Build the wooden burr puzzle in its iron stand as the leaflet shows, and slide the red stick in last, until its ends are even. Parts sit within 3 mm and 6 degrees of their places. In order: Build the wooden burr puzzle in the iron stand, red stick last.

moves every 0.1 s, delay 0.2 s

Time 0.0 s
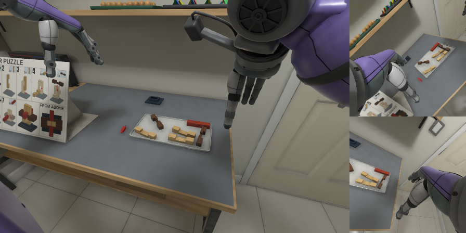C535 R533540317500600500552500585096t515488623i521606624m504606625r487607622e580520258 L440522338500600500448500415096t515512623i521394624m504394625r487393622e389531289 E532535

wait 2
R498502500500499502500
R496504499499499505500
R493507498499498509500e504506498
R490508497498497512500e508506495
R487510495498496516500e511510493
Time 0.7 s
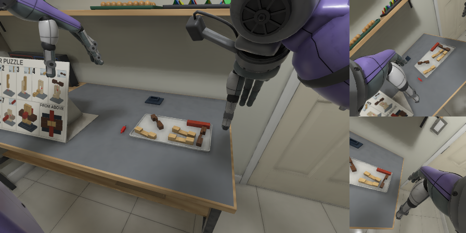C535 R532542316495600499551503586096t515488623i521606624m504606625r487607622e581521258 L440522338500600500448500415096t515512623i521394624m504394625r487393622e389531289 E532535

R483510493497496520500e511514493
R480509491496496523500e512517492
R477507489495496527500e513518490
R476502486495497531500e515521487
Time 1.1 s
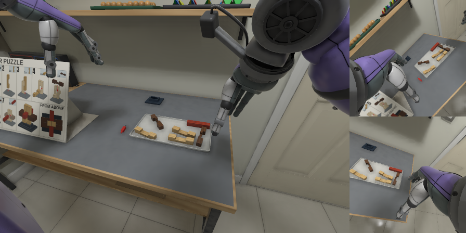C535 R525545314471596495544518588096t515488623i521606624m504606625r487607622e584525256 L440522338500600500448500415096t515512623i521394624m504394625r487393622e389531289 E532535

R475497483494498535500e518524483
R475490480492499539500e518526481
R478482479491501541500e517527479
R483473478489503544500e516529476
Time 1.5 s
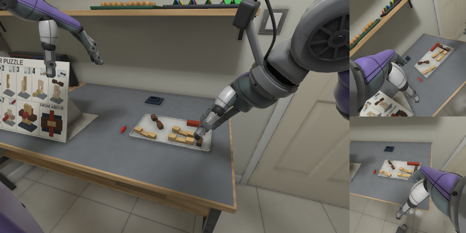C535 R513545307433573486527541587096t515488623i521606624m504606625r487607622e590533251 L440522338500600500448500415096t515512623i521394624m504394625r487393622e389531289 E532535

R490465479487504547500e517529472
R500458481484506549500e516528469
R511452484481508552500e516528465
R524449489480509553500e514527463
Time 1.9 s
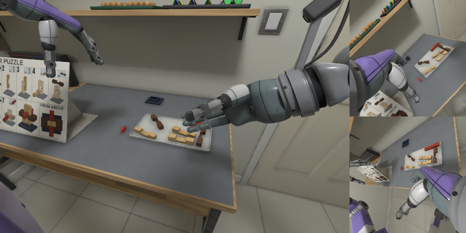C535 R506531299403517483497563578096t515488623i521606624m504606625r487607622e597544241 L440522338500600500448500415096t515512623i521394624m504394625r487393622e389531289 E532535

R538451495478510553500e513526460
R552456500475512554500e510524458
R565465505473513555500e509522455
R576477509472515555500e507519453
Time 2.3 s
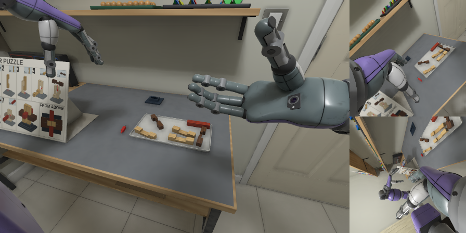C535 R515510295412452498462567563096t515488623i521606624m504606625r487607622e603554226 L440522338500600500448500415096t515512623i521394624m504394625r487393622e389531289 E532535

R587491512470517555500e505515452
R592507510471519551500
R596523506472522548500e502506451
R597535500473525543500e500503453
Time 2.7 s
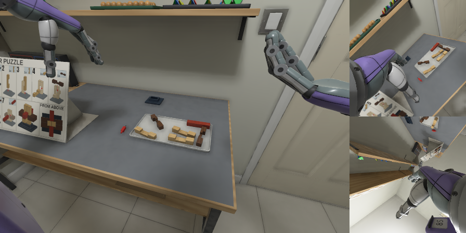C535 R552499301482413546426543551096t515488623i521606624m504606625r487607622e607561207 L440522338500600500448500415096t515512623i521394624m504394625r487393622e389531289 E532535

R595544492472528537500e499498455
R589548482472529531500e499493459
R585550472472529528500e497492462
R575545465476527526500e495496470
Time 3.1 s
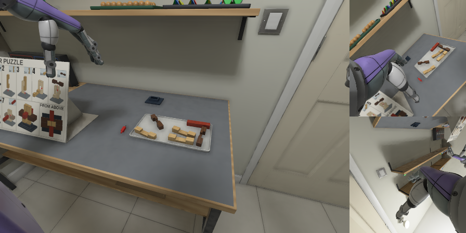C535 R594514301547445569429522566096t515488623i521606624m504606625r487607622e608562188 L440522338500600500448500415096t515512623i521394624m504394625r487393622e389531289 E532535

R568539460480525527500e494499475
R559534457486523529500e492506481
R553531455492523531500e490511485
R548531452497525532500e489514487
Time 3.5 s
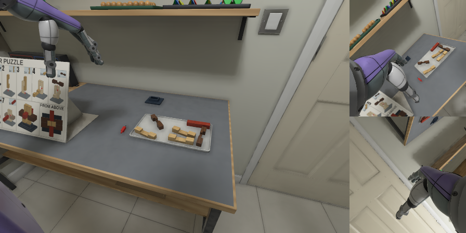C535 R625534286582491556447523582096t515488623i521606624m504606625r487607622e606559174 L440522338500600500448500415096t515512623i521394624m504394625r487393622e389531289 E532535

R543531449501526532500e487517487
R537531447503526531500e486517487
R532531445504526530500e486515486
R526531444504526528500e486512486
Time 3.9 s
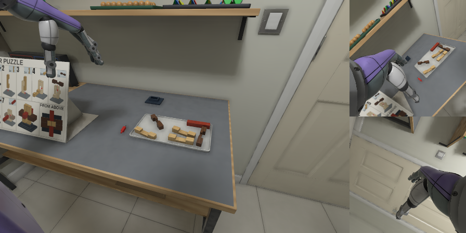C535 R644548265591532527470506595096t515488623i521606624m504606625r487607622e601564167 L440522338500600500448500415096t515512623i521394624m504394625r487393622e389531289 E532535

R520529445503524525500e486510485
R515526446503523523500e486508485
R511524447503523521500e486507485
R507520451503521518500e487505486
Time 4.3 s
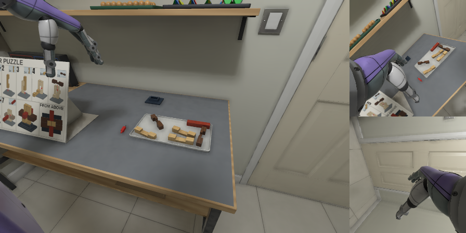C535 R654562241576565500503496600096t515488623i521606624m504606625r487607622e595569161 L440522338500600500448500415096t515512623i521394624m504394625r487393622e389531289 E532535

R504518455503519517500e488504487
R502516458503518515500e490502488
R501513464502516513500e491501489
R499510470501513510500e492501491
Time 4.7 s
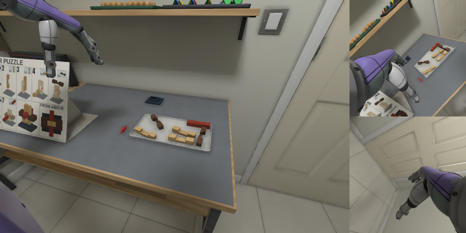C535 R655571221555582485532495595096t515488623i521606624m504606625r487607622e590572155 L440522338500600500448500415096t515512623i521394624m504394625r487393622e389531289 E532535

R499508475501511508500e494500493
R498507480501508506500e494501494
R499504487501506505500e497500496
R499502492
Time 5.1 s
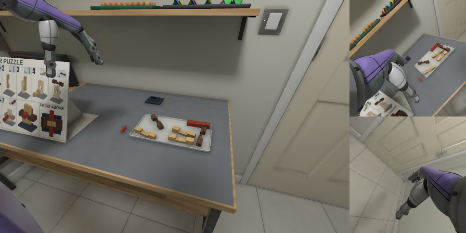C535 R654575210541589479547498588096t515488623i521606624m504606625r487607622e586573152 L440522338500600500448500415096t515512623i521394624m504394625r487393622e389531289 E532535

hold
hold
hold
R500498500 L500498500
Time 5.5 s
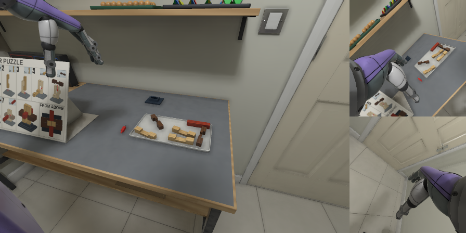C535 R654576206536591478552500585096t515488623i521606624m504606625r487607622e585573150 L440522338500600500448500415096t515512623i521394624m504394625r487393622e389531289 E532535

R500493500e501492498 L500493499e500494500
R500486500e500484497 L500486499e500487499
R500479500e500477497 L499479499e499480498
R500475500e501474498 L499474500e498474497
R500470500e503472498 L500470500501500500500e498469497
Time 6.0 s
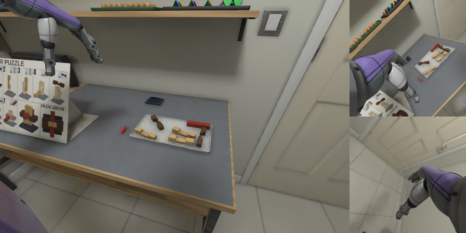C534 R653577209536591478551500586096t515488623i521606624m504606625r487607622e585573153 L438523340500600500448500414096t515512623i521394624m504394625r487393622e388531290 E532535

R500472500e503473498 L501471500e498470497
R500475500e502476498 L500476500e498474497
R500478500e501478499 L500478500e498476497
R500479501e500479499 L500479500e498477497
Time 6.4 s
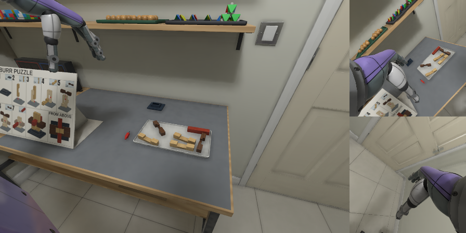C536 R656575210536591478552500586096t515488623i521606624m504606625r487607622e589571153 L441522342500600501448501415096t515512623i521394624m504394625r487393622e391529291 E532535

R500478501e500478499 L500477500e498476497
R500477500e500478499 L500478501e498476497
R500477500e500477499 L500477501e498475497
R500477500e500477498 L500477500e498474496
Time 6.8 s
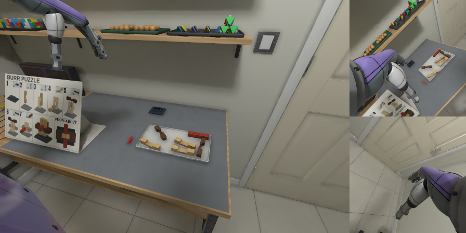C535 R658576213536591478552500585096t515488623i521606624m504606625r487607622e591573156 L444522345500600501447501415096t515512623i521394624m504394625r487393622e392529294 E532535

R501478500e500477498 L500478500e498475496
R500485499e497481498 L500485501499500500500e498481498
R500493500e497488498 L501493501
hold
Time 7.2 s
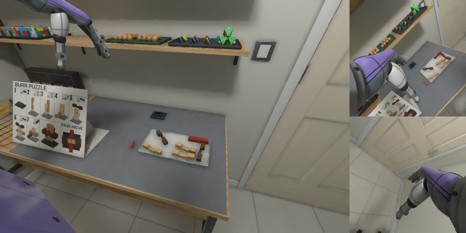C535 R657579214536591478552500585096t515488623i521606624m504606625r487607622e590575156 L444525346500600501447501415096t515512623i521394624m504394625r487393622e391530294 E532535

R500501500
hold
hold
hold
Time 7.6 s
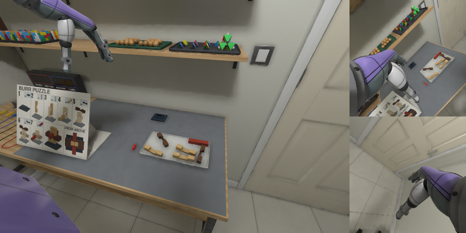C535 R657584211536591477554500584096t515488623i521606624m504606625r487607622e589580154 L446531347500600500446500416096t515512623i521394624m504394625r487393622e392536295 E532535

hold
L500500500 B501503503
B502507506
B503510510
B504513512
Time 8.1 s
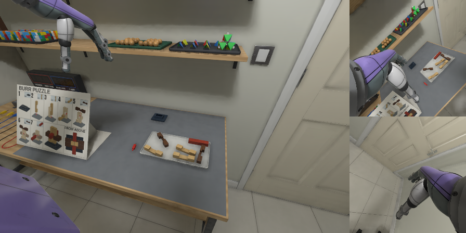C535 R657584211536591478554500584096t515488623i521606624m504606625r487607622e589580155 L446530347500600500446500416096t515512623i521394624m504394625r487393622e392535295 E532535

B505517515
B506520518
B507523522
B508526524
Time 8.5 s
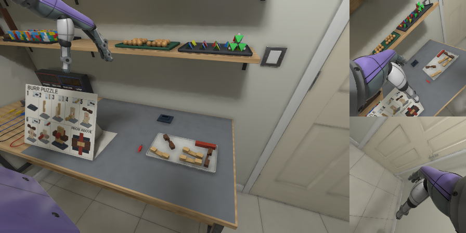C535 R658578216536591478552500586096t515488623i521606624m504606625r487607622e591574159 L444525347500600500448500415096t515512623i521394624m504394625r487393622e390530294 E532535

B508529527
B509531529
B509533531
B510535532
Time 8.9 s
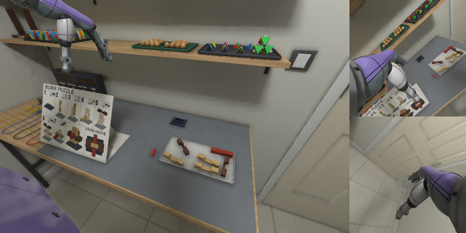C535 R656583214536591478552500586096t515488623i521606624m504606625r487607622e588579158 L441529345500600500448500415096t515512623i521394624m504394625r487393622e387535292 E532535

B511538535
B511539537
B511540537
B511540537
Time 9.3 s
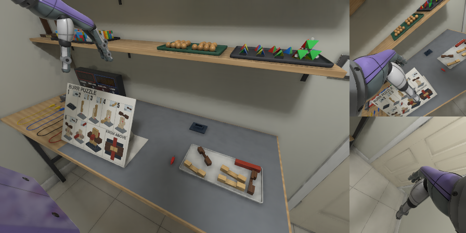C535 R657577217536591478551500586096t515488623i521606624m504606625r487607622e590572159 L442523348500600500448500414096t515512623i521394624m504394625r487393622e390528294 E532535

B512541537
B512542539
B512542539
B511541538
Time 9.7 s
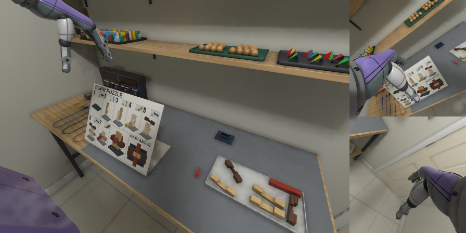C535 R659582212536591478553500585096t515488623i521606624m504606625r487607622e590578157 L445528345500600500447500415096t515512623i521394624m504394625r487393622e390534292 E532535

B511540537
B511540537
B511538536
B510537534
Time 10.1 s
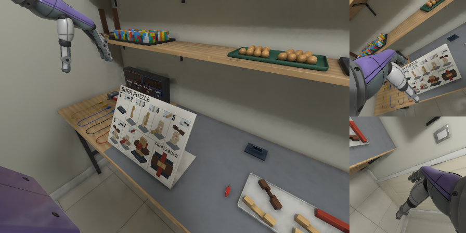C535 R660579217536591478551500586096t515488623i521606624m504606625r487607622e592574161 L445525347500600500448500414096t515512623i521394624m504394625r487393622e390530294 E532535

B510535533
B509533530
B509531529
B508529526
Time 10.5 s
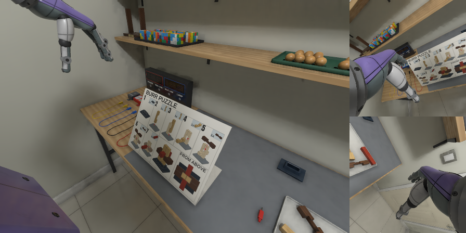C535 R655579218536591478551500586096t515488623i521606624m504606625r487607622e588574159 L440525348500600500448500414096t515512623i521394624m504394625r487393622e387530294 E532535

B508526524
B507522521
B506519518
B505516515
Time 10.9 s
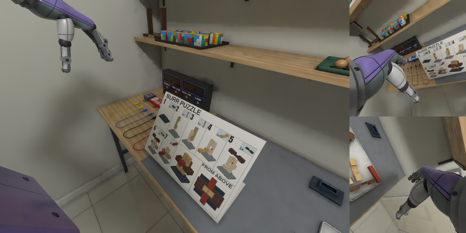C535 R659580219536591478552500586096t515488623i521606624m504606625r487607622e592576160 L445527350500600500448500415096t515512623i521394624m504394625r487393622e392532296 E532535

B504513512
B503509509
B502506505
hold
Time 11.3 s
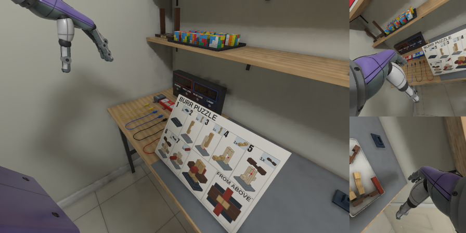C535 R655581213536591478552500585096t515488623i521606624m504606625r487607622e588577155 L441528345500600500448500415096t515512623i521394624m504394625r487393622e389533292 E532535

hold
hold
E493501
E473503
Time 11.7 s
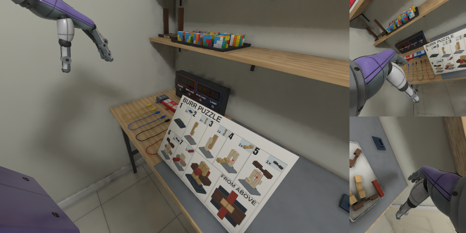C535 R659579215536591478552500586096t515488623i521606624m504606625r487607622e592575157 L444525346500600500448500415096t515512623i521394624m504394625r487393622e392531293 E532535

E442505
E408508
E378511
E357513
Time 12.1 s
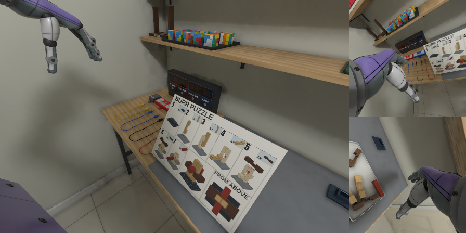C536 R659579224537591480547500588096t515488623i521606624m504606625r487607622e595575162 L438525343500600500453500412096t515512623i521394624m504394625r487393622e389530287 E527536

E347515
E351514
E367513
E393510
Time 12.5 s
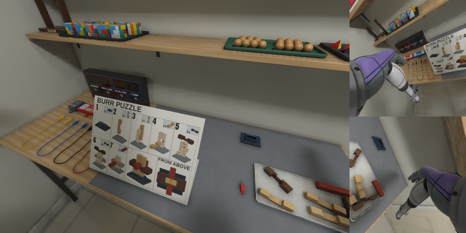C538 R638574301542591500500500600096t515488623i521606624m504606625r487607622e610570216 L386521303500600500499500400096t515512623i521394624m504394625r487393622e369526230 E500538

E429506
hold
hold
hold
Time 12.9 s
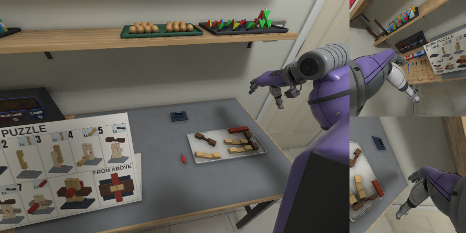C540 R587572366536591522449500586096t515488623i521606624m504606625r487607622e607567280 L371518238500600500551500414096t515512623i521394624m504394625r487393622e393523167 E469541

hold
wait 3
Rm500498500
Ri498500500m500481499r500489501
Ri496500500m500456485r500458494
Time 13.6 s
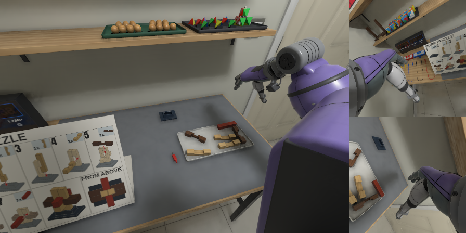C542 R572576370534591525441500581096t515488623i521606624m504606625r487607622e599572286 L368523223500600500559500419096t515512623i521394624m504394625r487393622e397528154 E464542

Ri495500500m502445462r502437467
Rm502459456r503449448
Ri498500500m502482469r503477456
hold
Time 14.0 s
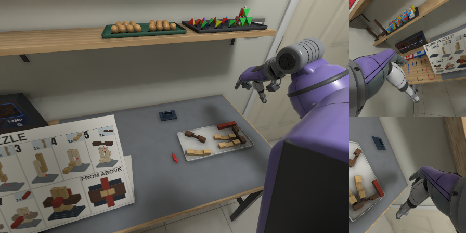C542 R572576370534591525441500581076t515488623i517605624m505553599r488550603e599572286 L368523223500600500559500419096t515512623i521394624m504394625r487393622e397528154 E464542

Rm500499494r500500492
Ri500499500m500500495r500500496
R497504499501502499500t500506502i500494502
R493510497502505498500t500511501i500489501
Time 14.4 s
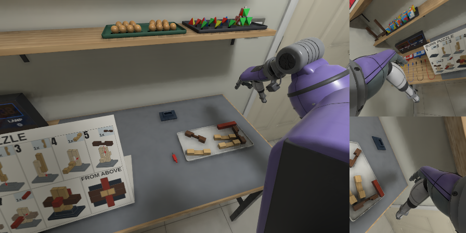C542 R572576370534591525441500581072t515488623i515605624m506543577r490540568e599572286 L368523223500600500559500419096t515512623i521394624m504394625r487393622e397528154 E464542

R488519495502508496500t500511501i500485501
R482527493503511494500t500511500i500488500
R478532492504514493500t500511500i500490500
R476535491504516492500t500512500i500488500
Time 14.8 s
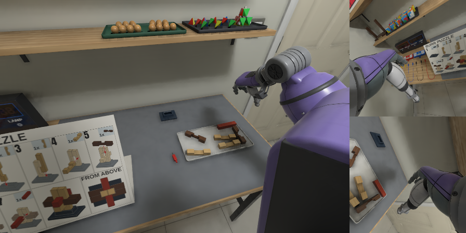C542 R568581369540588524448500585053t515499625i516591626m506544574r490540567e599573284 L368523223500600500559500419096t515512623i521394624m504394625r487393622e397528154 E464542

R475536491504516491500t500512500i500489500
R475536492503515491500t500510500i500489500
R476536492503515491500t500510500i500495500
R477536492502516491500t500504500
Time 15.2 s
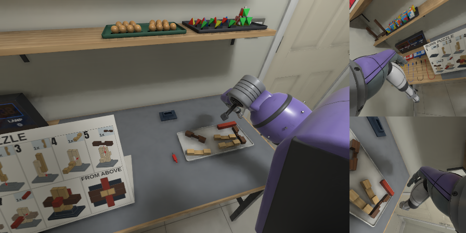C542 R560594365553583519466500594035t515511625i516579626m506544574r490540567e596576286 L368522223500600500559500419096t515512623i521394624m504394625r487393622e397527154 E464542

R477536492501515492500t500504499i500492498r500501499
R479536493501513493500t500501500i500497500
R484531495501509494500t500503500i500497500
R491525496500505496500t501512498i501490498m500500498r500500498
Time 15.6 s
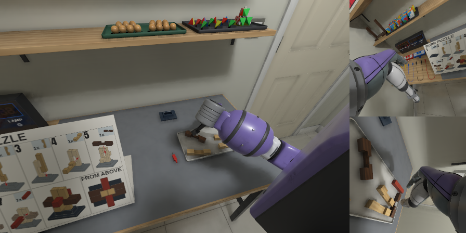C542 R551608362566575508488500599023t515520624i516572625m506543574r490540566e583584292 L368522223500600500559500419096t515512623i521394624m504394625r487393622e397527154 E464542

R496515498t500502500i500501500m500500501r500499500
R499507499i499504500m500500501
Rt499495501i499507501
hold
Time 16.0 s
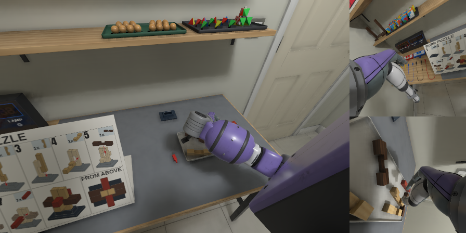C542 R547619360571570502497500600014t516526624i516567625m506543574r490540565e575590292 L368522223500600500559500419096t515512623i521394624m504394625r487393622e397527154 E464542

hold
hold
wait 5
R502507500
R504514500
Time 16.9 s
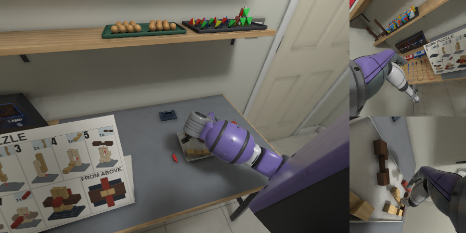C542 R547619360571571502497500600020t515523624i515571625m506543574r490540566e575590292 L368523223500600500559500419096t515512623i521394624m504394625r487393622e397528154 E464542

R504519500
R502519500
R501516500
R500512500
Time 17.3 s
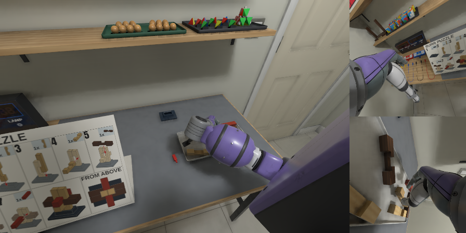C542 R548625360571571502497500600020t515522624i515571625m506543574r490540566e575591290 L368522223500600500559500419096t515512623i521394624m504394625r487393622e397528154 E464542

R500507500
R500503500
hold
hold
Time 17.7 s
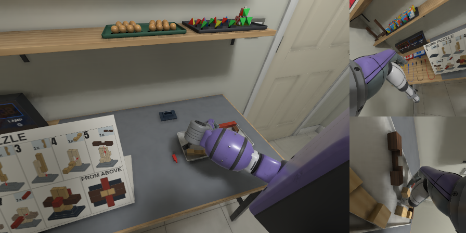C542 R548629360571570502497500600020t515522624i515571625m506543574r490540566e575592289 L368523223500600500559500419096t515512623i521394624m504394625r487393622e397528154 E464542

Rt500504500i500498500
Rt500506500i500496500
hold
Rt500505500i499496500
Rt500504500i499496500
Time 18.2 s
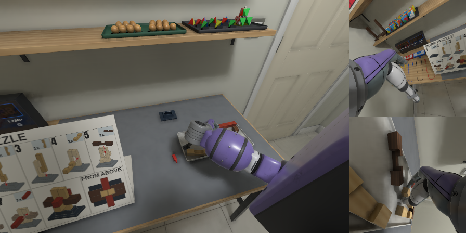C542 R548629360571571502497500600016t515525624i516570625m506543574r490540566e575592289 L368523223500600500559500419096t515512623i521394624m504394625r487393622e397528154 E464542

Rt500504500i500496500
Rt500504500i500495500
Rt500504500i500495500
Rt500501500i500499500
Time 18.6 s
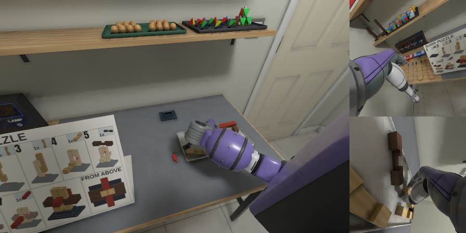C542 R548629360571571502497500600008t515531625i515565625m506543574r490540566e575592289 L368523223500600500559500419096t515512623i521394624m504394625r487393622e397528154 E464542

Rt501507498i501493498m500500499r500501499
Rt501514495i502487495m500500497r500500497
Rt502517494i503484494
Rm500500497r500500497
Rt502517494i503484495m500500497r500500497
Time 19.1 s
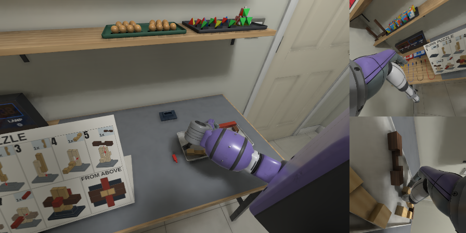C542 R548629360571571502497500600005t515533624i515563625m506543573r490540564e575592289 L368523223500600500559500419096t515512623i521394624m504394625r487393622e397528154 E464542

Ri502484495m500500497r500500497
Rm500500497r500500497
hold
R500498500m500500497r500501498
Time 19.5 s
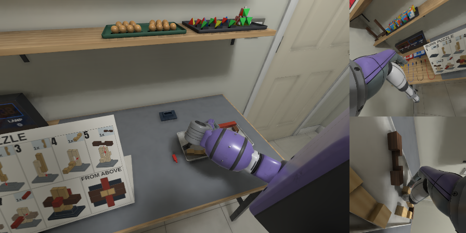C542 R548629360571571502497500600005t515534624i516563625m506544570r490540561e575592289 L368523223500600500559500419096t515512623i521394624m504394625r487393622e397528154 E464542

R500490500
R499481500500500501500m500500497r500501498
R497472503500500503500
R494469505500500505500
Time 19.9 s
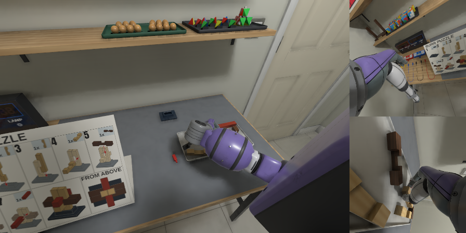C542 R548628360571571502497500600005t515534624i515563625m506544566r490541558e575592289 L368523223500600500559500419096t515512623i521394624m504394625r487393622e397528154 E464542

R488471509499499509500m500501498r499501499
R483475513499498514500
R480482515499498517500
R478487516499497518500
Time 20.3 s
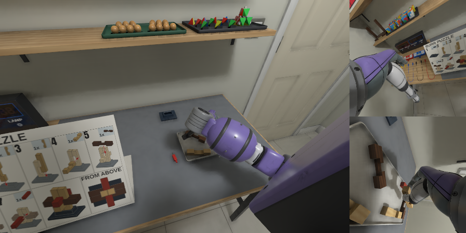C542 R545616362565576503496500600005t515534624i515563625m506544564r490542556e575590293 L368522223500600500559500419096t515512623i521394624m504394625r487393622e397528154 E464542

R477490517499497519500e490500508
R478492518499497519500
R478493518498498520500
R477493518498498520500
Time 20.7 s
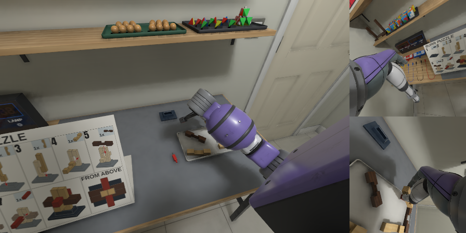C542 R537611368547588503493500600005t515534624i515563625m506545563r489542556e570590296 L368523223500600500559500419096t515512623i521394624m504394625r487393622e397528154 E464542

R477493518499497519500
R478493518499497519500
R478493518498497520500
R478494518497497520500
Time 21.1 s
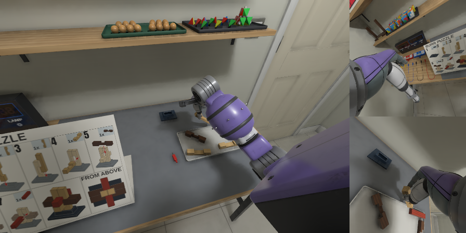C542 R525608376517598502489500599005t515534624i515563625m506545563r489542556e565590299 L368522223500600500559500419096t515512623i521394624m504394625r487393622e397527154 E464542

R477494518497497519500
R477494518497498519500
R478494518498498519500
R478495518497497520500
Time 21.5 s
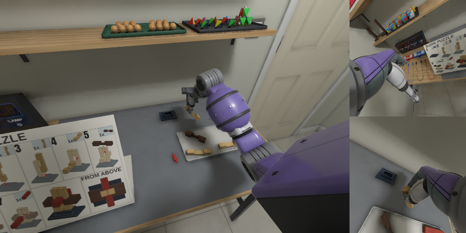C542 R516605382492600498485501599005t515534624i515563625m506545563r489542556e558589302 L368522223500600500559500419096t515512623i521394624m504394625r487393622e397527154 E464542

R477495518497497520500
R477495518497498519500
R477495518496498519500
R477496518496498519500
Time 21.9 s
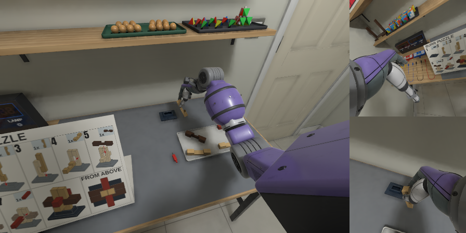C542 R504602391462592492480500598005t515534624i515563625m506545563r489542556e551587306 L368522223500600500559500419096t515512623i521394624m504394625r487393622e397527154 E464542

R479499517497498517500
R481502515497498515500
R486507511498499511500
R493510506499499507500
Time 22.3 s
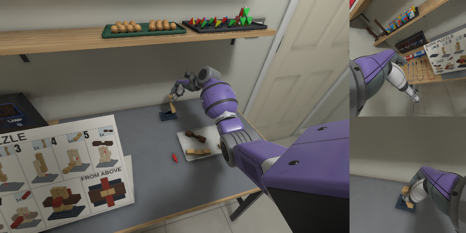C542 R494601398440579485477500597005t515534624i515563625m506545563r489542556e544583311 L368522223500600500559500419096t515512623i521394624m504394625r487393622e397527154 E464542

R497508503
hold
Rt501515495i503483494r500501500
hold
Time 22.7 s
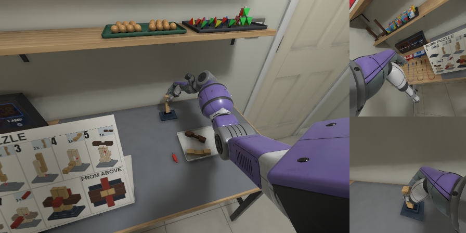C542 R489603401432571482475500597005t515534624i515563625m506545563r489542556e540580314 L368522223500600500559500419096t515512623i521394624m504394625r487393622e397527154 E464542

Rr500498501
Rr500498501
hold
Rr500498501
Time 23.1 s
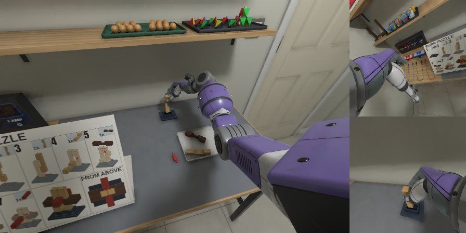C542 R489603401432571483475500597005t515534624i516563625m506545563r489542556e540580314 L368522223500600500559500419096t515512623i521394624m504394625r487393622e397527154 E464542

Rt502516495
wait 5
R499501499500501500500
R498503498
R497504498501502500500
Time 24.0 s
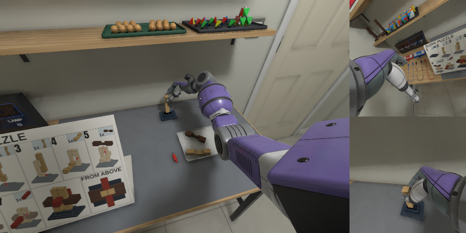C542 R489603401432571483475500597005t515534624i516563625m506545563r489539558e540580314 L368522223500600500559500419096t515512623i521394624m504394625r487393622e397527154 E464542

R497504498502502500500
R497505498
R498506499
R499505500
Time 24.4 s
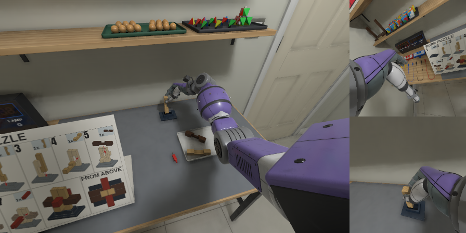C542 R488605400431571485477498597005t515534624i516563625m506545563r489539558e540583312 L368522223500600500559500419096t515512623i521394624m504394625r487393622e397527154 E464542

R500506500
R500506500
R500506500
R500506500
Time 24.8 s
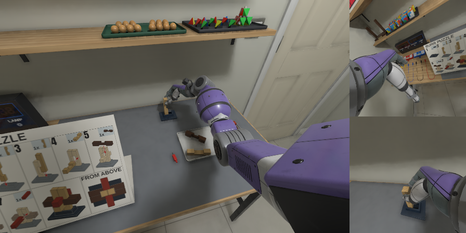C542 R488607400431571486477498597005t515534624i516563625m506545563r489539558e540583311 L368522223500600500559500419096t515512623i521394624m504394625r487393622e397527154 E464542

R500504500
hold
hold
hold
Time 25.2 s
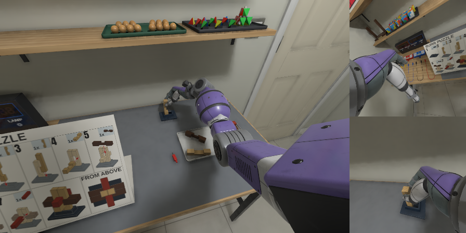C542 R488609400431571486477498597005t515533624i516563625m506545563r489539558e539583311 L368522223500600500559500419096t515512623i521394624m504394625r487393622e397527154 E464542

hold
Rt501511497i502489497r500499501
Rt500503499i500497499r500499500
Rt500499500i500501500r500501500
Rt500499500i500501500r500501499
Rt500498500i500502500
Rt500498500i500502500
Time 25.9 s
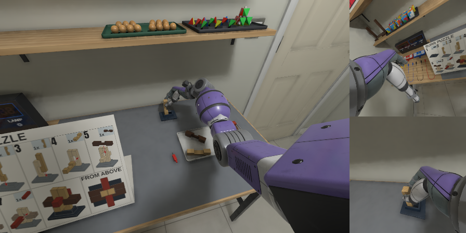C542 R488609400431571486477498597007t515533624i516563625m506545563r489538558e539583311 L368522223500600500559500419096t515512623i521394624m504394625r487393622e397527154 E464542

Rt500491500i500507500m500499503r500500502
Rt500492500m500499507r500500505
Ri499503500m500499508r501500507
Rm500500506
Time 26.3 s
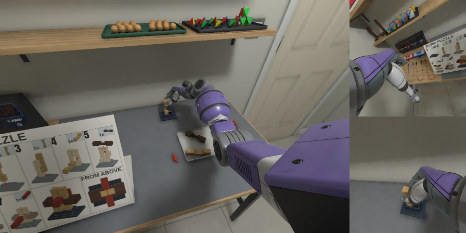C542 R488609400431571485477498597012t515529624i516567625m506544563r489539558e539583311 L368522223500600500559500419096t515512623i521394624m504394625r487393622e397527154 E464542

Rm500500505r500501504
Rm500500502
Rm500500502
hold
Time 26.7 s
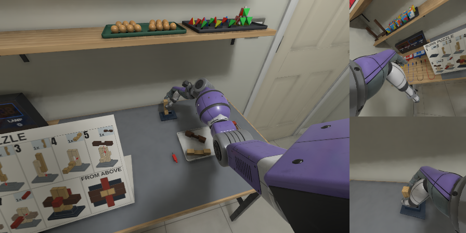C542 R488609400431571485477498597019t515523624i515571625m506543572r490540565e539583311 L368522223500600500559500419096t515512623i521394624m504394625r487393622e397527154 E464542

hold
R502492500m500500501
R505482500
R510476496500501500500
R515477489500502500500
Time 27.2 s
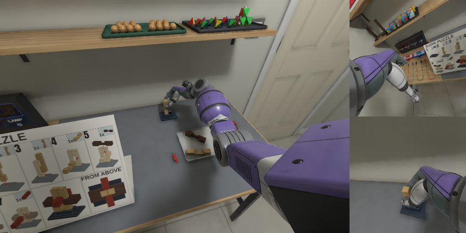C542 R488609400431571485477498597019t515523624i515571625m507543574r490540566e540583311 L368522223500600500559500419096t515512623i521394624m504394625r487393622e397527154 E464542

R522483478500502500500
R526492470500503501500
R529501463499503501500
R529506460499503501500
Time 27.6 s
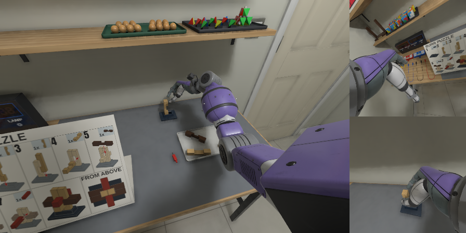C542 R492600397431571487479498598019t515523624i515571625m507543574r490540566e545587308 L368522223500600500559500419096t515512623i521394624m504394625r487393622e397527154 E464542

R530510458499504500500e520524459
R531513456499504500500e518522455
R531513456499504500500
R530513457499503500500
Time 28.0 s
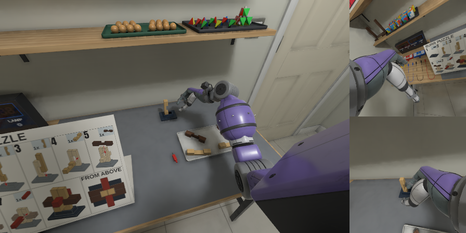C542 R506601380430571491486498599019t515523624i515571625m507543574r490540566e554597292 L368522223500600500559500419096t515512623i521394624m504394625r487393622e397527154 E464542

R530513457498503501500
R531513457498504501500
R531513458499504500500e510507451
R530514459499504500500e509504451
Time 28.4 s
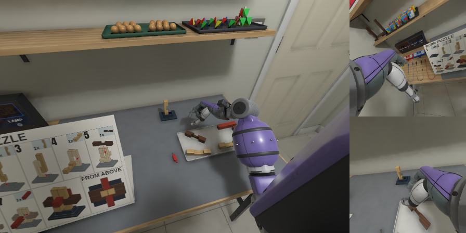C542 R518606362430571495492499600019t515523624i515571625m507543574r490540566e562604273 L368523223500600500559500419096t515512623i521394624m504394625r487393622e397528154 E464542

R527515462499503500500e518497452
R524516467499503500500e527490456
R516516479e526488469
R508515489e520490481
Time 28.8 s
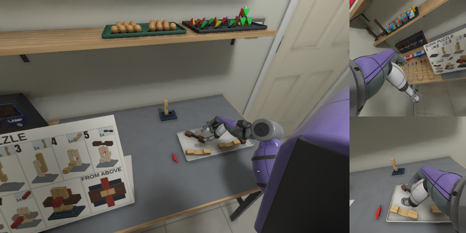C542 R529611347430571498497500600019t515523624i515571625m507543574r490540566e567606253 L368523223500600500559500419096t515512623i521394624m504394625r487393622e397528154 E464542

R503510496e511494492
Re504498497
hold
hold
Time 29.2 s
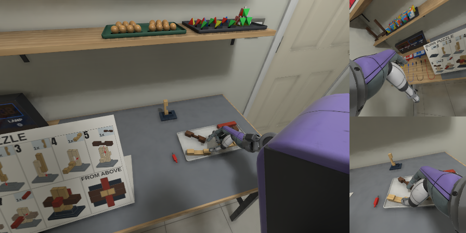C542 R535617340430571499499500600019t515523624i515571625m507543574r490540566e575602243 L368523223500600500559500419096t515512623i521394624m504394625r487393622e397528154 E464542

hold
R498507500
R496515500
R496520499500500501500e501499495
R497520499e508495496
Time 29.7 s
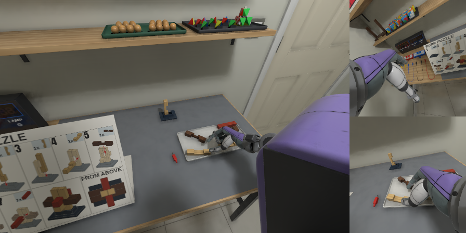C542 R535618340430571499499500600019t515523624i515571625m507543574r490540566e575602243 L368522223500600500559500419096t515512623i521394624m504394625r487393622e397528154 E464542

R500517500e507496497
R500513500
R500508500
hold
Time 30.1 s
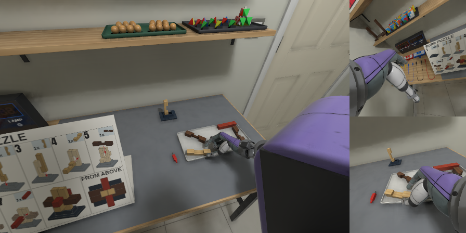C542 R534626339429570499499500600019t515523624i515571625m507543574r490540566e576601242 L368522223500600500559500419096t515512623i521394624m504394625r487393622e397528154 E464542

hold
hold
Rt500505500i500495500
hold
Rt500505500i500495500
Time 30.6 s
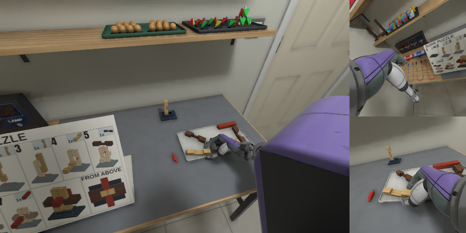C542 R534628339429570499499500600019t515523624i515571625m507543574r490540566e576601242 L368523223500600500559500419096t515512623i521394624m504394625r487393622e397528154 E464542

Rt500505500i500495500
Rt500505500i501495500
Rt500505500i501494500
Rt500505500i501494500
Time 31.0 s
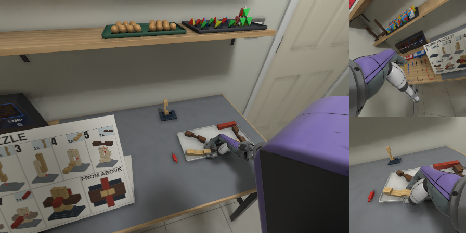C542 R534628339429570499499500600010t515528625i515564626m507543574r490540566e576601242 L368523223500600500559500419096t515512623i521394624m504394625r487393622e397528154 E464542

Rt500504499i500497499
Rt500510497i501491497m500500498r500500498
Rt501517494i502485494m500500497r500500497
Rt500513496i502489496m500500497
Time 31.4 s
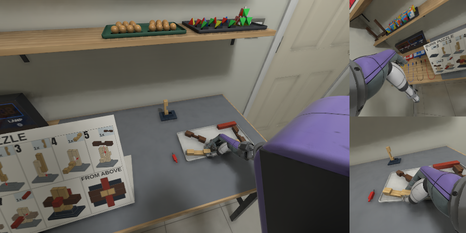C542 R534628339429570499499500600008t516530625i516561626m507543574r490540566e576601242 L368523223500600500559500419096t515512623i521394624m504394625r487393622e397528154 E464542

Rt500508498i501494498m500500497r500500497
Rm500500497r500500497
Rm500500497
Rm500500497r500501497
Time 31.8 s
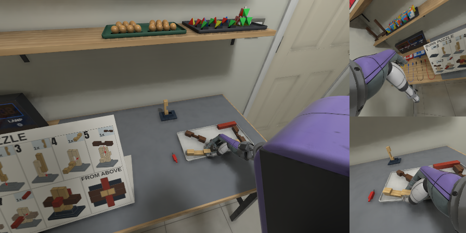C542 R534628339429570499499500600007t516530624i516561625m507543570r490540562e576601242 L368523223500600500559500419096t515512623i521394624m504394625r487393622e397528154 E464542

R500495500
R500486500m500500497r500501497
R498476502500500498500
R496469506500499496500
R491469511500499492500i501492498m500501498r500501499
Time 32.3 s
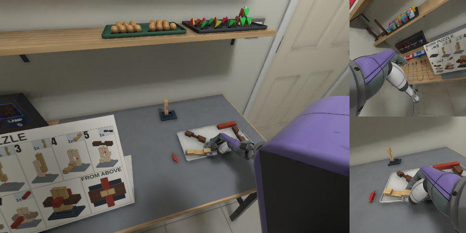C542 R534626339429570499499500600007t515531624i516561625m507543567r490541559e577601242 L368523223500600500559500419096t515512623i521394624m504394625r487393622e397528154 E464542

R487473517500498488500t501510497i502490497
R483479522501497485500t501508498i501492498r500501499
R482485525501497483500t501510497i501491497m500501499r500501499
R480490526501497482500t501507498i501493498
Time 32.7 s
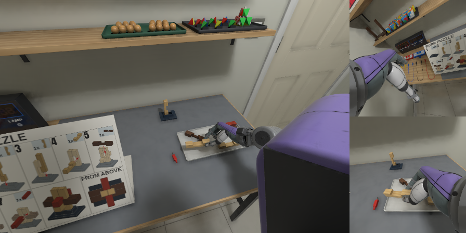C542 R531614344437578498498500600007t515531624i516561625m507544564r490542557e580599251 L368523223500600500559500419096t515512623i521394624m504394625r487393622e397528154 E464542

R480492526501497481500t500508498i501492498
R479492527501497480500t501510497i502490497
R479492527502497480500t501512497i502489496e485488551
R479493527502497480500t501513496i502487495
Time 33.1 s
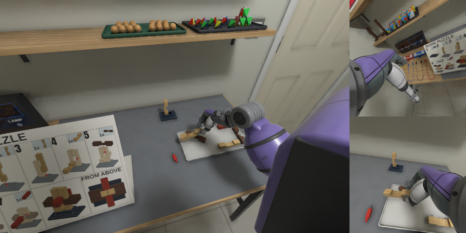C542 R524609354459591497493500600008t515531624i516561625m507545563r490543556e580597272 L368523223500600500559500419096t515512623i521394624m504394625r487393622e397528154 E464542

R479493526502497481500t502515496i502486495
R479493526503497481500t502517495i502484495
R479494527503497481500
R478494527503497481500i503484494
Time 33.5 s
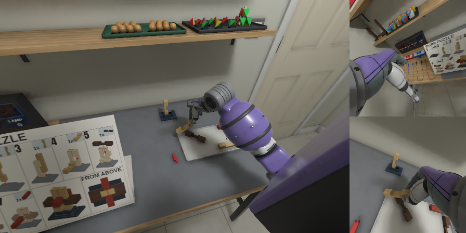C542 R517607364483599497490501599007t515531624i516561625m507545563r490543556e573591293 L368523223500600500559500419096t515512623i521394624m504394625r487393622e397528154 E464542

R478494526503497481500t502516495
R478494526504496481500
R478494527504496481500
R479495526504497481500
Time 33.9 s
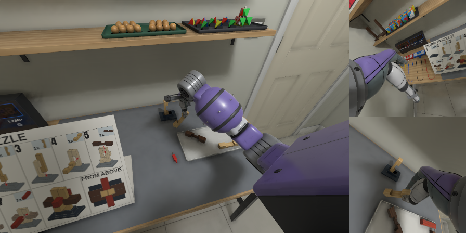C542 R508604376514599501485501599006t515532624i516561625m507545563r490543556e560584307 L368523223500600500559500419096t515512623i521394624m504394625r487393622e397527154 E464542

R478495526504497481500
R479496525504496482500
R479497525505496482500
R479498525505497482500
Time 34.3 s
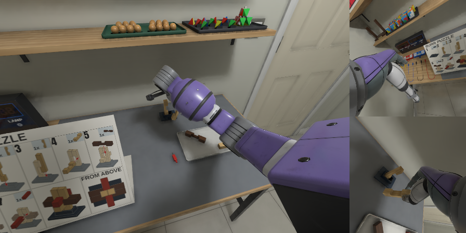C542 R501602388541591507481501598007t516532624i516561625m507545563r490543556e543577316 L368523223500600500559500419096t515512623i521394624m504394625r487393622e397528154 E464542

R479501523504497483500
R482505517503497487500
R486510510503497492500
R492511504502498496500
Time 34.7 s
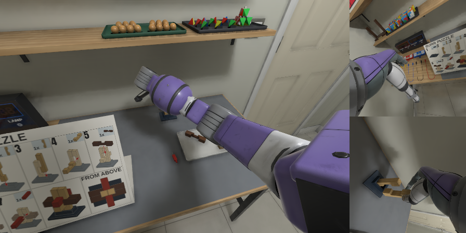C542 R493600398562577514477501597006t516532624i516561625m507545563r490543556e526569320 L368523223500600500559500419096t515512623i521394624m504394625r487393622e397528154 E464542

R496508501501499499500t502514496i502487496
Rt501508498i500492498
Rt501506498i500493498
hold
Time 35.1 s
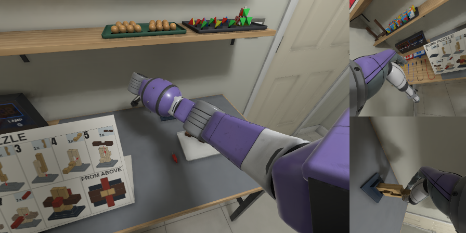C542 R490603401568571518475500597007t516532624i516561625m507545563r490543556e518566319 L368523223500600500559500419096t515512623i521394624m504394625r487393622e397528154 E464542

Rr500500501
hold
R499501500
hold
hold
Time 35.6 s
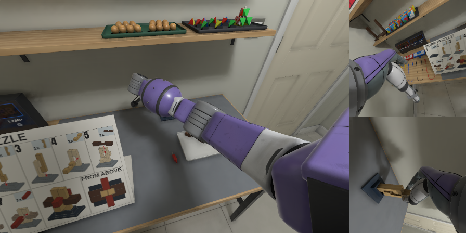C542 R490603401568571518475500597008t516531624i515561625m507545563r490543556e519566319 L368523223500600500559500419096t515512623i521394624m504394625r487393622e397528154 E464542

hold
Ri501493498r500498500
hold
Rr500498500
Rr500498501
hold
Rr500498501
hold
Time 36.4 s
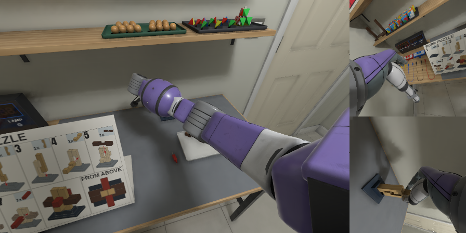C542 R489603401568571518475500597008t516531624i515561625m507545563r490540557e518566319 L368523223500600500559500419096t515512623i521394624m504394625r487393622e397528154 E464542

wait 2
R501501500
R501502499500499501500
R501503499500497502500
R501503499500497502500
R500504500500498502500
R500506500
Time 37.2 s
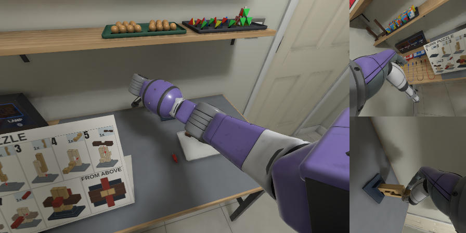C542 R490604401567572519473500596008t516531624i515561625m507545563r490539558e520568319 L368523223500600500559500419096t515512623i521394624m504394625r487393622e397528154 E464542

R500506500
R500506500
R500506500
R500506500
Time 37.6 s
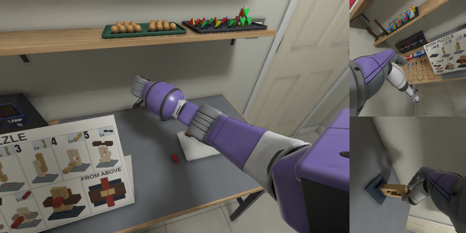C542 R490606401565573520471499596008t516531624i515561625m507545563r490539558e522569318 L368523223500600500559500419096t515512623i521394624m504394625r487393622e397528154 E464542

R500505500
hold
hold
hold
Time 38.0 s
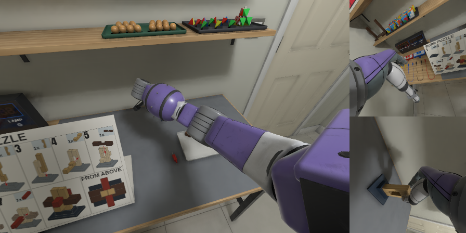C542 R490609401565573520471499596008t516531624i515561625m507545563r490539558e521570318 L368523223500600500559500419096t515512623i521394624m504394625r487393622e397528154 E464542

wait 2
Rt501504499i501496499r500499500
Rt500501500i500499500r500499500
Rt500499500i500501500r500501500
Rt500498500i500501500r500501500
Rt500498500i500502500
Rt500497500i499503500
Rt500494500i500508500m500499503r500500502
Rt500495500r500500505
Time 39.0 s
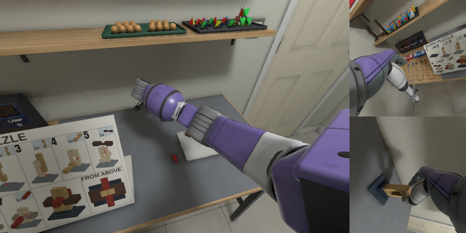C542 R490609401565573520471499596011t516529624i515563626m507545563r490539558e521570318 L368523223500600500559500419096t515512623i521394624m504394625r487393622e397528154 E464542

Rt499497500m499499507r500500505
Ri500501500m499499507r500501505
Rm500499507
Rm500499503r500501502
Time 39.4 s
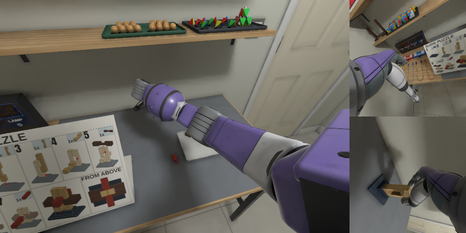C542 R490609401565573520471499596019t516523624i515571626m507544567r490539562e521570318 L368523223500600500559500419096t515512623i521394624m504394625r487393622e397528154 E464542

Rm500500502
Rr500500501
Rm500501501
hold
Rt500501500i500498500
R498493500t500503500i500496499
R497483499t500501500i500498500
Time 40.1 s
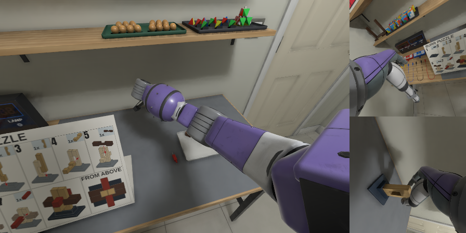C542 R490609401565573520471499596019t515523624i515571626m506544574r490540566e521570318 L368523223500600500559500419096t515512623i521394624m504394625r487393622e397528154 E464542

R501475495499500503500t500503499i500496499
R509473490498500506500t501509498i501491498m500500498r500501498
R520480485496500510500t500500501i499500500m500500501r501500500
R530489481495501513500m500500501r500500501e548512500
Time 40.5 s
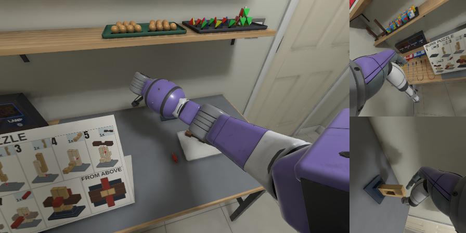C542 R490602400563575520471499596014t515526624i516567625m506544574r490540566e523569319 L368523223500600500559500419096t515512623i521394624m504394625r487393622e397528154 E464542

R539498477495501516500t499495501
R543504476494501517500
R546507475494501518500i500501500
R546509475494502519500
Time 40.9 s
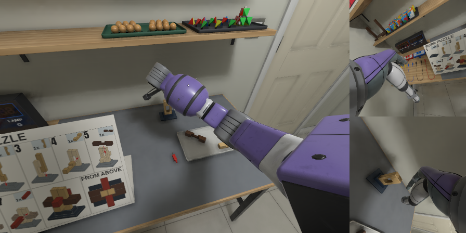C542 R502598391547587515472499596015t515525625i515567625m506544574r490540566e541573318 L368522223500600500559500419096t515512623i521394624m504394625r487393622e397527154 E464542

R547510475494502519500
R546509475493501519500
R546509475494501518500
R547510474494501519500
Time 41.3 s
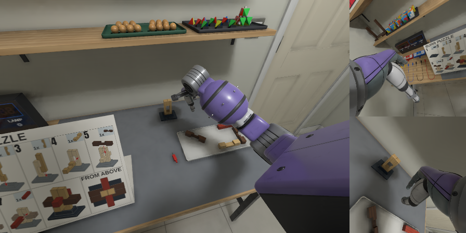C542 R517601382526596508473499596016t515525624i515568625m506544574r490540566e566579309 L368522223500600500559500419096t515512623i521394624m504394625r487393622e397527154 E464542

R545510475494501519500
R546509475494501519500
R546510475494501518500
R547510475495501518500e513514452
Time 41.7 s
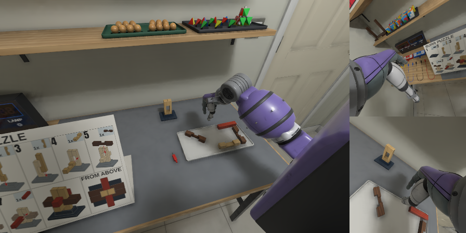C542 R537605370496600500474499597016t515525624i515568625m506544574r490540566e587580293 L368522223500600500559500419096t515512623i521394624m504394625r487393622e397528154 E464542

R546511476495501518500e507514456
R545511476495501518500e504511462
R542512478495501516500
R538514480496501515500
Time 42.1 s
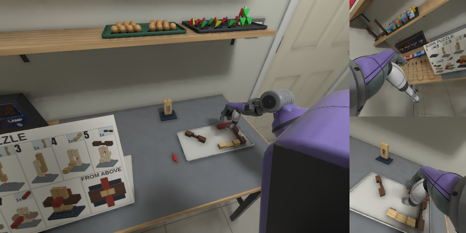C542 R555609359470595493475499597016t515525624i515568625m506544574r490540566e594585273 L368523223500600500559500419096t515512623i521394624m504394625r487393622e397528154 E464542

R526516486497501511500
R515516491498500506500
R506511496498500502500
hold
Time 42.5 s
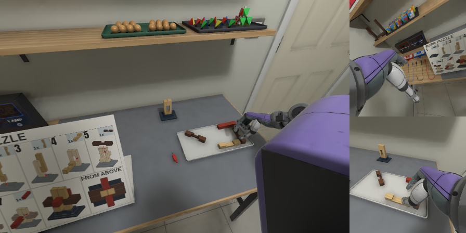C542 R568615352452587489477499597016t515525624i515568625m506544574r490540566e594588262 L368522223500600500559500419096t515512623i521394624m504394625r487393622e397527154 E464542

hold
hold
hold
hold
hold
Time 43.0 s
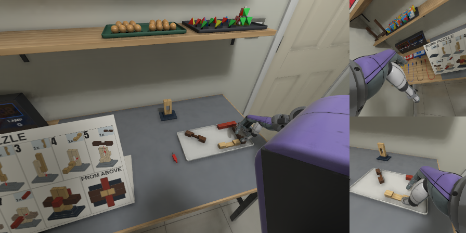C542 R569617351451587488477500597016t515525624i515568625m506544574r490540566e594589261 L368522223500600500559500419096t515512623i521394624m504394625r487393622e397527154 E464542

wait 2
R500507502
R500515503
R500519502
R500518501
R501516501501500500500
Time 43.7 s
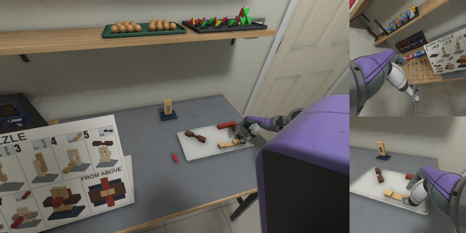C542 R568620352451587488477500597016t515525624i515568625m506544574r490540566e593589262 L368522223500600500559500419096t515512623i521394624m504394625r487393622e397527154 E464542

R500513500
R500508500
hold
hold
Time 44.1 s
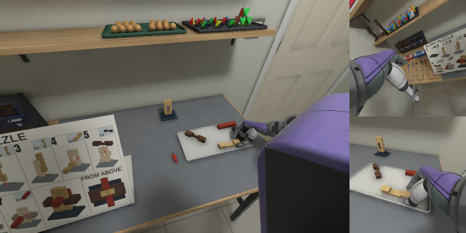C542 R569626352451586489477500597016t515525624i515568625m506544574r490540566e591591262 L368522223500600500559500419096t515512623i521394624m504394625r487393622e397527154 E464542

hold
Rt500505500i500495500
hold
Rt500505500i500495500
Rt500504500i500495500
Rt500504500i501495500
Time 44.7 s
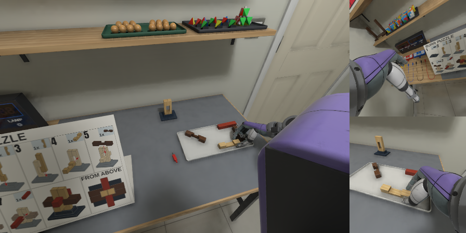C542 R569627352451587489477500597011t515528624i515565625m506544574r490540566e591591262 L368522223500600500559500419096t515512623i521394624m504394625r487393622e397527154 E464542

Rt500502499i500497499
Rt501508497i502492497m500500498r500500498
Rt501515495i502486495m500500497r500500497
Rt502517495i503484495m500500497
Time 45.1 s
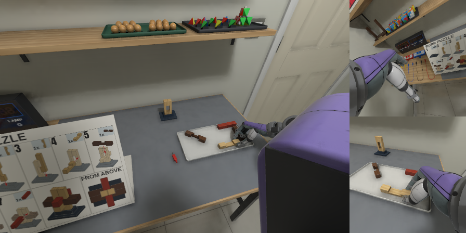C542 R569627352451587489477500597008t515530624i515562626m506544574r490540566e591591262 L368522223500600500559500419096t515512623i521394624m504394625r487393622e397527154 E464542

Rm500500497r500500497
Rm500500497r500500497
Ri502484494m500500497
Rm500500497r500501497
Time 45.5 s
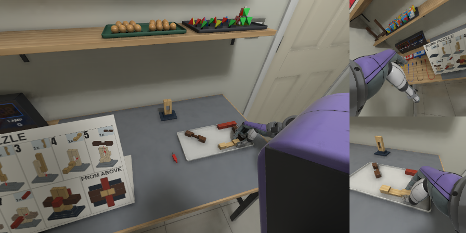C542 R569627352451587489477500597006t515532624i517561625m506544571r490540562e591591262 L368522223500600500559500419096t515512623i521394624m504394625r487393622e397527154 E464542

R500495500
R500487500m500500497r500501497
R497480501500502500500
R490478502500506500500m500500497r500501498
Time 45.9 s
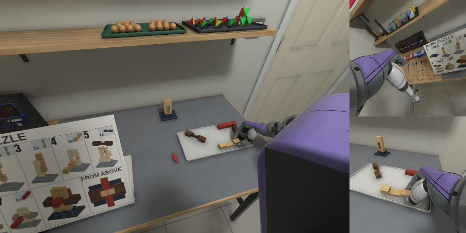C542 R569626352451587489477500597006t515532624i516561625m507544567r490541559e591591262 L368522223500600500559500419096t515512623i521394624m504394625r487393622e397527154 E464542

R482482504500511500500
R476490505500515500500
R471496506500518500500m500501498r500501499
R470498506500518501500e478517495
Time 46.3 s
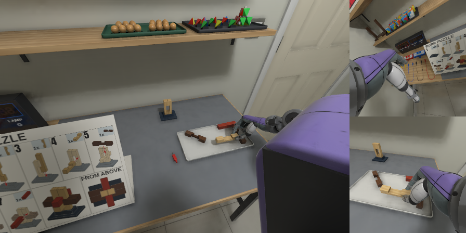C542 R564618354451587494488500599006t515532624i516561625m507544564r490542557e592591260 L368522223500600500559500419096t515512623i521394624m504394625r487393622e397527154 E464542

R470498506500518501500e474518497
R469499506500519500500e470519499
R469498507500519500500
R470498506500519500500
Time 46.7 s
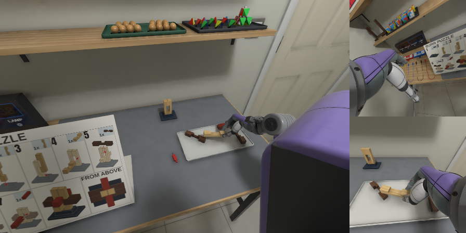C542 R551617357450587507514500599006t515532624i516561625m507545562r490543556e584597258 L368522223500600500559500419096t515512623i521394624m504394625r487393622e397527154 E464542

R470498507500519500500
R470499506500519500500
R469499507500519500500e461511508
R469498507500519499500e472506512
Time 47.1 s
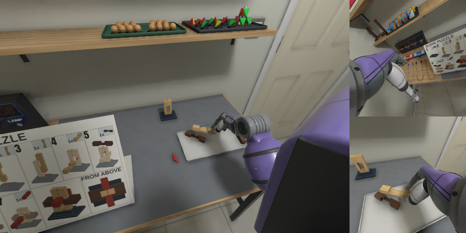C542 R541616359453586518537500593006t515532624i516561625m507545562r490543556e570604260 L368522223500600500559500419096t515512623i521394624m504394625r487393622e397527154 E464542

R469498507500519499500e481502516
R470498506500519500500e483501520
R470499506500519500500e477500520
R469499507500519500500e474499523
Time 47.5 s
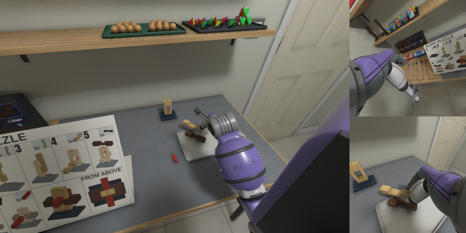C542 R526616363461587532563500577006t515532624i516561625m507545562r490543556e557607264 L368523223500600500559500419096t515512623i521394624m504394625r487393622e397528154 E464542

R469498507500518500500e476495526
R470498507500518500500e475494528
R469498507500519500500e470492528
R469499507499519500500e467490527
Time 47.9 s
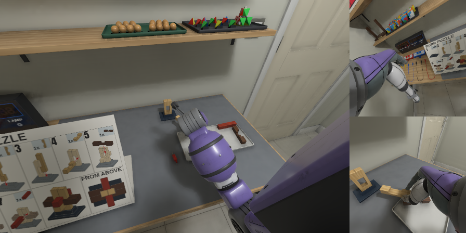C542 R514615366471586541582500558006t515532624i516561625m507545562r490543556e547607274 L368522223500600500559500419096t515512623i521394624m504394625r487393622e397527154 E464542

R471499509500517500500t503516495i502485494e464488523
R473500511500515500500e462487518
R476502512500512500500e466487515
R484503512500508500500
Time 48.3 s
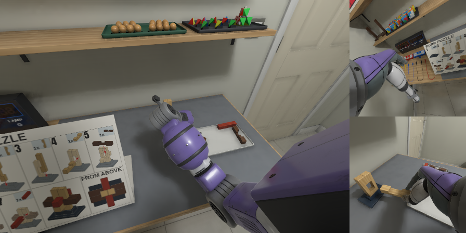C542 R504615369481587547593500537006t515531624i516561625m507545562r490543556e534603284 L368522223500600500559500419096t515512623i521394624m504394625r487393622e397527154 E464542

R492504510
R497502505500501500500
hold
hold
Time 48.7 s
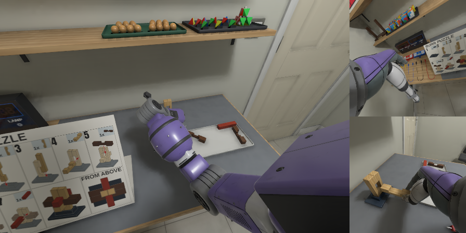C542 R496616374488587549597500525006t516531624i516561625m507545562r490543556e524598289 L368523223500600500559500419096t515512623i521394624m504394625r487393622e397528154 E464542

hold
Rr500498500
hold
Rr500498501
Rr500498501
hold
Rr500498501
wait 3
R500501501
R499502503501499500500
R499503505502499500500
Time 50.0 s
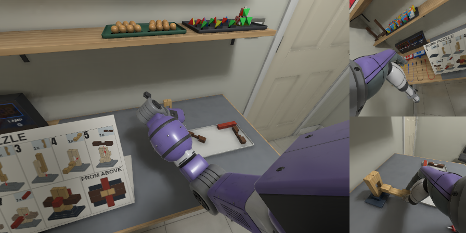C542 R496616374488587549597500525006t516531624i516561625m507545562r490539558e523598290 L368523223500600500559500419096t515512623i521394624m504394625r487393622e397528154 E464542

R499502505502499500500
R499501506
R498501506501499500500
R498501506
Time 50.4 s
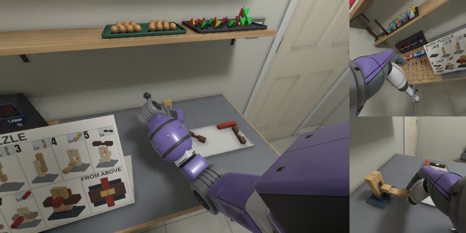C542 R496617376487586550597499526006t516531624i516561625m507545562r490539558e524598290 L368523223500600500559500419096t515512623i521394624m504394625r487393622e397528154 E464542

R498500506
R499499506
R499499506
R500500498
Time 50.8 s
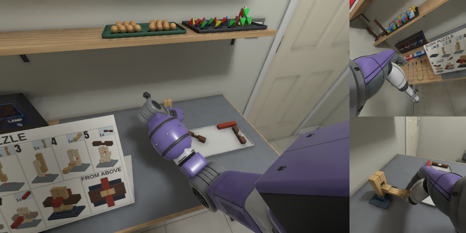C542 R495617378487585551596499527006t516531624i516561625m507545562r490539558e523597291 L368523223500600500559500419096t515512623i521394624m504394625r487393622e397528154 E464542

hold
hold
R500500500
hold
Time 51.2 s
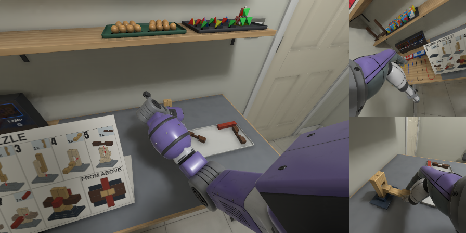C542 R495617379487585551596499527006t516531624i516561625m507545562r490539558e523597291 L368523223500600500559500419096t515512623i521394624m504394625r487393622e397528154 E464542

hold
R500500501
R499500503
R498500505
R498500506
R499500506
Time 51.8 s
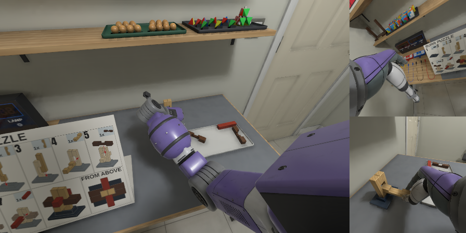C542 R495617379487585551596499527006t516531624i516561625m507545562r490539558e523597292 L368523223500600500559500419096t515512623i521394624m504394625r487393622e397528154 E464542

R499500506
R499500505
R498500505
R498500506
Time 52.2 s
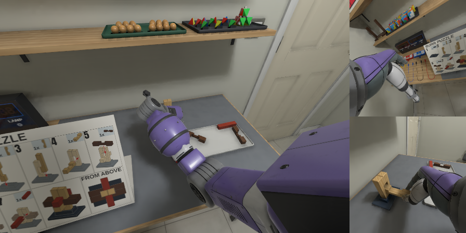C542 R494617382487585551596499527007t516531624i516561625m507545562r490539558e522596293 L368523223500600500559500419096t515512623i521394624m504394625r487393622e397528154 E464542

R498500506
R499500506
R499500506
R499500506
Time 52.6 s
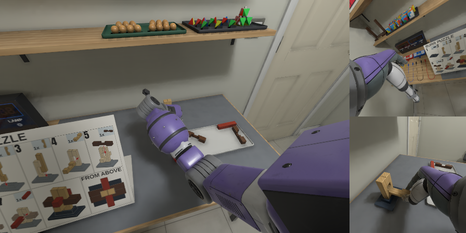C542 R494617384487585551596499527007t516531624i516561625m507545562r490539558e520594295 L368523223500600500559500419096t515512623i521394624m504394625r487393622e397528154 E464542

R498500506
R498500505501500499500
R498500505
R499500506500500500500
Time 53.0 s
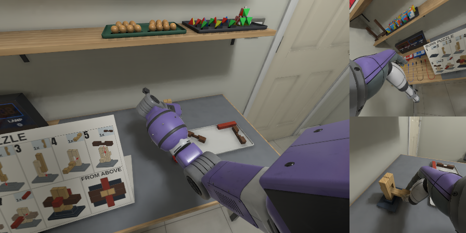C542 R493617387487585551596499527007t516531624i516561625m507545562r490539558e519593296 L368523223500600500559500419096t515512623i521394624m504394625r487393622e397528154 E464542

R499499506
R499500506
R498500506
R498501506
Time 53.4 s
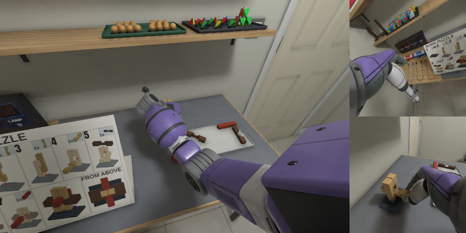C542 R493617389487585551596498527007t516531624i516561625m507545562r490539558e518591298 L368523223500600500559500419096t515512623i521394624m504394625r487393622e397528154 E464542

R498500505
R499501503
hold
hold
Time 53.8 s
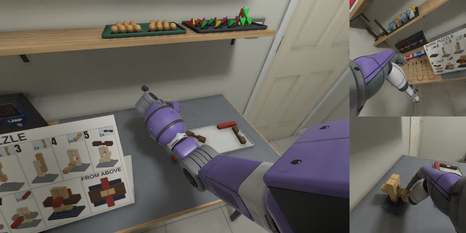C542 R492617391487585551596498527007t516531624i516561625m507545562r490539558e517589300 L368523223500600500559500419096t515512623i521394624m504394625r487393622e397528154 E464542

hold
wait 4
R500502500
hold
hold
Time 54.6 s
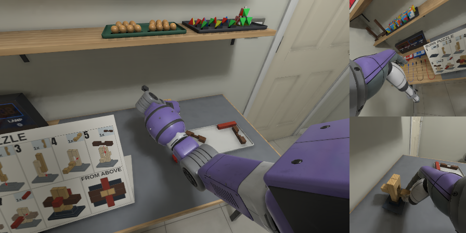C542 R492618392487585551596498527007t516531624i516561625m507545562r490539558e517589300 L368523223500600500559500419096t515512623i521394624m504394625r487393622e397528154 E464542

R500500500
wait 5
R500499499
hold
hold
hold
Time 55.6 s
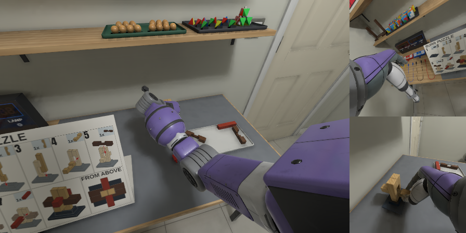C542 R492618391487585551596498527007t516531624i516561625m507545562r490539558e517589300 L368523223500600500559500419096t515512623i521394624m504394625r487393622e397528154 E464542

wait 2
Rt501512496i502489496r500499501
Rt501504499i501496499r500499500
Rt500499500i500501500r500501500
Rt500499500r500501499
Rt500498500i500501500
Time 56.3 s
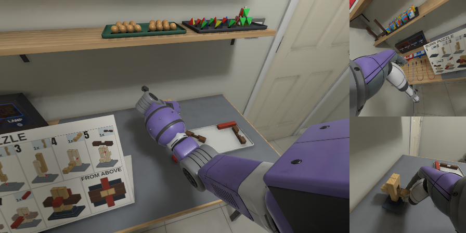C542 R492618391487585551596498527008t517531624i516561625m507545562r490538558e517589300 L368523223500600500559500419096t515512623i521394624m504394625r487393622e397528154 E464542

Rt500498500i500502500
Rt500494500i500506500m500500502r500500502
Rt499494500i499507500r500500505
Rm500498507
Rm500498508r500501505
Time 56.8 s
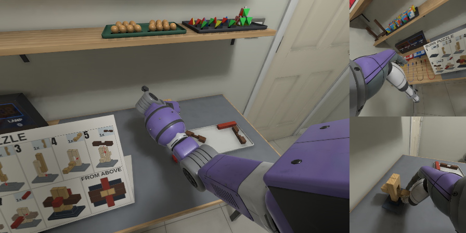C542 R492618391487585551596498527013t516527624i516565625m507545563r490539558e517589300 L368523223500600500559500419096t515512623i521394624m504394625r487393622e397528154 E464542

Ri500501500m500499508r500501504
hold
Rr500501502
Rm499500502
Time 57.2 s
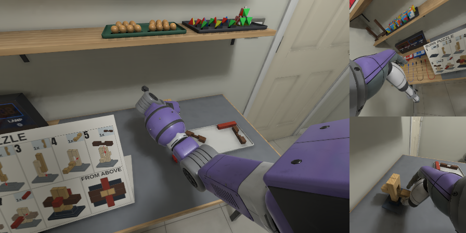C542 R492618391487585551596498527019t516523624i515570625m507543571r490539564e517589300 L368523223500600500559500419096t515512623i521394624m504394625r487393622e397528154 E464542

hold
Rt499503500i500498500
Rt500505500i500496500
Ri500496500
Rt500504500i500495500
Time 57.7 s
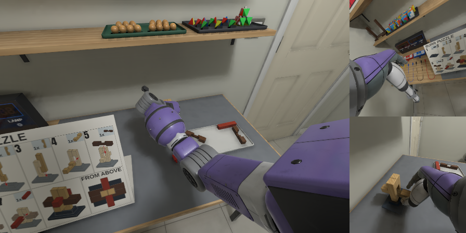C542 R492618391487585551596498527018t515524624i515570625m506543574r490540566e517589300 L368523223500600500559500419096t515512623i521394624m504394625r487393622e397528154 E464542

Rt500504500i500495500
Ri500495500
Rt500504500i500495500
Ri500495500
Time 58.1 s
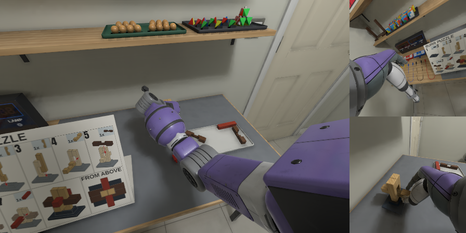C542 R492618391487585551596498527009t515529624i515564625m506543574r490540566e517589300 L368523223500600500559500419096t515512623i521394624m504394625r487393622e397528154 E464542

Rt500501499i500497499
Rt500508498i501491497m500501498r500500498
Rt501515495i502486495m500500497r500500497
Rt502517495i503485495
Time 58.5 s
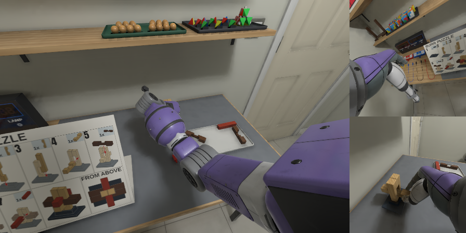C542 R492618391487585551596498527008t515530624i515562626m506543574r490540566e517589300 L368523223500600500559500419096t515512623i521394624m504394625r487393622e397528154 E464542

Rt502517495i503484495m500500497r500500497
Ri503484494m500500497r500500497
Rm500500497
Rm500500497r500501497
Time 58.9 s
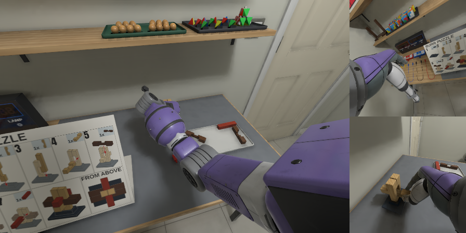C542 R492618391487585551596498527006t515532624i516561625m506544571r490540562e517589300 L368523223500600500559500419096t515512623i521394624m504394625r487393622e397528154 E464542

hold
Rm500500497r500501497
R500500501
Rm500500497r500501498
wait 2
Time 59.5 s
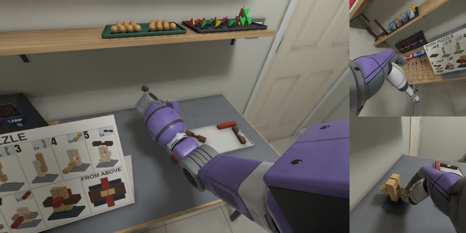C542 R492618391487585551596498527006t515532624i516561625m506544567r490542558e517589300 L368523223500600500559500419096t515512623i521394624m504394625r487393622e397528154 E464542

Rm500501498r500501499
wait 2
Rt501509498i501492498
Rt500499500i500499500m500499501
Ri500501500
Rt500498500i500501500
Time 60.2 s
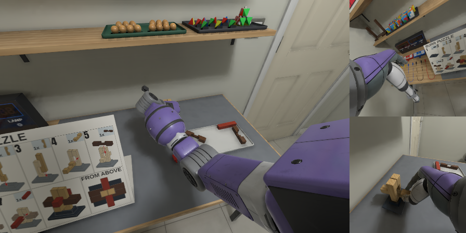C542 R492618392487585551596498527007t515531624i516561625m506545563r490543556e517589300 L368523223500600500559500419096t515512623i521394624m504394625r487393622e397528154 E464542

Rt500499500i500502500
Rt500498500i500502500
Rt500494500i500507500m500500504r500498504
Ri499507500r500499505
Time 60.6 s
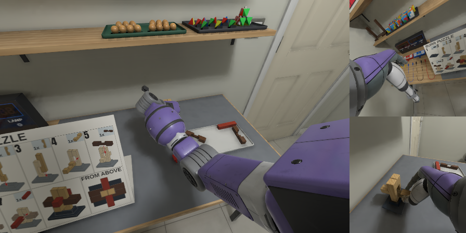C542 R492618392487585551596498527009t515529624i516563626m506544564r490543556e517589300 L368523223500600500559500419096t515512623i521394624m504394625r487393622e397528154 E464542

Rm500500506r500499505
Rm500500506r500499505
Rm500500502r500499505
Rm500500502r500499504
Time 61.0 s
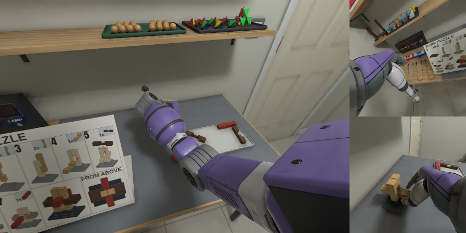C542 R492618392487585551596498527018t515524624i516570626m506544568r490542561e517589300 L368523223500600500559500419096t515512623i521394624m504394625r487393622e397528154 E464542

Rm500500502
hold
Rm500500502
hold
Rm500500501
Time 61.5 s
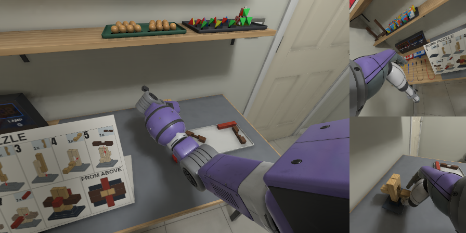C542 R492618392487585551596498527019t515523624i515571626m506543572r490540566e517589300 L368523223500600500559500419096t515512623i521394624m504394625r487393622e397528154 E464542

R501496499
R501487496
R506482491500498500500
R514482484499493500500
R524488478499487500500
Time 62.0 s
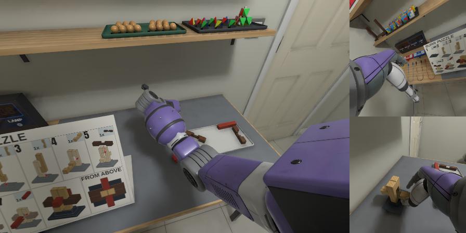C542 R492614391487585551596498527019t515523624i515571626m506543574r490540566e517589299 L368523223500600500559500419096t515512623i521394624m504394625r487393622e397528154 E464542

R531496474499484500500e548525478
R534502472499482499500
R534503472499481499500
R534503472499480500500
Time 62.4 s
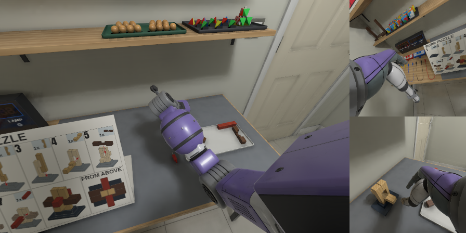C542 R502611381478586547590499544019t515523624i515571626m506543574r490540566e530598293 L368523223500600500559500419096t515512623i521394624m504394625r487393622e397528154 E464542

R534503473499481500500e557507471
R535503472499481500500e559501470
R534503473499481500500e557496469
R533505473499482500500e554492467
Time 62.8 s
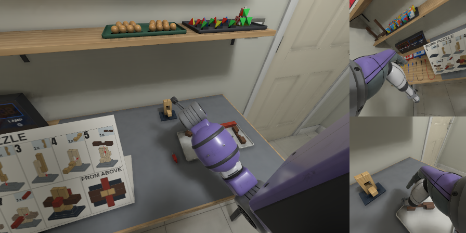C542 R516612369467586538574499567019t515523624i515571626m506543574r490540566e553604281 L368523223500600500559500419096t515512623i521394624m504394625r487393622e397528154 E464542

R529507476499484500500
R522509482499487500500
R515512489500491500500
R507511494500496500500
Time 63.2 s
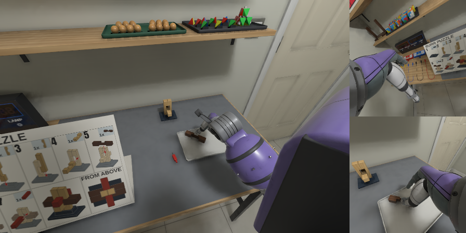C542 R528614358459587528555499584019t515523624i515571626m506543574r490540566e575601268 L368522223500600500559500419096t515512623i521394624m504394625r487393622e397528154 E464542

R503507498
hold
hold
hold
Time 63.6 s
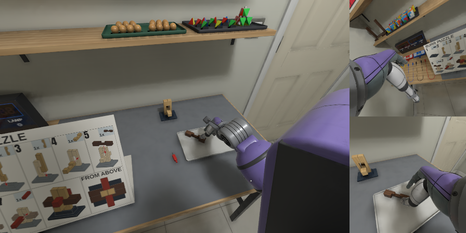C542 R531617356457587525550500587019t515523624i515571626m506543574r490540566e581598262 L368522223500600500559500419096t515512623i521394624m504394625r487393622e397527154 E464542

hold
R500508500
R500516501
R501521501500499500500
R501520501
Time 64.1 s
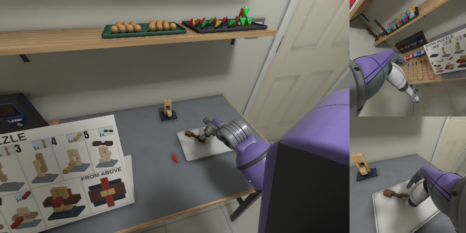C542 R531620356457587525550500586019t515523624i515571626m506543574r490540566e580599262 L368522223500600500559500419096t515512623i521394624m504394625r487393622e397527154 E464542

R501517500
R500513500
R500508500
hold
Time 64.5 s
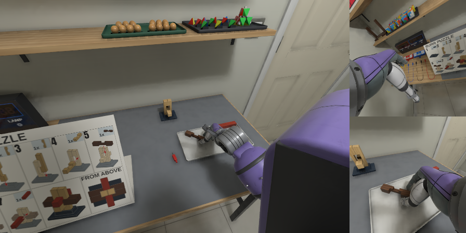C542 R531627356457587525549500587019t515523624i515571626m506543574r490540566e579600259 L368522223500600500559500419096t515512623i521394624m504394625r487393622e397527154 E464542

hold
Rt500503500i500496500
Rt500505500i500494500
Ri500494500
Rt500504500i500494500
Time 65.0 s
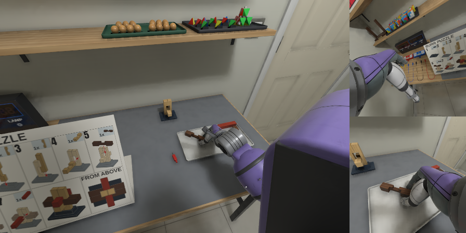C542 R531629356457587525550500587017t515524624i515569626m506543574r490540566e579600258 L368522223500600500559500419096t515512623i521394624m504394625r487393622e397527154 E464542

Rt499504500i500494500
Rt499504500i500494500
Rt499504500i500493500
Rt500504499i501494498
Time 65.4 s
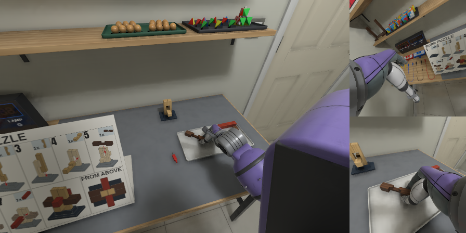C542 R531629356457587525550500587009t516529624i516563626m506543574r490540566e579600258 L368522223500600500559500419096t515512623i521394624m504394625r487393622e397527154 E464542

Rt501510497i502489496m500500498r500500498
Rt502517494i503483493m500500497r500500497
Rt501515495i502486495m500500497
Rt500509497i501492497m500500497r500500497
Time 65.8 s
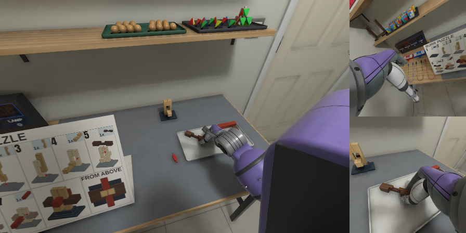C542 R531628356457587525550500587007t515529625i516560626m506543574r490540565e579600258 L368522223500600500559500419096t515512623i521394624m504394625r487393622e397527154 E464542

Rt500507498i501493498m500500497r500500497
Rm500500497
Ri501493498m500500497r500501497
R500499500m500500497
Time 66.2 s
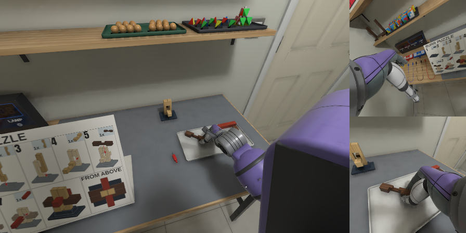C542 R531629356457587525550500587007t515530624i516560626m506544569r490540561e579600258 L368522223500600500559500419096t515512623i521394624m504394625r487393622e397527154 E464542

R500492500
R499483501t501507498m500500497r500501498
R495475506500497500500e507494517
R491472513500494500500e508491527
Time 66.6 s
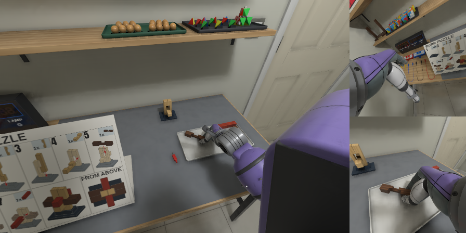C542 R531627356457587525550500587007t515530624i515560626m506544566r490542558e579600259 L368522223500600500559500419096t515512623i521394624m504394625r487393622e397527154 E464542

R485472523500489500500
R479473532500484500500
R475475536500482500500t501508498i501492497m500501499
R474476537500481500500t501510498i501490497r500501499
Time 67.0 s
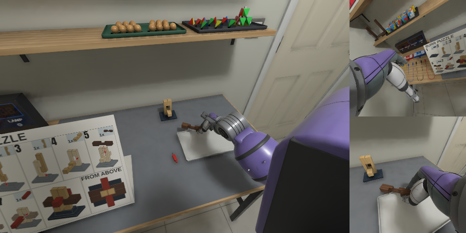C542 R528617361455587522542499591007t515530624i516560626m507544564r490542557e581597269 L368522223500600500559500419096t515512623i521394624m504394625r487393622e397527154 E464542

R473475538500481500500t502512497i502489496
R474475538500481500500t502514496i502487495
R474476539500481500500t502515496i503485495
R474478538500482501500t502517495i503484494
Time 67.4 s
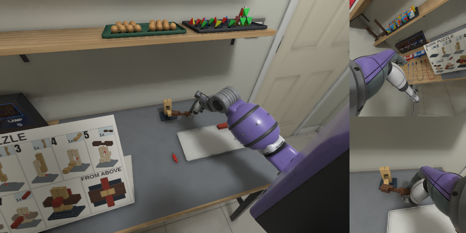C542 R515606377451587507514500599007t515530624i516560625m507545563r490543556e580588289 L368522223500600500559500419096t515512623i521394624m504394625r487393622e397527154 E464542

R473480540501482501500m500500499
R474485540501483501500
R477494539501486500500
R480502536500489500500
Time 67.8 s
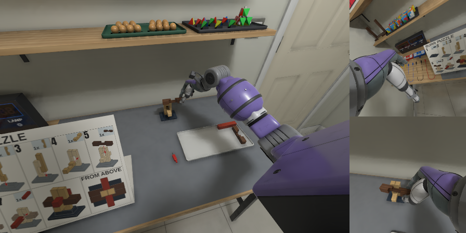C542 R505597393451587494488500599007t516531624i516560625m507545563r490543556e571578308 L368522223500600500559500419096t515512623i521394624m504394625r487393622e397527154 E464542

R486508526501494500500
R491511516501498500500
R496509508
hold
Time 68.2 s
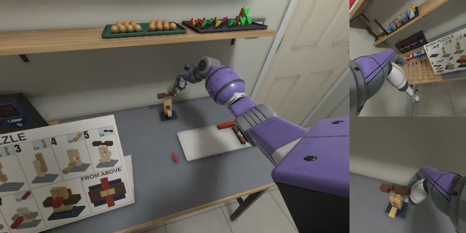C542 R498598405452587487475500597007t516531624i516560625m507545562r490543556e555570319 L368522223500600500559500419096t515512623i521394624m504394625r487393622e397527154 E464542

R500501500t501511497i501489496
Rt501507498i500493498
Rr500498500
hold
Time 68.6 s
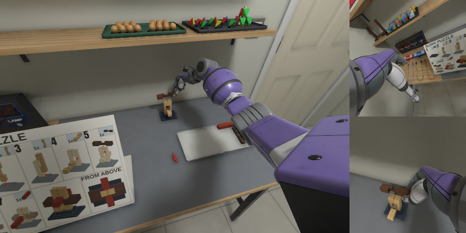C542 R498599407452587488475500597007t516530624i516560625m507545562r490543556e553569320 L368522223500600500559500419096t515512623i521394624m504394625r487393622e397527154 E464542

hold
Rr500498501
hold
Rt500507499
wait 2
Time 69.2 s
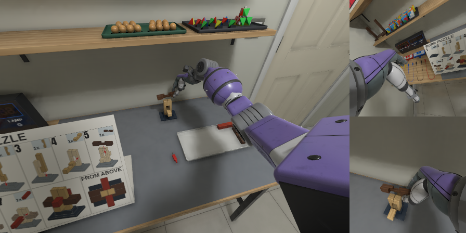C542 R498599407452587488475499597007t516530624i515561626m507545562r490540557e553569320 L368522223500600500559500419096t515512623i521394624m504394625r487393622e397527154 E464542

hold
hold
R500502500500500502500
R501503500499500503500
R501504499499500504500
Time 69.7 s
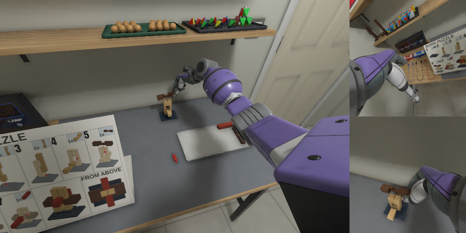C542 R498599407452587488475499597008t515530625i515560626m507545562r490540557e553569320 L368522223500600500559500419096t515512623i521394624m504394625r487393622e397527154 E464542

R501503499499500504500
R501505499499501504500
R501506499499501503500
R500507499
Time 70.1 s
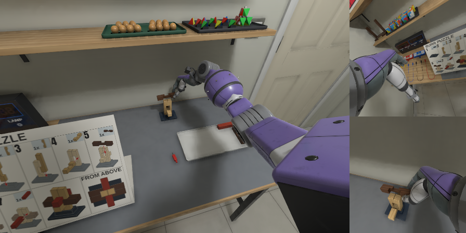C542 R498600406448585487475499597008t515530625i515560626m507545562r490540557e553570319 L368522223500600500559500419096t515512623i521394624m504394625r487393622e397527154 E464542

R500506500
R500505500
hold
hold
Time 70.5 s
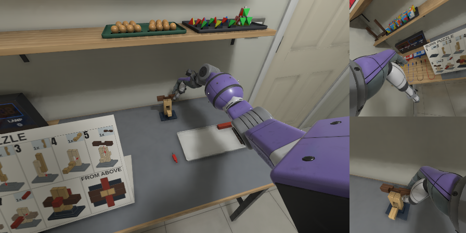C542 R498603406445583487476499597008t515530625i515560626m507545562r490540557e553572318 L368522223500600500559500419096t515512623i521394624m504394625r487393622e397527154 E464542

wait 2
R500502500499499501500
R500506501498499501500
R499510501498499500500
R499513500
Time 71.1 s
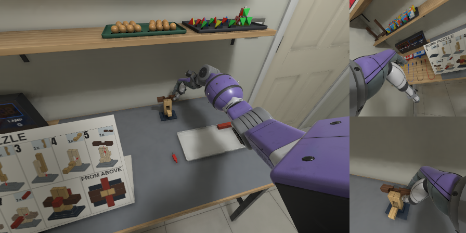C542 R498604406445583486475500597008t515530625i515560626m507545562r490540557e553572319 L368522223500600500559500419096t515512623i521394624m504394625r487393622e397527154 E464542

R500515500499500500500
R501516500
R500513500
R500511500
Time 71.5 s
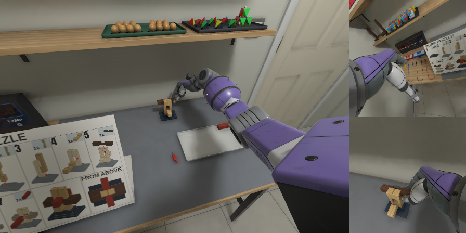C542 R498609406445582484475502597008t515530625i515560626m507545562r490540557e550572319 L368522223500600500559500419096t515512623i521394624m504394625r487393622e397527154 E464542

R500507500
R500502500
hold
hold
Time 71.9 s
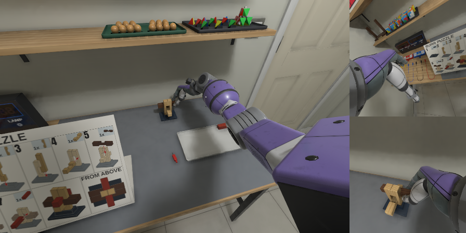C542 R498613406445582484475502597008t515530625i515560626m507545562r490540557e549572319 L368522223500600500559500419096t515512623i521394624m504394625r487393622e397527154 E464542

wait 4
R500501500
R500502500499500501500
R500503500
R500503500
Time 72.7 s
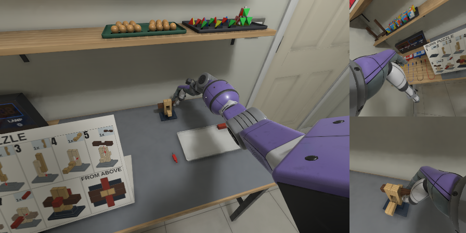C542 R498613406445582484475502597008t515530625i515560626m507545562r490540557e549572319 L368522223500600500559500419096t515512623i521394624m504394625r487393622e397527154 E464542

R500503500
R500503500
R500504500
R500505500
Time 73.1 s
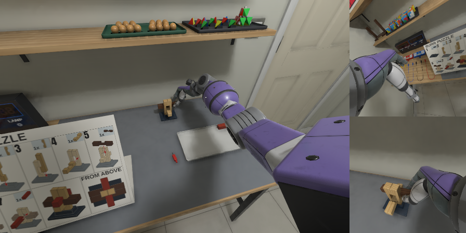C542 R498615406444581483475503597008t515530625i515560626m507545562r490540557e548572319 L368522223500600500559500419096t515512623i521394624m504394625r487393622e397527154 E464542

R500506500
R500504500
hold
hold
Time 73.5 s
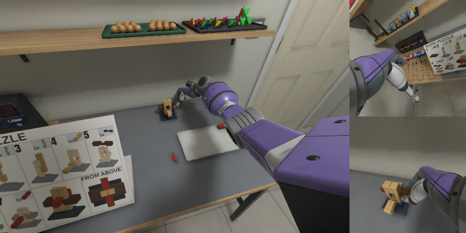C542 R498616406444581483475503597008t515530625i515560626m507545562r490540557e548572319 L368522223500600500559500419096t515512623i521394624m504394625r487393622e397527154 E464542

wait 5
R501500500
hold
hold
hold
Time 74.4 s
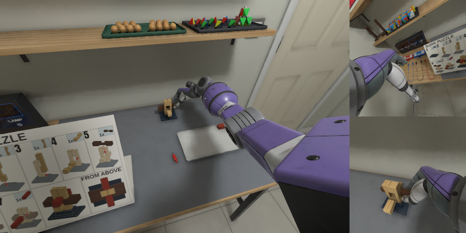C542 R498617406444581483475503597008t515530625i515560626m507545562r490540557e548572319 L368522223500600500559500419096t515512623i521394624m504394625r487393622e397527154 E464542

Rt500504499i500496499r500499501
Rt500499500i500499500r500500499
Ri500501500r500501500
Rt500498500i500502500r500501500
Rt500498500i500502500
Rt500497500i499503500
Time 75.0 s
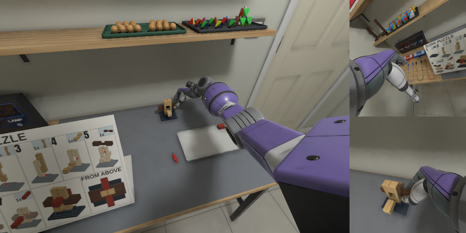C542 R498617406444581483475503597010t515528625i515562626m507545562r490540557e548572319 L368522223500600500559500419096t515512623i521394624m504394625r487393622e397527154 E464542

Rt500493500i499508500m500499504r500499503
Rt500496500r500499505
Rm500499508r500499506
Rm500500504r500501505
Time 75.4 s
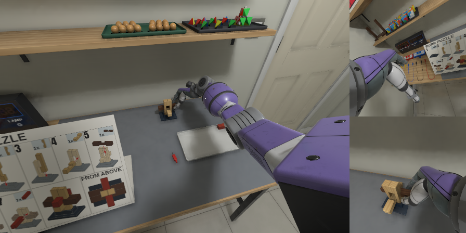C542 R498617406444581483475503597017t515523625i515567626m507544564r490540559e548572319 L368522223500600500559500419096t515512623i521394624m504394625r487393622e397527154 E464542

Rm500500503r500501504
Rm500500502
hold
Rm500500502
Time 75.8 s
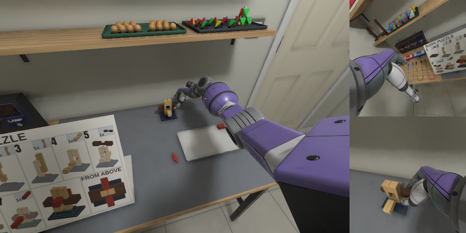C542 R498617406444581483475503597020t515523625i514571626m507543570r490540565e548572319 L368522223500600500559500419096t515512623i521394624m504394625r487393622e397527154 E464542

Rm499500502
Rm499500502
Rm500500502
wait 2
R503492501t500496500i500504500m500501501
R506484501500500499500t500494500i500506500
R514480496501500496500
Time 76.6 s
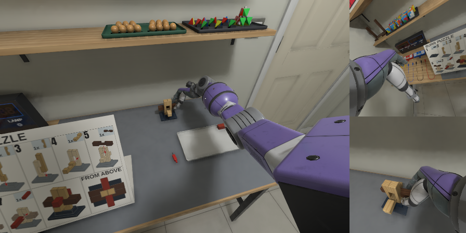C542 R498617406444581483475503597020t515523625i515571626m507543574r490540566e548572319 L368522223500600500559500419096t515512623i521394624m504394625r487393622e397527154 E464542

R521483490502501491500
R528489483503501487500
R530496478504500484500
R530500476504500483500
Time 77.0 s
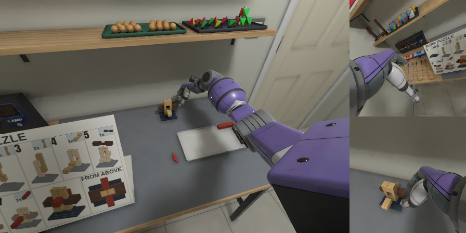C542 R505610404452586486476503597028t515517625i515577626m507544574r490540566e555573317 L368522223500600500559500419096t515512623i521394624m504394625r487393622e397527154 E464542

R531500476505501482500
R530500477504501482500
R530501476504500482500
R531502476504500482500
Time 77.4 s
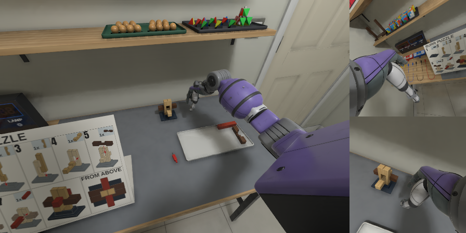C542 R519610394474596493478502598029t515517625i515577626m507544574r490540566e571575310 L368522223500600500559500419096t515512623i521394624m504394625r487393622e397527154 E464542

R531501476504501482500
R531501476503501482500
R531502477503501482500
R531503477503501482500
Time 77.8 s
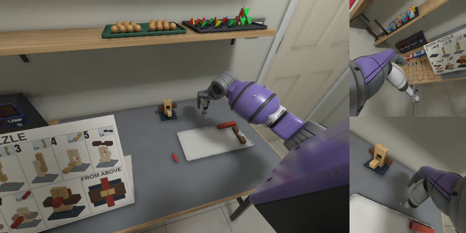C542 R532610384500600499480501598029t515517625i515577626m507544574r490540566e584571304 L368522223500600500559500419096t515512623i521394624m504394625r487393622e397527154 E464542

R531502477503501482500
R532502476503501481500e521479491
R531503477503502482500
R531503477503502482500
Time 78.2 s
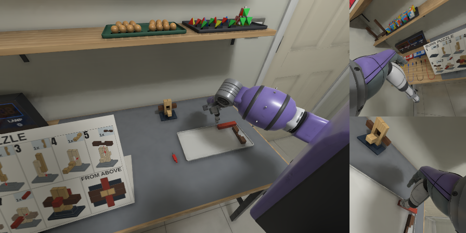C542 R546611375525597504481501598029t515517625i515577626m507544574r490540566e594565299 L368522223500600500559500419096t515512623i521394624m504394625r487393622e397527154 E464542

R531503477503501482500
R530503477503501482500
R530504477503501482500
R528506479503502483500
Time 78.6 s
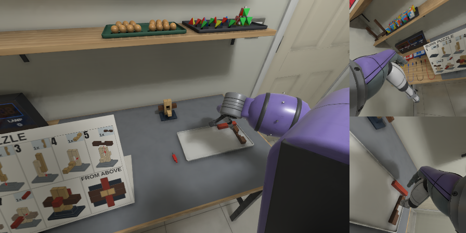C542 R560612365549587508483500599029t515517625i515577626m507544574r490540566e601557295 L368522223500600500559500419096t515512623i521394624m504394625r487393622e397527154 E464542

R525509481502502485500
R517512487501501490500e502497498
R510513492500500494500e500501499
R504508498500500497500e499503500
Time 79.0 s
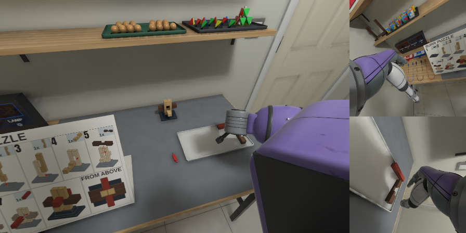C542 R570613358566575510485500599029t515517625i515577626m507544574r490540566e605555291 L368522223500600500559500419096t515512623i521394624m504394625r487393622e397527154 E464542

Re499503500
hold
hold
hold
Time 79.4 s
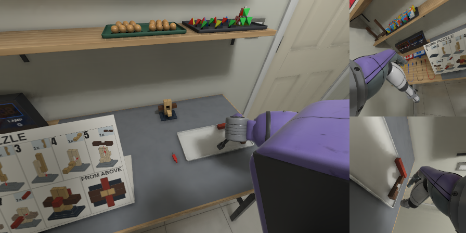C542 R573617356570571510485500599029t515517625i515577626m507544574r490540566e605555291 L368522223500600500559500419096t515512623i521394624m504394625r487393622e397527154 E464542

R501509499
R501517499
R501520499501500500500
R501518500
R500516499
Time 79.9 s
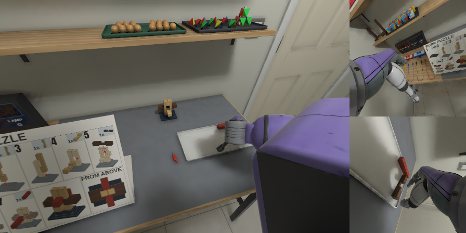C542 R573621356570571510485500599029t515517625i515577626m507544574r490540566e604558291 L368522223500600500559500419096t515512623i521394624m504394625r487393622e397527154 E464542

R500512500
R499507500
hold
hold
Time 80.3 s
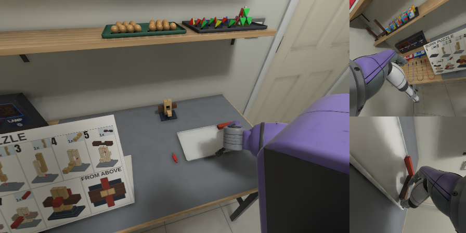C542 R574627356570571511485499599029t515517625i514577626m507544574r490540566e603563289 L368522223500600500559500419096t515512623i521394624m504394625r487393622e397527154 E464542

hold
Rt500507500i501493500
hold
Rt500507500i501492500
Rt500501499i501492499
Ri501491499
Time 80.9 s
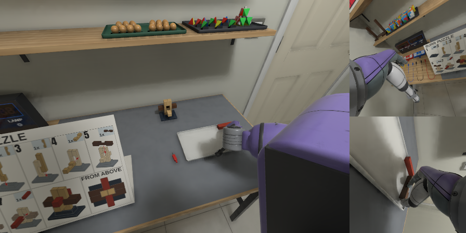C542 R573627356570571511485499599024t515520625i514574626m507544574r490540566e603563289 L368522223500600500559500419096t515512623i521394624m504394625r487393622e397527154 E464542

Rt501511498i502488498m500500499r500500499
Rt502522495i503481495m500500497r500500497
Rt502531491i504474491
Rm500500497r500500497
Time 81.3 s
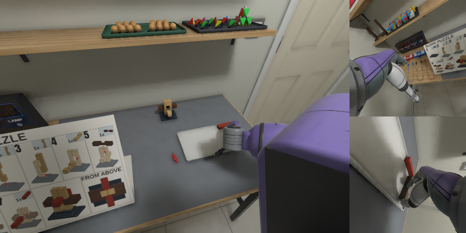C542 R573627356570571511485499599022t515520624i514570626m507544574r490540565e603563289 L368522223500600500559500419096t515512623i521394624m504394625r487393622e397527154 E464542

Rt502529492m500500497r500500497
Rt502527492m500500497
Rm500500497r500501497
hold
R501496500m500500497r500501497
R501488500
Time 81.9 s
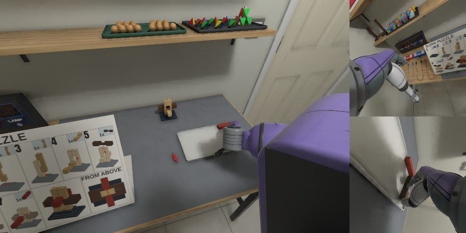C542 R573627356570571511485499599021t515522624i514570626m507544568r490540560e603563289 L368522223500600500559500419096t515512623i521394624m504394625r487393622e397527154 E464542

R497479502499497500500t502524494i504477493m500500497r500501498e505480507
R489474505500493500500t501516497i503484496m500500497r500501498e503476511
R481477509500488500500t500514497i502487497m500501498
R474483512500484500500m500501498r500501499
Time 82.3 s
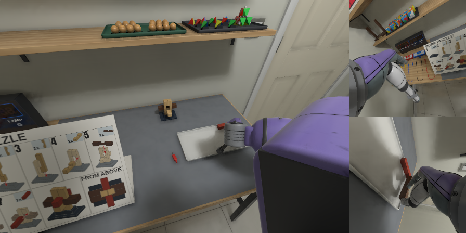C542 R573622356569571512483500599021t515522624i514570626m507544565r490542557e604559290 L368522223500600500559500419096t515512623i521394624m504394625r487393622e397527154 E464542

R471488514500481500500t501515497i502488497
R469489515500480500500i502487497
R469490515500480500500t501517497i502484496
R469490516500480500500t502519496i502481495
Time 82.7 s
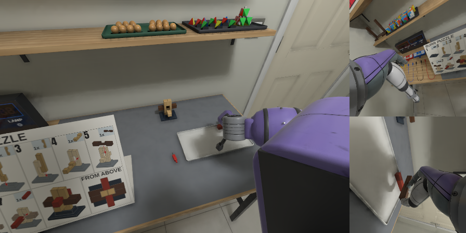C542 R562614362565571529460500591022t515521624i515571626m507545562r490543556e604552294 L368523223500600500559500419096t515512623i521394624m504394625r487393622e397528154 E464542

R469490516500480500500t502522495i503479494
R469489516500480501500t503524494i504476493
R470489515500480501500t502526493i504474492
R470490516500480501500t503527492i504473491
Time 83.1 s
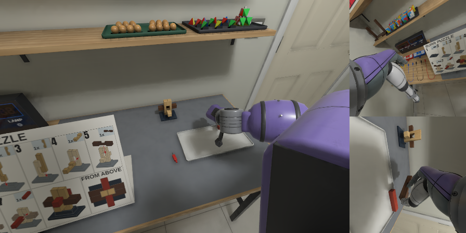C542 R548610369554570546436500576021t515522624i515571626m507545562r490543555e602550297 L368523223500600500559500419096t515512623i521394624m504394625r487393622e397528154 E464542

R470490516501479501500
R470490516500479501500
R470489516500480500500
R470490517500480500500
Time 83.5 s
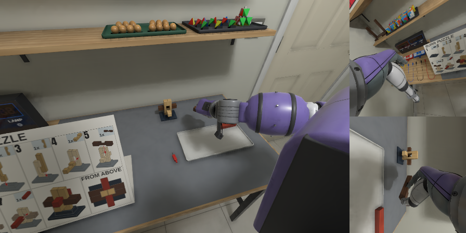C542 R536606376539570560416499555021t515522624i515571626m507545562r490543555e600550300 L368523223500600500559500419096t515512623i521394624m504394625r487393622e397528154 E464542

R471490516500480501500
R471490516500480501500
R471490516500480501500
R471490517500480500500
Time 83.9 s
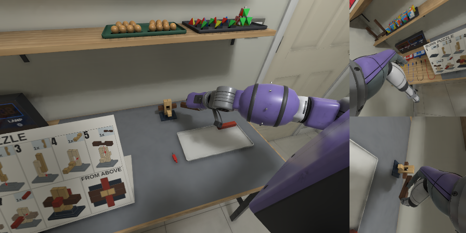C542 R524602382523571567405500532021t515522624i515571626m507545562r490543555e597552303 L368523223500600500559500419096t515512623i521394624m504394625r487393622e397528154 E464542

R470489518500479500500
R470489517500480501500
R473492516500481501500
R474495515500482500500
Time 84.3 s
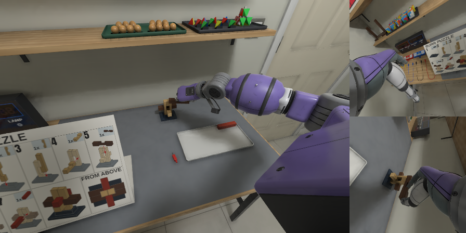C542 R509597391500571571400500501021t515522624i515571626m507545562r490543555e590554309 L368523223500600500559500419096t515512623i521394624m504394625r487393622e397528154 E464542

R478499512500485500500
R485506507500490501500
R493508503501495500500
R498506501501498500500t502524494i503476493
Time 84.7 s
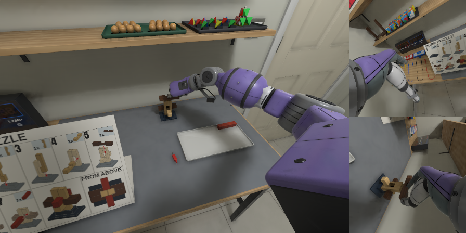C542 R499596396484571569402499478021t515522624i515571626m507545562r490543555e579558315 L368523223500600500559500419096t515512623i521394624m504394625r487393622e397528154 E464542

Rt501516496i502484496
R500500500t501513497i502487497
hold
Rr500498501
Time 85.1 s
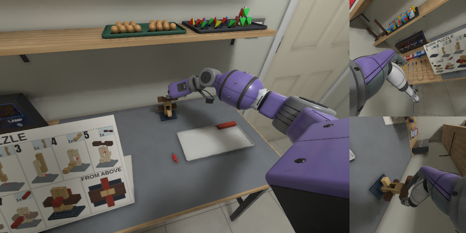C542 R498598397482570569403499475021t515522625i514571626m507545562r490543555e577560316 L368523223500600500559500419096t515512623i521394624m504394625r487393622e397528154 E464542

hold
Rr500498501
Rr500498501
Rr500498502
Rr500498502
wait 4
R501504501
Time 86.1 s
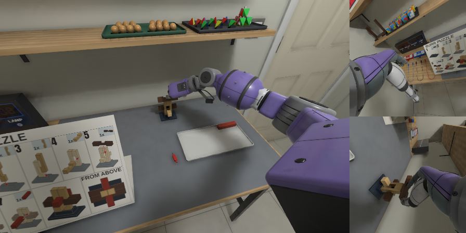C542 R498598397482570569403499475021t515522624i515571626m507545562r490538559e577560316 L368523223500600500559500419096t515512623i521394624m504394625r487393622e397528154 E464542

R501508502501499501500
R501509502
R500508501
R500508501
R500511500
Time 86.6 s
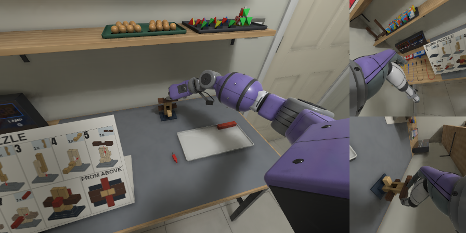C542 R498600397481570569403498474021t515522624i515571626m507545562r490538559e576562315 L368523223500600500559500419096t515512623i521394624m504394625r487393622e397528154 E464542

R501513500
R500515500
R500516500
R500515500
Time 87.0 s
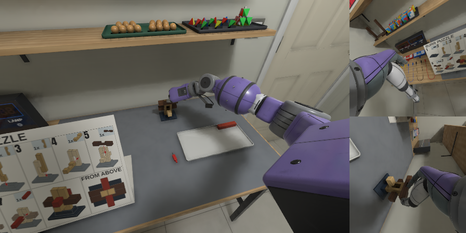C542 R498604397481570569403498474021t515522624i515571626m507545562r490538559e575564315 L368523223500600500559500419096t515512623i521394624m504394625r487393622e397528154 E464542

R500513500
R500509500
R500505500
hold
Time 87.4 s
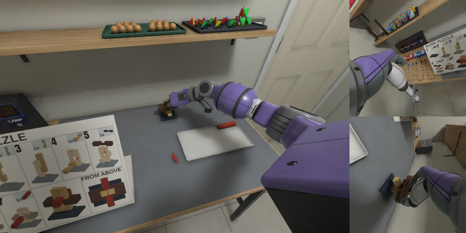C542 R498610397480570569403498474021t515522624i515571626m507545562r490538559e574566314 L368523223500600500559500419096t515512623i521394624m504394625r487393622e397528154 E464542

hold
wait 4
R500500500503500501500
R501501499508500502500
R501502497512499503500
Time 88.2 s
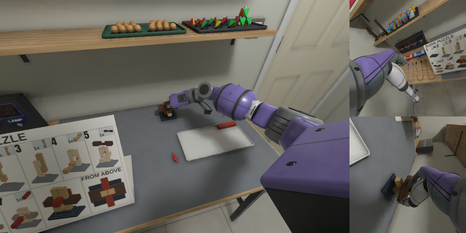C542 R498612397481570569403498474021t515522624i515571626m507545562r490538559e573567314 L368523223500600500559500419096t515512623i521394624m504394625r487393622e397528154 E464542

R501503497513499504500
R500504498513500504500
R500504498514500504500
R500504498511500503500
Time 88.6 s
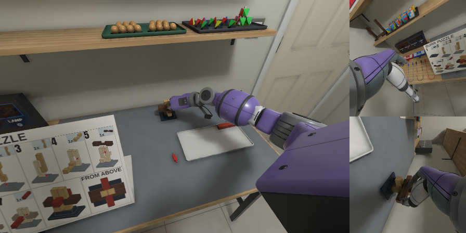C542 R498612397477558578404498473021t515522624i515571626m507545562r490538559e576570311 L368523223500600500559500419096t515512623i521394624m504394625r487393622e397528154 E464542

hold
R500502500
R500502500501500500500
R500502501498500499500
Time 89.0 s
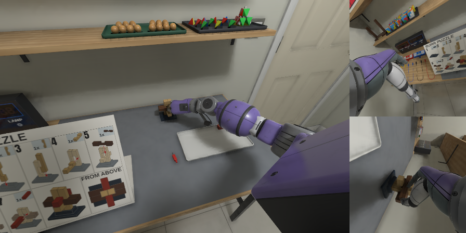C542 R498613397475546585404498473021t515522624i515571626m507545562r490538559e577575306 L368523223500600500559500419096t515512623i521394624m504394625r487393622e397528154 E464542

R499499502492500498500
R499498504488500497500e497482515
R499498504486500496500
R500498504486500496500
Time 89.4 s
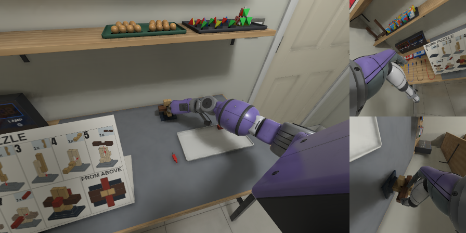C542 R498613397476550583404498473021t515522624i515571626m507545562r490538559e577574308 L368523223500600500559500419096t515512623i521394624m504394625r487393622e397528154 E464542

R500498503486500496500
R500500502489500497500
R499501502
R499504500
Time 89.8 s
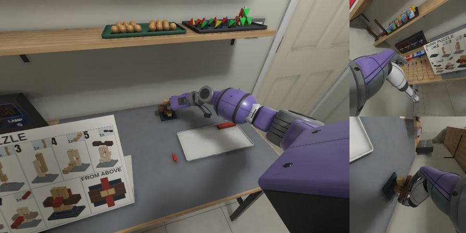C542 R498613398479566572404498474021t515522624i515571626m507545562r490538559e574568313 L368523223500600500559500419096t515512623i521394624m504394625r487393622e397528154 E464542

R500504500
R501504500
R500503500
hold
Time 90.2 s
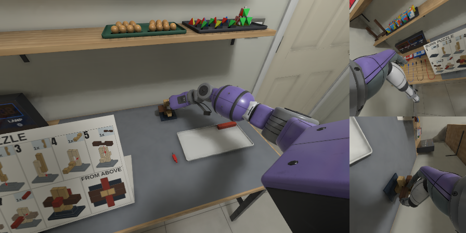C542 R498615398480570569404498474021t515522624i515571626m507545562r490538559e572568315 L368523223500600500559500419096t515512623i521394624m504394625r487393622e397528154 E464542

hold
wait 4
Rt501507499i501493499
Rt501500500i500499500
Rt500499500i500501500
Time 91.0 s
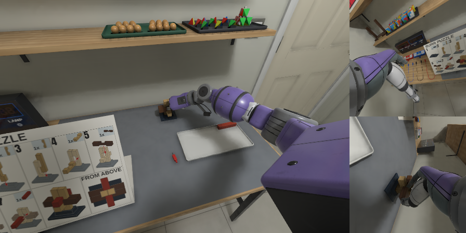C542 R498615398480570569404498474021t515522624i515571626m507545562r490538559e571568314 L368523223500600500559500419096t515512623i521394624m504394625r487393622e397528154 E464542

Rt500499500i500502500
Rt500498500i500502500
Rt500497500i500502500
Rt499496500i500504500m500499504r500501503
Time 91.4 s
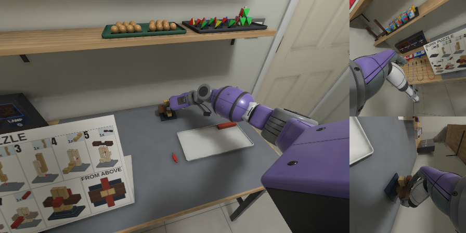C542 R498615398480570569404498474025t516520625i515574626m507545562r490538559e571568314 L368523223500600500559500419096t515512623i521394624m504394625r487393622e397528154 E464542

Rt499498500i500503500m500498507r500501505
Rm500498508
Rm499500506r500501504
Rm499501505
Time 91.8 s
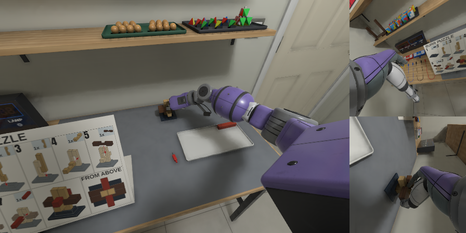C542 R498615398480570569404498474029t515516625i515577626m507543567r490539562e571568314 L368523223500600500559500419096t515512623i521394624m504394625r487393622e397528154 E464542

Rr500501502
Rm500500502
hold
Rm500500501
hold
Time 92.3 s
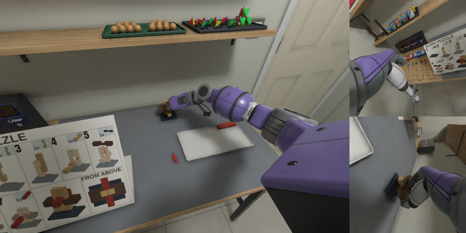C542 R498615398480570569404498474029t515516625i515578626m506544573r490540566e571568314 L368523223500600500559500419096t515512623i521394624m504394625r487393622e397528154 E464542

Re496509496
Re493516494
Re491518493
Re490517493
Rt500501500i500498500e489516493
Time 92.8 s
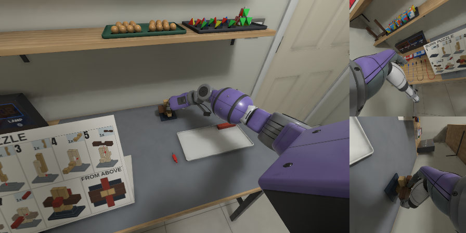C542 R498615398480570569404498474029t515516625i515578626m506543574r490540566e570571313 L368523223500600500559500419096t515512623i521394624m504394625r487393622e397528154 E464542

R501497496t500505500i500494500e495514492
R503490490e506508492
R508486486498503499500t500502500i500497500e517499492
R515485486495507499500t501508499i501491498m500500499r500500499e522493494
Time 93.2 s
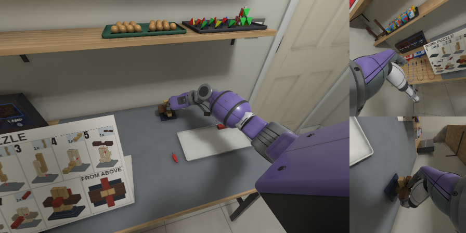C542 R498615397480570569404498474025t515519625i515574626m506543574r490540566e567578310 L368523223500600500559500419096t515512623i521394624m504394625r487393622e397528154 E464542

R519489489491510498500t500502500i500499500m501500500r501500500
R521495493489513498500m500500501
R522498497488514498500i499503500m500500501r500500501
R523500498487514499500
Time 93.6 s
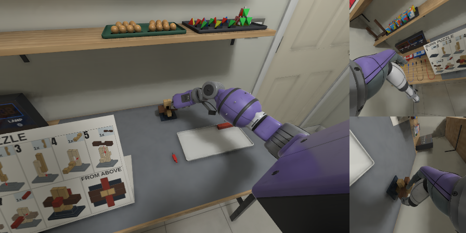C542 R505609392489576564401498484017t515524624i516569625m506543574r490540565e574576307 L368523223500600500559500419096t515512623i521394624m504394625r487393622e397528154 E464542

R523500499487514500500
R524500498487515501500
R524500498488515501500
R524500498488515501500
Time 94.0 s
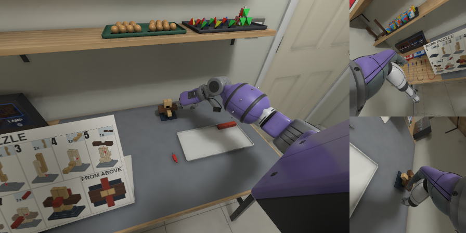C542 R514610390501586550400498505020t515523625i515571625m506543575r490540566e579573307 L368523223500600500559500419096t515512623i521394624m504394625r487393622e397528154 E464542

R524500499487514502500
R524500499487514503500
R525500499488515503500
R525501498488515504500
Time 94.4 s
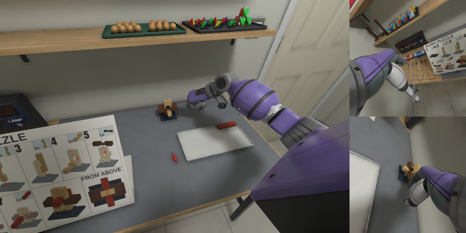C542 R525610389507594533403498526020t515523625i515571625m506543575r490540566e582570307 L368523223500600500559500419096t515512623i521394624m504394625r487393622e397528154 E464542

R525500498488515505500
R525501499489514505500
R526501499489514505500
R526501498489515506500
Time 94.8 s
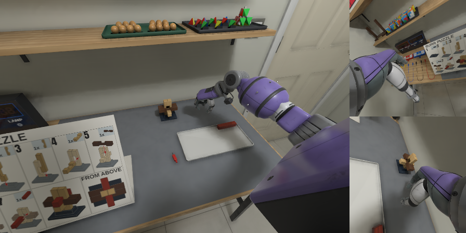C542 R535610388506599515411499546020t515523625i515571625m506543575r490540566e586568306 L368523223500600500559500419096t515512623i521394624m504394625r487393622e397528154 E464542

R526500498490515507500
R526500498490515508500
R526501498491515508500
R526502498491515509500
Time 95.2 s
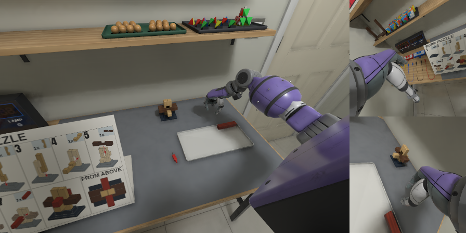C542 R545611386499600500423499564020t515523625i515571625m506543575r490540566e589566304 L368523223500600500559500419096t515512623i521394624m504394625r487393622e397528154 E464542

R526502498491514509500
R526501498492514509500
R526501497493515509500
R527502496493515510500
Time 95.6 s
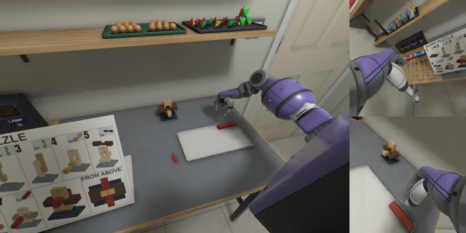C542 R554611385486598490436499577020t515523625i515571625m506543575r490540566e592565301 L368523223500600500559500419096t515512623i521394624m504394625r487393622e397528154 E464542

R527503496493515511500
R526503497494514511500
R525504497495513510500
R524506497496513509500
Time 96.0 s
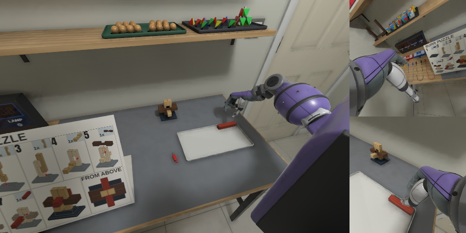C542 R566612383467593484457500590020t515523625i515571625m506543575r490540566e595566297 L368523223500600500559500419096t515512623i521394624m504394625r487393622e397528154 E464542

R518509497497510507500
R511512498498506505500
R505511499499503502500
R501506500
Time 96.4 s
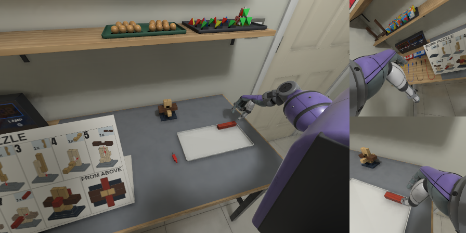C542 R574614382454588486471500596020t515523625i515571625m506543575r490540566e596569294 L368523223500600500559500419096t515512623i521394624m504394625r487393622e397528154 E464542

hold
hold
hold
R500502500
R500508500
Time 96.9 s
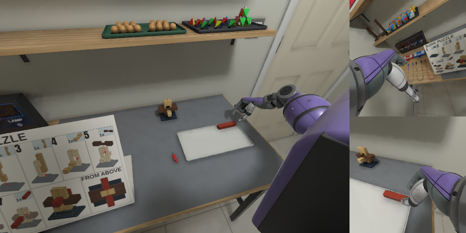C542 R575616382452587487473500596020t515523625i515571625m506543575r490540566e596570293 L368523223500600500559500419096t515512623i521394624m504394625r487393622e397528154 E464542

R499515500
R498518500500499501500
R499518500
R500516500
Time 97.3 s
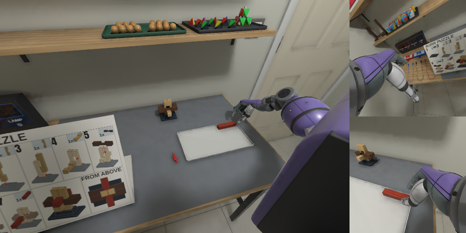C542 R575619382452587486473500596020t515523625i515571625m506543575r490540566e594571294 L368523223500600500559500419096t515512623i521394624m504394625r487393622e397528154 E464542

R500513500
R500508500
hold
R500500500
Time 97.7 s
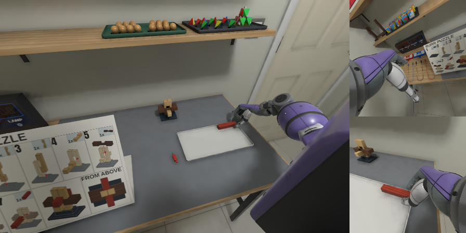C542 R574626382451586486472500596020t515523625i515571625m506543575r490540566e591573295 L368523223500600500559500419096t515512623i521394624m504394625r487393622e397528154 E464542

hold
Rt500504500i500498500
Rt500506500i500496500
Rt500506500
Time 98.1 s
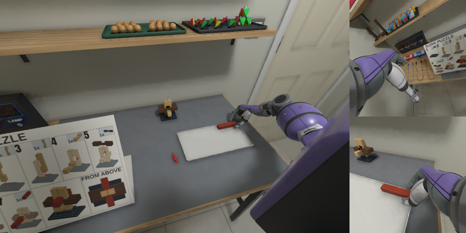C542 R574627382452586486473500596020t515523625i515571625m506543575r490540566e591573295 L368523223500600500559500419096t515512623i521394624m504394625r487393622e397528154 E464542

Rt500505500i500496500
Rt500505500i500496500
Rt500504500i500496500
Rt500505500i500496500
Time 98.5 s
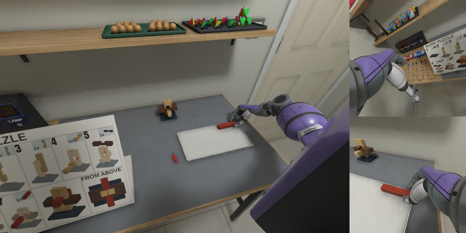C542 R574627382452586486473500596011t515530625i515567625m506543574r490540566e591573295 L368523223500600500559500419096t515512623i521394624m504394625r487393622e397528154 E464542

Rt500505500i500496500
Rt500504499i500496499m500500499
Rt501510496i502490497m500500497r500500497
Rt502516494i503484495
Ri502484495m500500497r500500497
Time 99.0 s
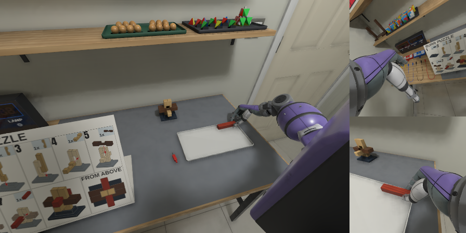C542 R574627382452586486473500596006t515533625i515565626m506543574r490540566e591573295 L368523223500600500559500419096t515512623i521394624m504394625r487393622e397528154 E464542

Rt501517494i502483494m500500497r500500497
Rm500500497
Rm500500497r500500497
Rm500500497r500500497
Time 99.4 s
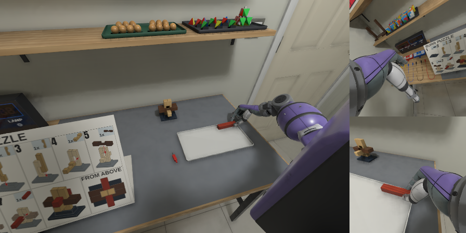C542 R574627382452586486473500596004t515534624i515563625m506543571r490541562e591573295 L368523223500600500559500419096t515512623i521394624m504394625r487393622e397528154 E464542

hold
R500498500m500500497r500501497
R500491500
R499483500500501499500m500500497
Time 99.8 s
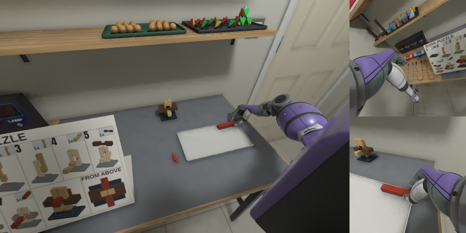C542 R574627382452586486473500596004t515534624i515563625m506544567r490541559e591573295 L368523223500600500559500419096t515512623i521394624m504394625r487393622e397528154 E464542

R494478499500505499500m500501498r500501499
R486478497500509500500
R477484495500513501500
R471491494500517501500
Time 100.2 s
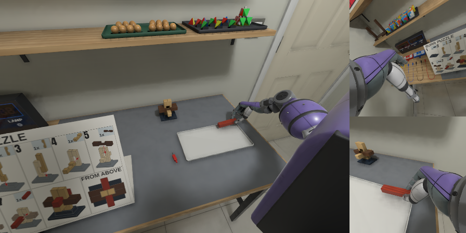C542 R574622382452587487474500596004t515534624i515563625m507544564r490542557e594572293 L368523223500600500559500419096t515512623i521394624m504394625r487393622e397528154 E464542

R468495493500519500500
R467495493500519501500
R467495494500519501500
R467495494500519501500
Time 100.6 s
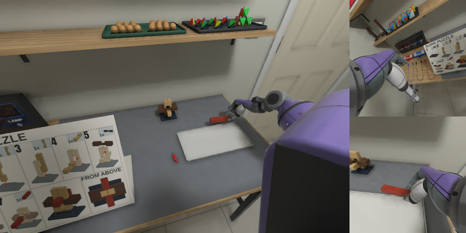C542 R564616380451587497494500600005t515534624i515563625m507545563r490542556e600573283 L368523223500600500559500419096t515512623i521394624m504394625r487393622e397528154 E464542

R467495494500519501500
R466496494500520501500
R467495494500520500500
R467495494500519500500
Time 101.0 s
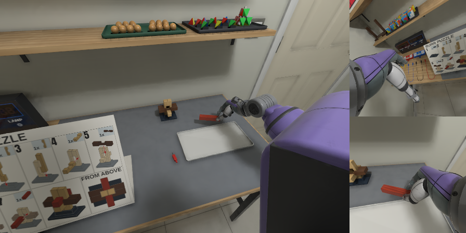C542 R551614378451587510521500598005t515534624i515563625m507545563r490542556e598578280 L368523223500600500559500419096t515512623i521394624m504394625r487393622e397528154 E464542

R467495494500519500500
R467496495500519500500
R467495495500519500500
R467496494500519500500
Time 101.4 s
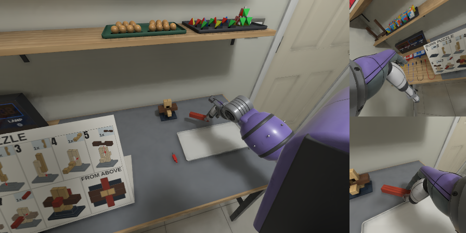C542 R535612376456586525550500587005t515534624i515563625m507545563r490542556e586589281 L368523223500600500559500419096t515512623i521394624m504394625r487393622e397528154 E464542

R466495494500519500500e457514515
R467496495500519500500e455510516
R467496495500519500500e452508515
R466496494500519500500e449505513
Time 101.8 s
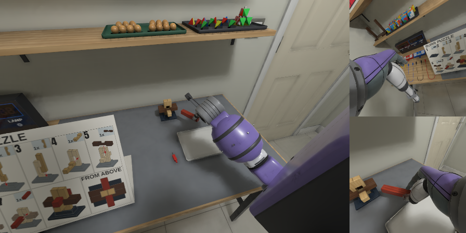C542 R522610374464586536572501570005t515534624i515563625m507545563r490542556e568597287 L368523223500600500559500419096t515512623i521394624m504394625r487393622e397528154 E464542

R466496494500519500500e449501512
R467496495500518500500
R469499497500517500500
R472501499499515500500
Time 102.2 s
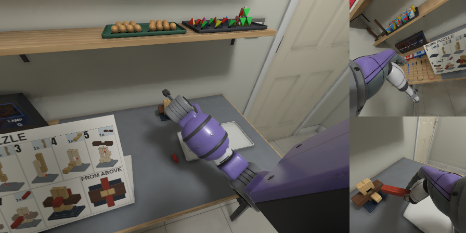C542 R510608372474586544586501550005t515534624i515563625m507545563r490542556e548599292 L368522223500600500559500419096t515512623i521394624m504394625r487393622e397527154 E464542

R479505502500510500500t503516495m500501499r500501499e466496502
R487508505500506499500
R495507504
R498502502500501500500
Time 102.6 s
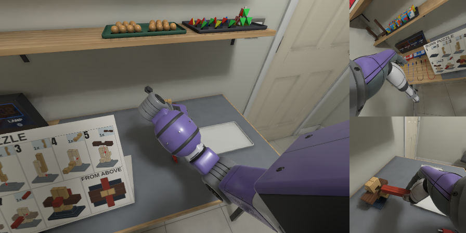C542 R497609372485586549596501528005t515534624i515563625m507545563r490543556e531597294 L368523223500600500559500419096t515512623i521394624m504394625r487393622e397528154 E464542

hold
hold
Rt501516495r500498501
hold
R501500500
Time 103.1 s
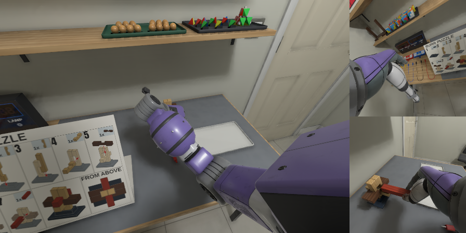C542 R496610373487586549597500525005t516534624i515563625m507546562r490543555e528596295 L368522223500600500559500419096t515512623i521394624m504394625r487393622e397527154 E464542

Rr500498501
hold
Rt502517494r500498501
hold
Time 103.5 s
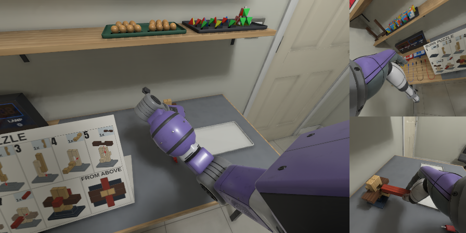C542 R496610373487586549597500525006t516534624i515563625m507546562r490540557e528596294 L368522223500600500559500419096t515512623i521394624m504394625r487393622e397527154 E464542

hold
hold
R500501500501500500500
R499504501502500500500
R499505501503500500500
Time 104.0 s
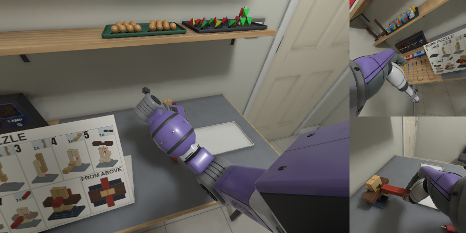C542 R496610373487586549597500525005t516534624i515563625m507546562r490539557e528596294 L368522223500600500559500419096t515512623i521394624m504394625r487393622e397527154 E464542

R498505502
R498504504502500500500
R498503505502501500500
R499501505
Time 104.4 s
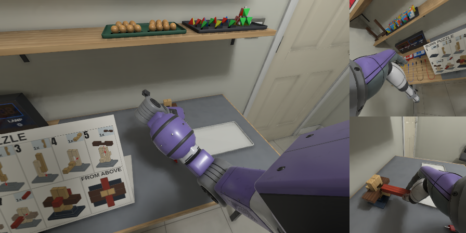C542 R496612373487585551597499525005t516534624i515563625m507546562r490539557e529597294 L368522223500600500559500419096t515512623i521394624m504394625r487393622e397527154 E464542

R499500506
R499500506
R498500506
R498500505
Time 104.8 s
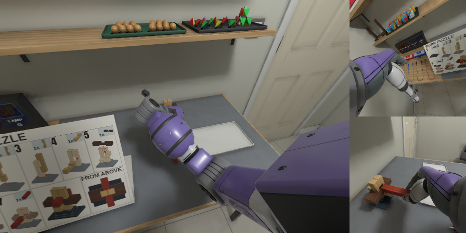C542 R495613376488584553597499524005t516534624i515563625m507546562r490539557e528596294 L368522223500600500559500419096t515512623i521394624m504394625r487393622e397527154 E464542

R498500506
R499500506
R499499506
R499500505
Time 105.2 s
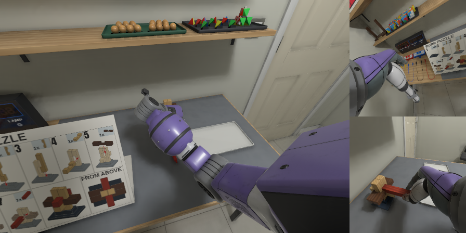C542 R494613378488584553597499524005t516534624i515563625m507546562r490539557e527595296 L368522223500600500559500419096t515512623i521394624m504394625r487393622e397527154 E464542

R498500506
R498500506
R498500506
R499500505
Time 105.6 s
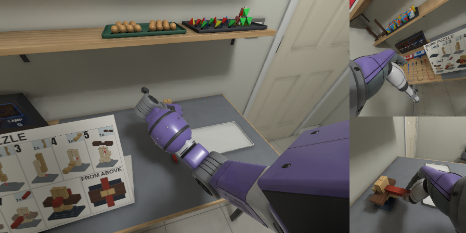C542 R494613381488584553597499524005t516534624i515563625m507546562r490539557e525594297 L368522223500600500559500419096t515512623i521394624m504394625r487393622e397527154 E464542

R499500505
R499500506
R498499506
R498500506
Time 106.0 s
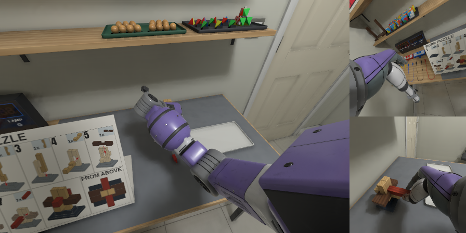C542 R493613383488584553597499524005t516534624i515563625m507546562r490539557e524593298 L368522223500600500559500419096t515512623i521394624m504394625r487393622e397527154 E464542

R498500506
R499500505
R498499505
R498500506
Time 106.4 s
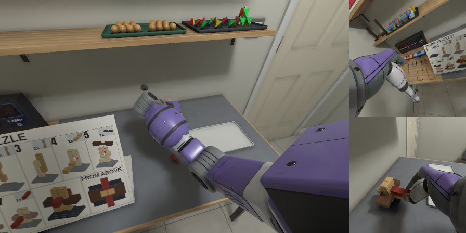C542 R493613386488584553597499524005t516534624i515563625m507546562r490539557e523591300 L368522223500600500559500419096t515512623i521394624m504394625r487393622e397527154 E464542

R500500499
hold
hold
hold
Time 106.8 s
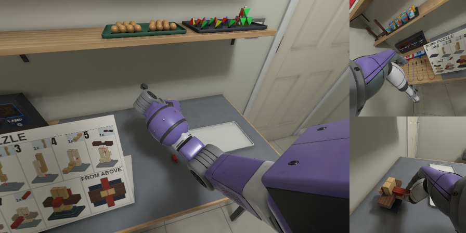C542 R492613386488584553597499524005t516534624i515563625m507546562r490539557e522590300 L368522223500600500559500419096t515512623i521394624m504394625r487393622e397527154 E464542

hold
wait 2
R500500502
R499500505500499499500
R499500506
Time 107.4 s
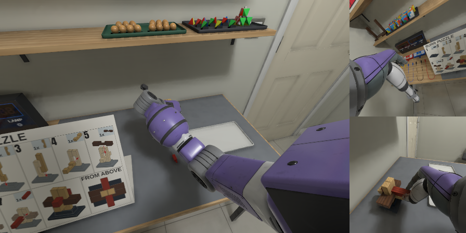C542 R492613386488584553597499524005t516534624i515563625m507546562r490539557e523591300 L368522223500600500559500419096t515512623i521394624m504394625r487393622e397527154 E464542

R498500506
R499500505
R498500506501500500500
R498501506
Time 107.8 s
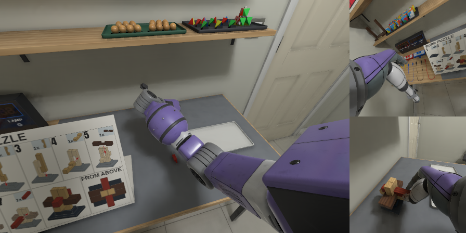C542 R492613388488584553597498525005t516534624i515563625m507546562r490539557e522590301 L368522223500600500559500419096t515512623i521394624m504394625r487393622e397527154 E464542

R498501506
R499500505
hold
hold
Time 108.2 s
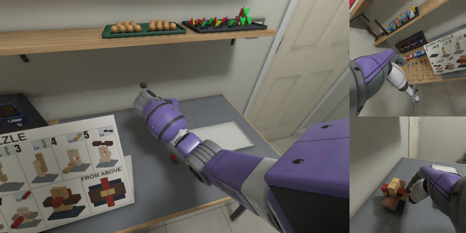C542 R491613391488584553597498525005t516534624i515563625m507546562r490539557e520588302 L368522223500600500559500419096t515512623i521394624m504394625r487393622e397527154 E464542

R500500500
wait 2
Rt501509497i502491497r500499501
Rt500501500i500499500r500499500
Rt500499500i500501500r500501500
Rt500499500i500501500r500501499
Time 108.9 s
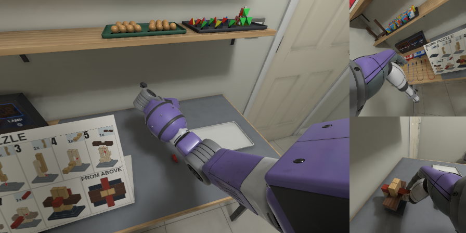C542 R491613391488584553597498525006t516534624i515563625m507546562r490539558e520588303 L368522223500600500559500419096t515512623i521394624m504394625r487393622e397527154 E464542

Rt500498500i500502500
Rt500498500i500502500
Rt500491500i500507500m500499504r500500503
Ri500505500m500498507r500500505
Ri500503500m500498507r500500505
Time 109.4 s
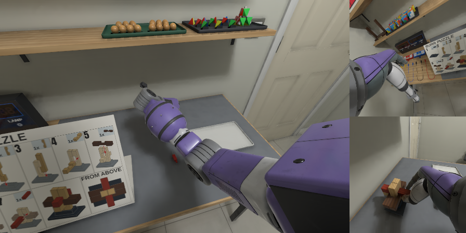C542 R491613391488584553597498525011t516530625i515567625m507545562r490539557e520588303 L368522223500600500559500419096t515512623i521394624m504394625r487393622e397527154 E464542

Rm500499507r500501505
Rm500500505r500501504
Rm500500502
Rm500500502
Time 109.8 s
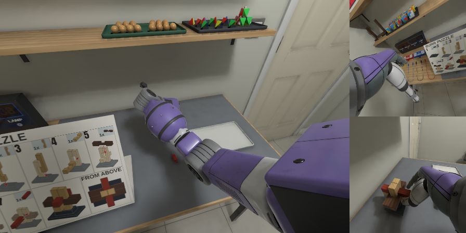C542 R491613391488584553597498525019t515523624i515571625m507543570r490539563e520588303 L368522223500600500559500419096t515512623i521394624m504394625r487393622e397527154 E464542

Rr500500501
hold
R500496499t500495500i500505500
R500489497t500489500i500510500
R505482494t500487500i500512500
R514480490
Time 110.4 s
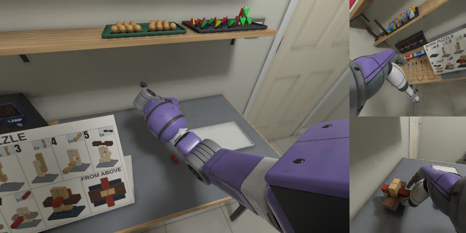C542 R491612391488584553597498525023t515520625i515574625m507543574r490540566e520588303 L368522223500600500559500419096t515512623i521394624m504394625r487393622e397527154 E464542

R526484487
R537491486
R541497486e537514491
R542499486500500499500
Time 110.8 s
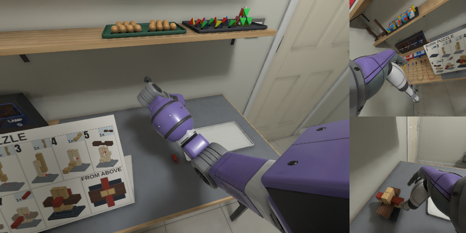C542 R497605387488584554597498525039t515510625i515584625m507543574r490540566e525590302 L368523223500600500559500419096t515512623i521394624m504394625r487393622e397527154 E464542

R536499488
R527500491
R517500494
hold
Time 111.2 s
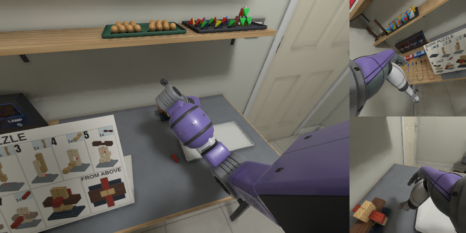C542 R514604381488584554597497526039t515509625i515584625m507543574r490540566e539596297 L368522223500600500559500419096t515512623i521394624m504394625r487393622e397528154 E464542

R502500500
hold
R500500500
hold
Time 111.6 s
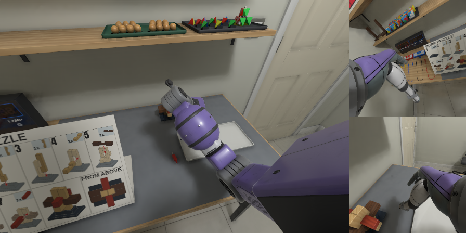C542 R517604380488584553597497525039t515509625i515584625m507543574r490540566e543597296 L368523223500600500559500419096t515512623i521394624m504394625r487393622e397528154 E464542

hold
hold
hold
hold
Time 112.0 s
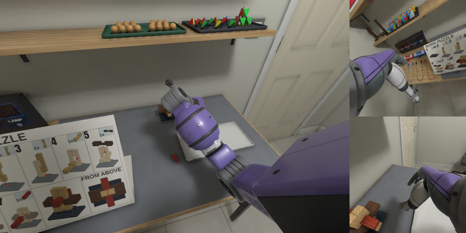C542 R517604380488584553597497525039t515509625i515584625m507543574r490540566e543597296 L368522223500600500559500419096t515512623i521394624m504394625r487393622e397528154 E464542

hold
hold
hold
hold
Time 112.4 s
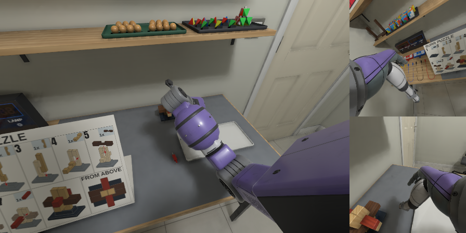C542 R517604380488584553597497525039t515509625i515584625m507543574r490540566e543597296 L368522223500600500559500419096t515512623i521394624m504394625r487393622e397528154 E464542

done
